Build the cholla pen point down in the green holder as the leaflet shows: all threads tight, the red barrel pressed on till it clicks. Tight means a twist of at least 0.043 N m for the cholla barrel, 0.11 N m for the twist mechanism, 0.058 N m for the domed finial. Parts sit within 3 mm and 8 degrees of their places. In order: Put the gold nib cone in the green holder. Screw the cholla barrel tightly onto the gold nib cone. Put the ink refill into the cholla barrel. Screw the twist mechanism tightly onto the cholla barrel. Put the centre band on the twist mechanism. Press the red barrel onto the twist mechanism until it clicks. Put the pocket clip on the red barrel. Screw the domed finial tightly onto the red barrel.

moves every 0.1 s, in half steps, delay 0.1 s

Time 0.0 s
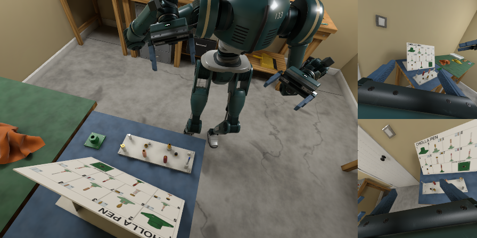C555 R501583353516554417404529500110e456610433 L590597342421510440439498580110e662650413

hold
B502499496
B508495485
B516490470
B524484456
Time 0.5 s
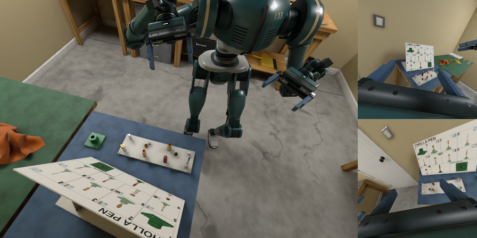C555 R495583354512554417404528504110e453610435 L583596339418510443443498582110e658650406

B531480445
B535476436
B538474430
B539473427
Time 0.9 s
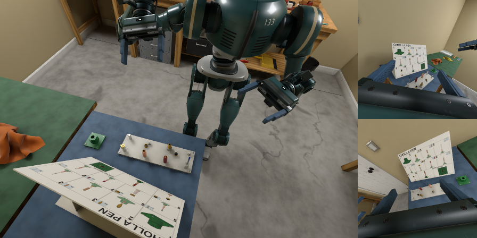C555 R472583357499554416406528519110e445610442 L557597328410510457457498590110e644650386

B538474428
B537475431
B533477437
B528481447
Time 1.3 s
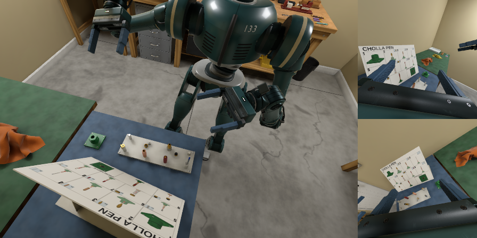C555 R443583366481554418412529539110e435610455 L520597320403510477477498597110e617650359

B521486460
B514491474
B506496488
hold
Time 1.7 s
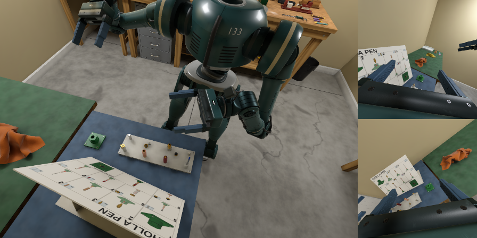C555 R429583374473554420417529548110e430610465 L500597320401510487487498599110e599650346

hold
hold
hold
hold
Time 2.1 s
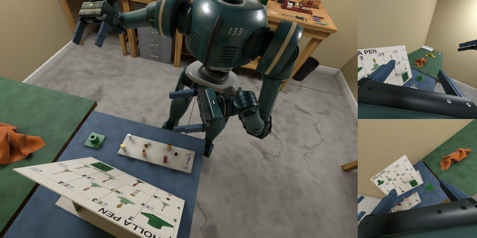C555 R430583374473554420417529548110e430610465 L501597320401510487487498599110e598650345

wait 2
R500510500e500510500 L500510500e500510500
R500526500e500526500 L500526500e500526500
R500540500e500540500 L500540500e500540500
R500546500e502546500 L500546500e501544502
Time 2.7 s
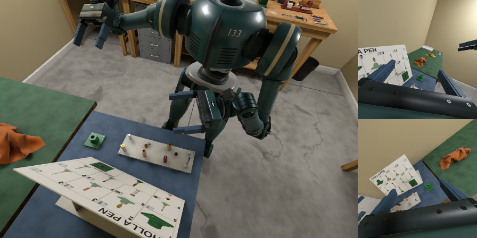C555 R430586374473554420417529548110e430613465 L501599320401510487487498599110e599652346

R500544500e502544500 L500544500e501542502
R500534500e498534500 L500534500e497538495
R500518500 L500518500e495522495
hold
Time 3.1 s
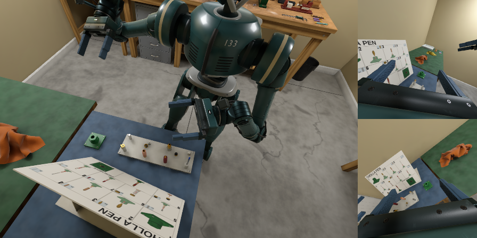C555 R430595374473554420417529548110e430622465 L501609320401510487487498599110e599661346

hold
R500502500
hold
L500502500500500500460
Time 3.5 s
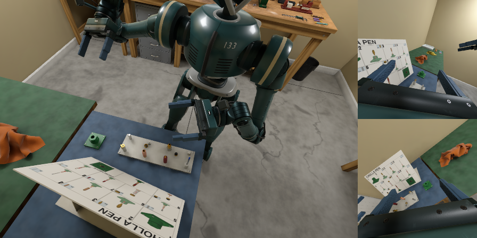C555 R430595374473554420417529548110e430622465 L501609320401510487487498599110e598662345

L505496497500500500460
L512490493500500498460
L522480485501498496460
L534472478500498494460
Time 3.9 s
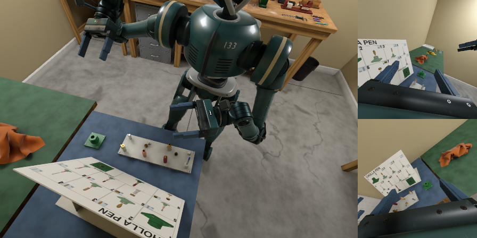C555 R430595374473554420417529548110e430623465 L502608319401510487487498599087e599661344

L547460468500498492460
L559450461500496490466
L568444457501494486500
L573440454502494482500
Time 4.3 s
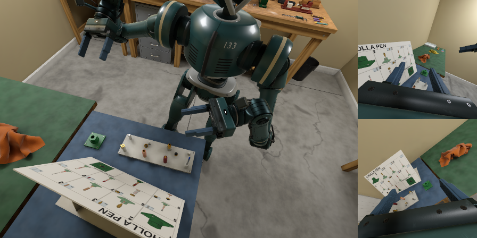C555 R430595374473554420417529548110e430623465 L512600312402516485485499599058e602655334

L576438451503492480500
L577438449503492480500e528418435
L578438449505492481500e528418445
L578436449505492481500e530412452
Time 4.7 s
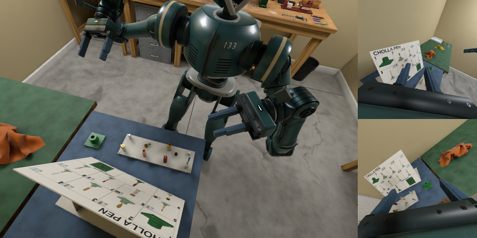C555 R430596374473554420417529548110e430623465 L528587302407530481479499598036e609639319

L576440453503494480500e532414461
L571442456502494482500e540414471
L561450462503496486500e549424485
L554456466502496490500e550432496
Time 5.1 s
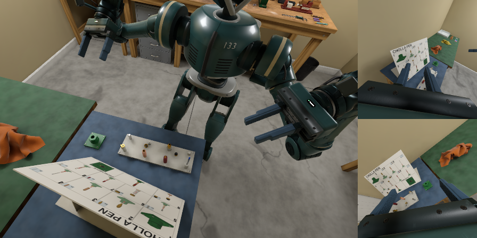C555 R430596374473554420417529548110e430623465 L544574292413544477475500597036e616620310

L544464472502496492500e545446501
L536470478e531456501
L525480483500498498500
L515488489500498498500
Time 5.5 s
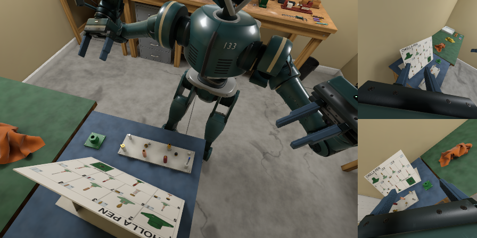C555 R430596374473554420417529548110e430623465 L555565285416549476473500596036e626607310

L508494494
hold
hold
hold
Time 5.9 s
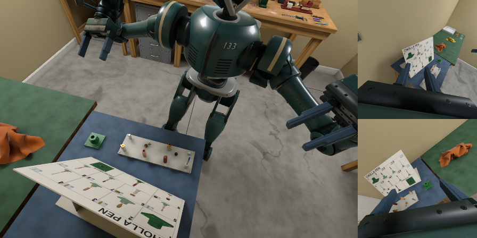C555 R430595374473554420417529548110e430623465 L556564284417550476472500596036e626606309

R502500499
R507500496500496500500
R513502489498488500500
R521502482498482500500
R532502477499478498500e497506489
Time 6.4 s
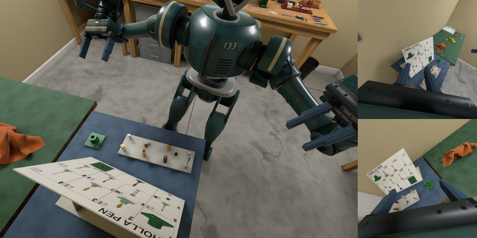C555 R432596372477554419415529543110e430623465 L556564284417550476472500596036e626606309

R542500473497472497500
R551500467493464496500
R560496465490458498500e499512481
R568490465486456497500e498514475
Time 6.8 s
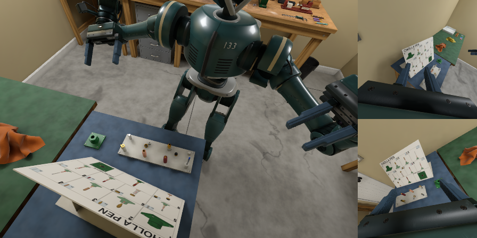C555 R441596366498551414408532521110e429624462 L556564284417550476472500596036e626606310

R576486467483454494500
R582478469480450491500
R585470472476448490500e494510468
R587462474470448488500e494508468
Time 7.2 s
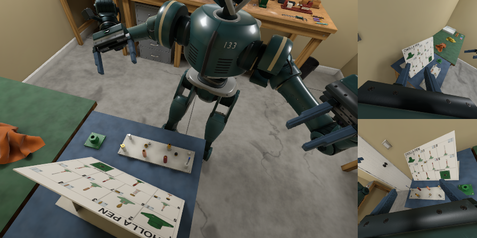C555 R458592359531539413408536484110e429626456 L556564284417550476472500596036e626606310

R588452478466450486500e495508464
R582442483464452481500e494508457
R576436486463456476500e495506455
R565432485462462472500e495504455
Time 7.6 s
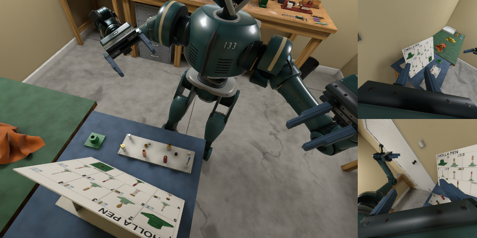C555 R476581354564513424426536443110e427627449 L556564284417550476472500596036e626606310

R554430482462470470500e495500453
R543432478465478469500e494498451
R532434469469484466500e495496447
R523444458476492465500e495490447
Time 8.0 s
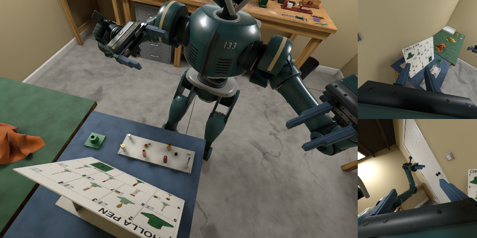C555 R487567350578478441448532421110e425627438 L556564284417550476472500596036e626606310

R515458446485502468500e494482451
R509474432493510471500e496480448
R508490418500516475500e496478448
R509512407511520482500e496472448
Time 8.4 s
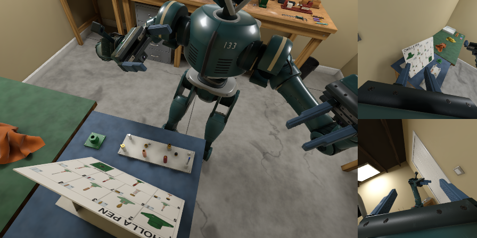C555 R490558337568455442454535418110e424624427 L556564284417550476472500596036e626606310

R512532402519524490500e496466450
R519550398528528495500e499464444
R529568400539528501500e502460443
R539578411546526505500e508454436
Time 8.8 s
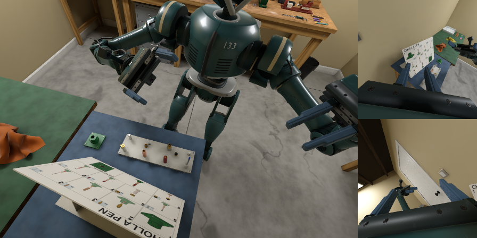C555 R494568312551465422442553438110e424615411 L556564284417550476472500596036e626606310

R546586431551522511500e512452437
R551588453552518513500e512452441
R552590472552514515500e516450444
R550592490553514519500e517446447
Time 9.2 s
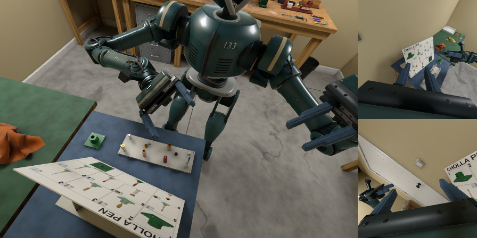C555 R503584301542496409432564466110e426608401 L556564284417550476472500596036e626606310

R544590505550512525500e523444448
R534586519547510528500e526450453
R524584529546512532500e525452457
R514580536541512533500e526450463
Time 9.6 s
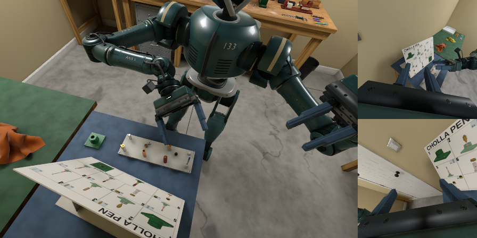C555 R512604303531535412419558495110e431598390 L556564284417550476472500596036e626606309

R503570540537510534500e524456469
R493562544535508533500e525460473
R489554545531508534500e522462477
R484544541527508533500e524462479
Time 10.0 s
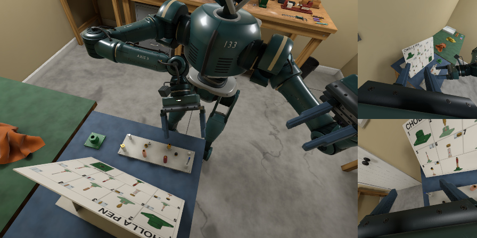C555 R512620313509566425406531516110e437586382 L556564284417550476472500596036e627606310

R480534538523506531500e523464483
R479528536522506528500
R480520530517506523500
R484514525512504517500 L500500500
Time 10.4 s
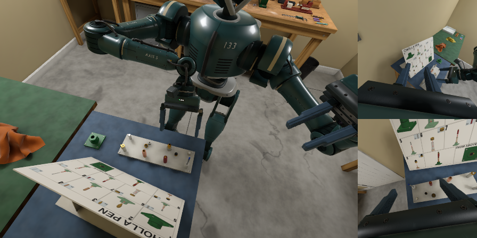C555 R508626320493576435403510523110e441581380 L556564284417550476472500596036e626606310

R487510517509504515500
R491506512506502510500
R495504505503502505500
R498502501
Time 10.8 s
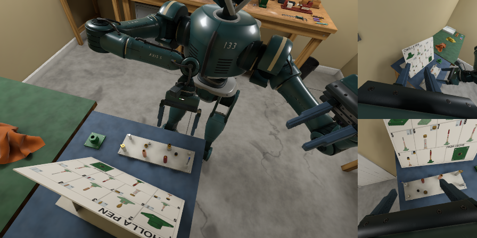C555 R506628323485579440403500525110e443578378 L556564284417550476472500596036e626606310

hold
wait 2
R498506500500500500460
R498516501500498500460
R493532502500498500460
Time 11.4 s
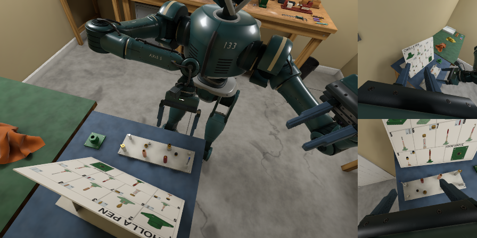C555 R505629323484579440403500526110e443579378 L556564284417550476472500596036e626606310

R491546504
R488560505
R486570507500498500500
R488572505500498500460
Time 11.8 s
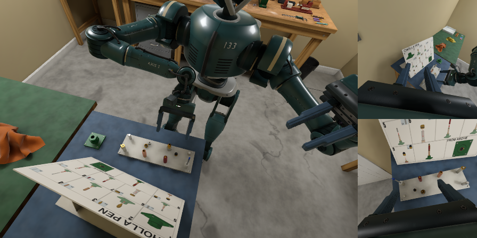C555 R503639324485579440403500525096e441584378 L556564284417550476472500596036e626606310

R490566506500498500460
R495552503500498500460
R496542501500498500461
R498528500
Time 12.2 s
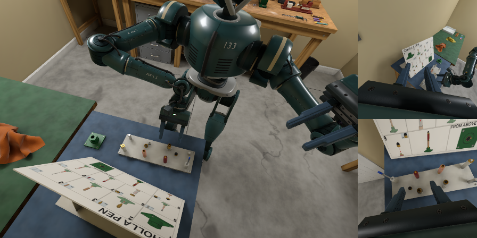C555 R501652325485579440403500523060e440592379 L556564284417550476472500596036e626606310

R500516502
R501508502
hold
hold
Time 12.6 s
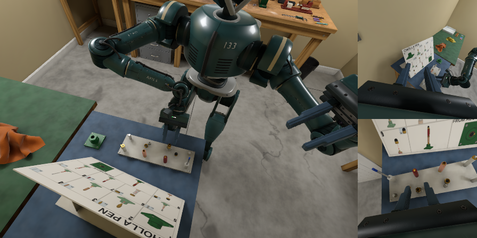C555 R501656325486579440403500523034e440595379 L556564284417550476472500596036e626606310

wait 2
R500504498500502500492
R499510496498502500500
R500518494498500501500
R500524494
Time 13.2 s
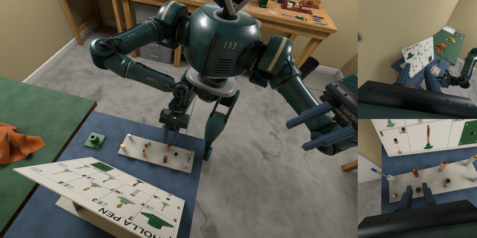C555 R501657325485578440403500524026e440595379 L556564284417550476472500596036e626606310

R501526496
R500522500
R500516500
R500510500
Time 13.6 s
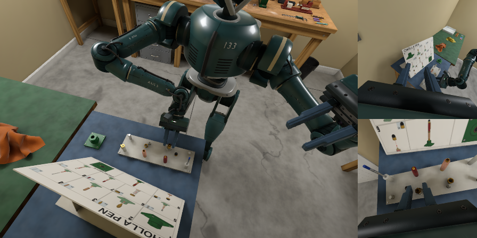C555 R501662324485578439403499524026e441599378 L556564284417550476472500596036e626606310

hold
hold
R500500500498500500474
hold
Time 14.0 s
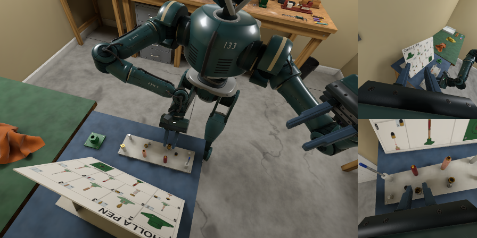C555 R501663324485578439403500524026e441599378 L556564284417550476472500596036e626606310

hold
hold
hold
hold
R498490500
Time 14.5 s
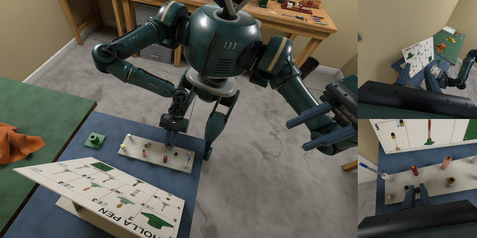C555 R501663324485577438403500524013e441600379 L556564284417550476472500596036e626606310

R498480500
R500466500
R498456501
R480456505
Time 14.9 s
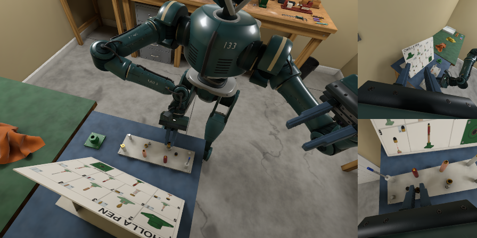C555 R501658324485577438403500524013e440597379 L556564284417550476472500596036e626606310

R456464510
R432476516502500500500
R415488520
R406494522
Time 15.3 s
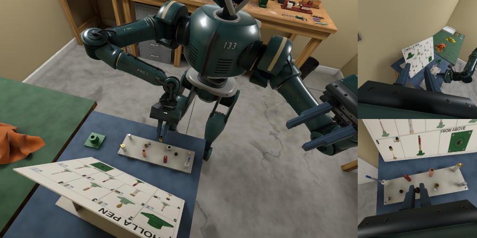C555 R490651327485578439403500523013e433591387 L556564284417550476472500596036e626606310

R402498523
R400498523e454488604
R397500524502502499500e464490604
R399500524e473494602
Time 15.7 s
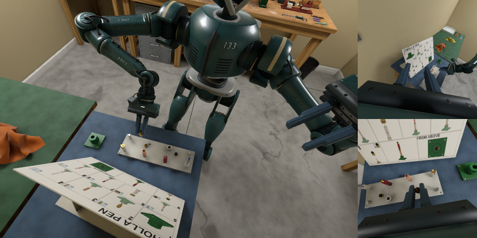C555 R466650333485578439403500524013e420588414 L556564284417550476472500596036e626606310

R399502524e479494602
R400502523
R399502524
R406502522
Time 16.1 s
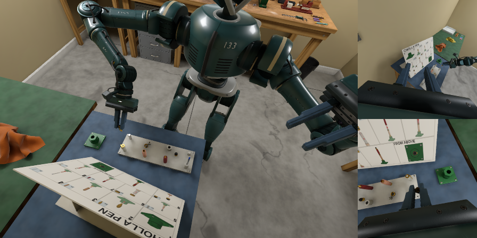C555 R447651337485578440403500524013e417588429 L556564284417550476472500596036e626606310

R415504520
R428506517
R439506514
R452508511
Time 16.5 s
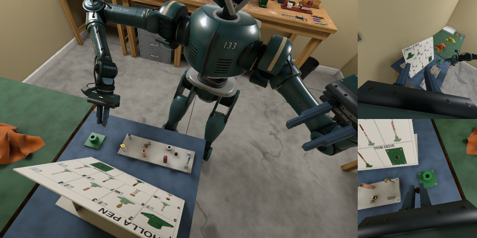C555 R428652342485578440403500524013e418589445 L556564284417550476472500596036e626606310

R461510509
R476512506
R489510503
R498506501
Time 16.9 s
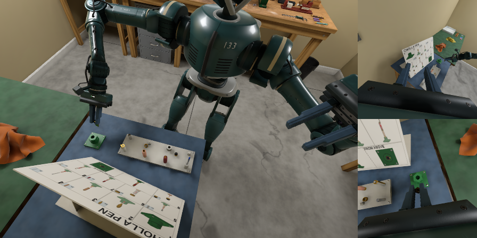C555 R423654343485578440403500524013e418590447 L556564284417550476472500596036e626606310

R500504500500498498500
hold
R500500500
hold
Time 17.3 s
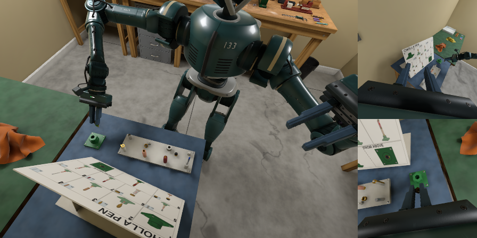C555 R423654344486579440403500523013e418590447 L556564284417550476472500596036e626606310

hold
R500498494
R497500487500500502500
R493500478
R491502469
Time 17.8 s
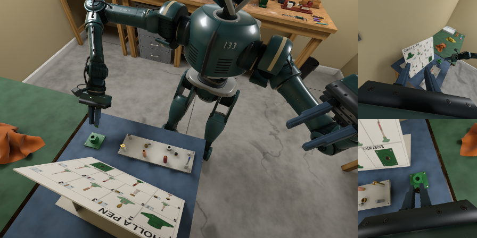C555 R422654342485578440403500523013e418590446 L556564284417550476472500596036e626606310

R492502465
R492502467
R492500473e499490471
R493502478
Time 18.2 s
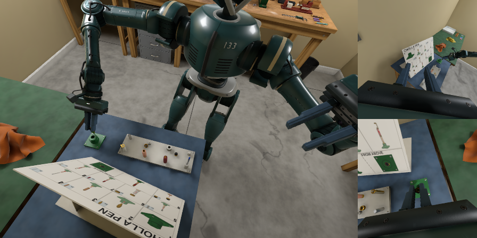C555 R420655335486579440403500523013e417590439 L556564284417550476472500596036e626606310

R496502484
R498504491
R499504498
R500508500
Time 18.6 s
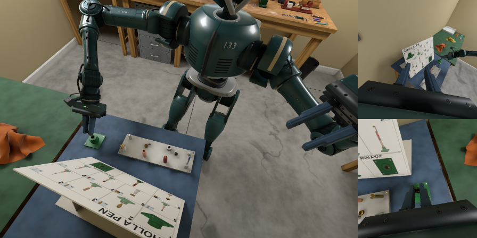C555 R419655332485578440403500523013e417589435 L556564284417550476472500596036e626606310

R500516500
R500520500
R500520500
R502518500
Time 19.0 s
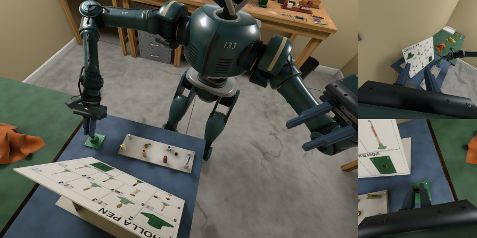C555 R419659332485578440403500523013e417589434 L556564284417550476472500596036e626606310

R501514502
R500510502
hold
hold
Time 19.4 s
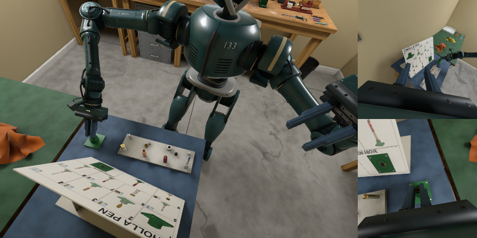C555 R419661332486578439403500523013e417591434 L556564284417550476472500596036e626606310

hold
R500502502
R500506502
R500510502
R500512502
R500508502
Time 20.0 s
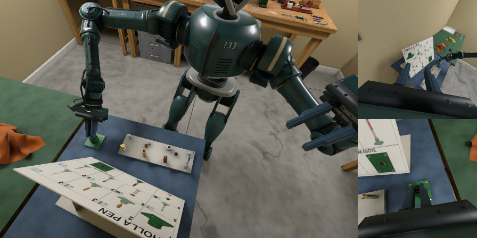C555 R419663332486578439403500523013e417591433 L556564284417550476472500596036e626606310

R500506502
hold
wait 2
R500506502502500500512
hold
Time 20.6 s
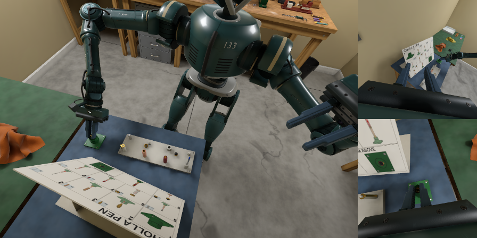C555 R419663332485578439403500523013e417591433 L556564284417550476472500596036e626606310

hold
hold
hold
hold
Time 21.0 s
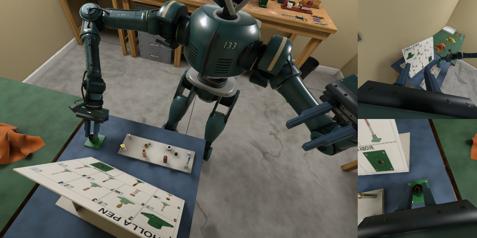C555 R419664332485578440403499523025e417592433 L556564284417550476472500596036e626606310

R498494500
R498486500
R500476500
R502470499500500500511
R514470495504502499500
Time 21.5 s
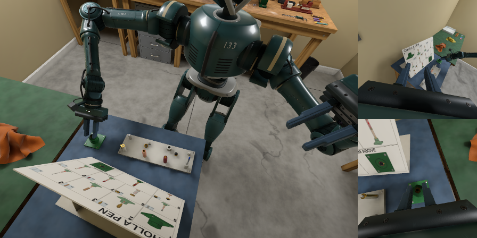C555 R419660332485578440403499523025e417590434 L556564284417550476472500596036e626606310

R529472493509504498500
R551478486514506495500
R566482481520508495500
R579490480527512492500e511474420
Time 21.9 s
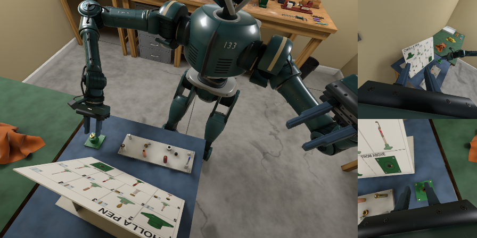C555 R427655330485583446404500526036e417587426 L556564284417550476472500596036e626606310

R583492479529514491500e522468404
R579496480529514491500
R579498482530514489500
R579498482530512487500
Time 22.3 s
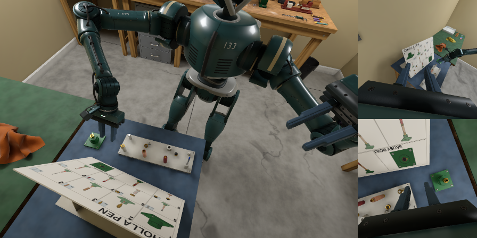C555 R442653326487592464406500535036e421582411 L556564284417550476472500596036e626606310

R579498482530512487500
R581498479528512488500
R583500479526512488500
R575502481521510489500e544502439
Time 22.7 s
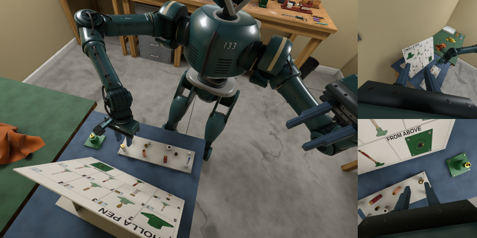C555 R460653321493599486410500544036e429581393 L556564284417550476472500596036e626606310

R564504483515508491500e542498448
R548508487510506494500e532504463
R535512490
R518514494502500499500
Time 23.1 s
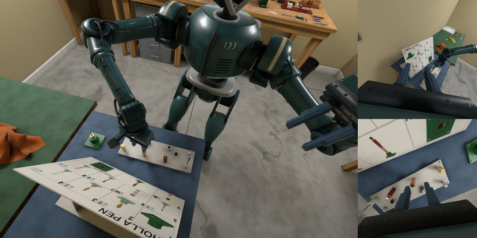C555 R474654318500600499413500549036e438582382 L556564284417550476472500596036e626606310

R507514498
hold
hold
hold
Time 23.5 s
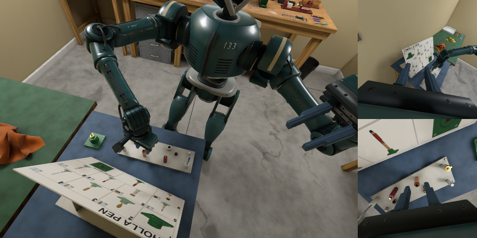C555 R476656317501600500413500549036e440584380 L556564284417550476472500596036e626606310

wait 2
R500506500500500500496
R500514500
R500526498502500500496
R500534498
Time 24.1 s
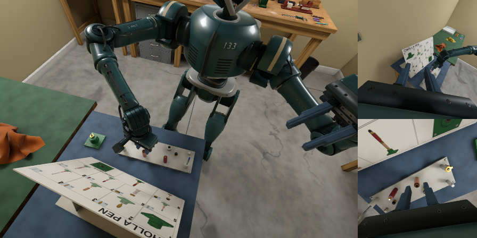C555 R476658317500600500413500549028e440585379 L556564284417550476472500596036e626606310

R500538500
R500538500
R500532500
R500526500
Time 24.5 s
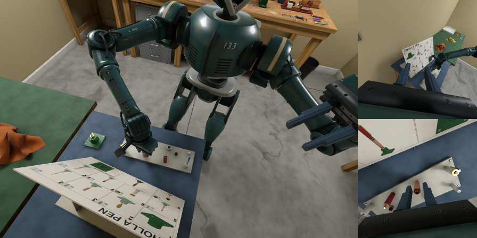C555 R476665317500600501413500549028e441589378 L556564284417550476472500596036e626606310

R500518500
R500510500
R500504500
hold
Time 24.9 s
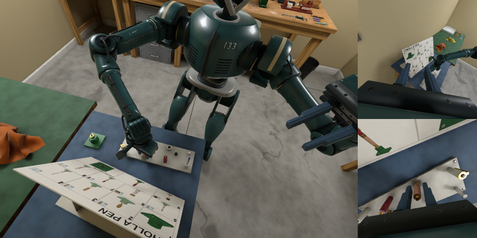C555 R476669317500600501413500549028e441591378 L556564284417550476472500596036e626606310

R500500500500500500496
hold
R500500500500500500496
hold
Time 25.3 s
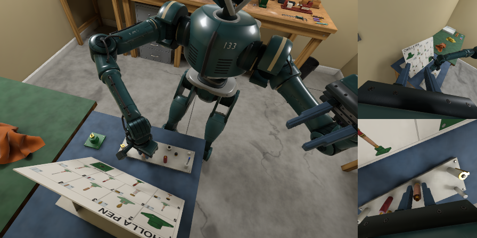C555 R476670317500600501413500549020e441591378 L556564284417550476472500596036e626606310

R500500500500500500496
hold
R500500500500500500496
hold
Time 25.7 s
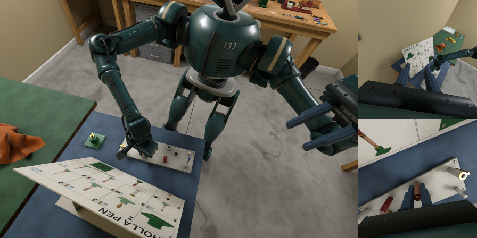C555 R476670317500600501413500549016e441591378 L556564284417550476472500596036e626606310

R500500500500500500496
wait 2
R500496500
R500490500500500500506
R500480500
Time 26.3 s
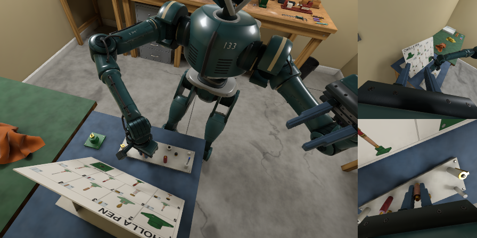C555 R476669317500600501413500549015e441591378 L556564284417550476472500596036e626606310

R500470500e497478505
R500462500e500472502
R498458501
R486456505
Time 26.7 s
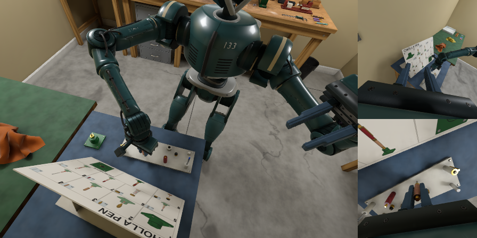C555 R476662317500600501413500549015e440587379 L556564284417550476472500596036e626606310

R471456509
R446464518
R423474526
R407484533e457490557
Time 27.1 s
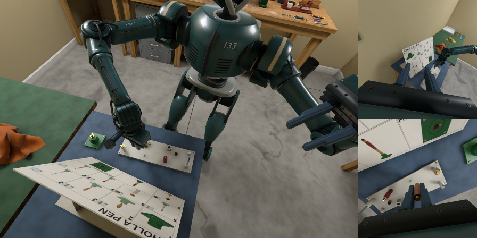C555 R465653321500600500413500549015e434583387 L556564284417550476472500596036e626606310

R401492533e461492558
R399496535500498500500e463500559
R397498534e468502556
R401502533
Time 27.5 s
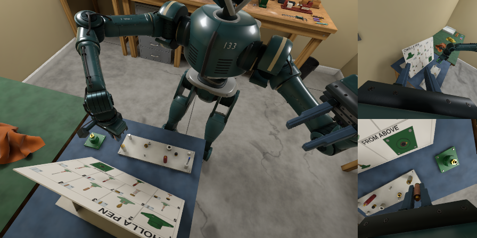C555 R447652327501600500412500548015e428582396 L556564284417550476472500596036e626606310

R412504530
R423506526
R437508523
R448512518
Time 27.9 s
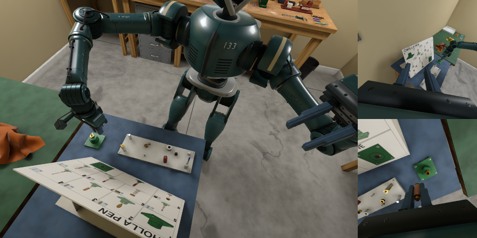C555 R427653334500600500412500548015e422584408 L556564284417550476472500596036e626606310

R462514513
R478514507
R489512503
R496508501
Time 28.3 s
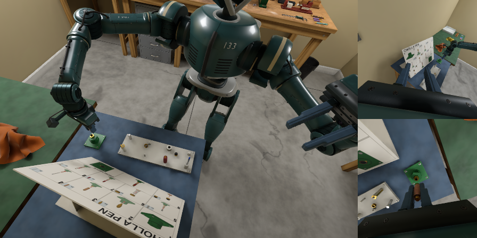C555 R421656336500600500412500548015e421586409 L556564284417550476472500596036e626606310

hold
hold
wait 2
R499500496
R498500491
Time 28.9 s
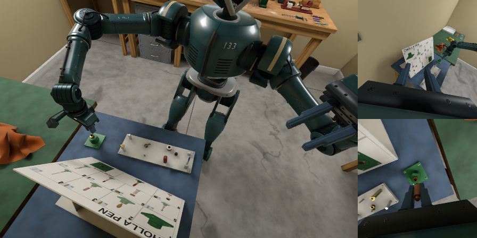C555 R421657336500600500413500548015e421586409 L556564284417550476472500596036e626606310

R497502487e506494485
R495502486
R495502488
R498504493
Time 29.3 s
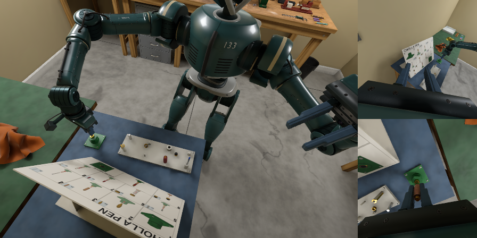C555 R420657334500600500413500548015e422586407 L556564284417550476472500596036e626606310

R499504498
R500506500
R500508500
R500510500
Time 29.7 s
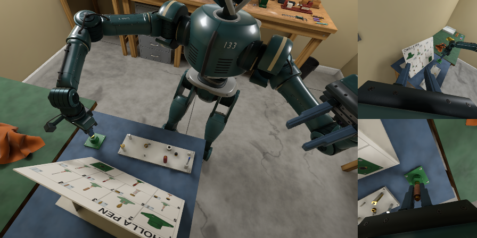C555 R420658333500600500413500548015e422586406 L556564284417550476472500596036e627606310

R500510500
hold
R500508500
hold
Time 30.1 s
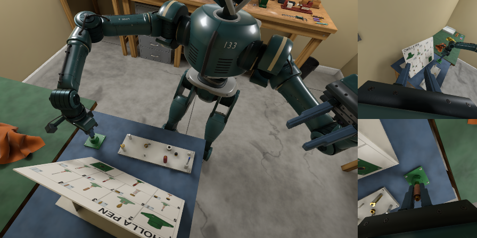C555 R420659333500600500412500548015e423587406 L556564284417550476472500596036e627606310

hold
R498502500500546502500
R498502500500592502500
R498500500500612502500e501494496
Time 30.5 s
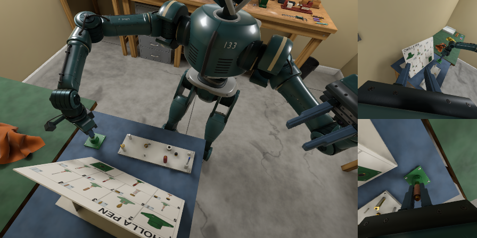C555 R420659333500600500433500574015e422587406 L556564284417550476472500596036e627606310

R498500500500612502500
R498500500500612502500e502488500
R498500500500610502500
R500500500500612502500
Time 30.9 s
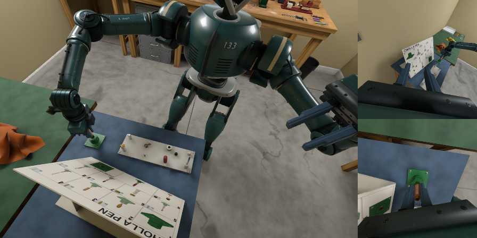C555 R420659333500600500508500600015e423586406 L556564284417550476472500596036e626606310

R500500500500614502500e500496498
R498500500500612502500
R498500500500614502500e503488497
R499500498500612502500
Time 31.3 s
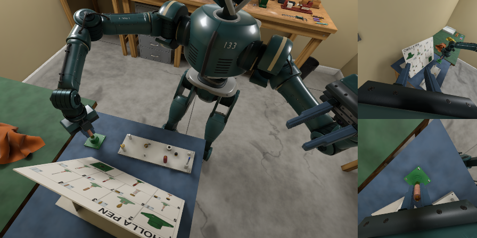C555 R420659333500600500572500569015e423585405 L556564284417550476472500596036e626606310

R499500498499612504500
R499500498499612504500e502492499
R499500498497612503500
R498500500497614503500
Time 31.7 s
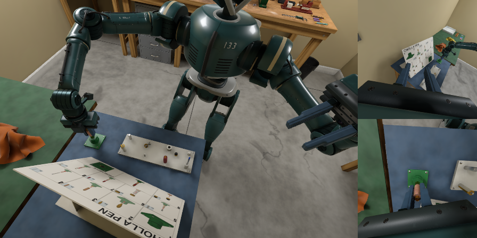C555 R420660333499600501600501493015e423583404 L556564284417550476472500596036e626606310

R498500500498612501500e502488499
R496500499498612501500
R496500499499612504500
R496500499499612504500e503490495
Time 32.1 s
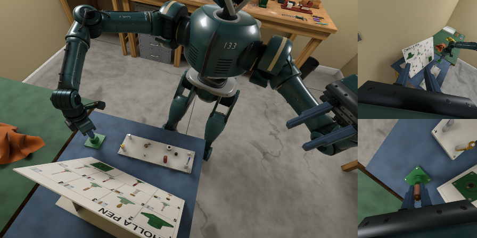C555 R420660333500600501562501422015e424582404 L556564284417550476472500596036e626606310

R498500500500612502500
R498500500500612502500
R498500500500612502500e498508500
R498500500500614502500
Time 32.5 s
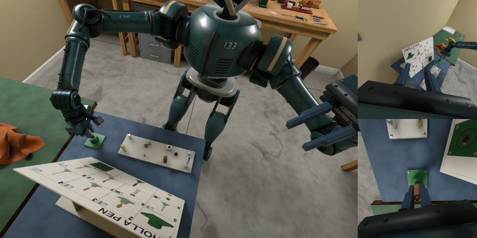C555 R420660333500600501484501401015e424580403 L556564284417550476472500596036e626606310

R498500500500612502500
R498500500499610504500e503490497
R498500500499604504500
R498500500500566502500
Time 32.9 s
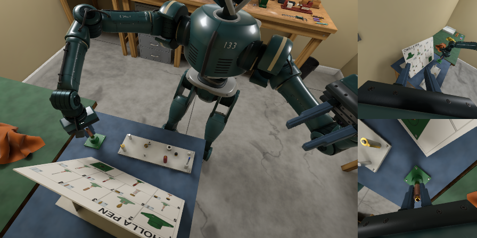C555 R420660333500600501417501444015e424581403 L556564284417550476472500596036e626606310

R498500500500524502500
R498500500500504502500
hold
R498500500500500500510
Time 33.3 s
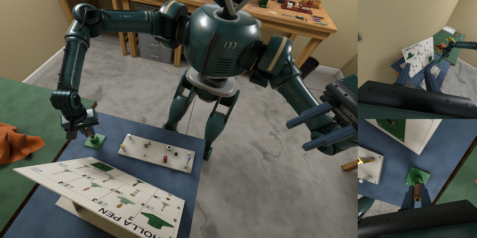C555 R420660333500600501407500463015e424580403 L556564284417550476472500596036e627606310

hold
hold
hold
hold
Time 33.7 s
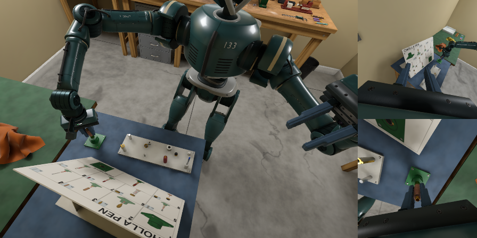C555 R420660333500600501407501463019e424580403 L556564284417550476472500596036e627606310

hold
R500500500500490500500
R500500500500454500500
R500500500500416500500e500502502
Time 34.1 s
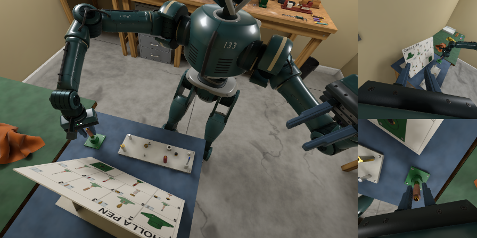C555 R420660333500600501413500450025e424581403 L556564284417550476472500596036e627606310

R502502500500396498500
R502500500500392498500
R500500500500392498500e498506501
R500500500502392499500
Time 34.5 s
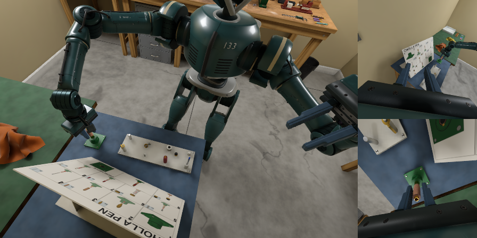C555 R420660333499600501463500407025e424582404 L556564284417550476472500596036e626606310

R500500500502390499500
R500502500500392498500e498508501
R500502502500392498500
R502500500500392498500
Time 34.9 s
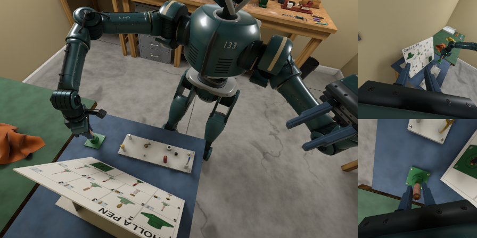C555 R420660333499600501542501409025e423583404 L556564284417550476472500596036e627606310

R500500500500392498500e500502502
R498500500500392498500
R500498500500392500500
R500500500500392500500
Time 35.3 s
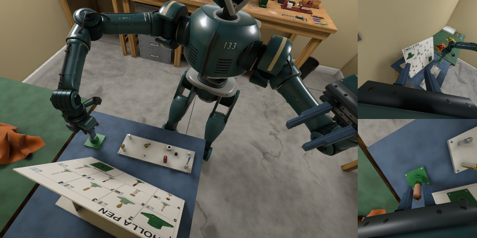C555 R420660333499600500594501467025e423584405 L556564284417550476472500596036e626606310

R500502500502392499500e500504500
R498500500502392499500
R500498500500392498500
R500500500500394498500e500502502
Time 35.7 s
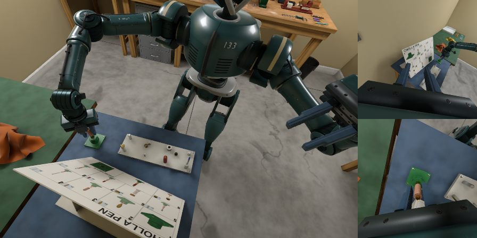C555 R420660333499600500590501544025e423586405 L556564284417550476472500596036e626606310

R500502500500392498500
R500500498500392498500
R500500500500392498500e500502502
R500500500500392500500
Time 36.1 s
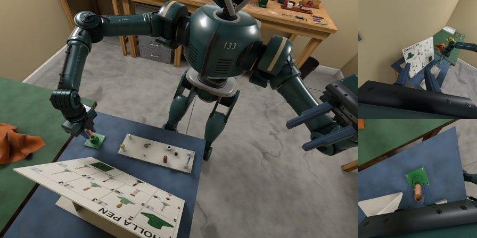C555 R420660333500600500531500595025e423587406 L556564284417550476472500596036e626606310

R500498498500390500500
R500500500500390498500e500502502
R500500500500392498500
R500500500500392498500
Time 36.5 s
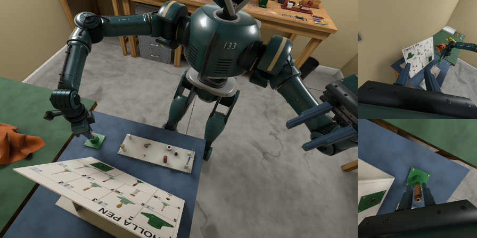C555 R420660333500600500453500588025e422588406 L556564284417550476472500596036e626606310

R500502500500392498500e500504500
R500500500500400500500
R500500500500436500500
hold
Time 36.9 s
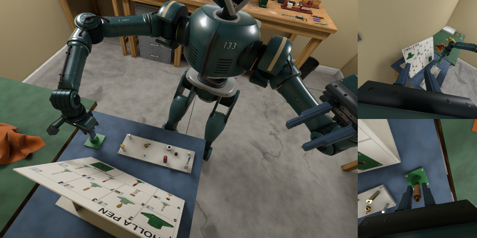C555 R420660333500600500405500531025e422589406 L556564284417550476472500596036e626606310

R500500500
R500500500500500500496
hold
R500500500500500500496
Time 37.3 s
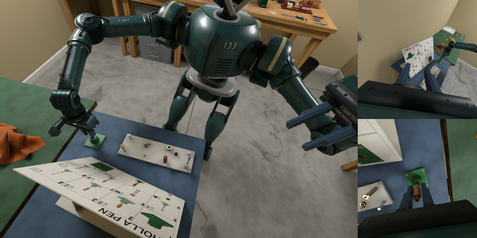C555 R420660333500600501404500529021e422589406 L556564284417550476472500596036e626606310

hold
R500500500500500500496
hold
R500500500500508500500
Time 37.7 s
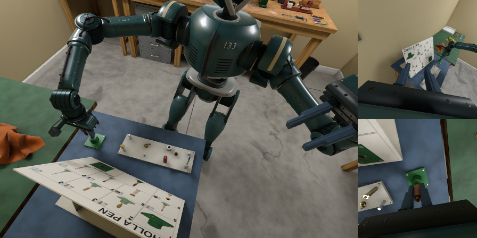C555 R420660333500600501404500529015e422589406 L556564284417550476472500596036e626606310

R500500500500546500496
R500500500500586502500e501494496
R498500500500604502500
R498500500500608502500
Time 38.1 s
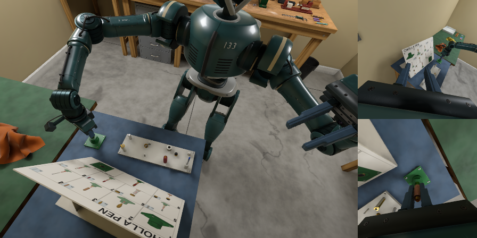C555 R420660333500600500425500566015e422588406 L556564284417550476472500596036e626606310

R500500500500610502500e500496498
R500500500500610502506
R500500500500610502500e501492496
R500500500500608502500
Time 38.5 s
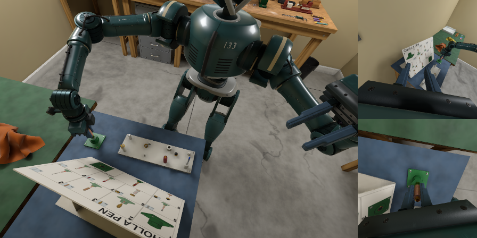C555 R420660333500600500505500600015e422587406 L556564284417550476472500596036e627606310

R500500500500610502500
R500500500500612502500e502490499
R500500500500610502500
R500500498500610502500
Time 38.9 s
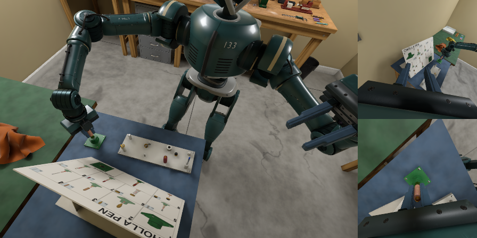C555 R420660334499600500569500572015e423586406 L556564284417550476472500596036e627606310

R499500498498610501500
R499500498497610503500e501494496
R499500498499610504500
R499500498500610502500e503490497
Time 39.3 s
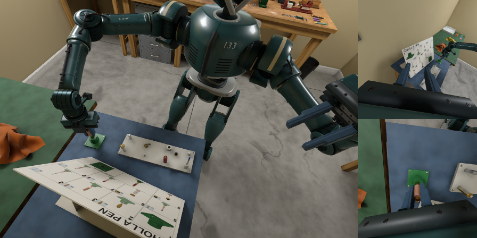C555 R420660334499600501600501499015e423585405 L556564284417550476472500596036e626606310

R498500500498610501500
R496500499497610503500
R496500499499608504500e502492499
R496498499500608502500
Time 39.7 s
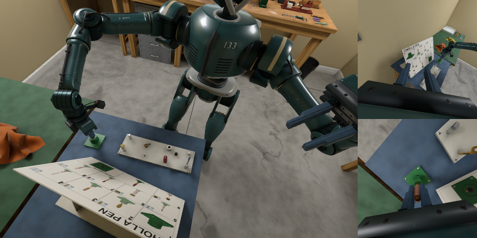C555 R420660333499600501561501421015e423584404 L556564284417550476472500596036e627606310

R498498500500610502500
R498500500499610504500e502490499
R498500500499610504500
R498500500500610502500e503490495
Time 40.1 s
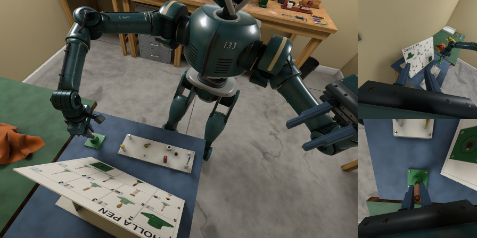C555 R420660333499600501484501401015e424582404 L556564284417550476472500596036e627606310

R498500500500608502500
R498500500499610504500
R498498500499612504500e503490497
R498498500498604501500
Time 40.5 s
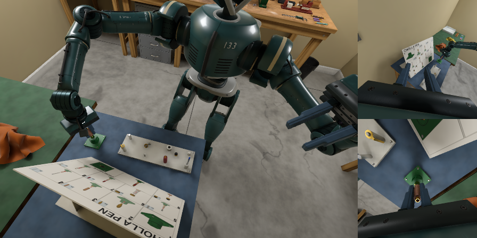C555 R420660333500600501424501435015e424581403 L556564284417550476472500596036e627606310

R498500500498566501500
R498500500500524502500
hold
hold
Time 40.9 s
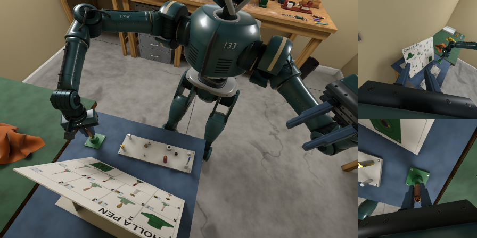C555 R420660333500600501405500469015e424580403 L556564284417550476472500596036e626606310

R498500500500498500510
hold
hold
hold
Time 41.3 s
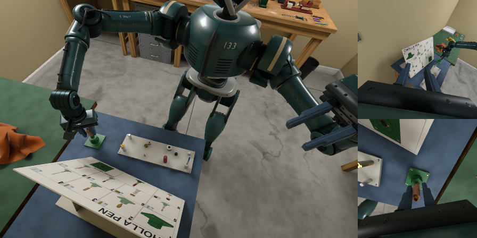C555 R420660333500600501405500469025e424580403 L556564284417550476472500596036e626606310

R502500500500492500500
R500500500500456500500e500500500
R500500500500416500500
R500500500500394498500e500502502
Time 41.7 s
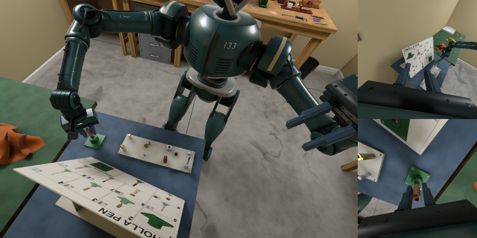C555 R420660333499600501419500441025e424581403 L556564284417550476472500596036e626606310

R500500502500390498500
R500500500500388498500
R502502500500390498500
R500502500502390499500e500504502
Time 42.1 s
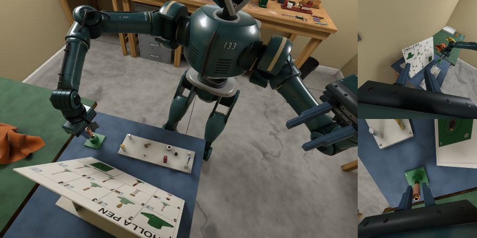C555 R420660333499600501477501403025e424582404 L556564284417550476472500596036e626606310

R500500500500390498500
R500498500500390498500
R500500502500390498500e498508501
R500500500500390500500
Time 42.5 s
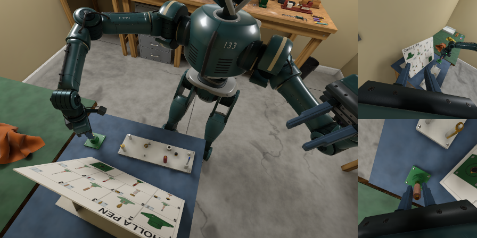C555 R420660333499600501555501417025e423584405 L556564284417550476472500596036e627606310

R500500500500392500500e499500504
R500500500502392499500
R500500500502390499500
R498500500500390498500e498508500
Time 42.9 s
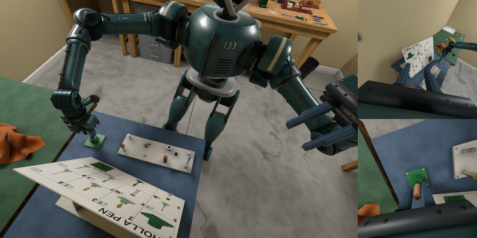C555 R420660333499600501598501482025e423584405 L556564284417550476472500596036e626606310

R500500500500390498500
R500500500500392498500
R500502500500390498500e500502502
R500500500500390498500
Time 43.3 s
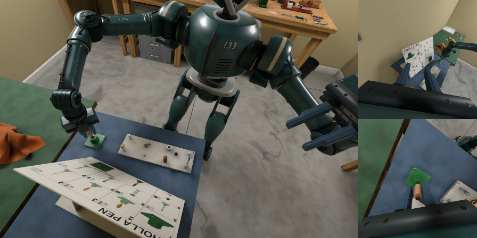C555 R420660333499600500581500559025e423586406 L556564284417550476472500596036e626606310

R500498498500392500500
R500500500500390500500e500502502
R500502500500390498500
R500500498500390498500
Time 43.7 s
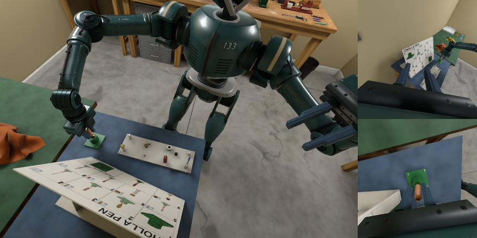C555 R420660333500600500502500600025e422587406 L556564284417550476472500596036e626606309

R500500500500392498500e500502502
R500500500500390498500
R500500500500390500500
R500500500500390500500e500502502
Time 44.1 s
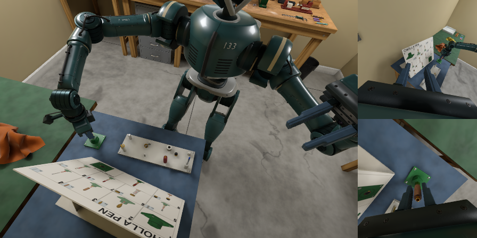C555 R420660333500600500430500571025e422588406 L556564284417550476472500596036e626606309

R500500500500398498500
R500500500500436498500
R500500500500476500500
R500500500
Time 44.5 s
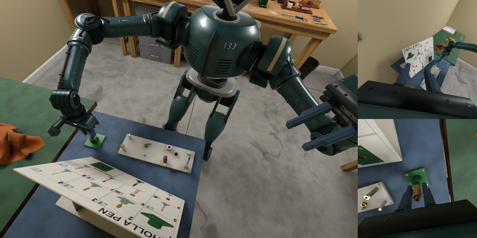C555 R420660333500600500404500529025e422589406 L556564284417550476472500596036e626606309

R500500500500500500496
hold
R500500500500502500496
hold
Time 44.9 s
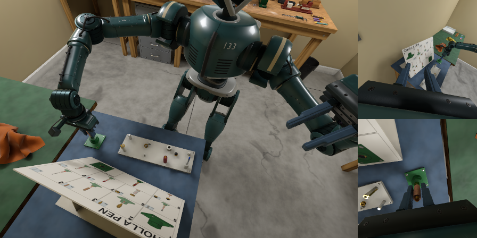C555 R420660333500600500404500529017e422589406 L556564284417550476472500596036e626606309

R500500500500500500496
hold
R500500500500508500496
R500500500500544500500
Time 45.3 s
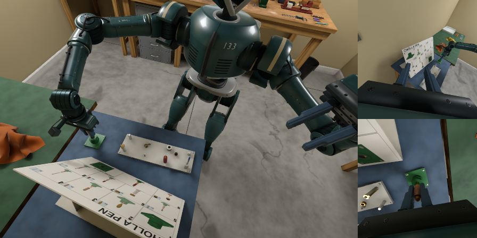C555 R420660333500600500405500531015e422589406 L556564284417550476472500596036e626606309

R500500500500586502496e500494498
R500500500500606502500
R500500500500608502500
R500500500500608502500e501496496
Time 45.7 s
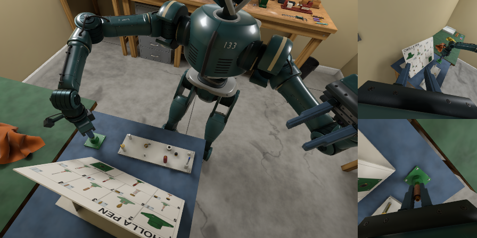C555 R420660333500600500439500580015e422588406 L556564284417550476472500596036e627606310

R500500500500610502500
R500500500500610502500e501494496
R500500500500610502500
R500500500500610502500e502490500
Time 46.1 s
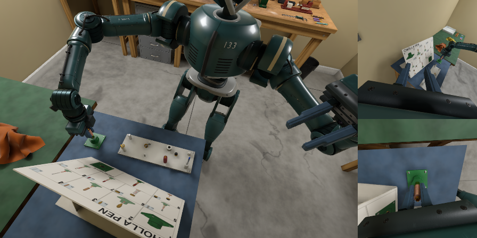C555 R420660333499600500526500597015e422587406 L556564284417550476472500596036e627606310

R498500500498610501500
R499500498500610502500
R499500498500610502500e503492497
R499500498498608501500
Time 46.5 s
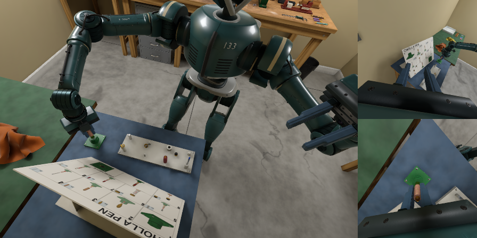C555 R420660333499600501583500556015e423587406 L556564284417550476472500596036e626606310

R498500500497608503500
R498500500498610501500e500492498
R499500498500610502500
R499500498500610502500
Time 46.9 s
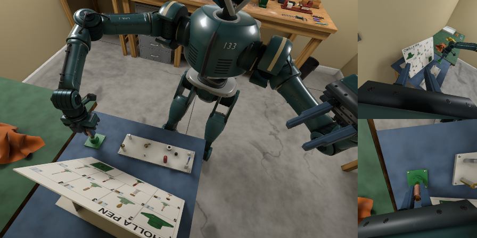C555 R420660334499600501598501479015e423585405 L556564284417550476472500596036e626606309

R498500500499610504500
R498500500497610503500e500492498
R498500500498610501500
R498500500500608502500e503492497
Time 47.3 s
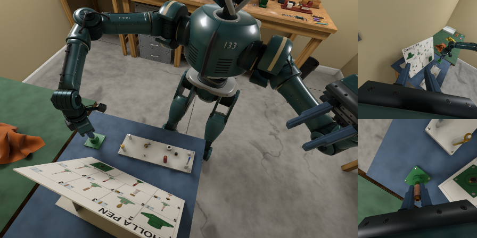C555 R420660333499600501544501410015e423583405 L556564284417550476472500596036e627606310

R498500500500610502500
R498500500500610502506e503490497
R498500500500610502500
R500500500500608502500
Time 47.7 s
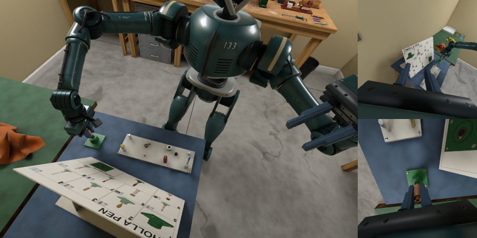C555 R420660333500600501474501403015e424582404 L556564284417550476472500596036e627606310

R500500500500610502500e502492499
R500500500498610501500
R500500500500602502500e503490495
R499500498500564502500
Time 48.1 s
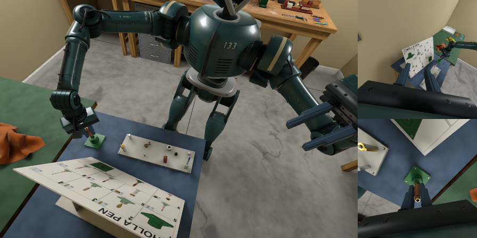C555 R420660333500600501413501451015e424581403 L556564284417550476472500596036e627606310

hold
hold
hold
R499498498498500501510
hold
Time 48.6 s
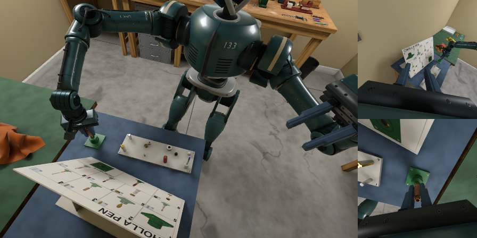C555 R420660333500600502405501469015e425580403 L556564284417550476472500596036e627606310

hold
hold
R501502502500474500500
R501502502500430498500
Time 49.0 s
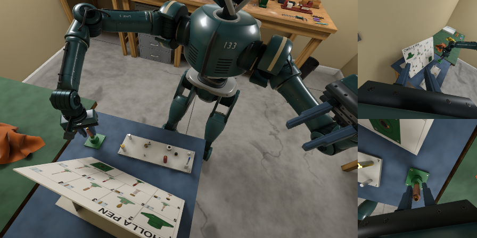C555 R420660333499600501405500469025e424580403 L556564284417550476472500596036e627606310

R500500500502400499500e500504502
R498500500500390498500
R500500500500388498500
R500502502502386499500e499506504
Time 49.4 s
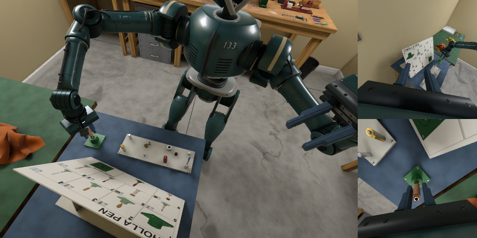C555 R420660333499600501441500419025e424581404 L556564284417550476472500596036e627606310

R500500500502388499500
R502498499500390498500
R500500500500388498500e497508505
R500502502500388498500
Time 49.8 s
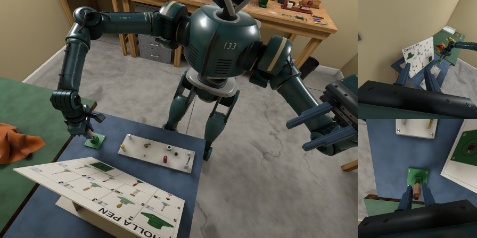C555 R420660333499600501520501402025e424583404 L556564284417550476472500596036e626606309

R500500500500390498500e498506501
R500500500500388498500
R500500500500388498500e500502502
R500502502500388498500
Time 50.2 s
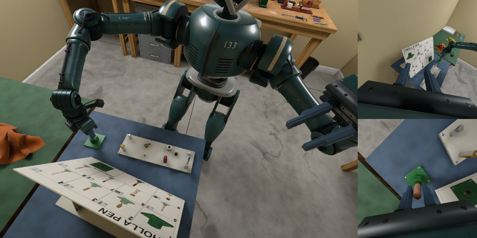C555 R420659333499600500586501448025e423585405 L556564284417550476472500596036e627606310

R500498498500386500500
R498500500500390500500e498506500
R498500500502390499500
R500500500502390499500e500504498
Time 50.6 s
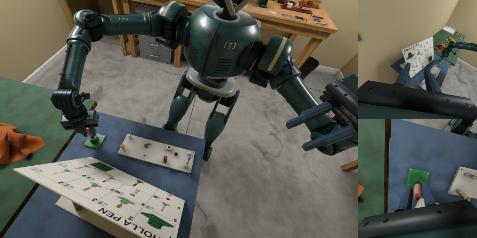C555 R420660333499600500596501529025e423586406 L556564284417550476472500596036e627606310

R502502500500388498500
R500500498500386498500e500504500
R500500500500388498500
R500500498500390498500e500502498
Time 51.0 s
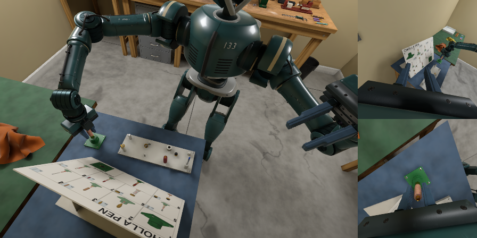C555 R420660333499600500544500590025e422587406 L556564284417550476472500596036e627606310

R500500500500412500500
R500498500500456500500
R500500500500488500500
hold
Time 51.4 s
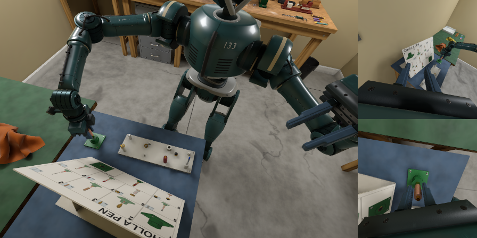C555 R420660333499600500486500599025e422588406 L556564284417550476472500596036e627606310

R500500500500500500496
hold
R500500500500500500496
hold
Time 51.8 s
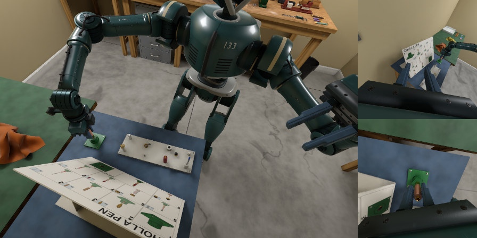C555 R420660333500600500485500599021e422588406 L556564284417550476472500596036e627606310

R500500500500500500496
hold
R500500500500500500496
hold
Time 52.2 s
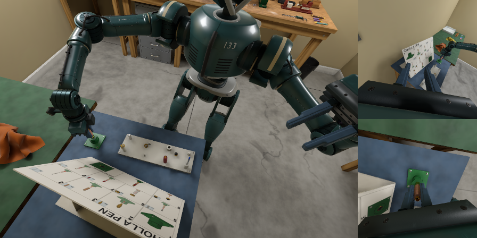C555 R420660333500600500485500599015e422588406 L556564284417550476472500596036e627606310

R500500500500524500496
R500500500500564500500
R500500500500592502500e502490500
R500500500498600501500
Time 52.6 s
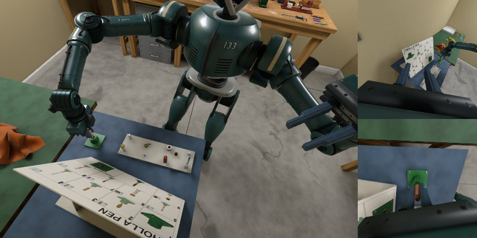C555 R420660333500600501515499599015e423587406 L556564284417550476472500596036e626606310

R500500500500602502500
R500500498500600502500
R500500498500600502500e502490499
R499500498498602501500
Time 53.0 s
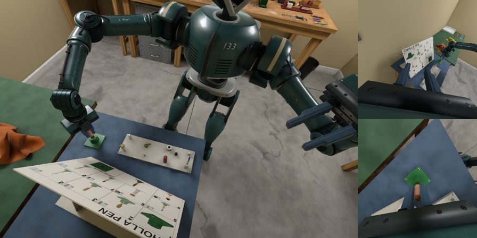C555 R420660334499600501572500569015e423587406 L556564284417550476472500596036e626606309

R499500498498604501500
R499500498498604501500
R499500498499602504500e502490499
R498500500499602504500
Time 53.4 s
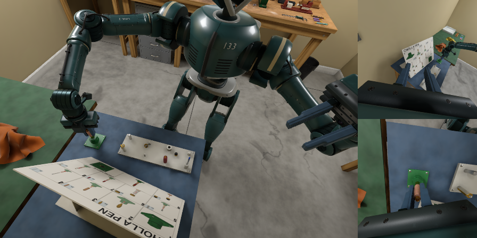C555 R420660333499600501600500501015e423586405 L556564284417550476472500596036e626606309

R498500500500602502500
R496500499498602501500e501494496
R496500499498604501500
R498500500500604502500
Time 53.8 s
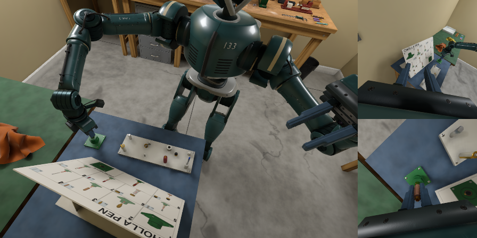C555 R420660333499600501568501426016e423584405 L556564284417550476472500596036e627606310

R498500501501604502500e503492497
R500500502501602502500
R500500500500604502500
R500500500500602502500e503492497
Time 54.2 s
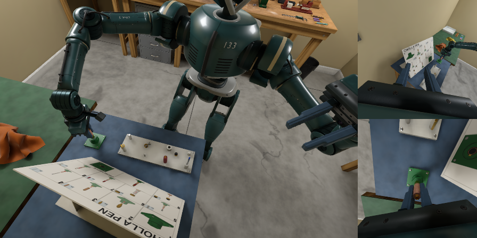C555 R420660333499600501507501400015e424583404 L556564284417550476472500596036e627606310

R500500500500588502500
R500500498501562502506
R500500498500542500506
R500500498498528500506
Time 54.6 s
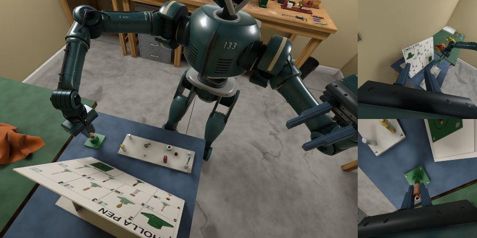C555 R420660333499600501447501415015e424582404 L556564284417550476472500596036e627606310

R500500500498516500500
hold
hold
hold
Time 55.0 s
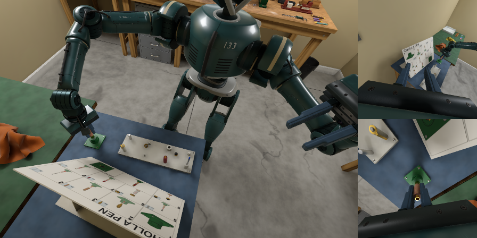C555 R420660333500600501437501423015e424582404 L556564284417550476472500596036e627606310

R499500498500502500506
hold
hold
R498500500500500500513
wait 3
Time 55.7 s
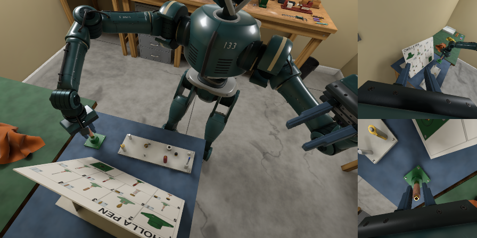C555 R420660333500600501437500423028e424582404 L556564284417550476472500596036e627606310

R502500500
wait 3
R500494500
R500486500
R500474500
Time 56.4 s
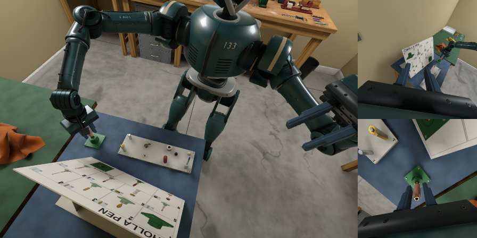C555 R420659333500600501436501423028e424582404 L556564284417550476472500596036e627606310

R500464500e501480502
R500454500e503472503
R504448499500496502500
R524452496497474503500
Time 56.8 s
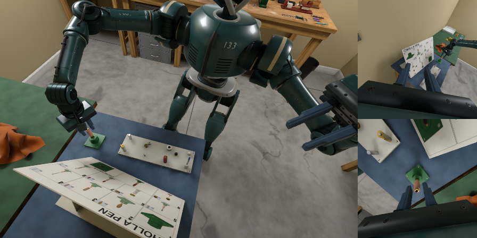C555 R420652333500600501436501423028e424578405 L556564284417550476472500596036e627606310

R546462491495446505500
R565476487494422507500
R578484484492404508500e505486497
R578490486493398511500e505488495
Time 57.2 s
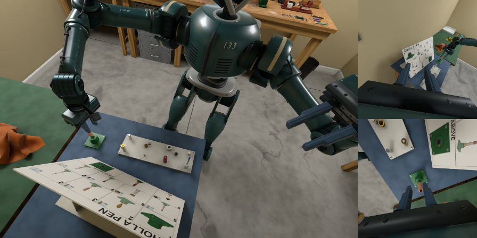C555 R429643332496600497468496405028e424574406 L556564284417550476472500596036e627606310

R571494487492398515500e506490493
R567496486492396517500e506492491
R563498487494396517500
R561498488497398520500
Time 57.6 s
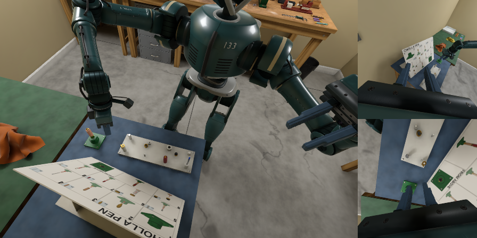C555 R445642328492599486543491410028e426571405 L556564284417550476472500596036e627606310

R559500488497400522500e508496485
R559498488496400524500e510490484
R556496489496400526500e510490486
R556498489497398528500e513492481
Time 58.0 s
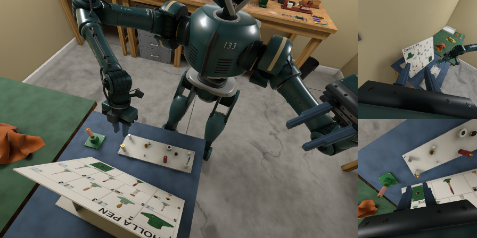C555 R457641326489596476594502465028e427570402 L556564284417550476472500596036e627606310

R556498489498400533500e514494479
R556498489498400534500e518488476
R556498489498402534500e520484476
R556496489497402536500
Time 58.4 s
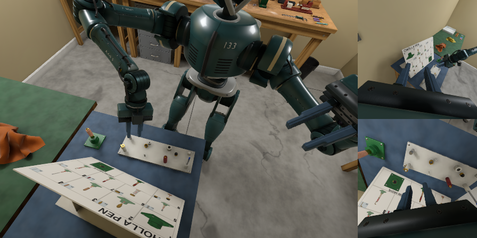C555 R470641323489593466590525537028e430568397 L556564284417550476472500596036e627606310

R556496489498404541500
R557498487498404543500e530482468
R559498488497406545500e535476467
R561496488497406547500e539476466
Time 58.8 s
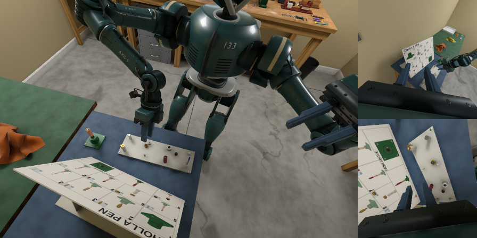C555 R482640321489589456534545583028e436565391 L556564284417550476472500596036e627606310

R561496488498408549500e544476465
R563498489498410551500e550474465
R567496488495410552500e558470465
R573498487495412554500
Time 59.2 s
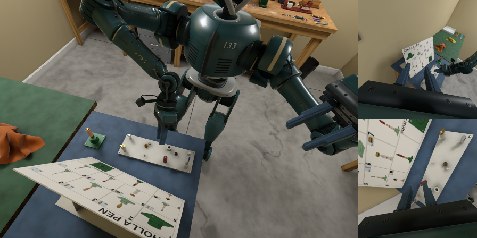C555 R495640318490585448458544579028e445559384 L556564284417550476472500596036e627606310

R578498486495416554500
R575500488496426550500
R571502489497436545500
R558508490496454534500
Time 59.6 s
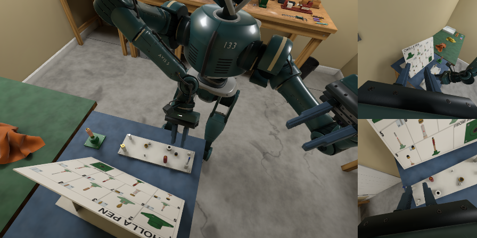C555 R513640315492579439405514529028e464553374 L556564284417550476472500596036e627606310

R543510492497470522500
R523514498500484510500
R509514498
R500510500
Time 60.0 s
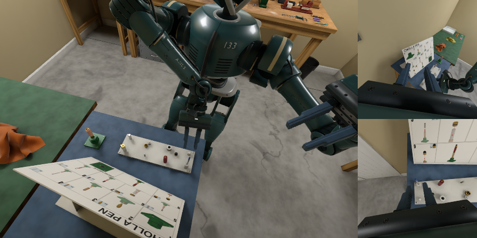C555 R521642314494577436400500510028e471554371 L556564284417550476472500596036e627606310

hold
hold
R500500500
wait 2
R500502492500500500497
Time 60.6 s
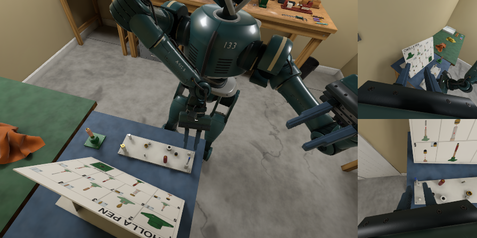C555 R521643314494577436401500510028e470554371 L556564284417550476472500596036e627606310

R499504485
R500506475502500500497
R500508467
R498510467500500500497e513510491
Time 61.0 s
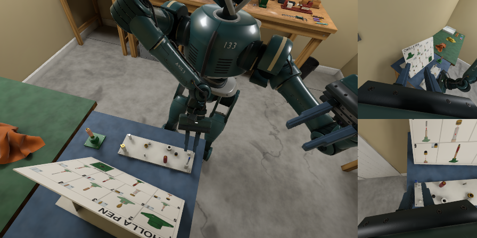C555 R521644310494577437401500510022e471555370 L556564284417550476472500596036e627606310

R497512472
R499508481
R499506487
hold
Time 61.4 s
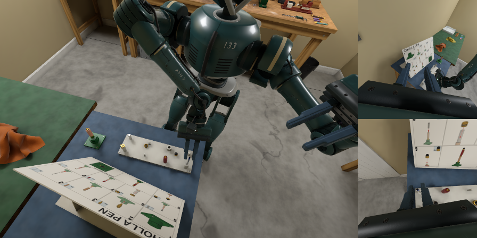C555 R521646304493577437400500510019e473558368 L556564284417550476472500596036e627606310

hold
hold
R500500500500500500497
hold
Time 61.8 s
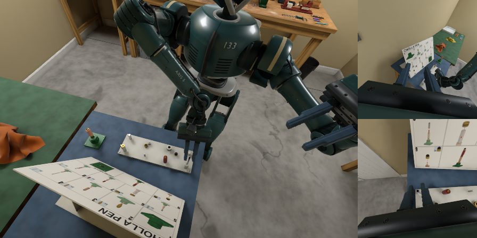C555 R520646304494577437401500510019e473558368 L556564284417550476472500596036e627606310

R500500500500500500497
hold
R500500500500500500497
hold
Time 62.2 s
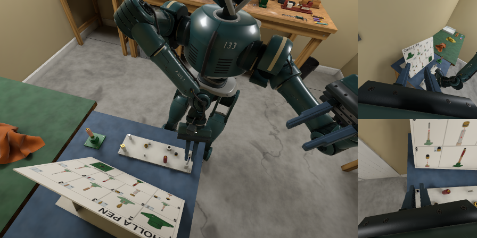C555 R520646304493577437400500510010e473558368 L556564284417550476472500596036e627606310

R500500500500500500497
hold
R500500500500500500497
hold
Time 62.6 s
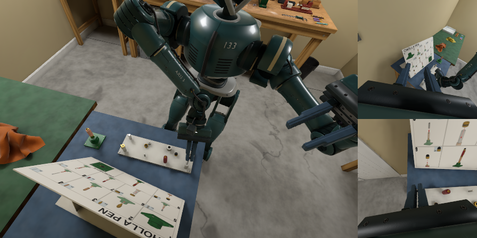C555 R520646304493577437401500510005e473558368 L556564284417550476472500596036e627606310

hold
R500500500500500500507
hold
hold
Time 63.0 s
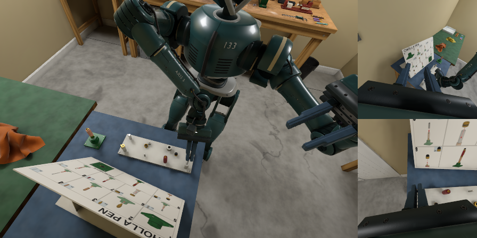C555 R520646304493577437400500510005e473558368 L556564284417550476472500596036e627606310

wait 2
R500492500
R500484500
R500472500
R500460500
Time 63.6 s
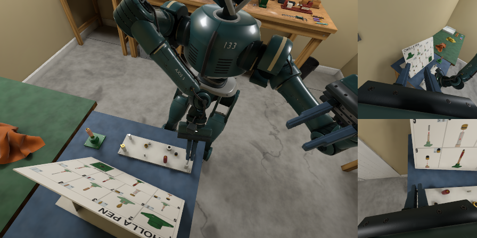C555 R520643304494577437400500510005e472556369 L556564284417550476472500596036e627606310

R500446500
R496440501
R475444508502502500500
R449454516
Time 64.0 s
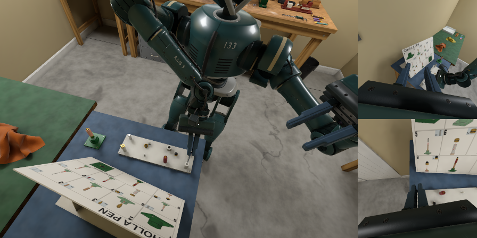C555 R520632304493577437401500510005e471551373 L556564284417550476472500596036e627606310

R422466524500504500500e442472552
R406476528e434478560
R399482533500504500500e428486565
R395486534500506500500e427492569
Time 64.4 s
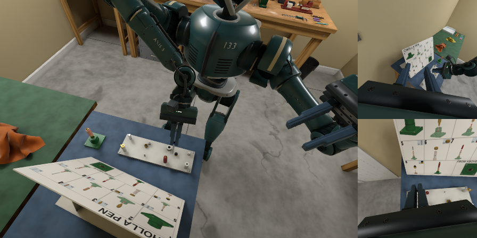C555 R500625311492577437401500513005e455545387 L556564284417550476472500596036e627606310

R395488534500506500500
R395488534500506500500e424516576
R395488534500506500500e419534579
R393490531500506500500e418550581
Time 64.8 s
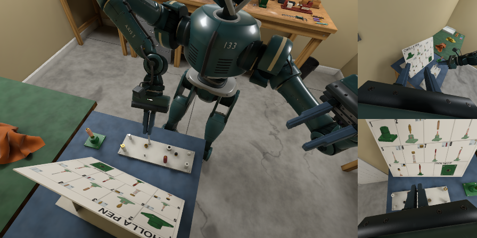C555 R480622317490577437401500516005e443546399 L556564284417550476472500596036e627606310

R395490532500506500500e425560585
R397490532500506500500e437558587
R402490531e451556583
R406490530500504502500e463552575
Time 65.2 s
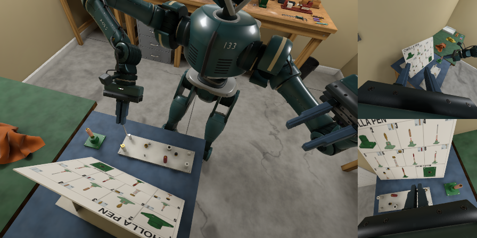C555 R457620324487577437402501520005e427557418 L556564284417550476472500596036e627606310

R418496525500504502500
R431498522500504500500
R444500517
R457504514
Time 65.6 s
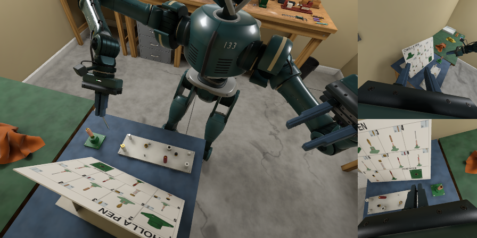C555 R441619330486577437403501523005e421566432 L556564284417550476472500596036e627606310

R473508508e492526517
R487512503e494520507
R496508501e498510501
Re500502500
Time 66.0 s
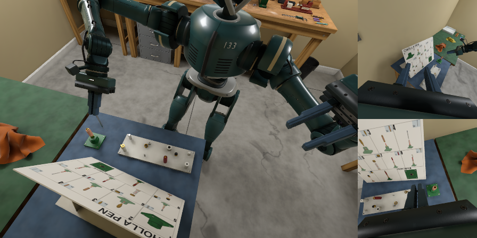C555 R435621332486577438403500523005e420571437 L556564284417550476472500596036e627606310

hold
hold
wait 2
R492500500
R482500500500500502500
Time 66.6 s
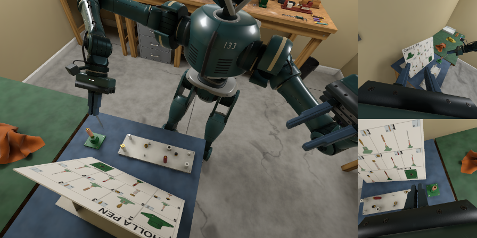C555 R435621332486577438403500523005e420571436 L556564284417550476472500596036e626606310

R467502498
R457502498
R453502499
R454500501
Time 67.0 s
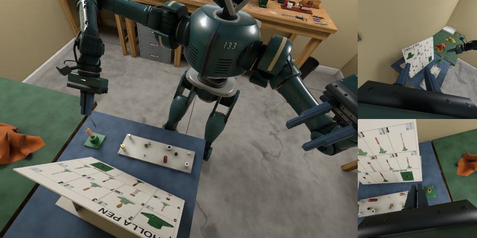C555 R427621331485577437403500523005e419573439 L556564284417550476472500596036e626606310

R461502501
R469502499
R480504499
R488504499
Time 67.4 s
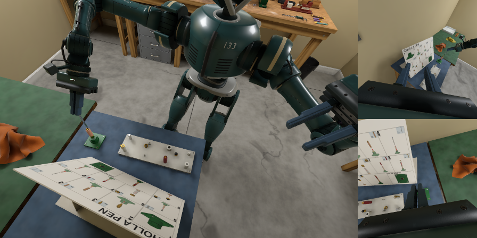C555 R420622331485577437403500523005e419575440 L556564284417550476472500596036e627606310

R494504500
R498504500
R500508500
R500510500
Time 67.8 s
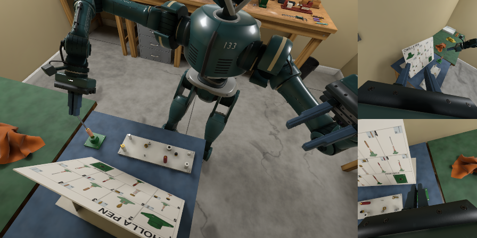C555 R419623331485577437403499523005e419575440 L556564284417550476472500596036e627606310

R500508500
hold
R502502500
hold
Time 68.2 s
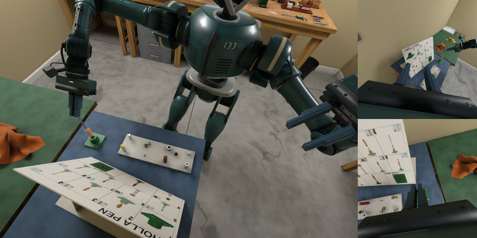C555 R419624331485577437403499523005e419576440 L556564284417550476472500596036e627606310

hold
hold
R500504500
R500510500
R500520500
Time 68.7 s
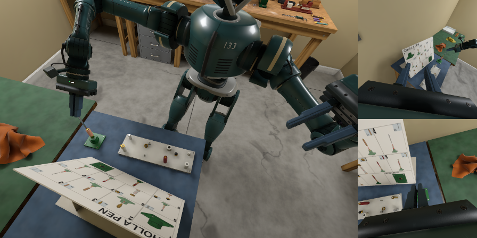C555 R419625331485577437403499523005e419576440 L556564284417550476472500596036e627606310

R500526500
R500536500
R500544500
R500548502
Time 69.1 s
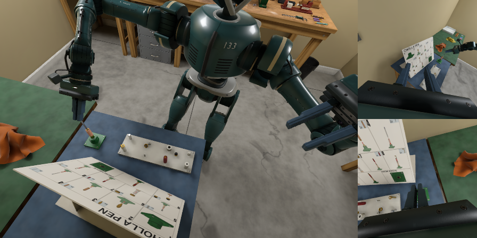C555 R419631331485577438403499523005e419577439 L556564284417550476472500596036e627606310

R500550500
R500544500
R500538500
R500530500
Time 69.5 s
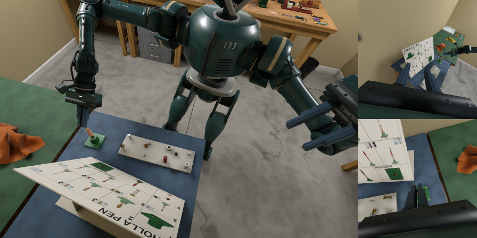C555 R419641331485577437403499523005e418580438 L556564284417550476472500596036e627606310

R500526502
R500516500
R500510500
hold
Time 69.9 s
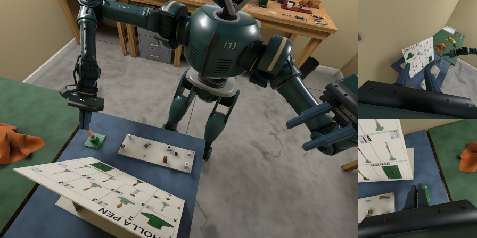C555 R419646331485576437403499523005e418582437 L556564284417550476472500596036e627606310

hold
hold
R500506502500500500512
hold
hold
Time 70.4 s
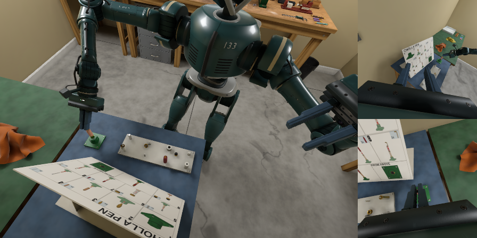C555 R419646331485576437403499523010e418582437 L556564284417550476472500596036e627606310

hold
hold
hold
R500496500
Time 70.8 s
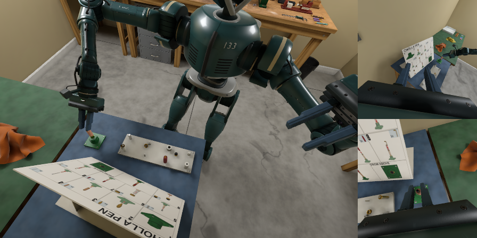C555 R419646331485576437403499523017e418583437 L556564284417550476472500596036e627606310

R500490500
R500484500
R502480500502502500515
R510478500504502499500
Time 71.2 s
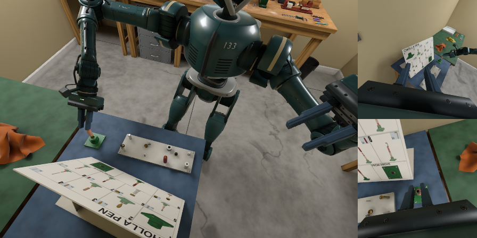C555 R419644331485576437403499523017e418582437 L556564284417550476472500596036e626606310

R524480502509504496500
R542492504516508496500
R558502506522510493500
R562510507527512492500
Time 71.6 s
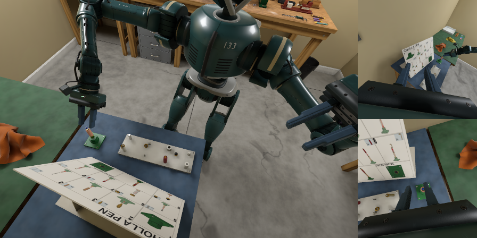C555 R424641332484580443404500526032e418579435 L556564284417550476472500596036e626606310

R560514507529514491500
R558516508529514491500
R558516508530512489500
R555518510530512487500
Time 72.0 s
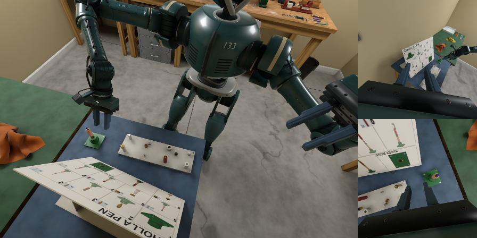C555 R437644333485591462406500535032e420575422 L556564284417550476472500596036e626606310

R556520508528514486500
R556526508528514488500
R554532507526514488500
R546540507524512487500
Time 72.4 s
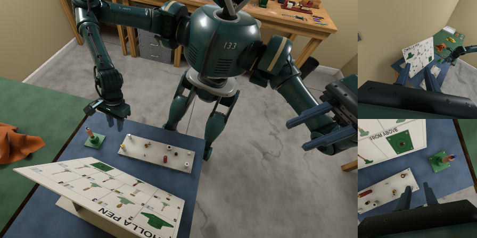C555 R450648335492598484410500544032e424573409 L556564284417550476472500596036e626606310

R535544507519510488500e514516458
R524542504513506491500e512514468
R512536503508504494500
R504528501
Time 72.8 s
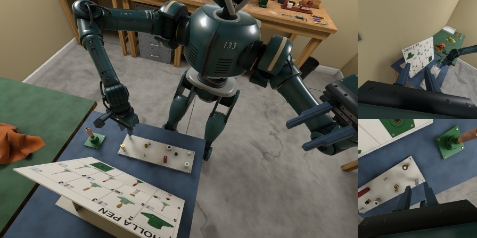C555 R458658336500600499414501551032e427577399 L556564284417550476472500596036e627606310

R500518500
hold
hold
hold
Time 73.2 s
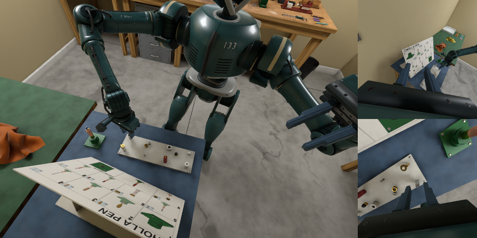C555 R458661336501600500414501552032e427579399 L556564284417550476472500596036e627606310

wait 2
R500506500500500500492
R500514500
R500524500502498500500
R500532500
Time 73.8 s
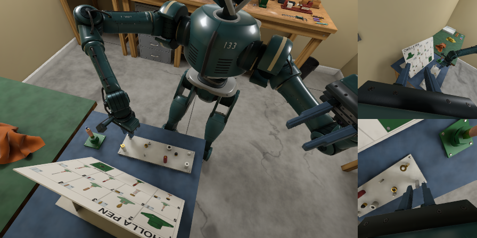C555 R458663336501600500414501552024e427579398 L556564284417550476472500596036e627606310

R502532500
R501526502
R500518500
R498512500
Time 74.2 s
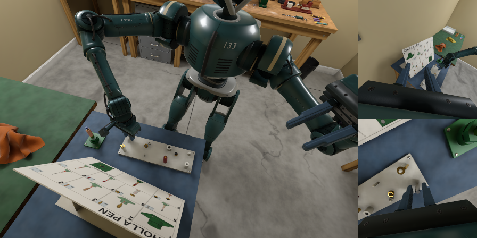C555 R458669336501600501414500551024e427583397 L556564284417550476472500596036e627606310

hold
R500502500
R500500500500500500476
hold
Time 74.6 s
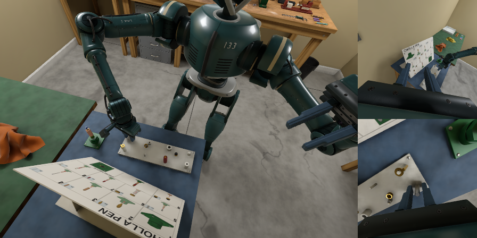C555 R458670336501600501414500551024e427584396 L556564284417550476472500596036e627606310

hold
hold
hold
hold
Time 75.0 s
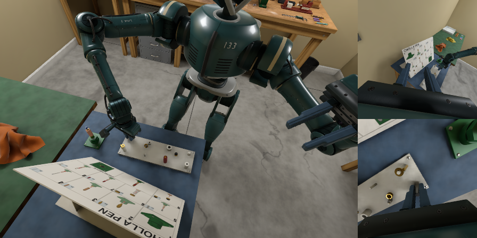C555 R458670336501600501414500551011e427584396 L556564284417550476472500596036e627606310

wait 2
R500492500
R500482500
R500466500
R498456500e500472508
R492448500
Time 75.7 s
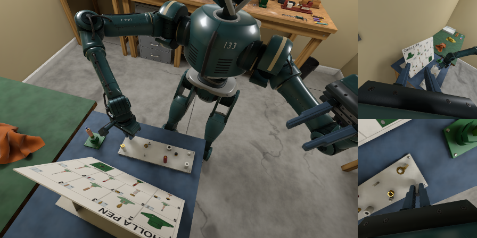C555 R458667336501600500414500551011e427582397 L556564284417550476472500596036e627606310

R480446499
R459444498
R439446497
R424448498
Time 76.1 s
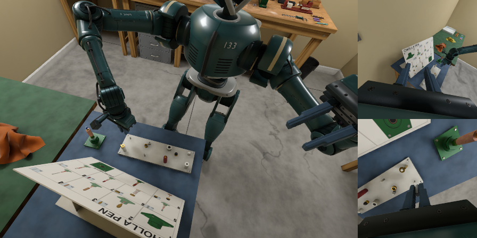C555 R453655336500600500414500551011e426577402 L556564284417550476472500596036e627606310

R416452498500498500500e490488531
R418460498e494488525
R426466498
R436474499
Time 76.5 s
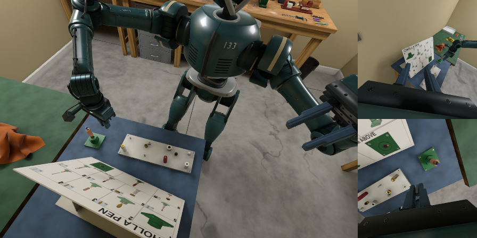C555 R437645336501600500414501550011e424574408 L556564284417550476472500596036e627606310

R445480499
R455490499
R463498499
R478504499
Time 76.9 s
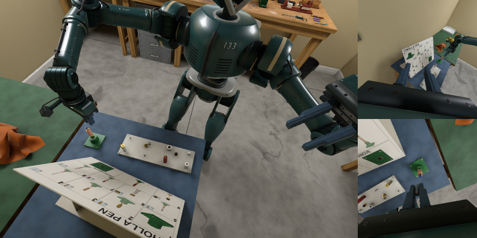C555 R424640336501600501414501550011e423575410 L556564284417550476472500596036e626606310

R490508500
R498506500498498501500
hold
R500500500500500500500
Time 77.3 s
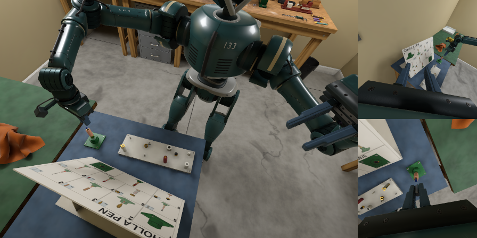C555 R421642336500600500413500549011e423576410 L556564284417550476472500596036e626606310

hold
hold
R499500496
R498502491502500500500
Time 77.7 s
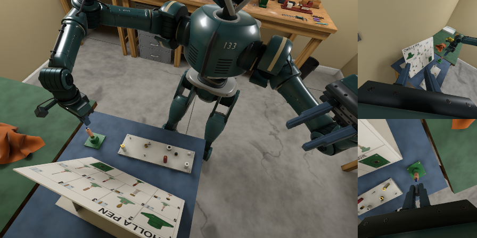C555 R421642336501600500413500550011e423576410 L556564284417550476472500596036e626606310

R495502488504500501500
R495504488
R496504491
R497504495
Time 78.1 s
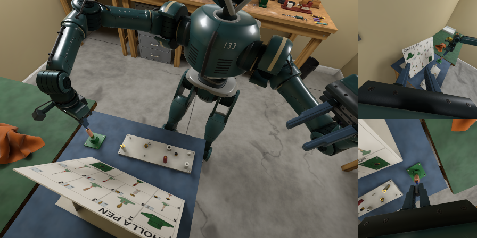C555 R420642334500600502413499550011e424576407 L556564284417550476472500596036e626606310

R499504498
R500506500
R500508500
R500510500e501498494
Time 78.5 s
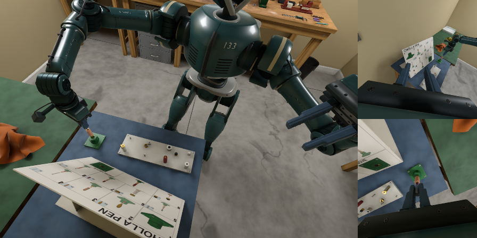C555 R420643333500600502413499550011e424577406 L556564284417550476472500596036e626606310

R500508500
R500504500
hold
hold
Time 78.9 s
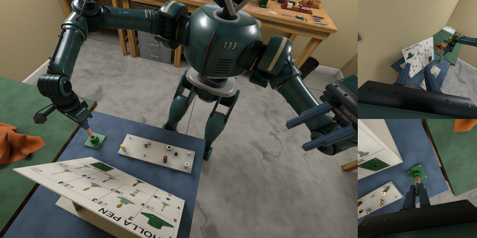C555 R420645333500600502413499550011e424577406 L556564284417550476472500596036e627606310

hold
R500504500
R500508500
R500512500
R500514500
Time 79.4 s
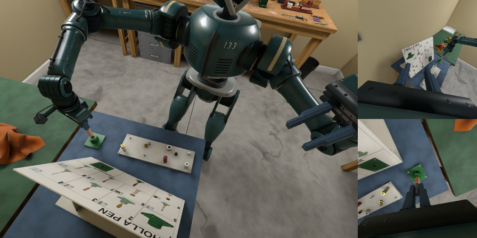C555 R420646333500600502413499550011e424577406 L556564284417550476472500596036e627606310

R500512500
R500508500
hold
hold
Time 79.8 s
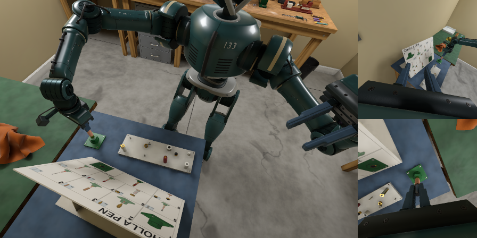C555 R420648333500600502413499550011e424578405 L556564284417550476472500596036e627606310

hold
R500502502502546500500
R500502502501592502500e503492497
R500502502501610502500
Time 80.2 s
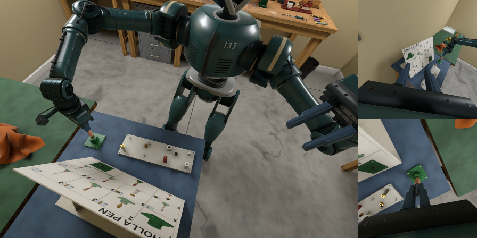C555 R420648333501600502420499560011e424578405 L556564284417550476472500596036e627606310

R500500502501612504500e503490497
R498500501501614504500e505484495
R498500501501612502500
R500500502501612502500
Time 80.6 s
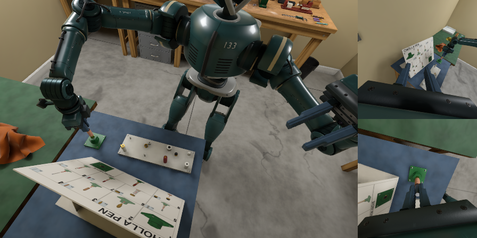C555 R420648333501600501500499600011e425575405 L556564284417550476472500596036e627606310

R500500502501612504500
R500500502501612504500
R500500502501614504500
R498500501503612505500
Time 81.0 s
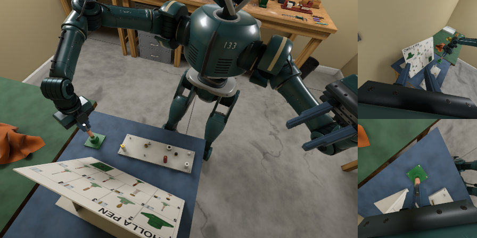C555 R420648333500600501574499568011e425575405 L556564284417550476472500596036e627606310

R498500500503612503500
R500500500501614504500e499508498
R500500502501614504500
R498500501501612504500e503494497
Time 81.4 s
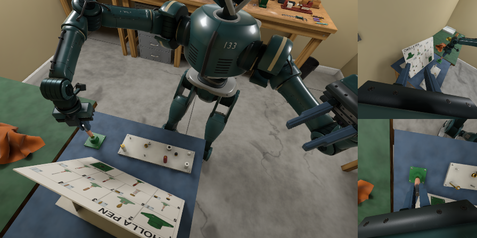C555 R420648333500600502600500491011e425576405 L556564284417550476472500596036e627606310

R498500501501612504500e501500496
R500500500501614504500
R498500501501612504500
R498500501501612504500
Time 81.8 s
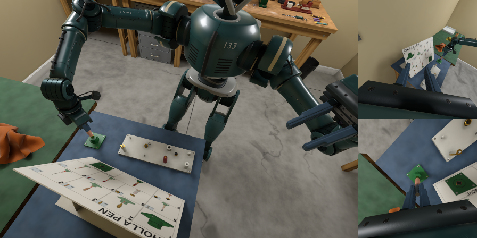C555 R420648333500600502561501421011e425575405 L556564284417550476472500596036e627606310

R498502501503614505500
R498502501503614505500
R500502502503612505500
R500500502501612504500
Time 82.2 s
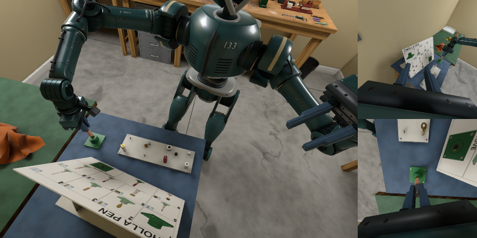C555 R420648333501600502493502400011e425575404 L556564284417550476472500596036e627606310

R498500501501612504500
R498500501503612505500e506490491
R500500502503604505500
R500500502501566502500
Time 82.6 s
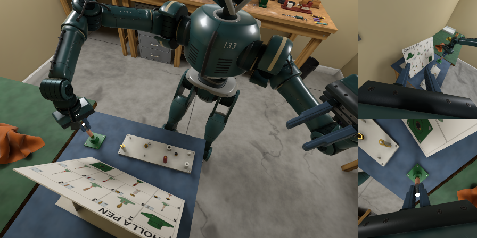C555 R420648333501600502416502446011e426574404 L556564284417550476472500596036e627606310

hold
R500500502502504500500
hold
R500500502502500500510
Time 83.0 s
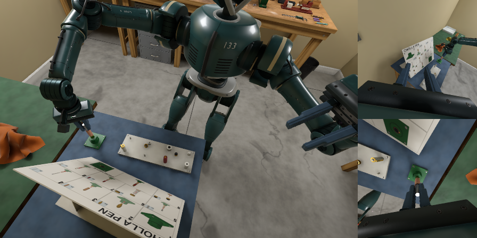C555 R420648333501600502407501464011e426573404 L556564284417550476472500596036e627606310

hold
hold
hold
R500500498500492500500
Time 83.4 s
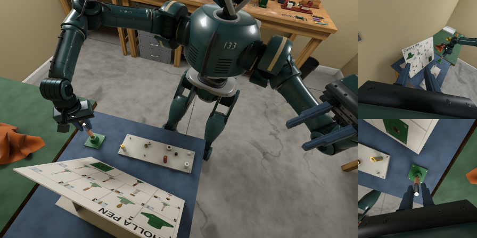C555 R420648333501600502407502464021e426573404 L556564284417550476472500596036e627606310

R500500500500456500500e500498498
R500500500500416498500
R502500500501396496500
R500502500501392496500e497510503
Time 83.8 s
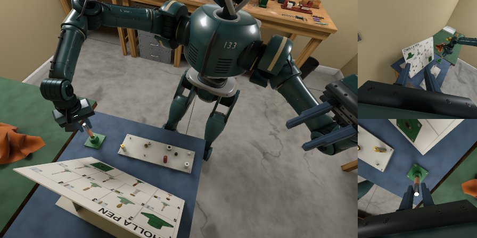C555 R420648333500600503423502437021e426574404 L556564284417550476472500596036e627606310

R500500500499392496500
R500500500499392496500
R500500500501392496500e499504504
R500500500500392498500
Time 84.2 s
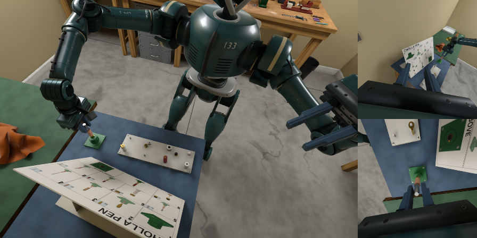C555 R420648333500600503491503400021e424576405 L556564284417550476472500596036e627606310

R500498500499392498500
R500500502499392496500
R500502500501392496500e498508500
R500502500500392498500
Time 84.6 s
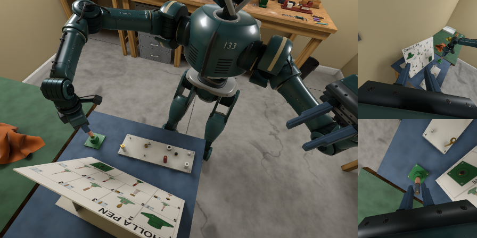C555 R420648333500600502565502424021e424578406 L556564284417550476472500596036e627606310

R500500500500392498500e500500502
R500500500501392496500
R499500498501394496500
R498500500501394496500
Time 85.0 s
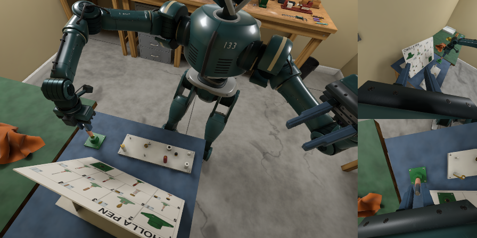C555 R420648333500600502600500504021e423580406 L556564284417550476472500596036e627606310

R500500500499392496500e498506501
R500500500499390496500
R500500500500390498500
R500500500500394498500e500502500
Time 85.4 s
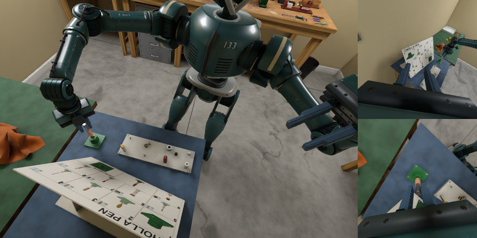C555 R420648333500600502567498574021e423582406 L556564284417550476472500596036e627606310

R500500498499392496500
R500500500499392496500
R500500500500392498500e500504500
R502500500500392498500
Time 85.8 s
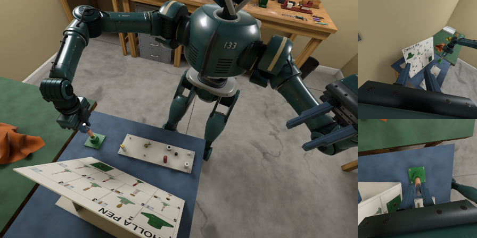C555 R420648333501600502504498600021e423583406 L556564284417550476472500596036e627606310

R502500499499394496500
R500500500499394496500e500500502
R498500500500394498500
R500498498500398498500
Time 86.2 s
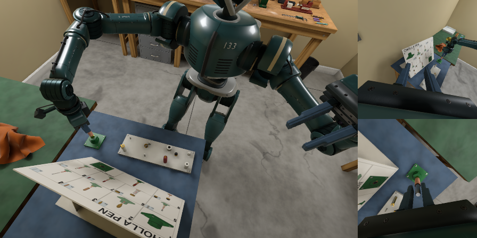C555 R420648333501600502432499573021e423583406 L556564284417550476472500596036e626606310

R500502500500436498500
R500500500
R500500502500496500500
R500500500500500500479
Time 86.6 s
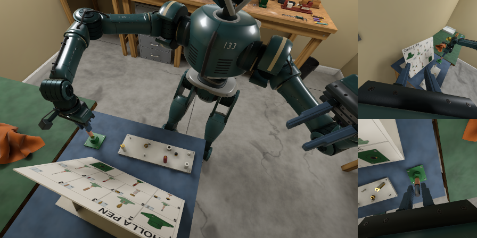C555 R420648333500600502405499533021e423584406 L556564284417550476472500596036e626606310

hold
hold
hold
R500500500500508500500
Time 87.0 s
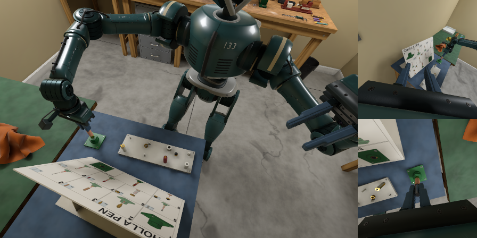C555 R420648333500600502405500532011e423584406 L556564284417550476472500596036e626606310

R500500500500544500500
R500500500500584502500e500494498
R500500500499606504500
R500500500501610504500e502488500
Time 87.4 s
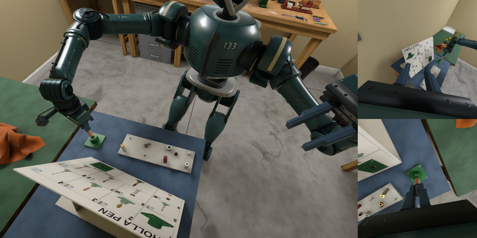C555 R420648333501600502420500560011e423584406 L556564284417550476472500596036e626606310

R500500500501610504500
R500500500501610504500
R498500501501612504500e500496498
R498500501501610504500
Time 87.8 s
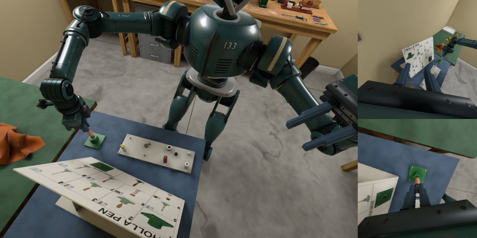C555 R420648333501600502499498600011e423582406 L556564284417550476472500596036e627606310

R498500501501610504500e502490500
R498500501501608504500
R500500502501608504500
R500500502501610504500e503488497
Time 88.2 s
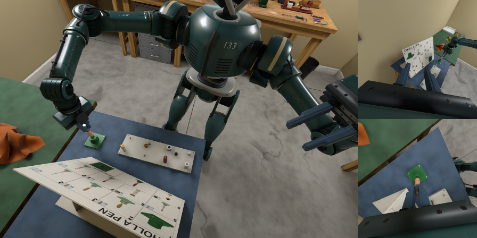C555 R420648333501600501572499570011e423581406 L556564284417550476472500596036e627606310

R500500502501610504500
R500500502503610505500
R498500501503610505500
R498500501501610502500e503490495
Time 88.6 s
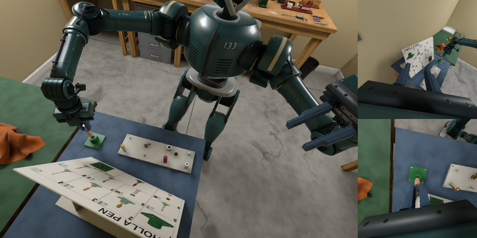C555 R420648333500600501600500506011e423580406 L556564284417550476472500596036e627606310

R500500502501610502500
R500500502501610504500
R500500502503610505500e505488495
R500500502501610504500
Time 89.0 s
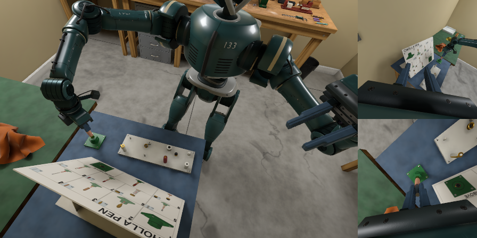C555 R420648333500600502573501432011e424579406 L556564284417550476472500596036e627606310

R500500502501610504500
R500500502501610502500e504492493
R498500501501610502500
R498500501503610505500e506490493
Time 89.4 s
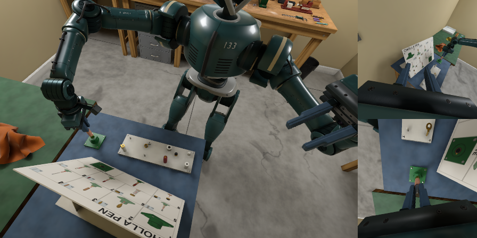C555 R420648333500600502501502400011e424577405 L556564284417550476472500596036e627606310

R500500502503610505500
R500500502501610504500e506486493
R498500501501608504500
R498500501501602502500
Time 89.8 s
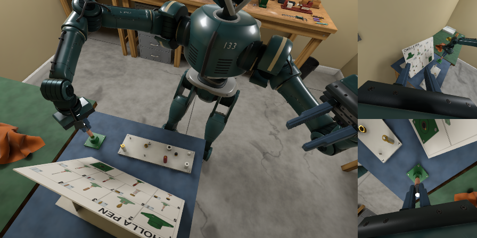C555 R420648333500600502422502438011e425574404 L556564284417550476472500596036e627606310

R500500502501566502500
hold
hold
R500500500502500500500
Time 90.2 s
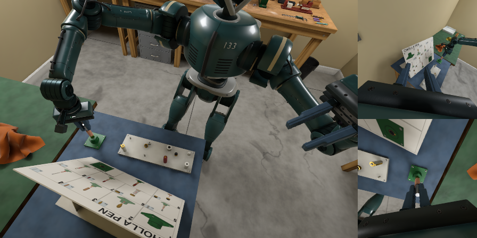C555 R420648333501600502404501472011e425574404 L556564284417550476472500596036e627606310

hold
hold
R500500502502500500510
hold
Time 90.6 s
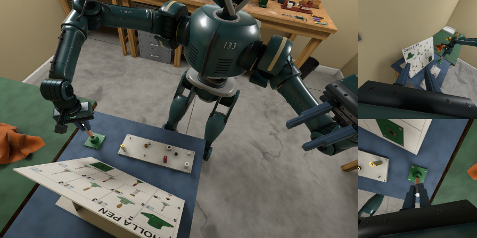C555 R420648333501600502404501473011e426574404 L556564284417550476472500596036e627606310

hold
hold
R500500500500492500500e502494499
R500500500499454498500e500498500
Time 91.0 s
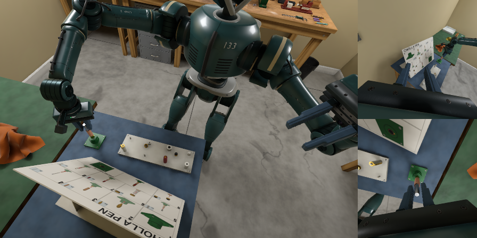C555 R420648333500600503404501473021e426574403 L556564284417550476472500596036e627606310

R500500500499414498500
R500500500499394498500
R500500500501392496500e498508501
R500500500501390496500
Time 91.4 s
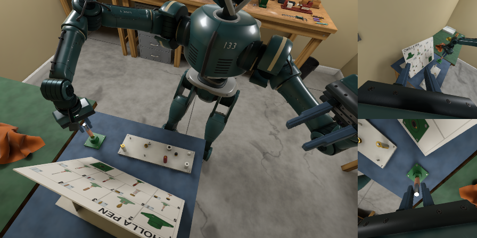C555 R420648333500600502430502428021e425575404 L556564284417550476472500596036e627606310

R500500500501390496500
R500500500501390496500e497510503
R500500500499390496500
R500500500499392498500e497504503
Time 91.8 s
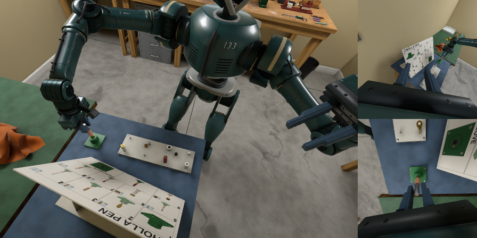C555 R420648333500600503505503400021e425577404 L556564284417550476472500596036e627606310

R500500502500390498500
R500500500501390496500
R500502500501388496500e498508501
R500500500499390496500
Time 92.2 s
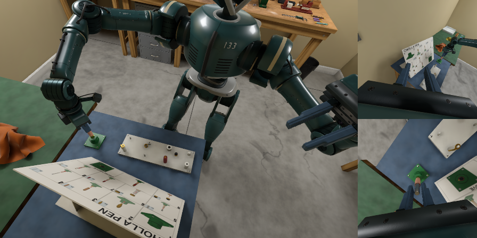C555 R420648333500600503581502442021e424579405 L556564284417550476472500596036e627606310

R500500500499390496500
R500500500500390498500e499504504
R498500500500390498500
R500500500501390496500
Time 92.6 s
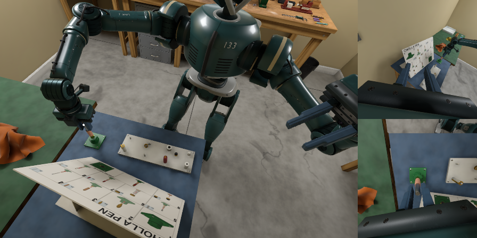C555 R420648333499600502598500519021e423580406 L556564284417550476472500596036e627606310

R500500500501390496500e498508500
R500500500499390496500
R500500498499390498500e500500502
R500500500499390498500
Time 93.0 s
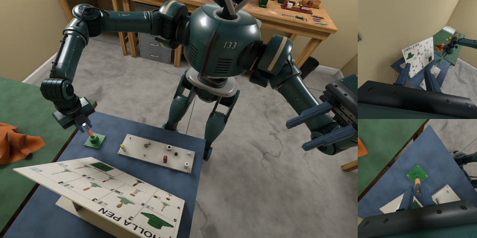C555 R420648333500600502554498584021e423582406 L556564284417550476472500596036e627606310

R500500498500390498500
R500500500501392496500
R500500500501390496500e500504500
R500500500499390496500
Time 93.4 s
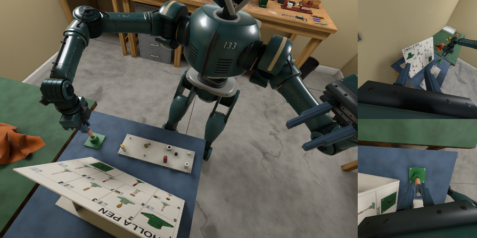C555 R420648333501600502476498597021e423583406 L556564284417550476472500596036e627606310

R500500498499392496500
R500500500500390498500e500502498
R500500500500398498500
R502500500500436498500
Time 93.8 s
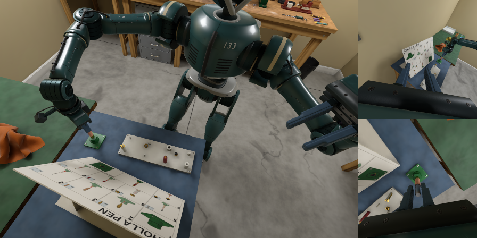C555 R420648333501600502418499558021e423584406 L556564284417550476472500596036e627606310

hold
R500500500500496500500
R500500500500500500479
hold
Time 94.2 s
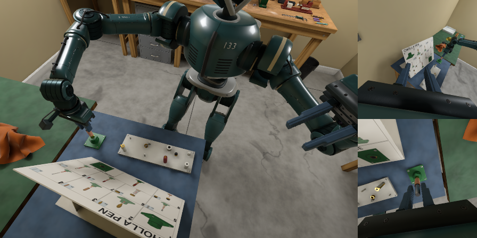C555 R420648333500600503405499532021e423584406 L556564284417550476472500596036e626606310

hold
hold
hold
hold
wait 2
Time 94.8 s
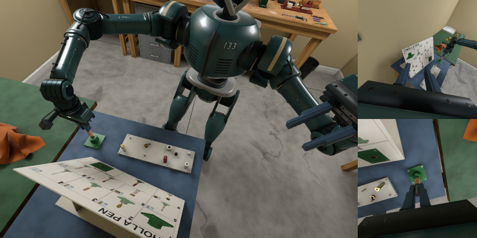C555 R420648333500600503405500533011e423585406 L556564284417550476472500596036e627606310

R500500500500508500500
R500500500500544502500
R498500500500584502500e500494498
R498500500499604504500
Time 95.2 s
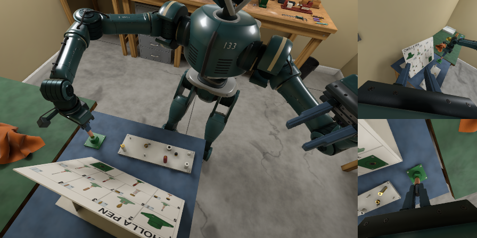C555 R420648333501600502415499553011e423585406 L556564284417550476472500596036e627606310

R498500500501608504500e502490500
R498500500501610504500
R498500500501610504500
R498500501500608506500e500494498
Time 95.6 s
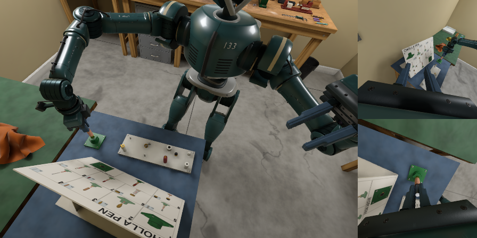C555 R420648333501600502479498598011e423583406 L556564284417550476472500596036e627606310

R498500501500610506500
R498500501501608504500e502488500
R500500502501610504500
R500500502503610505500
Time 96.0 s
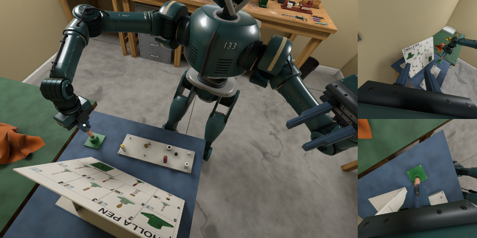C555 R420648333501600501556499583011e423582406 L556564284417550476472500596036e627606310

R500500502503610505500e503492497
R500500502501610504500
R500500502501610504500e503490497
R500500502501610504500
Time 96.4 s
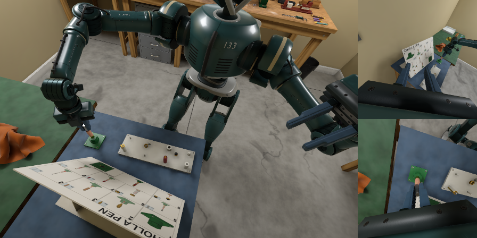C555 R420648333500600501599500517011e423580406 L556564284417550476472500596036e627606310

R498500501501612504500
R498500501501610502500e503492495
R498500501501610502500
R500500502503610505500e506486493
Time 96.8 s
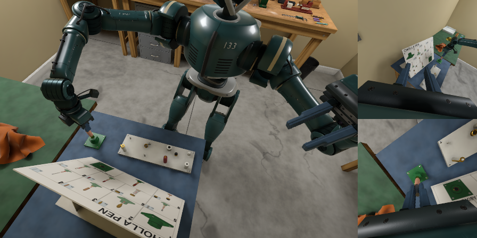C555 R420648333500600502573501432011e424579406 L556564284417550476472500596036e627606310

R500500502503608505500
R500500502501608504500
R500500502501608504500e503492495
R500500502501610504500
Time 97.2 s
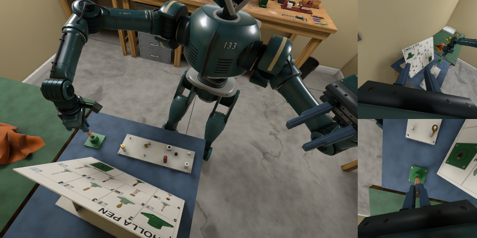C555 R420648333500600502512502401011e424577405 L556564284417550476472500596036e627606310

R500500502503612503500e506488491
R498500501501610502500
R498500501501610504500e505486495
R500500502501610504500
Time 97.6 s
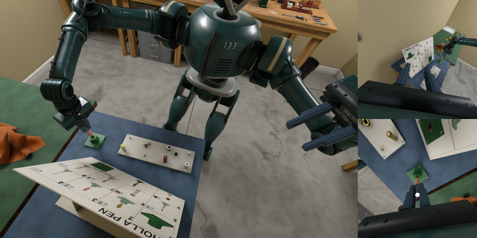C555 R420648333501600502436502423011e425575404 L556564284417550476472500596036e627606310

R500500502503602505500
R500500502501564502500
hold
R500500500502504500500
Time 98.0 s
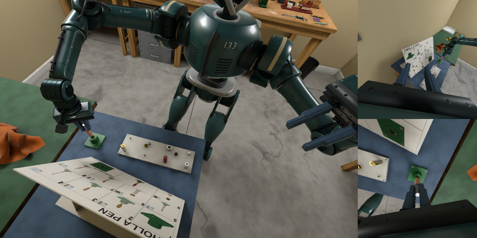C555 R420648333501600502404501472011e425574404 L556564284417550476472500596036e627606310

hold
hold
R500500502500500500510
hold
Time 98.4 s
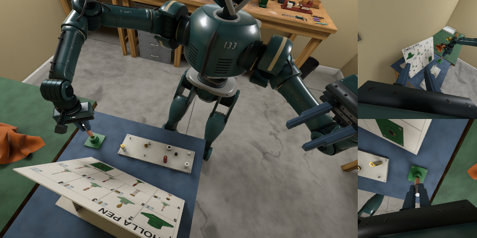C555 R420648333501600502404501473011e426574404 L556564284417550476472500596036e627606310

hold
hold
R500500498500492500500
R500500500500456500500e500500498
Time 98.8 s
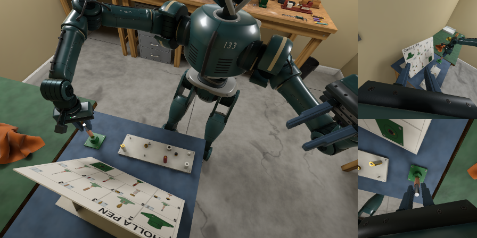C555 R420648333501600502404501472021e425574404 L556564284417550476472500596036e627606310

R500500500500418498500
R500498500501400496500e498508500
R500500502501396496500
R500500500499396498500
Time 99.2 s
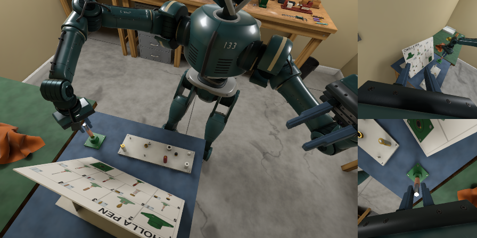C555 R420648333500600503444503418021e425575404 L556564284417550476472500596036e627606310

R502500500499398496500e498506501
R500500500501398496500
R500500500500396498500
R500502502500396498500e497506503
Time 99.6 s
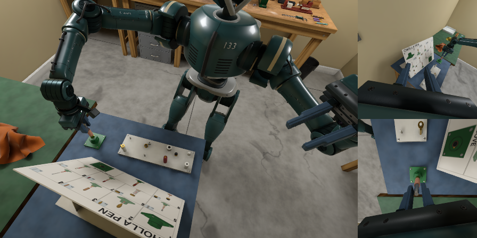C555 R420648333500600503516503401021e424577405 L556564284417550476472500596036e627606310

R500500500501396496500
R500500500501396496500
R500500500499396496500e497506503
R500500500499396496500
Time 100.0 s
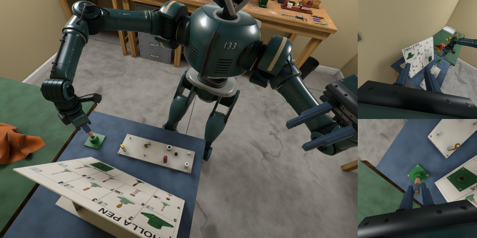C555 R420648333500600503574502433021e424579405 L556564284417550476472500596036e627606310

R500500500500396498500
R498500500500394498500e498508500
R498500500501398496500
R500500500499396496500e498506501
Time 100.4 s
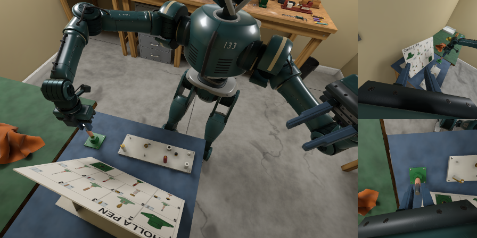C555 R420648333500600502600500503021e423580406 L556564284417550476472500596036e627606310

R500502500499396496500
R500500500500396498500e500502502
R500500500500398498500
R500498498499398498500
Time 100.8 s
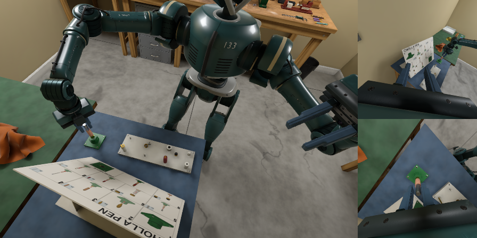C555 R420648333500600502569499572021e423581406 L556564284417550476472500596036e627606310

R500500500499398496500e499502504
R500500500501396496500
R500500498500396498500
R500500498500396498500
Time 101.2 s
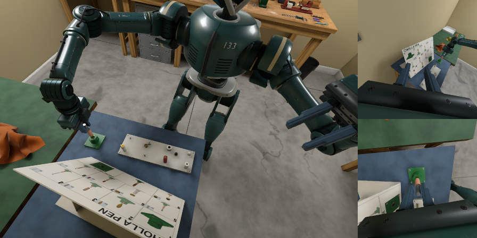C555 R420648333500600502501498600021e423582406 L556564284417550476472500596036e627606310

R500502502501402496500e500502500
R500500500499438498500
hold
hold
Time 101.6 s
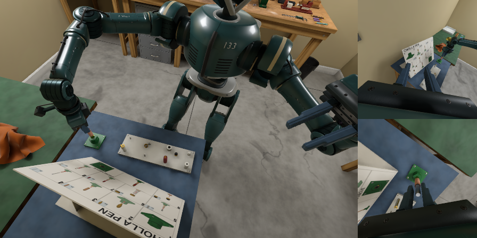C555 R420648333500600502447499585021e423583406 L556564284417550476472500596036e627606310

R500500500500500500479
hold
hold
hold
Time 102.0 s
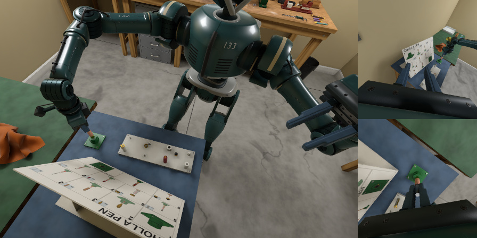C555 R420648333500600502447499585011e423583406 L556564284417550476472500596036e627606310

R500500502502508500500
R500500502501544502500
R500500502501580502500
R500500502500598502500e500494500
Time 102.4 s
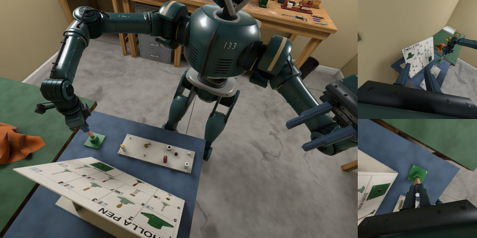C555 R420648333500600502466498594011e423583406 L556564284417550476472500596036e627606310

R500500502501604502500
R500500502501606504500
R500500502501604504500e502490499
R500500502501604502500
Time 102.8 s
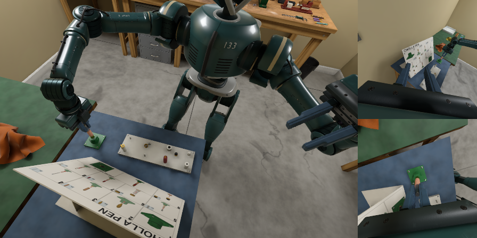C555 R420648333500600501548499588011e423582407 L556564284417550476472500596036e627606310

R498500500501604502500
R498500500501604504500e503490495
R500500502501602504500
R500500502501602504500
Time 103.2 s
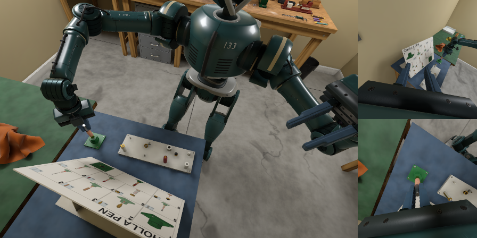C555 R420648333500600501592499538011e423581406 L556564284417550476472500596036e627606310

R500500500501604502500
R499500498501606504500e505488495
R499500498499604504500
R498500500499604504500
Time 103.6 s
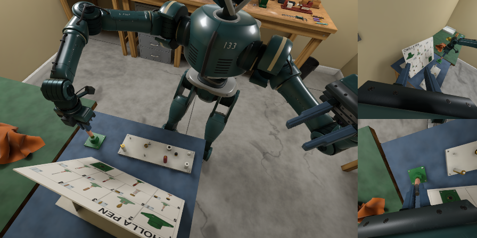C555 R420648333500600503593501464011e424579405 L556564284417550476472500596036e627606310

R498500500501604504500
R498500500501606504500e504490493
R500500500501604504500
R501500502501602504500
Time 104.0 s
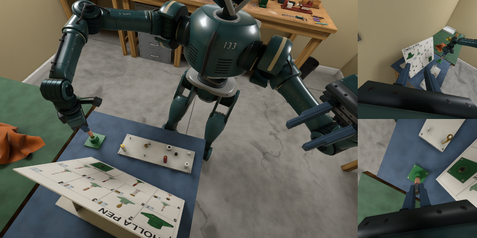C555 R420648333501600502534502406011e424578405 L556564284417550476472500596036e627606310

R500500500501604504500e505486495
R498500500503606505500
R500500500503600505500
R502500500501578502500
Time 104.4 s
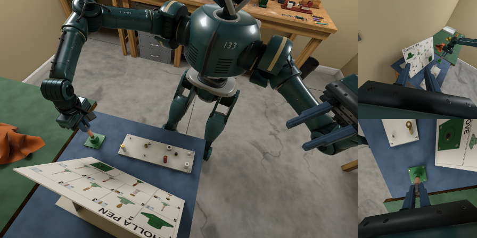C555 R420648333500600502468502405011e425576405 L556564284417550476472500596036e627606310

R500500500502552500500
R500500500502534500500
R500500500502522500500
R500500500500512500500
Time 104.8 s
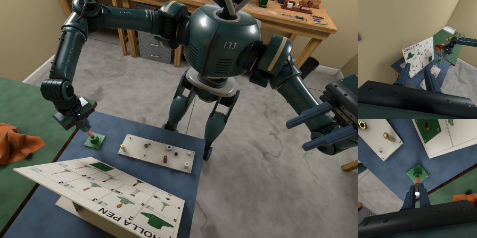C555 R420648333500600503436502423011e425576404 L556564284417550476472500596036e627606310

hold
hold
R500500500502500500512
hold
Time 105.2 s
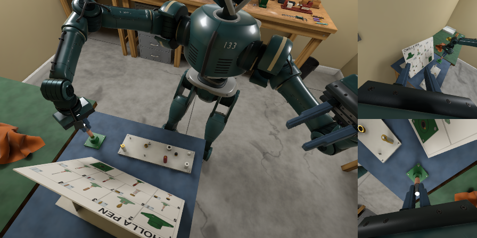C555 R420648333500600502435502424011e425576404 L556564284417550476472500596036e627606310

hold
hold
hold
hold
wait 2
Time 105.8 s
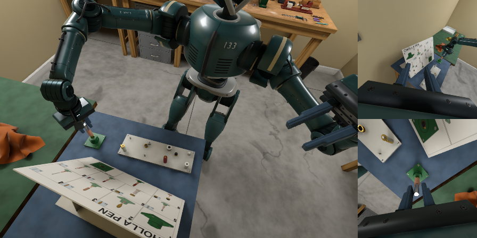C555 R420648333500600503435502424023e425576404 L556564284417550476472500596036e627606310

hold
R500490500e502492500
R500480500e503484503
R500464500
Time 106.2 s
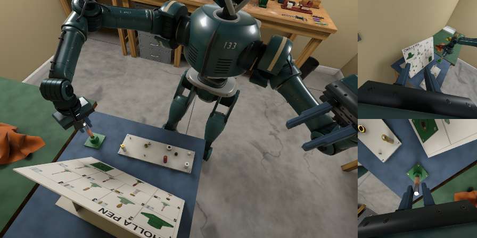C555 R420646333500600503435502424023e425574404 L556564284417550476472500596036e627606310

R504454499498496500513
R523462498495466503500
R544480497494432507500
R555500495493412511500e500490510
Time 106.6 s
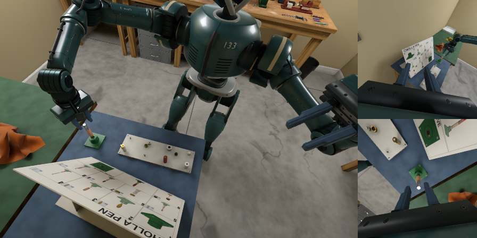C555 R425639333497600500456498410036e425571406 L556564284417550476472500596036e627606310

R553510495492406515500e500490508
R549514494494400517500e499496504
R545514493498400518500e500500502
R543516494499402520500e500500498
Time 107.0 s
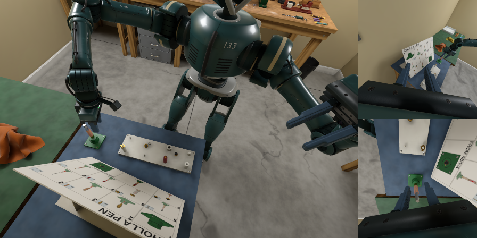C555 R435641331488599490527493404036e425570407 L556564284417550476472500596036e627606310

R540516496501402523500e501502496
R538514495504404526500e503496495
R538516495506402526500e507496489
R536514495507404529500e507494487
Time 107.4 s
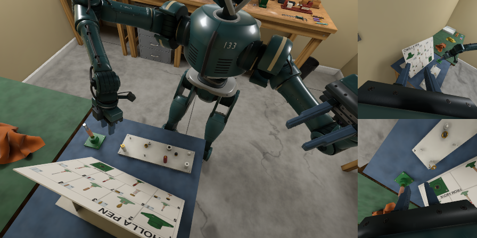C555 R443644330480596481579504439036e426569407 L556564284417550476472500596036e627606310

R536512497509406531500e508494485
R536512497512408534500e514490479
R536514495516408535500e517488473
R536514495519406538500e520488470
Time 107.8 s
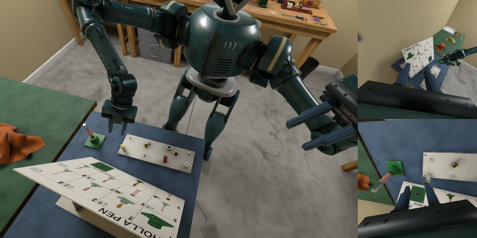C555 R451647329474592472596529505036e428568403 L556564284417550476472500596036e627606310

R536514497521408538500e514504470
R536516497523410541500e516508467
R536518497525412541500e526496461
R538518497528414544500e529500456
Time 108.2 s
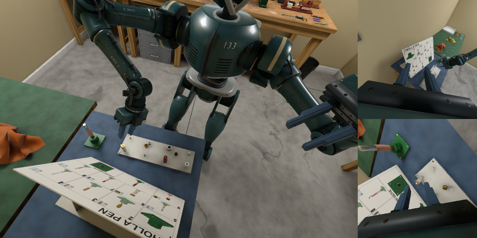C555 R459651328467589467558546567036e431568396 L556564284417550476472500596036e627606310

R540518497530416547500e530506454
R540524497532416547500e542500448
R540526497534418547500e544504447
R542532498537420548500e547516444
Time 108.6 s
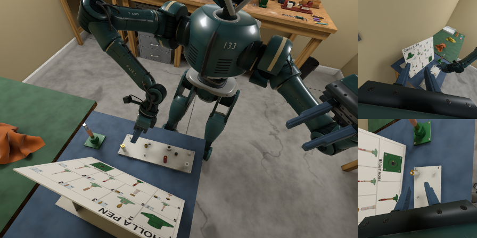C555 R467655328459584464491536593036e439568386 L556564284417550476472500596036e627606310

R540538497536428544500e553518445
R530538497529446534500e537532458
R519534499519464523500e521534472
R508528502509482513500e510526484
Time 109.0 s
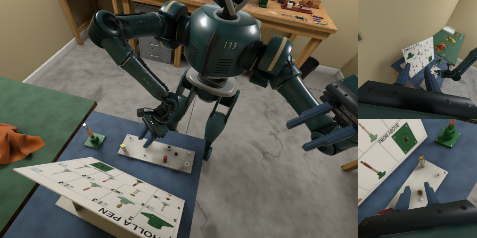C555 R475664327452579462440502580036e449574374 L556564284417550476472500596036e627606310

R500518500
R500510500
hold
hold
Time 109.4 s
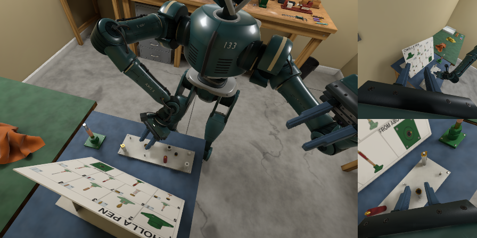C555 R475667327451578462439500579036e450576373 L556564284417550476472500596036e627606310

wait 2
R500504500502500500496
R500508500
R502514500
R502518499500500498500e492526500
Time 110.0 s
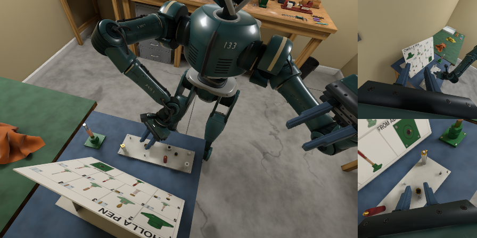C555 R475668327451579463439500579032e450576372 L556564284417550476472500596036e627606310

R502514499e484530504
R500510500e486522505
R500504500500500500497
hold
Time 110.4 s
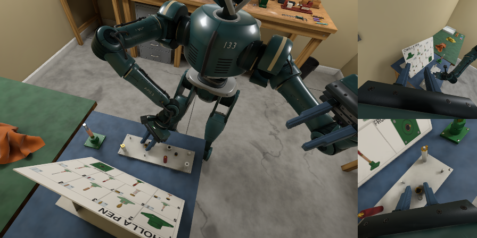C555 R475671327452579463439500579031e448582373 L556564284417550476472500596036e627606310

hold
R500500500500500500496
hold
R500500500500500500496
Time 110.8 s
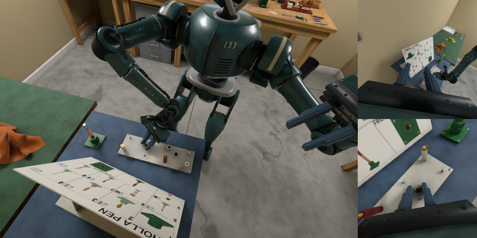C555 R475671327452579463439500579025e448582373 L556564284417550476472500596036e627606310

hold
R500500500500500500496
hold
R500500500500500500496
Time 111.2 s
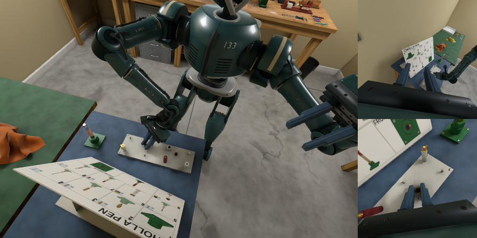C555 R475671327452579463439500579017e448582373 L556564284417550476472500596036e627606310

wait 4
R500500500500500500506
hold
hold
R500494500
R500486500
R498476500500498500500
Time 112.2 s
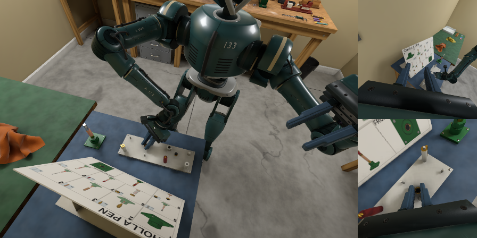C555 R475670327452579463439500579016e448582373 L556564284417550476472500596036e627606310

R494466500500494500500
R481452503500490500500
R465442508500484500500
R444440511500478500500
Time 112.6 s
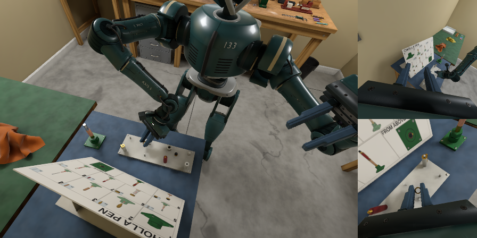C555 R474663327453579461436500576016e445576377 L556564284417550476472500596036e627606310

R426442515500472500500e420472606
R416446516500466500500e407500634
R413454520500464500500e414524646
R411458519500464500500e432530650
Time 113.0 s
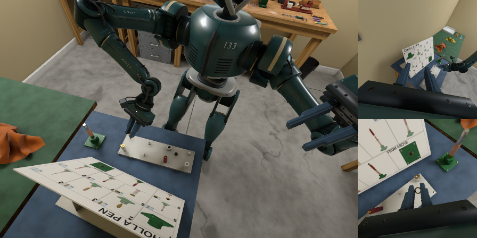C555 R459650330462579452421500562016e429570398 L556564284417550476472500596036e627606310

R407460518498464500500e453530647
R409462519498466500500e471532635
R413468520500470500500
R423472518500476502500
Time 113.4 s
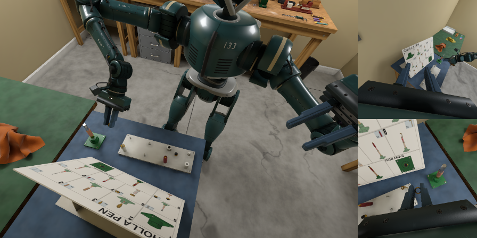C555 R440642335476579443408501540016e419577429 L556564284417550476472500596036e627606310

R436478515500482502500e499522562
R448486512500486502500e500524543
R456494510502490500500
R472500505
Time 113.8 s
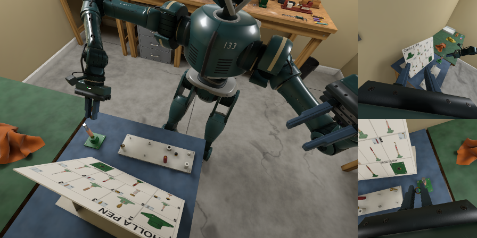C555 R424636339485578440403500525016e418582445 L556564284417550476472500596036e627606310

R485506502
R496508501
hold
hold
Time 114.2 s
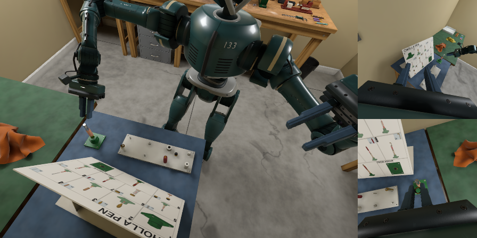C555 R421637339485579440403500524016e418582445 L556564284417550476472500596036e627606310

hold
hold
R499500496
R497500489
R495500480498500501500
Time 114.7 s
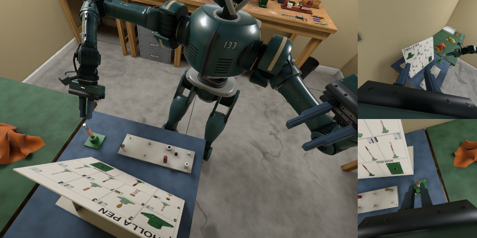C555 R421637339485579440403500524016e418582445 L556564284417550476472500596036e627606310

R494500474
R494500476
R495502480
R498502485
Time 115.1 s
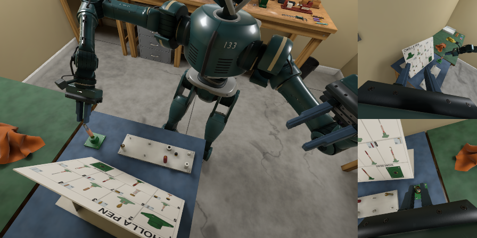C555 R420637334485578440403500524016e418581440 L556564284417550476472500596036e627606310

R498500491
R499502496
R500504500
R500508500
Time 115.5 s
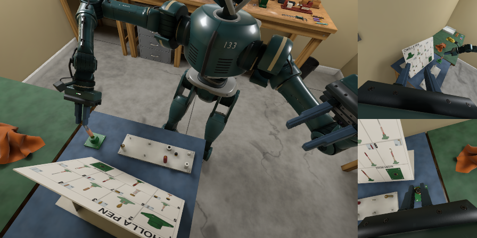C555 R419638332485578439403500524016e418581438 L556564284417550476472500596036e627606310

R500510500
R500508500
R500506500
hold
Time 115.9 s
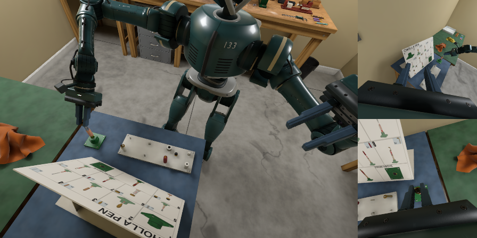C555 R419640332485578439403500524016e418582438 L556564284417550476472500596036e627606310

hold
hold
hold
hold
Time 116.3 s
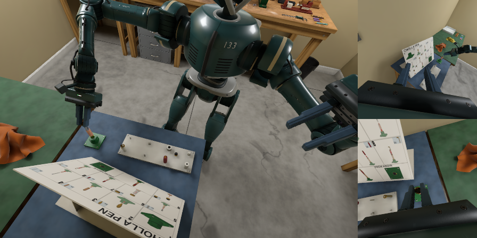C555 R419640332485578439403500524016e418582438 L556564284417550476472500596036e627606310

R500502500
R500506500
R500514500
R500520500
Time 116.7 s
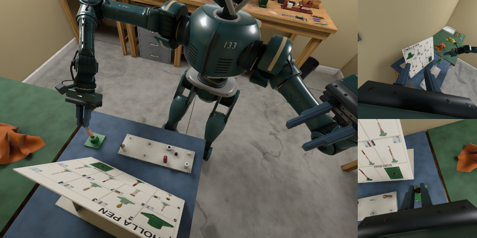C555 R420641332485578439403500524016e418582438 L556564284417550476472500596036e627606310

R500524502
R500526502
R500522500
R500518500
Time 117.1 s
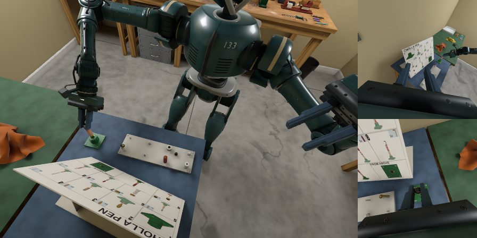C555 R419646332485578439403500524016e417584437 L556564284417550476472500596036e627606310

R500512500
R500508500
R500504500
hold
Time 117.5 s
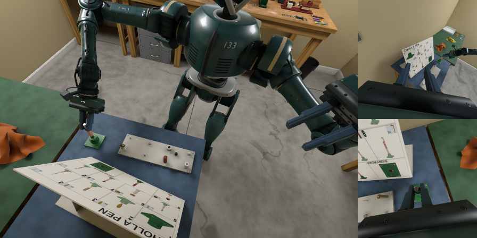C555 R419648332485578439403500524016e417584436 L556564284417550476472500596036e627606310

hold
R500502500502500500512
hold
R500500500
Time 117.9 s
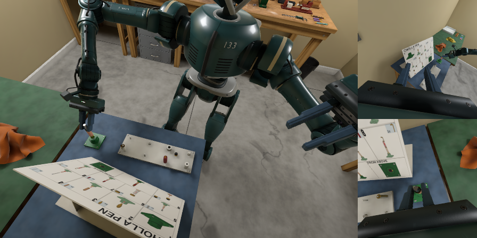C555 R419648332485579440403499524028e417584436 L556564284417550476472500596036e627606310

hold
hold
hold
hold
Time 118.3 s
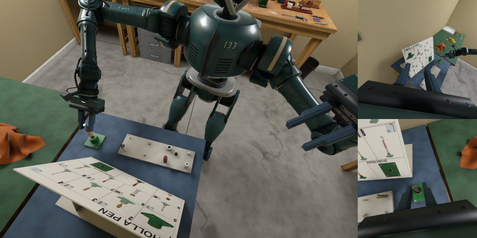C555 R419648332485579440403499524028e417584436 L556564284417550476472500596036e627606310

hold
hold
hold
hold
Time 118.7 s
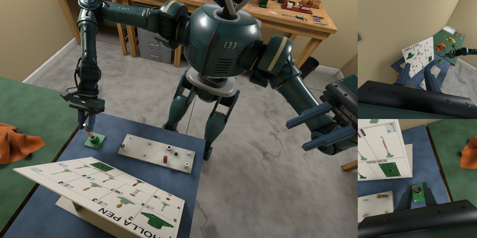C555 R419648332485579440403499524028e417584436 L556564284417550476472500596036e627606310

R500494500
R500488500
R500478500
R500470500e502484509
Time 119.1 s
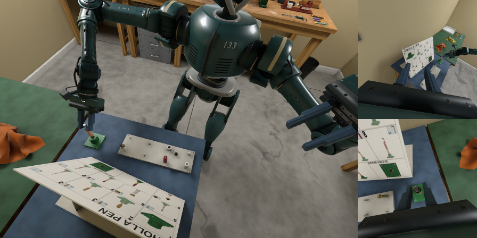C555 R420647332485579440403499524028e417584436 L556564284417550476472500596036e627606310

R500460500
R502456499500500500508
R520462493502500499500
R542474488507502498500
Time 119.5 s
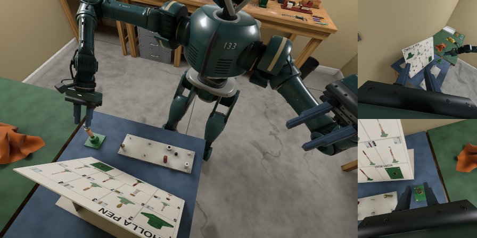C555 R420638332485579440403499524036e418581438 L556564284417550476472500596036e627606310

R566492481513506497500
R584504478517508496500
R595514476520510495500e519464408
R601520476525512492500
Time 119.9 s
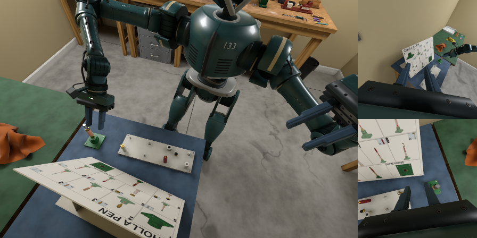C555 R435637328485585449404500528036e419576427 L556564284417550476472500596036e627606310

R603522474527512490500
R605524475529512491500
R603522476528514488500
R604522478528514488500e558496401
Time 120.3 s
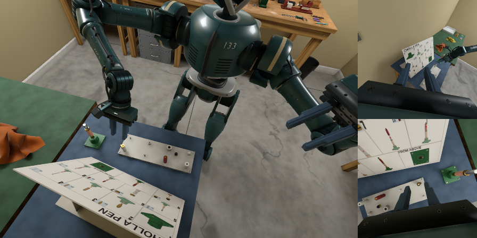C555 R458642322487594469407500537036e426571404 L556564284417550476472500596036e627606310

R605522476526512488500e562502406
R603522476524512487500e564512415
R598522477522510487500e564520423
R590522479519508490500
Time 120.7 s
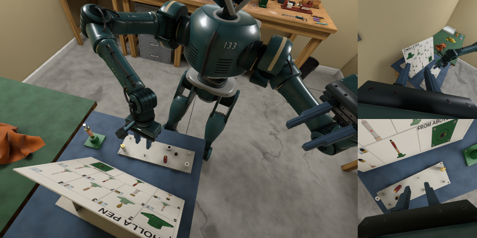C555 R482647316495599490411500546036e443573380 L556564284417550476472500596036e627606310

R577522480514508493500
R562524482510506494500
R545526486507504496500
R531528491505502497500
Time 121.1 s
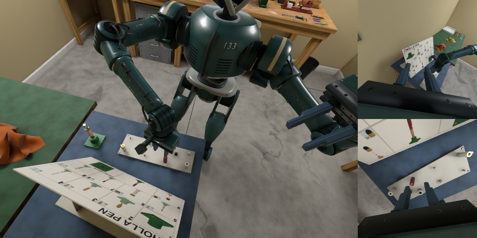C555 R496652312499600499414500550036e453579370 L556564284417550476472500596036e627606310

R517524496
R506518500
R498510500
hold
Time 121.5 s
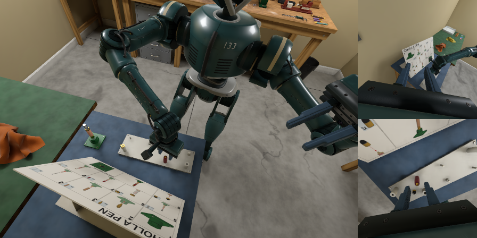C555 R499656312500600500414500551036e454581369 L556564284417550476472500596036e627606310

hold
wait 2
R500504500500500500493
R499512498e502500499
R499524498500500498500
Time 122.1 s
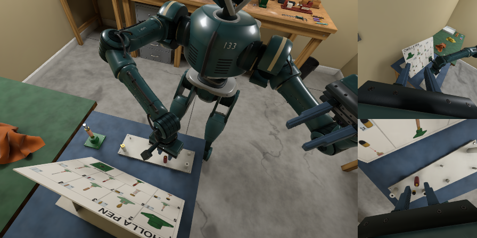C555 R498657312500600500414500551030e454581369 L556564284417550476472500596036e627606310

R499532498
R500538500
R500536500
R500532500
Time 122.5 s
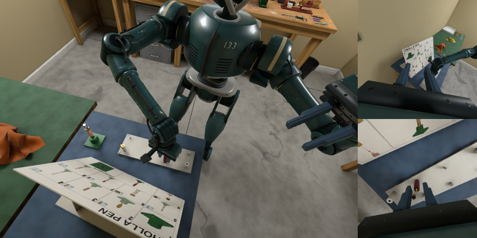C555 R498664311501600500414501551029e455586368 L556564284417550476472500596036e627606310

R500524500
R502518500
R500510500
hold
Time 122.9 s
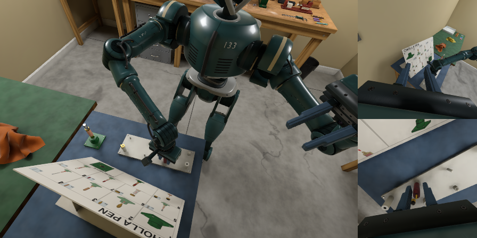C555 R498669311501600500414501551029e455588367 L556564284417550476472500596036e627606310

R500502500
R500500500500500500471
hold
hold
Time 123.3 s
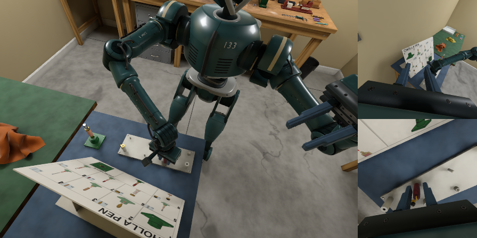C555 R498669311501600500414501551027e455589367 L556564284417550476472500596036e627606310

hold
hold
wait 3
R500490500
R500478500e500484502
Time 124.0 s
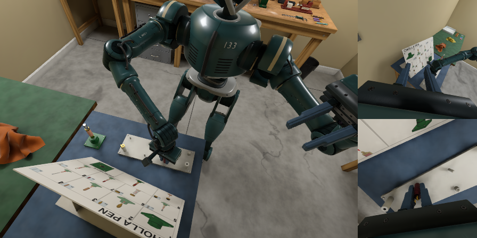C555 R498669311501600500414501551015e455588367 L556564284417550476472500596036e627606310

R500462500e499470504
R498448501
R484440504
R471438509
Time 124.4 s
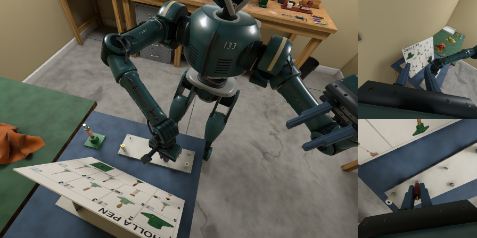C555 R498660312501600500414501551015e454582369 L556564284417550476472500596036e627606310

R444442517
R424448524e447466547
R408460529e443472554
R402466531e444480558
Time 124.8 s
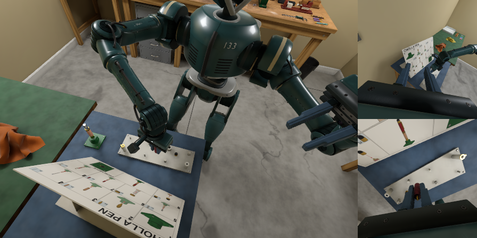C555 R485648316501600500414501551015e443575379 L556564284417550476472500596036e627606310

R402472531e446492561
R400474531500498500500e450492562
R402476531e456492559
R401476533e461498558
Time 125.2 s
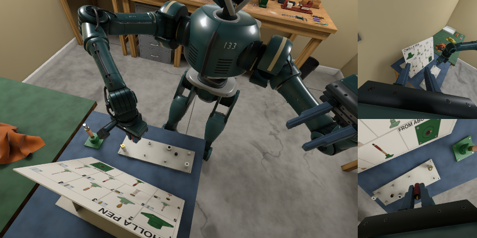C555 R466643322501600500413501550015e434574389 L556564284417550476472500596036e627606310

R399476533e468496556
R400476531
R406478530
R413480526
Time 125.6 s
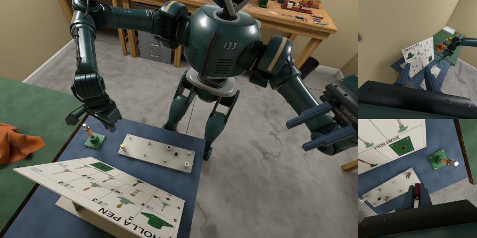C555 R444638329501600500413501550015e427573401 L556564284417550476472500596036e627606310

R424486522
R435490521
R448496518e493498519
R458500512500498502500
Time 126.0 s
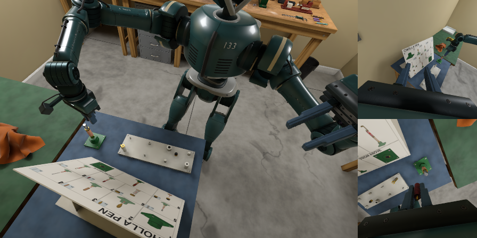C555 R428634335501600500413501550015e423574409 L556564284417550476472500596036e627606310

R473506508
R489510503
R496506501
hold
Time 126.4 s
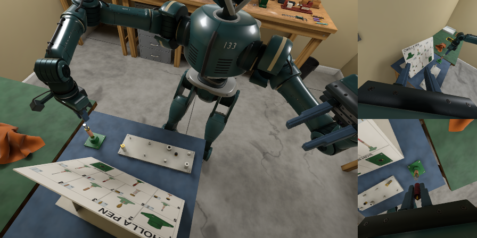C555 R422635337500600500413501549015e422575411 L556564284417550476472500596036e627606310

hold
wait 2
R497500495502500500500
R495502488
R494504482504500499500
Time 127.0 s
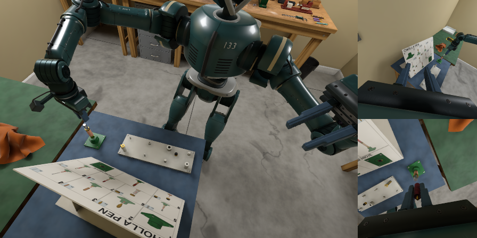C555 R421635336500600500413500549015e423575411 L556564284417550476472500596036e627606310

R492504482
R493504486
R496506493
R497506497
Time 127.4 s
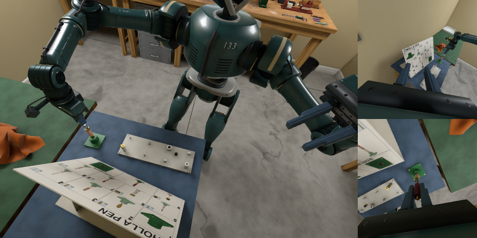C555 R419636333501600502413500549015e424576406 L556564284417550476472500596036e627606310

R499506498
R500508500
R500508500
R500508500
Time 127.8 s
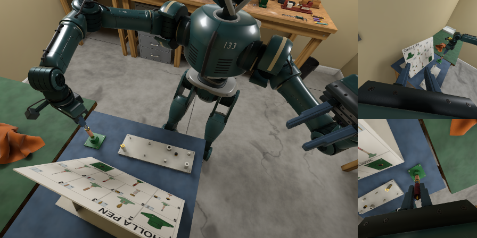C555 R419638332501600502413500549015e424576406 L556564284417550476472500596036e627606310

hold
hold
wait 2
R500500502
R500496502
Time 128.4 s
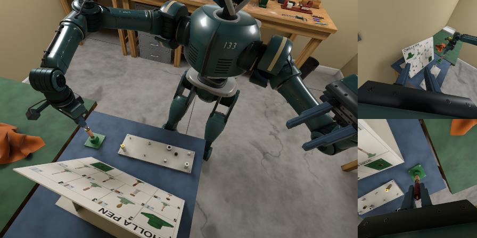C555 R419638332501600502413500549015e424577406 L556564284417550476472500596036e627606310

hold
R501496502
R501502502
R500504500
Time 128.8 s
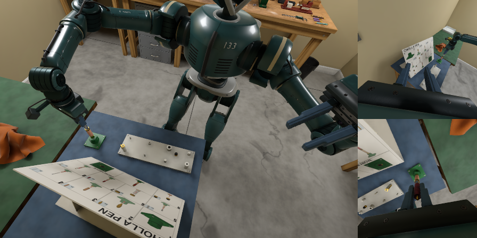C555 R419638333501600502413500549015e424576406 L556564284417550476472500596036e627606310

R500508500
R500506500
hold
R500506500
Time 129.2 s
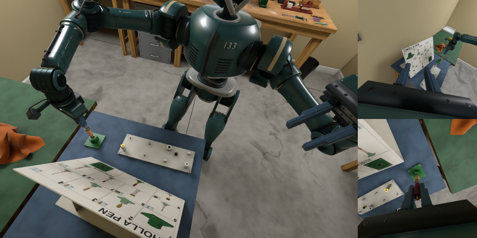C555 R419638333501600502413500549015e424577406 L556564284417550476472500596036e627606310

hold
hold
hold
hold
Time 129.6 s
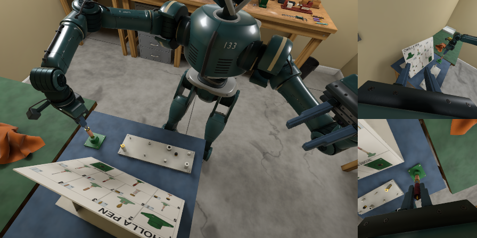C555 R419638333501600502413500549015e424577406 L556564284417550476472500596036e627606310

R500500502
R500496502
R499496498
R498496493
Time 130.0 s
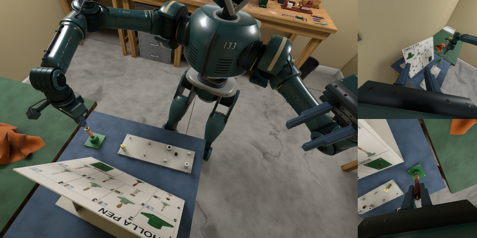C555 R419638333501600502413500549015e424577406 L556564284417550476472500596036e627606310

R497502495
R499506498
R500508500
R500506500
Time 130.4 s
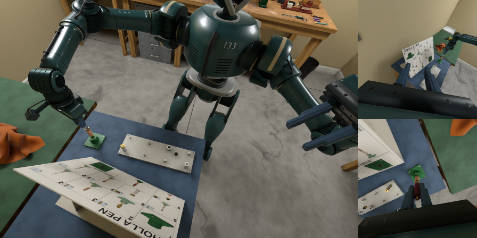C555 R419638332501600502413500549015e424577405 L556564284417550476472500596036e627606310

hold
hold
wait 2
R500500500
R500496500e502490499
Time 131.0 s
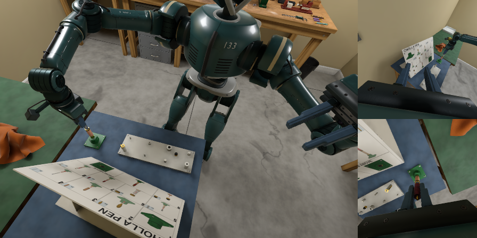C555 R419638332501600502413500549015e424577405 L556564284417550476472500596036e627606310

R504494501
R505496503
R503502503
R500506500
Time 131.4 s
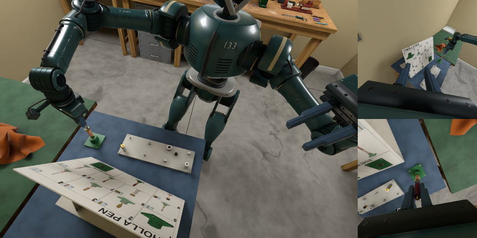C555 R420638332501600502413500549015e424576406 L556564284417550476472500596036e627606310

R500508500
R500506500
hold
hold
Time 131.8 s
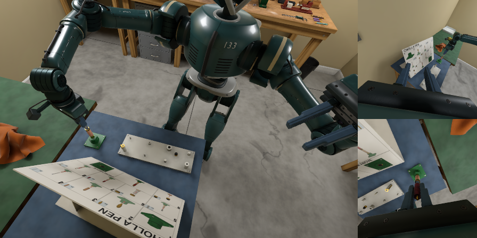C555 R420638332501600502413500549015e424576406 L556564284417550476472500596036e627606310

hold
R500500500
R500496500
R498494500
R494496500
R494502500
R498506500
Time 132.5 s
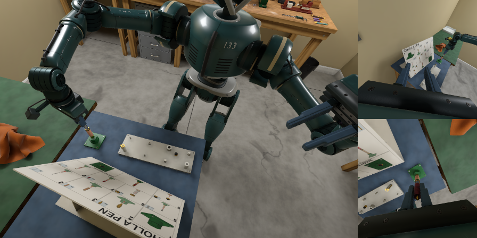C555 R419638332501600502413500549015e424576406 L556564284417550476472500596036e627606310

R500508500
R500506500
hold
hold
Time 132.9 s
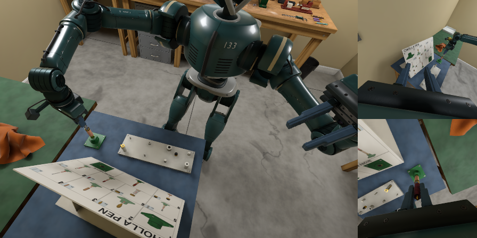C555 R419638332501600502413500549015e424576405 L556564284417550476472500596036e627606310

hold
R500500502
R500496502
hold
R501496502
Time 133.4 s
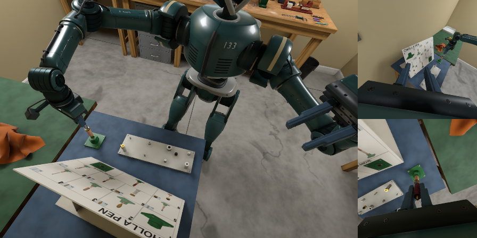C555 R419638332501600502413500549015e424576406 L556564284417550476472500596036e627606310

R501502502
R502506500
R500508500
R500506500
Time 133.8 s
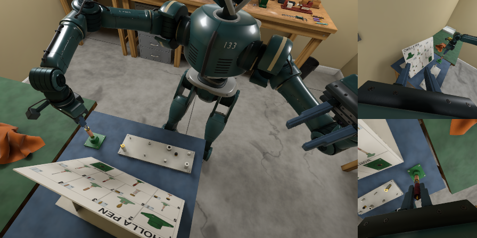C555 R419638333501600502413500549015e424577406 L556564284417550476472500596036e627606310

hold
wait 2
R500502502
R500496500
R500496498
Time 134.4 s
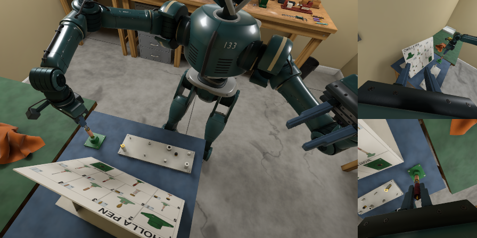C555 R419638333501600502413500549015e424577406 L556564284417550476472500596036e627606310

R503496495
R503502497
R500506498
R500508500
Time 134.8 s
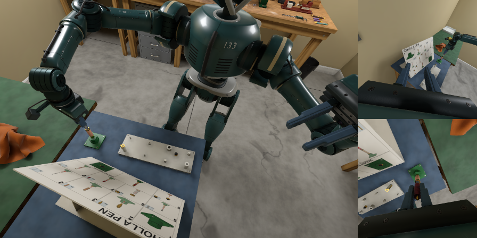C555 R419638332501600502413500549015e424577405 L556564284417550476472500596036e627606310

R500506500
R500506500
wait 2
R500500500
R500496502
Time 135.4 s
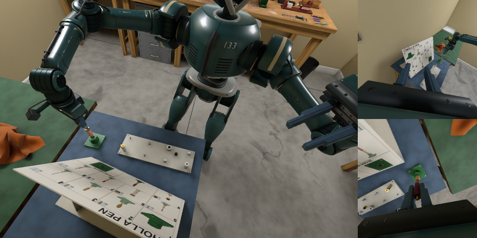C555 R419638332501600502413500549015e424577405 L556564284417550476472500596036e627606310

R501494504
R500496506
R500502506
R500506502
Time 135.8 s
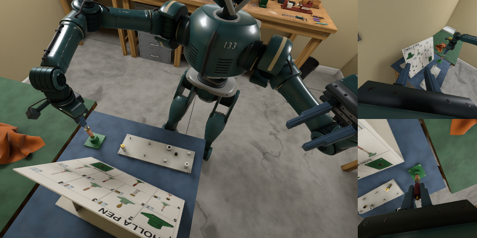C555 R420638333501600502413500549015e424577406 L556564284417550476472500596036e627606310

R500508500
R500506500
R500504500
R500502500
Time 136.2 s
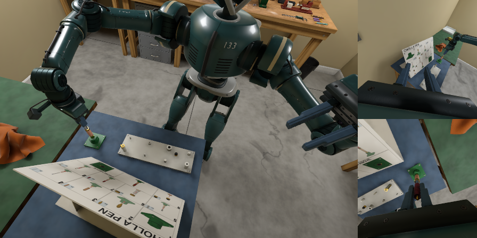C555 R420639333501600502413500549015e424577406 L556564284417550476472500596036e627606310

hold
hold
hold
R500504500
R500508500
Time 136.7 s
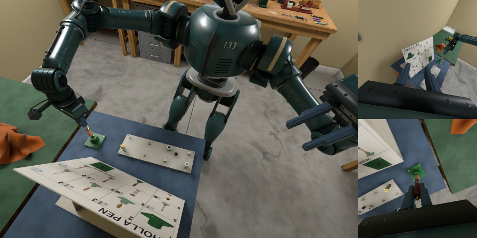C555 R420639333501600502413500549015e424577406 L556564284417550476472500596036e627606310

R500516500
R500522502e500502498
R500524502
R500526500
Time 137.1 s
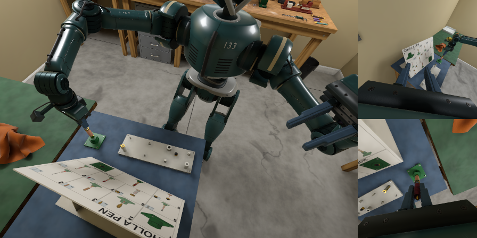C555 R420643333501600502413500549015e424578406 L556564284417550476472500596036e627606310

R500528502
R499532504
R498528501
R498528501
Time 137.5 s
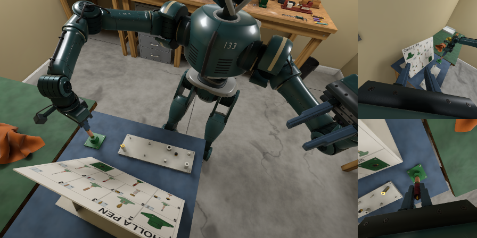C555 R420645333501600501413500549015e423579406 L557564284417550476472500596036e627606310

R498530501
R497532503
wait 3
R497524503
R497516503
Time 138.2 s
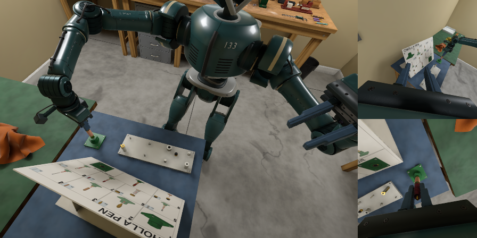C555 R420645333500600501413500549015e423579406 L557564284417550476472500596036e627606310

R498508501
R498502501
hold
hold
R500502502502500500512
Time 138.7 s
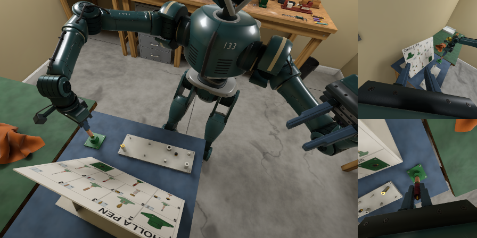C555 R420645333501600502413500549015e423579406 L556564284417550476472500596036e627606310

hold
R500500500
hold
hold
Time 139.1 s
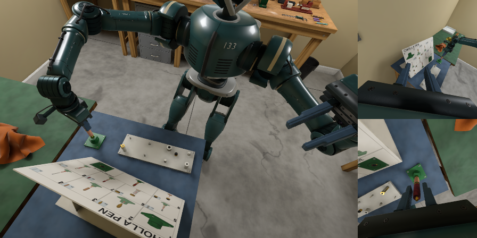C555 R420645333501600502413499549027e423579406 L556564284417550476472500596036e627606310

hold
hold
R500494500
R500486500
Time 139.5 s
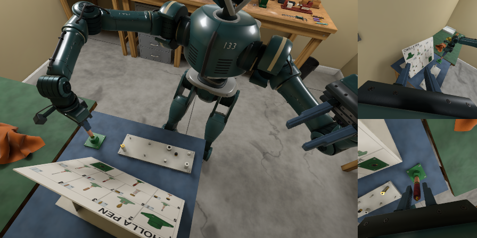C555 R420645333501600503413499549027e423579406 L556564284417550476472500596036e627606310

R500474500
R500464500
R500452500e504476501
R502446499498500501509e505468503
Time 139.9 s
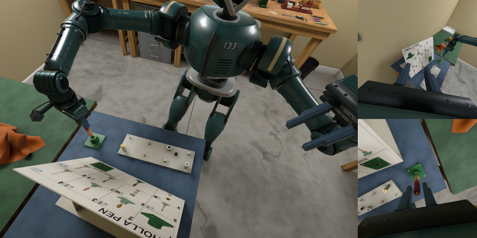C555 R420640333501600502413499549027e424578406 L556564284417550476472500596036e627606310

R524456494493498504500e502476509
R550474490485494509500e498484518
R565494485479490511500e494490523
R572506483472488514500e494494523
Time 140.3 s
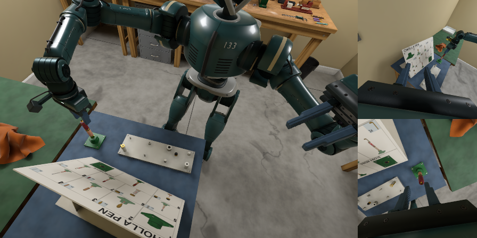C555 R427631332496600494411499546036e424572410 L556564284417550476472500596036e627606310

R572514483470486513500e495496521
R568516484468486513500
R564520483468486511500
R562528484468486511500
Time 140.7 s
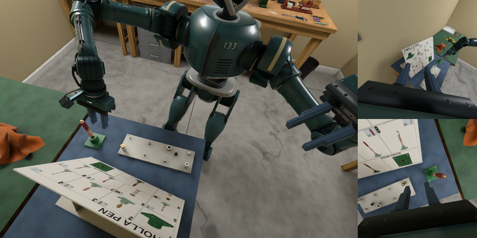C555 R442633328487595471407499538036e423572413 L556564284417550476472500596036e627606310

R553540484467486510500
R545552486469486509500
R533560490472488505500
R523560491476490504500
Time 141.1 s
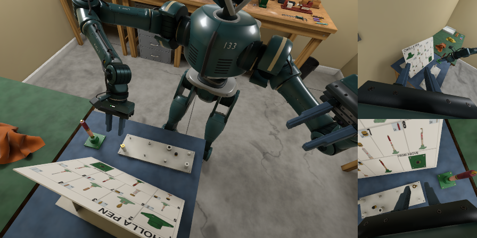C555 R451641325484586452404499529036e422576413 L556564284417550476472500596036e627606310

R511552497483492504500
R507544498489494503500
R502530499
R498520500
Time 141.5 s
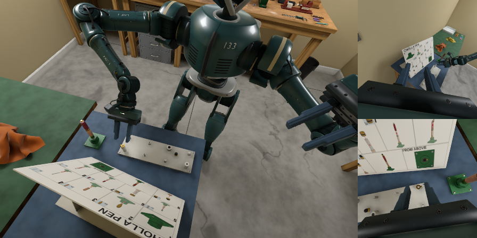C555 R455653324485578439403500523036e420585413 L556564284417550476472500596036e627606310

R498510500
hold
hold
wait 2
R499504496500500500497
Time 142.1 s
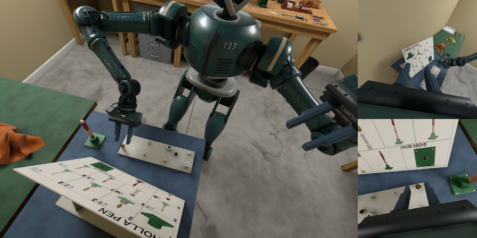C555 R455655324485578439403500523036e420586412 L556564284417550476472500596036e627606310

R496510491
R495518486500500502497
R493522486
R496518491
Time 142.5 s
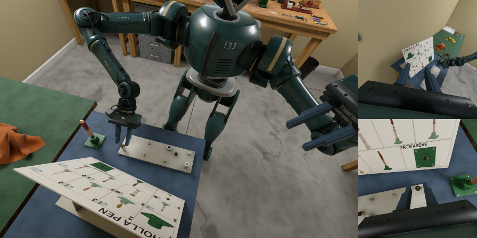C555 R454658321485578439403499523030e421588410 L556564284417550476472500596036e627606310

R499510496
R500504498
hold
hold
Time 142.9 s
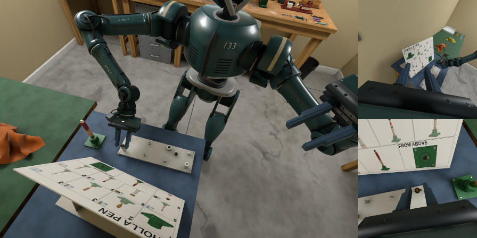C555 R454660320485578439403499523030e421588409 L556564284417550476472500596036e627606310

R500500500500500500497
hold
R500500500500500500497
hold
R500500500500500500497
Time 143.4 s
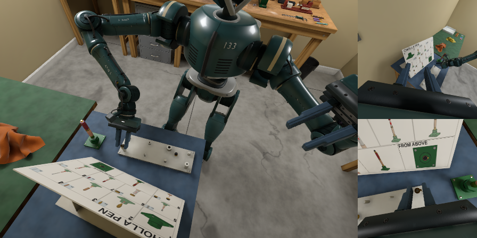C555 R454660320485578439403499523025e421588409 L556564284417550476472500596036e627606310

hold
R500500500500500500497
hold
R500500500500500500497
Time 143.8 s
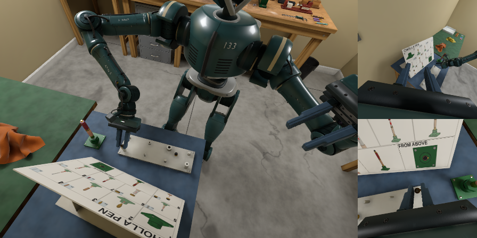C555 R454660320485578439403499523019e421588409 L556564284417550476472500596036e627606310

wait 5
R498494500
R498486500
R500474500e502478500
R500464500
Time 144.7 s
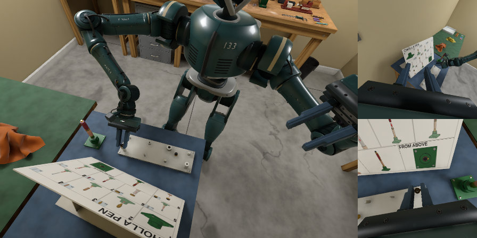C555 R454659320485578439403499523018e421588410 L556564284417550476472500596036e627606310

R500452500
R498446501
R488446505
R476450513
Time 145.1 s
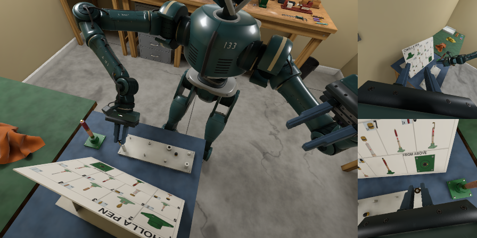C555 R453649321485578439403499523017e421581412 L556564284417550476472500596036e627606310

R457452524
R440454533
R431460538500500498500
R426464541
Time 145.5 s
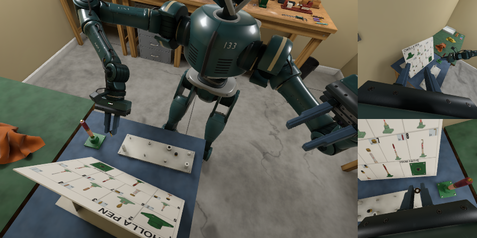C555 R445638325485578439403499523017e419578423 L556564284417550476472500596036e627606310

R430470540
R438476536
R445482532
R452488527
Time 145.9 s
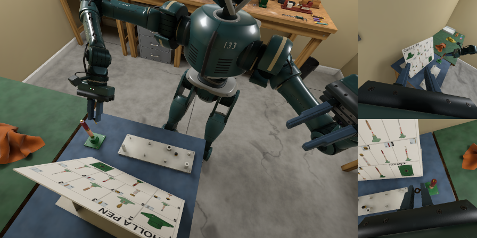C555 R429631335485578439403500523017e418580442 L556564284417550476472500596036e627606310

R462494521500500500500
R469500515
R482506508
R493510504
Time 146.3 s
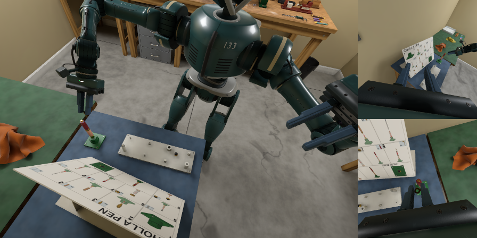C555 R422630339485578439403500523017e419582446 L556564284417550476472500596036e627606310

hold
hold
hold
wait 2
R500500494498498500500
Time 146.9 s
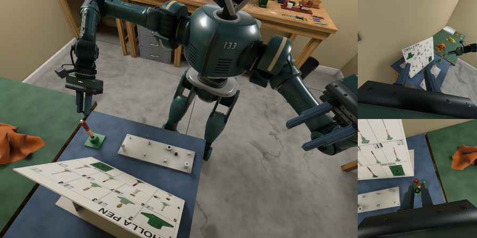C555 R421631340485578439403500523017e419583447 L556564284417550476472500596036e627606310

R497500487498494501500
R497500481500492502500e499486485
R494500476500494500500e499486479
R494498474
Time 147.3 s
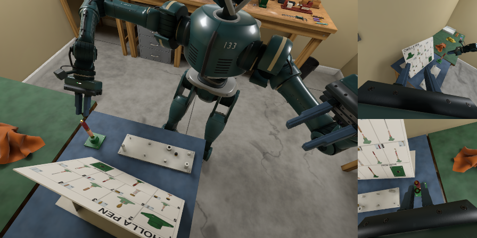C555 R420631336487577438402499519017e418581444 L556564284417550476472500596036e627606310

R495500480
R498500485
R498500491
R499502496
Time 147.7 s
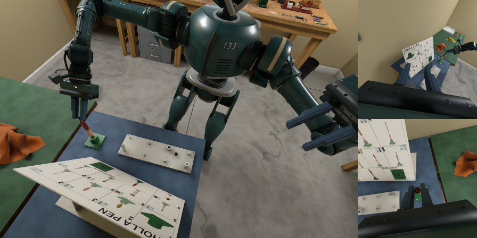C555 R419631333488577438402500519017e418580441 L556564284417550476472500596036e627606310

R498504500
R500508500
R500510500
R500508500
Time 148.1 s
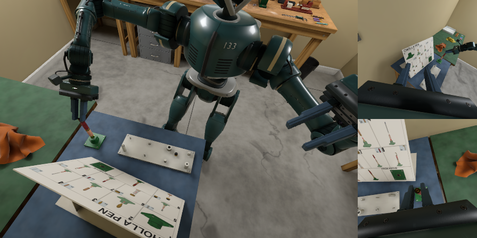C555 R419632332488577438402500519017e418581440 L556564284417550476472500596036e627606310

R500504500
R500502500
hold
hold
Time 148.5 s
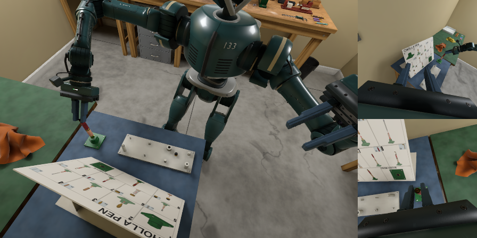C555 R419633332488577438402500519017e418581440 L556564284417550476472500596036e627606310

hold
hold
R502502500
R502504500
R500506500
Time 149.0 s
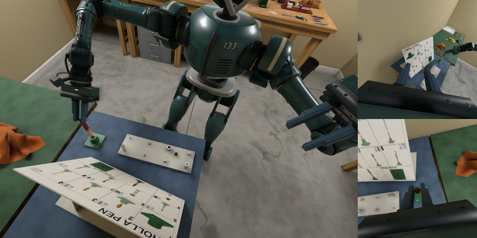C555 R419634332488577438402500519017e418581440 L556564284417550476472500596036e627606310

R500506500
R500504500
hold
hold
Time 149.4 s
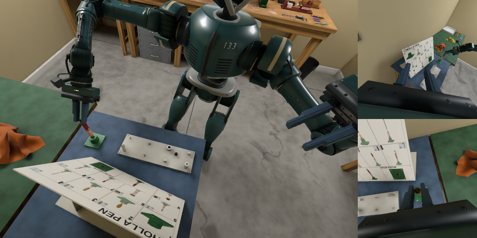C555 R419634332488577437402500519018e418581440 L556564284417550476472500596036e627606310

hold
hold
hold
R500500500
R500500500500500500512
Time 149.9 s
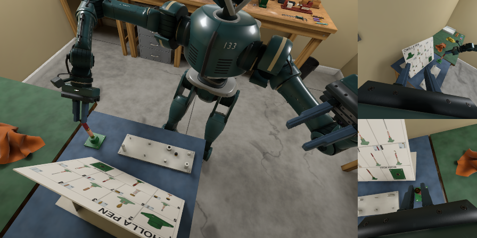C555 R419634332488577438402500519018e418581440 L556564284417550476472500596036e627606310

hold
hold
hold
hold
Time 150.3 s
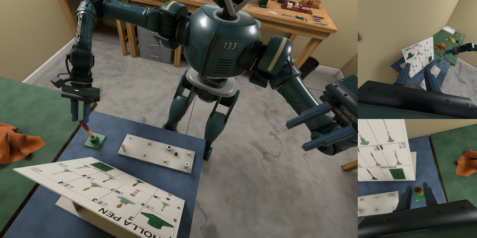C555 R419634332488577437402500519030e418581440 L556564284417550476472500596036e627606310

hold
hold
hold
hold
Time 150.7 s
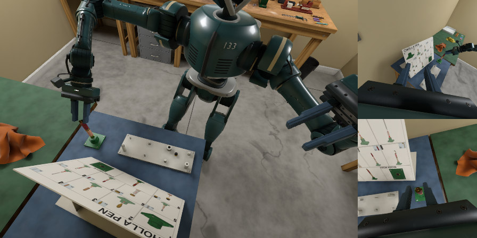C555 R419634332488577437402500519030e418581440 L556564284417550476472500596036e627606310

hold
hold
hold
hold
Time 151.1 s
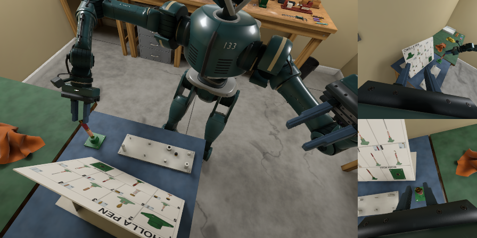C555 R419634332488577437402500519030e418581440 L556564284417550476472500596036e627606310

hold
hold
hold
hold
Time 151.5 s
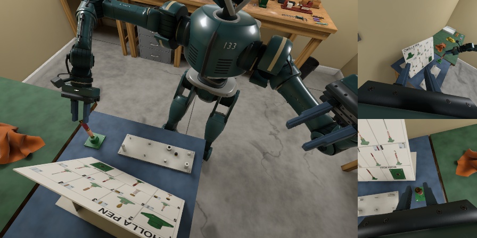C555 R419634332488577437402500519030e418581440 L556564284417550476472500596036e627606310

hold
hold
hold
hold
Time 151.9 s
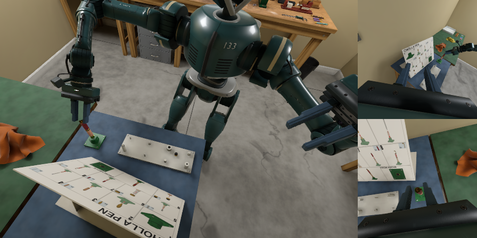C555 R419634332488577437402500519030e418581440 L556564284417550476472500596036e627606310

R500496500
R500490500
R500484500
R502478500500500500505
R513478497502500500500
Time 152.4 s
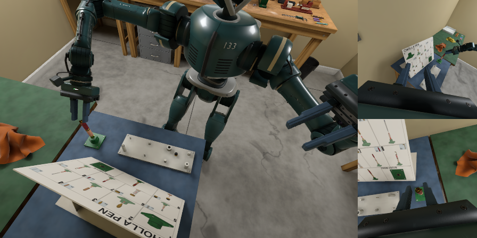C555 R420632332488577437402500519030e418580440 L556564284417550476472500596036e627606310

R528482495504502501500
R548494491506504500500
R564504489509504498500e504474458
R581514487513506497500
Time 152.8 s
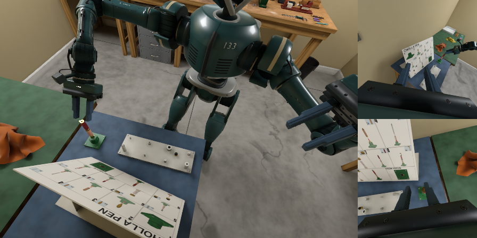C555 R427629331487579440402499521035e419577435 L556564284417550476472500596036e627606310

R592522486517510496500
R600528486520512495500
R602530486522512493500
R602530488525512492500e533476399
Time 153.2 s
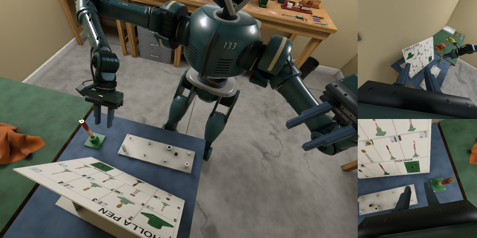C555 R444633328486586450404499526035e421572422 L556564284417550476472500596036e627606310

R602532486525514492500e542480395
R600530486523514491500e549488401
R602532486523514489500e555498404
R602528486523512489500
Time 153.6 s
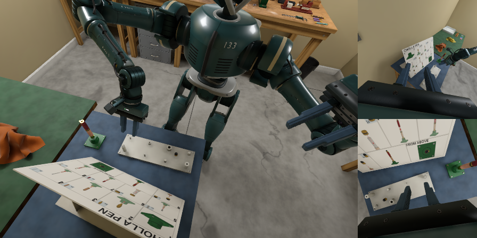C555 R469641324488595470407500537035e432568394 L556564284417550476472500596036e627606310

R602528486523512489500
R600532488521512489500
R600538488519512490500e565524428
R590542487516510492500e563528437
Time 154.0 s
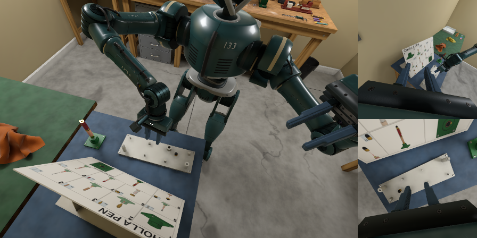C555 R491648321494599487411500546035e446573377 L556564284417550476472500596036e627606310

R579546489515508491500e556534448
R560548492510506492500
R543548494507504496500
R528546497505504497500
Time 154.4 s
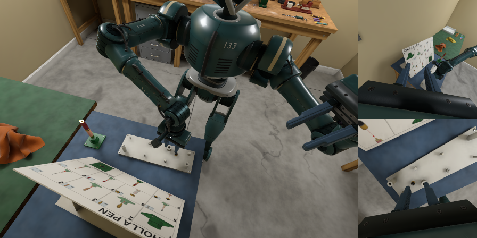C555 R505656319498600497414500550035e454578369 L556564284417550476472500596036e627606310

R515540498503502497500
R504530499
R500520500
hold
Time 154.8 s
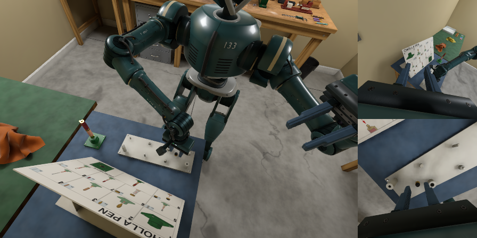C555 R509665319501600500415500552035e457585366 L556564284417550476472500596036e627606310

hold
hold
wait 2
R500506500500500500492
R501514502
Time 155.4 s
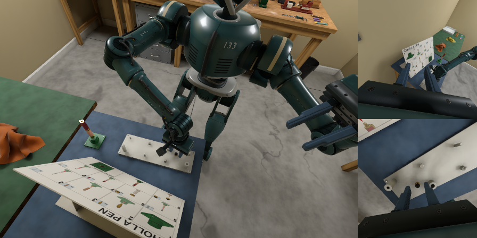C555 R509666319501600500415501552035e457585366 L556564284417550476472500596036e627606310

R501520502502500500500
R501522502
R501520502
R501514502
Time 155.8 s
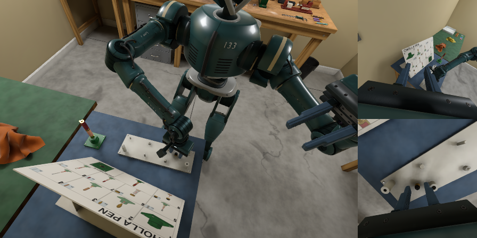C555 R510670319500600501414500552031e458588366 L556564284417550476472500596036e627606310

R500506500
Re505496497
hold
hold
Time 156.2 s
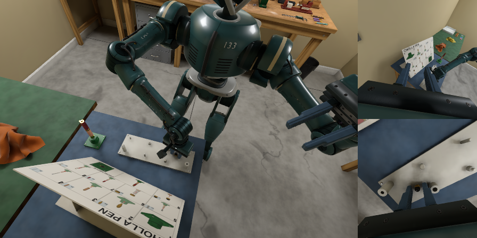C555 R510672319500600501415500552027e458589366 L556564284417550476472500596036e627606310

hold
R500500500500500500492
hold
hold
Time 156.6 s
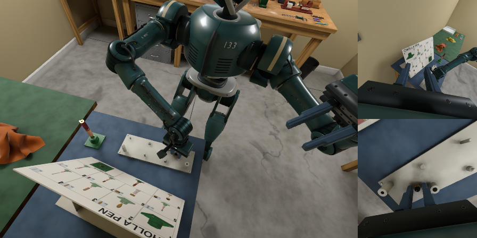C555 R510672319500600501415500552019e458588365 L556564284417550476472500596036e627606310

R500500500500500500492
hold
R500500500500500500494
hold
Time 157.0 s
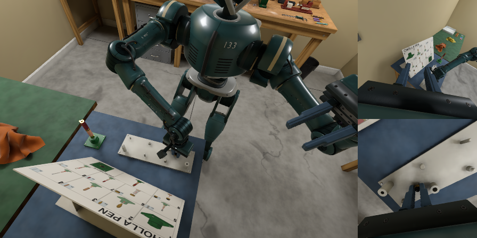C555 R510672319500600501415500552013e458588365 L556564284417550476472500596036e627606310

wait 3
R500494500
R500486500
R498476501
R494466500
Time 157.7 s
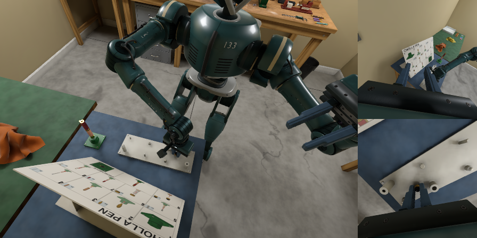C555 R510669319500600501415500552013e458587366 L556564284417550476472500596036e627606310

R483452502
R472442505
R448438510e459458533
R429438513e450456543
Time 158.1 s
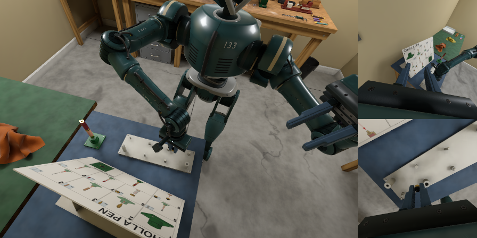C555 R505659320500600500414500552013e454582368 L556564284417550476472500596036e627606310

R414444516
R405452518
R401464519
R399466518e448486559
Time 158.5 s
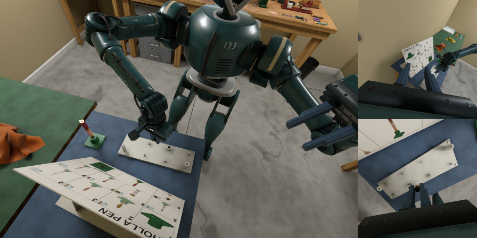C555 R483647324500600500414500552013e439575383 L556564284417550476472500596036e627606310

R399468518500498500500e454486561
R399468518e458490560
R396470520e463494559
R399468518e468496556
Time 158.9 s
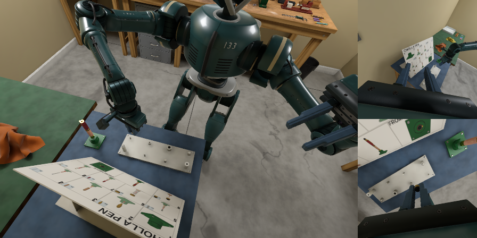C555 R464641328501600500414501551013e432573393 L556564284417550476472500596036e627606310

R397468518e472498553
R401468519e478498546
R403470517e482500541
R412474515e486502534
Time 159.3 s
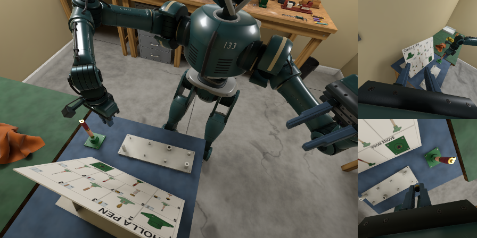C555 R440633333501600500414501551013e425572406 L556564284417550476472500596036e627606310

R420480513e490502524
R431486512e493502521
R446490509e496498516
R457496508
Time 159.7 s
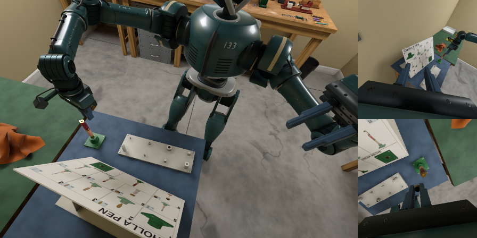C555 R426630335501600500414500551013e423573410 L556564284417550476472500596036e627606310

R474502506
R487508503
R494506500
hold
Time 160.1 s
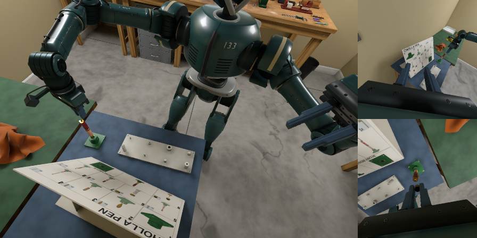C555 R421630337500600500414500551013e423573411 L556564284417550476472500596036e627606310

hold
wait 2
R499502496
R499502489
R496504484502500499500
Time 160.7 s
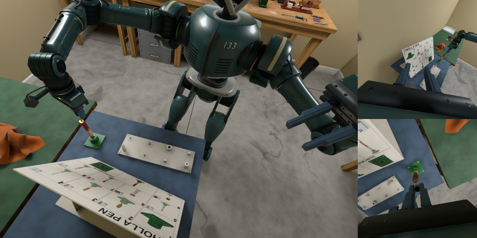C555 R421631336500600500414500551013e423574411 L556564284417550476472500596036e627606310

R494506484
R497506489
R500506494
R499506498
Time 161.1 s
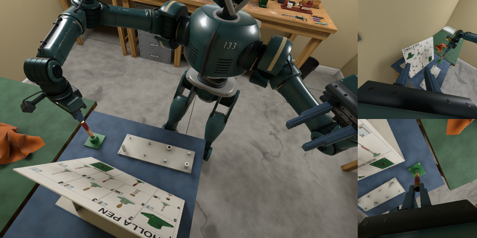C555 R420632333501600501414500551013e424574407 L556564284417550476472500596036e627606310

R498506500
R500510500
R500512502
R500510502
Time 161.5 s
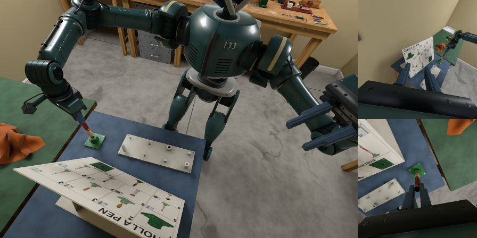C555 R420633333501600501414500551013e424575407 L556564284417550476472500596036e627606310

R500510500
hold
hold
hold
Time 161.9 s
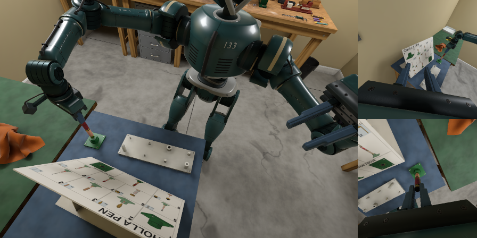C555 R420633333501600501414500551013e424575407 L556564284417550476472500596036e627606310

R500504502
R500496502
hold
R501496502
R501502502
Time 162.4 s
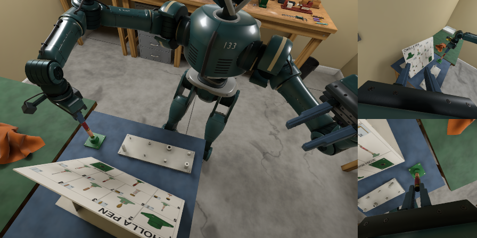C555 R420633333501600501414500551013e424575407 L556564284417550476472500596036e627606310

R500504502
R500508500
R500508500
hold
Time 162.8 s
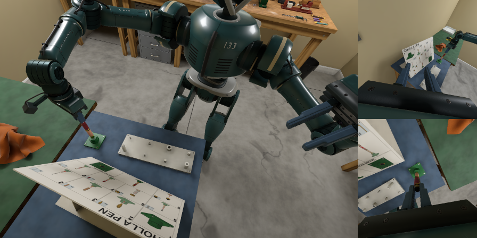C555 R420634334501600501414500551013e424576407 L556564284417550476472500596036e627606310

hold
hold
hold
hold
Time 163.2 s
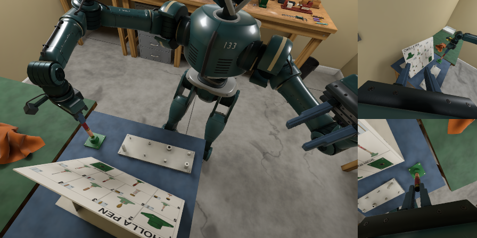C555 R420634333501600501414500551013e424576407 L556564284417550476472500596036e627606310

hold
hold
R500500500
R500502500
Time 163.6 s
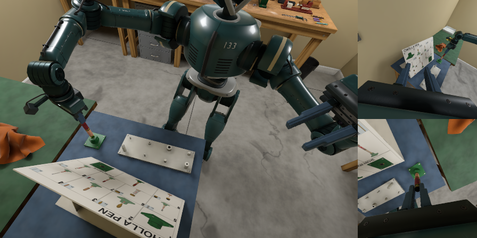C555 R420634333501600501414500551013e424576407 L556564284417550476472500596036e627606310

hold
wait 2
R500502500501546502500e502494499 L491504502
R500502500501592502500 L482510506500502500500
R500502502501608502500e504486501 L468516511500504502500
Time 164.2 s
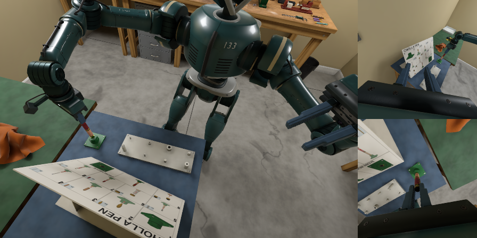C555 R420634333500600501428499569013e424575407 L555564284417550476472500596036e626607310

R498502501501610502500 L455522516499504504500
R498500501501612504500 L439530520499504504500
R498500501501612504500e502490500 L428536523499506504500e467534494
R500500502501614504500 L419540527499508506500e460538496
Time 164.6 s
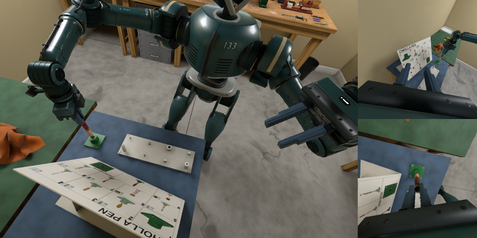C555 R420634334500600501502499600013e424573407 L544570288415548478475500597036e621612309

R500500500501612502500 L417540529498508508500e457542500
R500500500501612502500 L416542531498510508500e458542502
R500500500500612502500 L416542531498512510500
R500500500499612504500 L416542531498512510500
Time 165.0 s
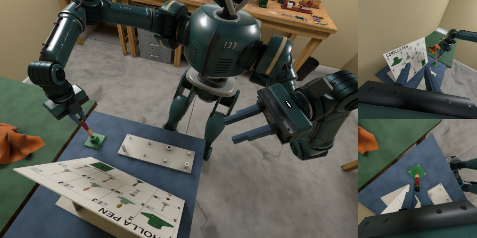C555 R420634334500600502567499574013e425571407 L529577294412544483481500598036e614619309

R500500500499612504500e504488499 L416542531500512510500
R500500500501610504500 L417540529500512510500
R500500500501612502500 L417540529500512510500
R500500500500612502500 L416540531500512510500
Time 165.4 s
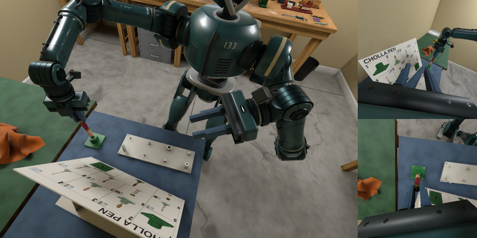C555 R420634334500600502600500500013e426569406 L511586301407537491490500599036e604628311

R500500502499612504500 L418542531500512510500
R500500500499614504500 L416542531499512512500
R500500500501614504500e498506500 L416542531499512512500
R500500500501612504500 L416540531500512510500
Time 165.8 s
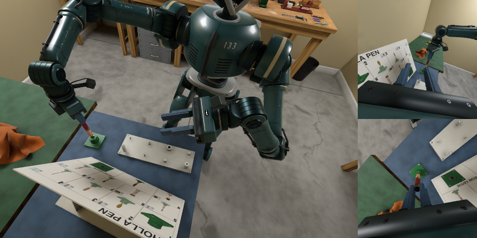C555 R420634334500600502568501426013e426568407 L493595307404529499499500600036e594636315

R498500500501612504500 L416542531500512510500
R500500500501612502500 L419542529500512510500e447530532
R500502500500614502500e500500500 L418542531501512511500
R500502500499612504500 L418540531501512511500
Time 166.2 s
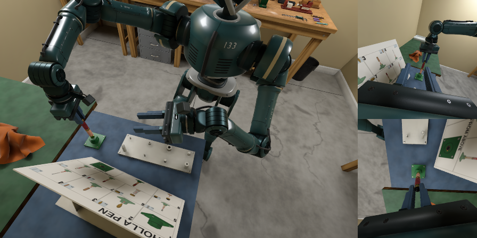C555 R420635334500600502481502402013e426569406 L472605315403521509510500600036e580643323

R500502502501612504500 L419542529502510509500
R500502500501614502500 L419546527502510509500
R500502500500606502510 L421550526500510508500
R500502500500566502509 L426556525500510508500
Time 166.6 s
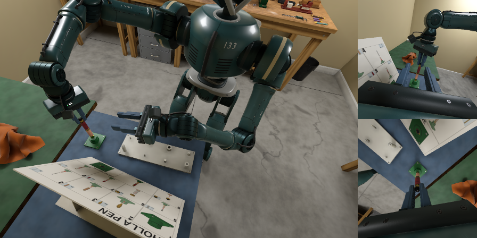C555 R420635334500600502421501439013e426568406 L457613321402514517517500599036e572645327

R500500500500524500500 L428560523502508507500
L435564521503506505500
L440566518501506504500
L449562514499504504500
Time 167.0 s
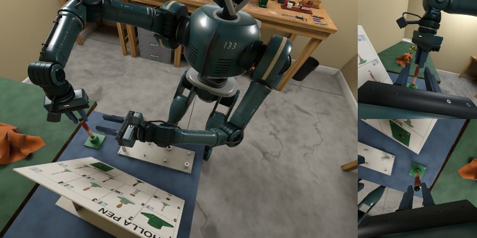C555 R420635334501600502406501465022e426568406 L440628327403509524524499597036e560646336

R500500500500492500500 L458556512
R500500500500456500500e500498498 L467546508500500500500
R500500500500414498500 L474538506
R500500500501394496500 L483526504
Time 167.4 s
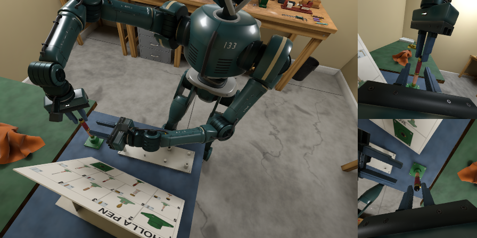C555 R420635334500600502412501453022e426568406 L432638329404507526526500597036e555646340

R500502502501390496500e497510505 L489518501
R500500502499392498500 L494508500
R502498500499390498500
R500500500500392498500e498506501 L500500500
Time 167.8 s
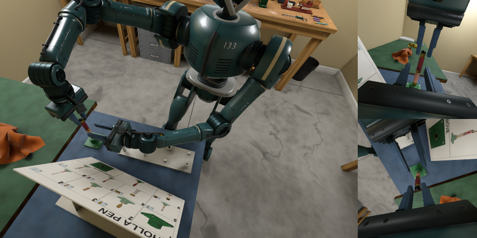C555 R420635334500600502472502404022e425570407 L429642330404507526526500597036e552645342

R500502500500390498500
R500500498501388496500
R500500500501390496500e498510501
R500500502500390498500
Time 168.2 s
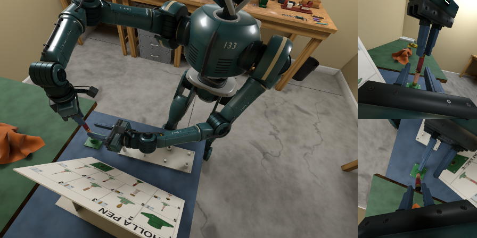C555 R420635334500600502558502419022e425573407 L429642330404507525526500597036e552645342

R500498500499390498500
R500500500499390496500e498506501
R498502500500392498500
R500500500500390498500
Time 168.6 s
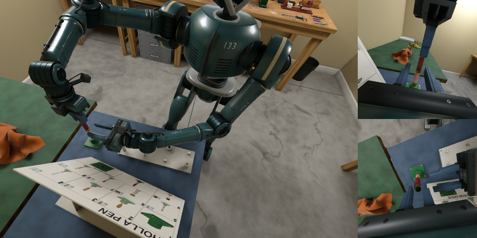C555 R420635334500600501599500486022e424574408 L429642330404507525526500597036e552645342

R500500500500390498500e498506500
R498500500500390498500
R500500498499390498500
R500502500499392496500e498506501
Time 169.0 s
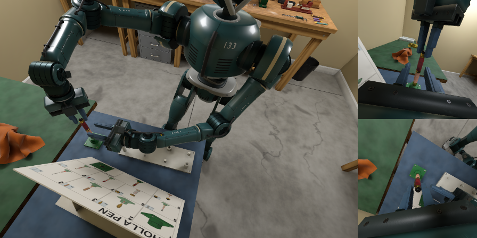C555 R420635334500600501578499563022e423577408 L429642330404507525526500597036e552645342

R500500500500392498500
R500500500500392498500
R500500500500390498500e499508498
R500500500500392498500
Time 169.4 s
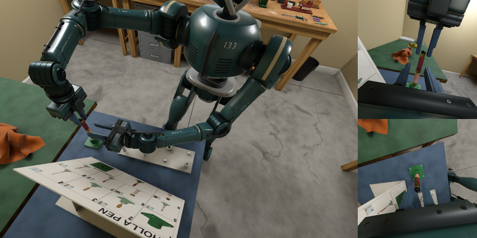C555 R420635334500600501518499598022e423578408 L429642330404507525526500597036e552645342

R500498498499390498500e500500500
R500500500499390496500
R500500500501390496500
R500502500500392498500
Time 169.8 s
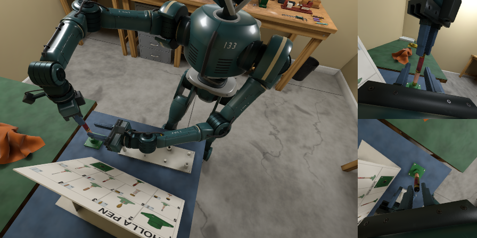C555 R420634334501600501442499581022e423578408 L429642330404507525526500597036e552645342

R500500498499398498500e500502500
R500500500499434498500
R500500500
hold
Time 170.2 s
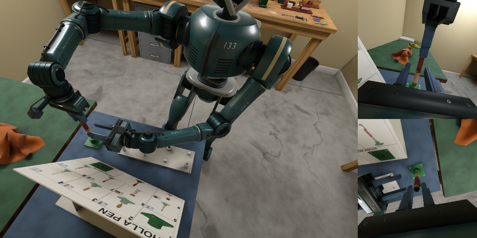C555 R420635334501600501404500527022e423579408 L429642330404507525526500597036e552645342

hold
hold
L500498500e508488477
Le514480458
Le515476456
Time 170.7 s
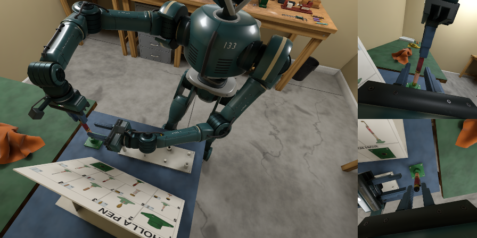C555 R420635334501600501403501525022e423579408 L429642330404507526526500597036e553644340

Le512476462
Le509474463
Le508474467
Le505474470
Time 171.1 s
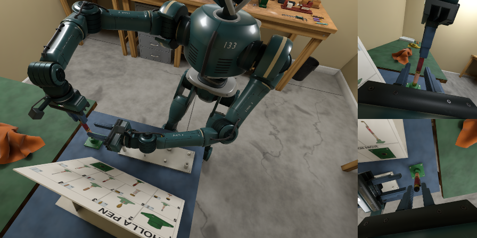C555 R420635334501600501403500525022e423579407 L429642330404507525525500597036e555639332

Le502474474
Le501474478
R500500500500500500492 L500500500500500500492e501474480
L496502501e496482491
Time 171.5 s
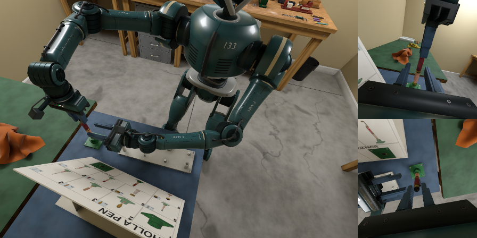C555 R420635334501600501403500526022e423579408 L429642330404507525525500597036e556634326

R500500500500500500493 L493504504
R500500500500500500494 L482504514
L475506518
R500500500500500500495 L468506521
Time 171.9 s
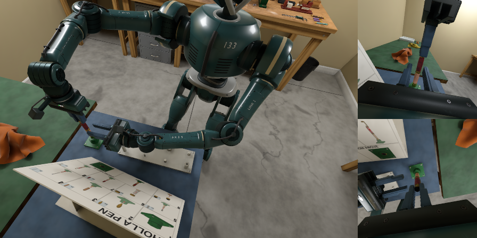C555 R420635334501600501403500526013e423579408 L427643331404507525525500597028e555632326

L467506517
L470506511
L475504508
L483502504
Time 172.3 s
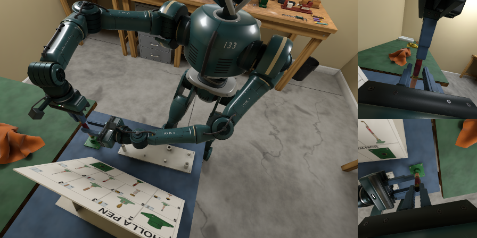C555 R420635334501600501403500526013e423579407 L420644335404507526526500597028e547631332

L489500503
R500500500500532500500
R500500500501576502500 L498500500500500500472
R500500500501602502500
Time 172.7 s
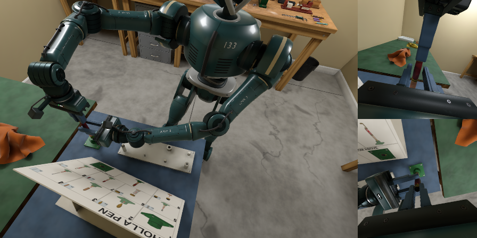C555 R420635333501600501406500534013e423579408 L418644336404507525525500597028e544630335

R500500502501608504500e502490500
R498500501501610504500
R498500501501610504500
R498500501501612502500e502492500
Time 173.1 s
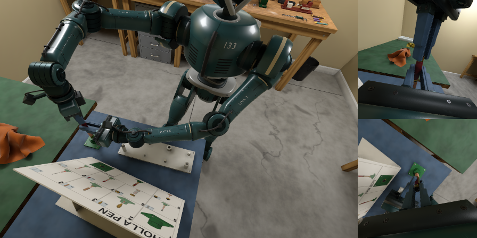C555 R420635334501600501456499590013e423578408 L418644336404507526526500597015e544630335

R500500502501612502500
R500500502501610504500
R500500502501608504500e502490500
R500500502501610502500
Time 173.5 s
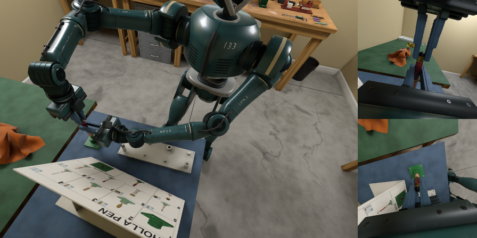C555 R420635334500600501545499589013e423577408 L418644336404507526526500597015e544630335

R500500502501612502500
R500500502501610502500e502490499
R500500502501610502500
R500500502501610502500
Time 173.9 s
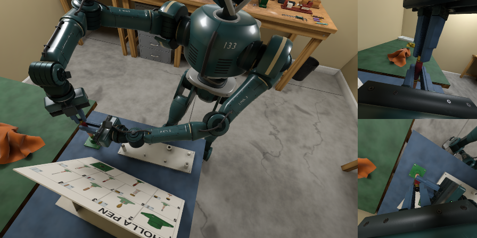C555 R420635334500600501593499538013e423576408 L418644336404507526526500597015e544630335

R500500502501610504500e503492497
R500500502501612504500
R500500502501610502500e505486497
R500500502501610502500
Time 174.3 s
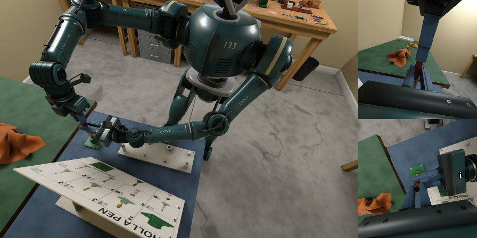C555 R420635334500600501591501458013e424574408 L418644336404507526526500597015e544630335

R500500502501612502500
R500500502501610502500e505488497
R500500502501610502500
R500500500503610505500
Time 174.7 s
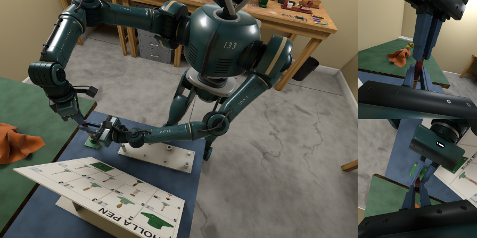C555 R420635334501600501522501402013e425571407 L418644336404507526526500597015e544630335

R500500500503610505500e506490493
R500500502501610502500
R500500502500610502500e504486499
R500500502501610502500 L500500500
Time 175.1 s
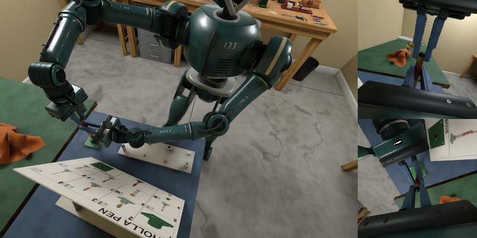C555 R420635333500600502453502412013e425570406 L418644336404507526526500597015e544630335

R500500500501610502500
R500500500501578502500
R500500502501534502500
hold
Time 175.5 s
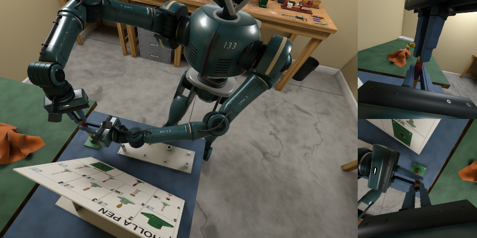C555 R420635334501600502405501468013e426568406 L418644336404507526526500597015e544630335

hold
R500500500500500500510
Re502494499
hold
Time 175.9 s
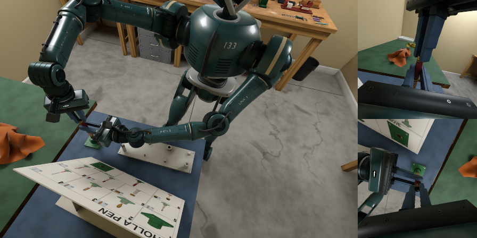C555 R420635334501600502405501469013e426568406 L418644336404507526526500597015e544630335

hold
R500500500500498500500
R500500500500468500500
R500500500500424498500
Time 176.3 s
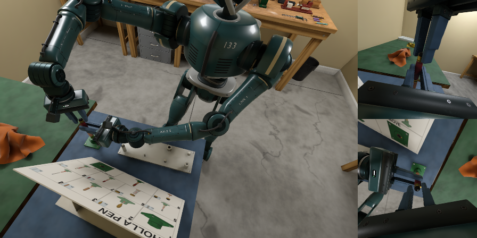C555 R420635334501600502405501468023e427567406 L418644335404507525525500597015e544630335

R500500500501398496500e498510501
R500500500499394496500
R500498500499392498500
R500500502500390498500e496510501
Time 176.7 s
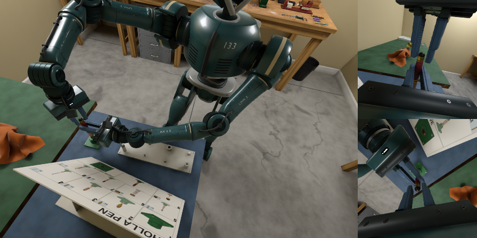C555 R420635334501600502444502417023e426570406 L418644335404507525525500597015e544630335

R500502500500392498500
R500500498499392498500e498506501
R500500502501392496500
R500500502501390496500
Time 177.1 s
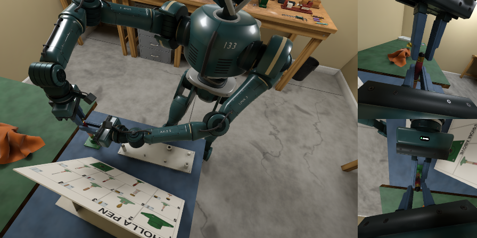C555 R420635334500600502521502402023e425572407 L418644335404507525526500597015e544630335

R500500500500390498500e498506501
R500500500499390498500
R500500500499392498500
R500502500501392496500e498508500
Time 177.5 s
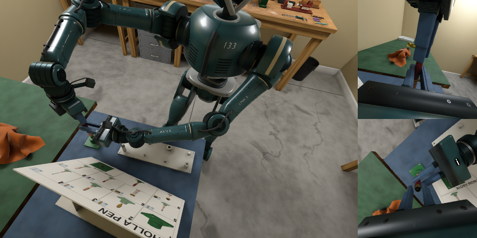C555 R420635334500600502590501456023e424574408 L418644335404507525526500597015e544630335

R500500500500392498500
R500498500500390498500
R500500500500390498500e498508500
R500500498499390496500
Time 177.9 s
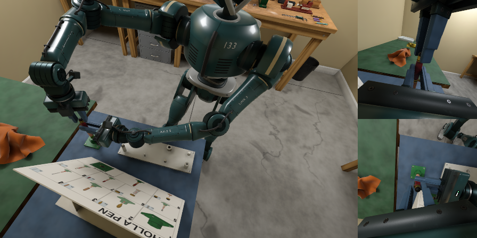C555 R420635334500600502597500524023e423576408 L418644335404507525526500597015e544630335

R500500500499390498500e499500504
R500500502500392498500
R500500500500390498500
R500500498500392498500
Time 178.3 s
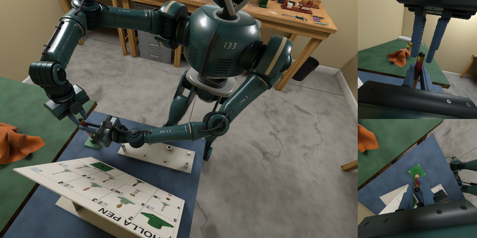C555 R420635334500600501549499587023e423577408 L418644336404507525526500597015e544630335

R500500500500392498500e500502502
R500500500499392496500
R500500498499392496500
R500500500500392498500e500504500
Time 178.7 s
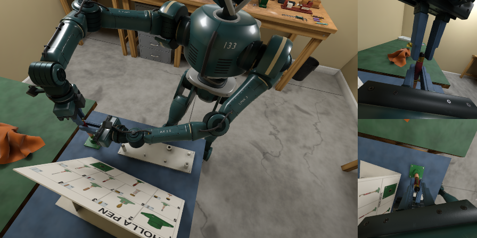C555 R420635334500600501471499596023e423578408 L418644335404507525526500597015e544630335

R500500500500392498500
R500500500499392498500
R500502500499424498500
R500500500500468500500
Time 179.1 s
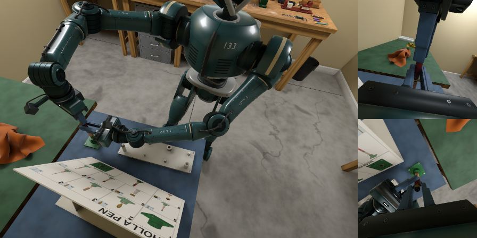C555 R420635334501600501408500540023e423580408 L418644335404507525526500597015e544631335

hold
R500500500500500500492
hold
R500500500500500500493
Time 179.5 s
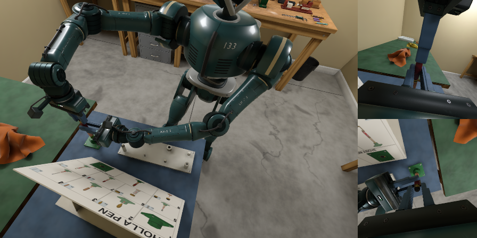C555 R420635334500600502405500533018e423580408 L418644335404507525526500597015e544631335

R500500500500500500494
hold
hold
R500500500500502500495
R500500500500532500500e502488500
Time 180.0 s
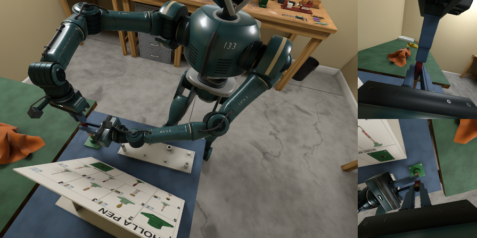C555 R420635334501600502406500533013e423580408 L418644336404507525526500597015e544630335

R500500500500576502500
R500500500501602502500
R498500500501608502500
R498500501501610504500e501490502
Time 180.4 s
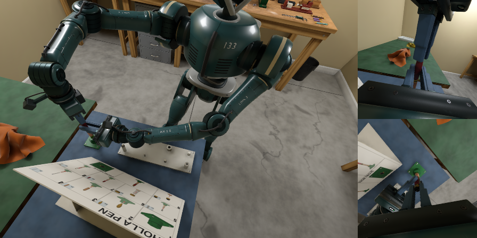C555 R420635334501600501437500578013e423579408 L418644335404507525526500597015e544631335

R500500502501610504500
R500500502501610504500
R500500502501608502500e502492500
R500500502501610502500
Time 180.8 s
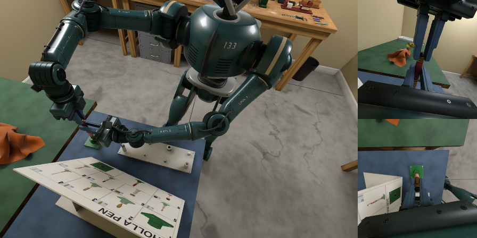C555 R420635334500600501514499599013e423578408 L418644336404507526526500597015e544630335

R500498502501608502500
R500498502501610504500e502490499
R500498502501610502500
R500498500501610502500
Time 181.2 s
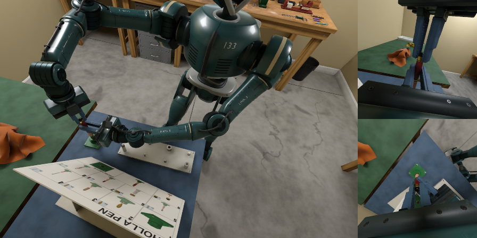C555 R420635334500600501581500559013e423576408 L418644336404507526526500597015e544630335

R500500500501612502500e503492495
R500500500501610504500
R500500502501608504500e504486499
R500500502500608502500
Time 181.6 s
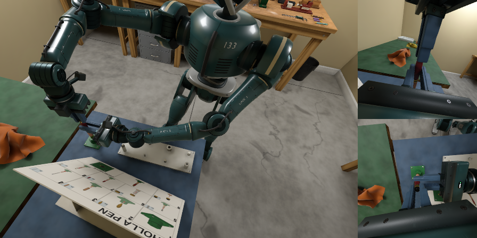C555 R420635334500600502596501472013e424574407 L418644336404507526526500597015e544630335

R500498502500610502500
R500498500501610504500e505488497
R500500500501610504500
R500500500501610504500
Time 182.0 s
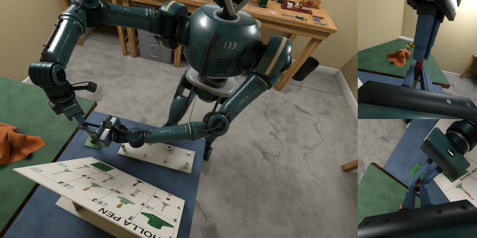C555 R420635334500600502554501416013e424573407 L418644336404507526526500597015e544630335

R500500502501608502500e504488499
R500500502501610502500
R500500500501610504500
R500500500501610504500e505488497
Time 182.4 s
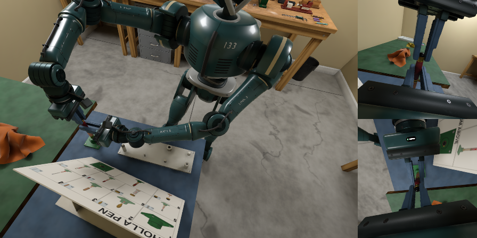C555 R420635334501600502476502403013e425571407 L418644336404507526526500597015e544630335

R500500500501608502500
R500500500501608502500
R500500500501608502500e507486498
R500500502500576502500
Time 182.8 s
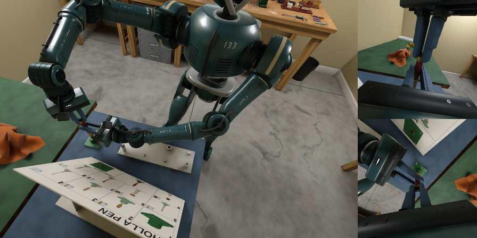C555 R420635333501600502414502449013e426569406 L418644336404507526526500597015e544630335

R500500502500536502500
hold
hold
R500500500502498500510
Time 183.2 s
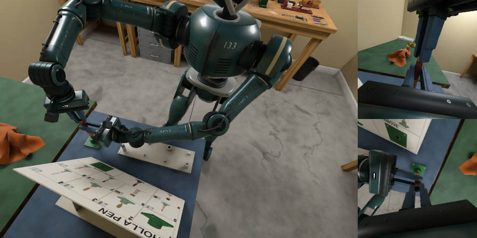C555 R420635334501600501404501473013e426567406 L418644336404507526526500597015e544630335

hold
R500500500500500500500
hold
R500498500500498500500
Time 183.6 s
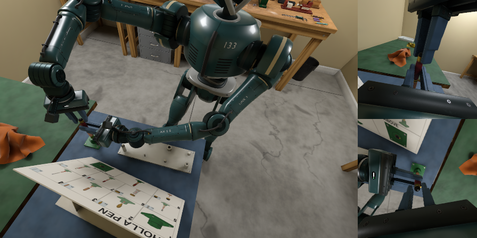C555 R420635334501600502404501473023e427567406 L418644335404507525525500597015e544630335

R500498500500468500500
R500500500500426498500
R500502500500400498500e496512501
R500500500501392496500
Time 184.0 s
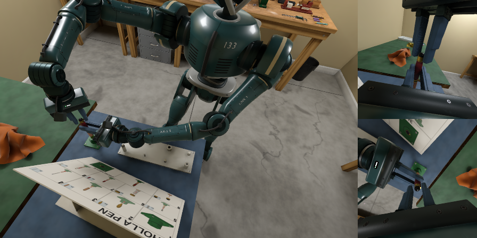C555 R420635334500600502426502433023e426569406 L418644335404507525525500597015e544630335

R500498500499392496500e498506501
R500500500499392496500
R501500502499392498500
R501502502500392498500
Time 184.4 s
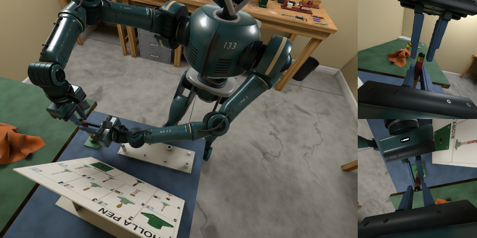C555 R420635334500600502495502400023e425571407 L418644335404507525525500597015e544630335

R500500500500392498500e498506500
R500500500500392498500
R500500500500390498500
R500502500501392496500e498510501
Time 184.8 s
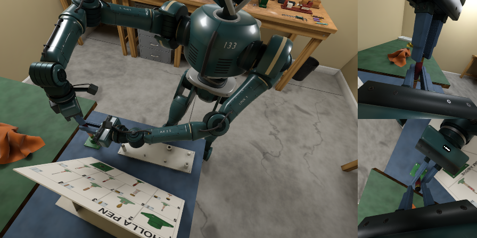C555 R420635334500600502561502421023e424573407 L418644335404507525526500597015e544630335

R498500500499392496500
R500498500499394498500e498504501
R500500500500394498500
R500500498500392498500
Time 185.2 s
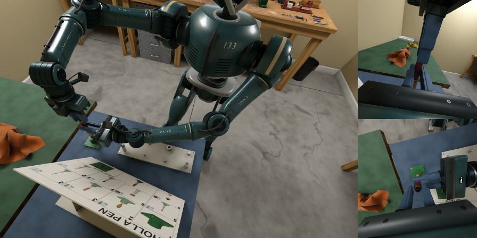C555 R420635334500600501600500498023e424575408 L418644336404507525526500597015e544630335

R500500500500392498500e498506500
R500500502500392498500
R500500500499392498500
R500502498499392496500e500502500
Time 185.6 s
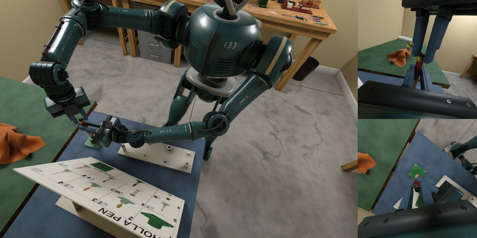C555 R420635334500600501578499563023e423576408 L418644336404507525526500597015e544630335

R500500500501394496500
R500498500500394498500
R500500500500394498500
R500502500499394498500e498506500
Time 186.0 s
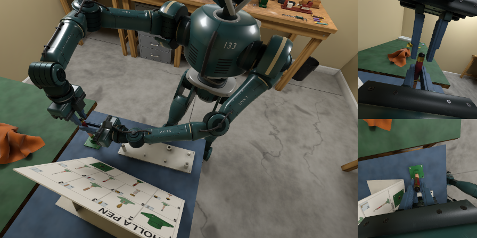C555 R420635334500600502500498600023e423578408 L418644335404507525526500597015e544630335

R500500500499424498500
R500498500500466500500
hold
R500500498500500500492
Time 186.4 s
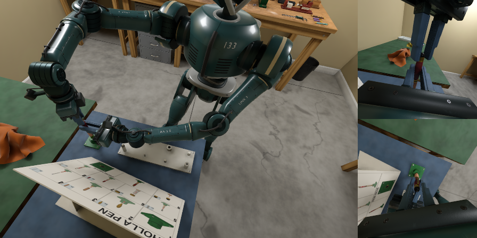C555 R420635334500600501465499594023e423578408 L418644335404507525526500597015e544630335

hold
R500500500500502500492
R500500500500500500494
R500500502500500500500
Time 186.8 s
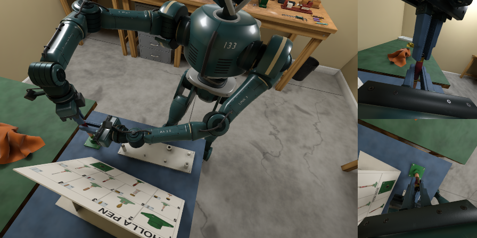C555 R420635334500600501466499594013e423578408 L418644336404507525526500597015e544630335

hold
R500500500500502500495
R500500500500532500500
R500500500501574502500
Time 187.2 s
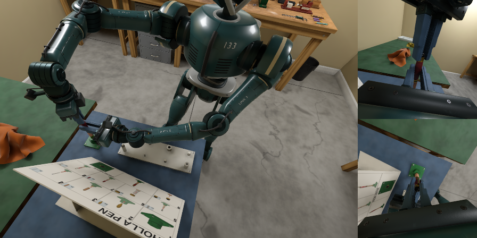C555 R420635334501600501469499595013e423578408 L418644336404507526526500597015e544630335

R500500502501600502500e502490500
R500500502501606502500
R500500502501610504500
R500500502501608504500e502492499
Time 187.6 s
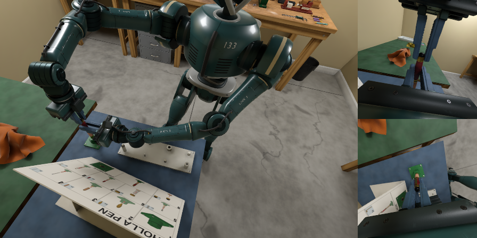C555 R420635334501600501539499592013e423577408 L418644336404507526526500597015e544630335

R500500502501608502500
R500500500501608502500
R500500500501608502500e503492497
R500500500499608504500
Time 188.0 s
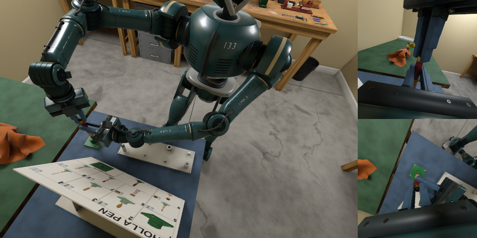C555 R420635334500600502593499536013e423576408 L418644336404507526526500597015e544630335

R500500502499610504500e502488500
R500500502501608502500
R500500500501606502500
R500500500501608504500e504490499
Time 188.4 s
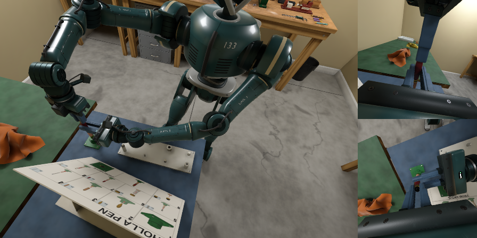C555 R420635334500600502591501458013e424574407 L418644336404507526526500597015e544630335

R500500500499610504500
R500500500499610504500e504486501
R498500501501610502500
R500500502501610502500
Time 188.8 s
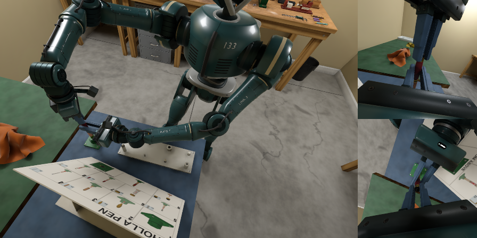C555 R420635334500600502524502403014e425572407 L418644336404507526526500597015e544630335

R500500500501610502500e505490497
R500500500501608504500
R500500500501588502500
R500500500500562502500
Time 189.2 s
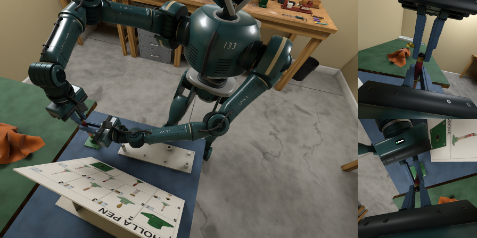C555 R420635334500600502458502409013e425570406 L418644336404507526526500597015e544630335

R500500502500540500500
R500500502500526500500e502492499
R500500500502514500500
R500500500502506500500
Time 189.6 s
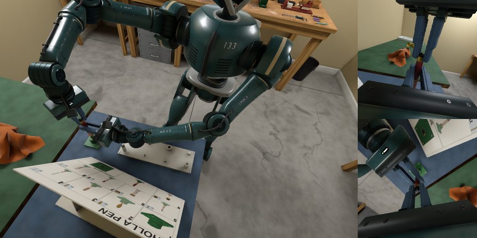C555 R420635334501600502435502424013e426570407 L418644336404507526526500597015e544630335

R500500500500502500500
hold
hold
R500500500500528500500
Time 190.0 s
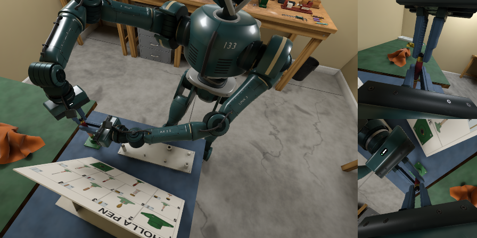C555 R420635334500600502434502425013e426569406 L418644336404507526526500597015e544630335

R500500500500554502500
R500500500500542502500
hold
hold
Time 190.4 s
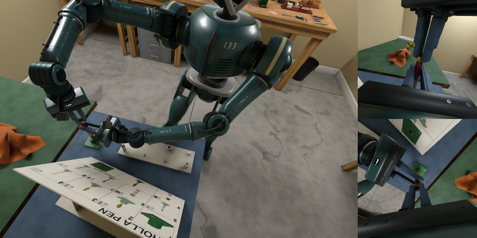C555 R420635334500600502417501444013e426569407 L418644335404507526526500597015e544630335

hold
R500500500500528500500
R500500500500554500500
R500500500500542500500e505490497
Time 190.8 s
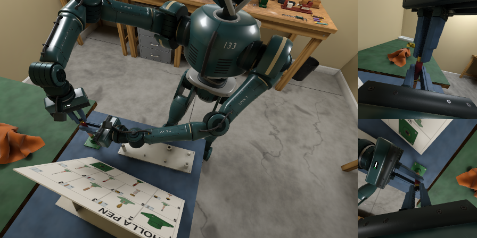C555 R420635334500600502410501455013e426569407 L418644335404507526526500597015e544630335

hold
R500500500502504500500
hold
hold
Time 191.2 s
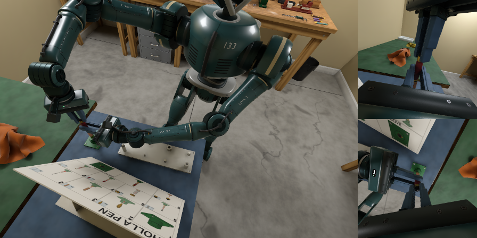C555 R420635334501600502405501467013e427567406 L418644335404507526526500597015e544630335

R500500500500500500513 L500500500500500500521
hold
hold
L500500500
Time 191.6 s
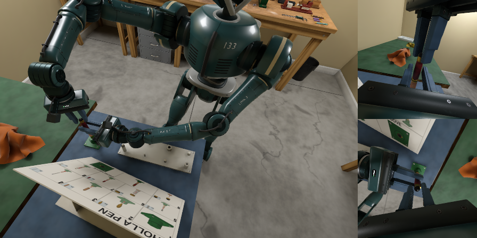C555 R420635334501600502405501467026e427567406 L418644336404507526526500597033e544630335

hold
hold
hold
hold
R500492500 L507500498500500500514
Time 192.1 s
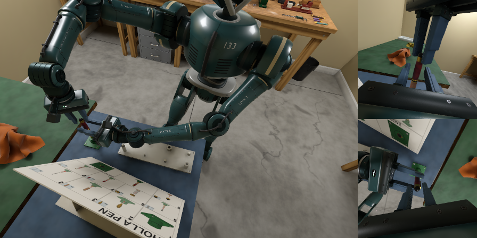C555 R420635334501600502405501467026e427567406 L418644336404507526526500597036e544630335

R500482500 L518498494
R500468500 L535498490
R500462500498494500514 L550496488
R500470498495458503500 L564490483
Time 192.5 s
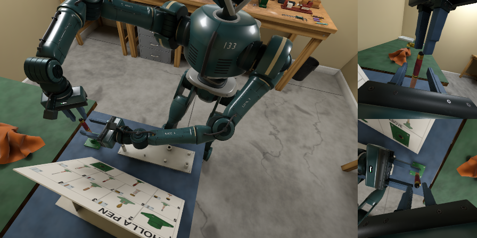C555 R420629334501600502406501466029e427566407 L425644334404507526526500597050e552632328

R498480500494420507500 L573484481
R498488500494402509500e493498519 L575474481
R498490501493400511500e493496521 L570466482
R500490502495400511500 L565456485
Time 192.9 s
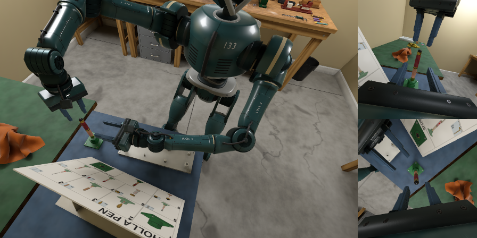C555 R420626333496600496438494421040e426566410 L438639330404507525525500597050e565631319

R500492502497398514500 L564452485
R500494502496400516500 L557452487
R500494502496398516500e491504527 L553454486500500502500
R500494502498400518500 L542462490
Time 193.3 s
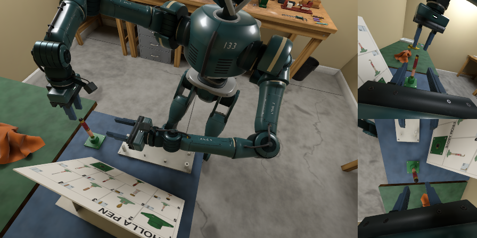C555 R420624334490599487510488401040e424567415 L452630327404507525525500597050e578623310

R500494502499402520500 L533470492
R500496502501402521500 L522480493
R501496502501402523500e493504527 L516488496
R501496502500402525500
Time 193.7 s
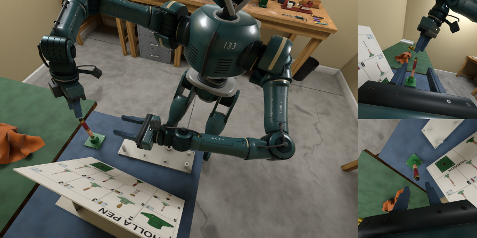C555 R420623334487597478575495434040e422569420 L458624325404507525525500597050e586617306

R501494504502402525500
R501496504503402528500
R501496502501404529500e496506526
R501498502502402533500 L500498500
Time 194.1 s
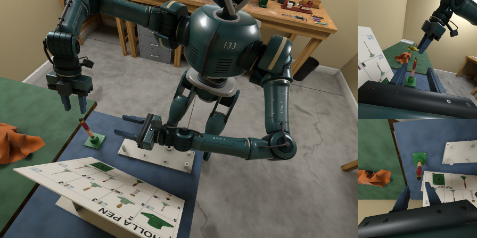C555 R420622335487594470599514500040e420571426 L459624325404507525526500597050e587617306

R501496504502402535500
R501496504503404536500
R503498505503408536500e497506522
R503498505504406540500
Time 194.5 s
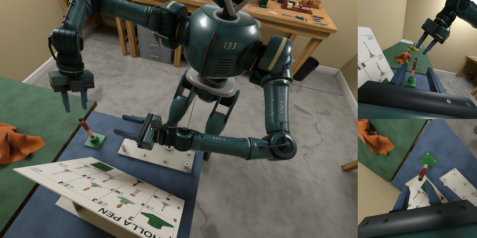C555 R420621336486591462569537563040e419573431 L459623325404507525526500597050e587617306

R500496506504408542500
R501498504504408542500
R501498504503410544500e499508522
R502498507503410546500
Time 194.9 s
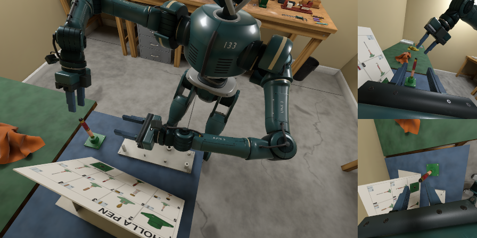C555 R421621337486588455501545589040e419575435 L459623325404507525526500597050e587617306

R502496507503412548500
R502498507504412550500e501506523
R502502507504414550500
R502502507504414552500
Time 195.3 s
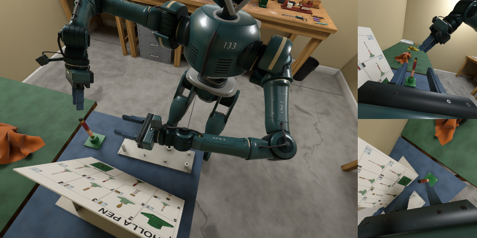C555 R421620339486584447426526561040e419577442 L459623325404507525526500597050e587617306

R502506509504420550500
R500508506501442537500
R501510504499470520500
R500506500500488508500
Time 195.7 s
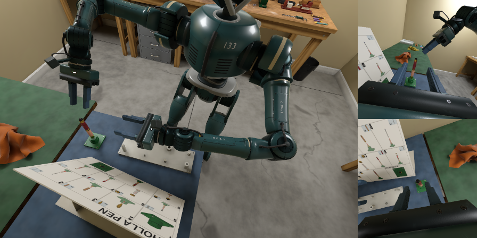C555 R421622340487581443404502526040e419580445 L459623325404507525526500597050e587617306

R500504500
hold
hold
hold
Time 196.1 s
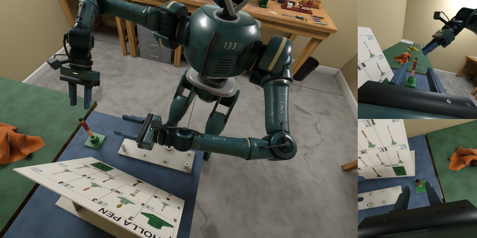C555 R421622340487581443403500523040e419580446 L459623325404507525526500597050e587617306

hold
hold
hold
hold
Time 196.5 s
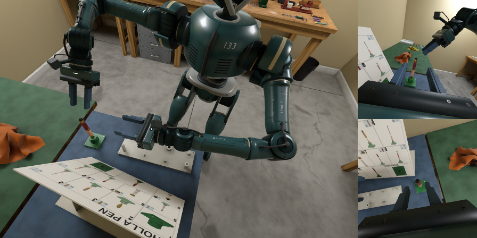C555 R421622340487581443403500523040e419580446 L459623325404507525526500597050e587617306

hold
hold
hold
hold
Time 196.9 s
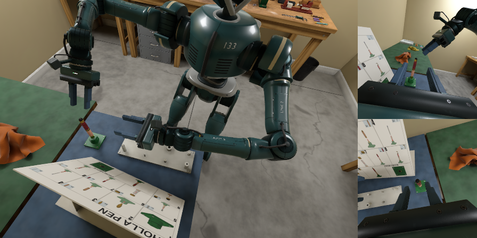C555 R421622340487581443403500523040e419580446 L459623325404507525526500597050e587617306

done
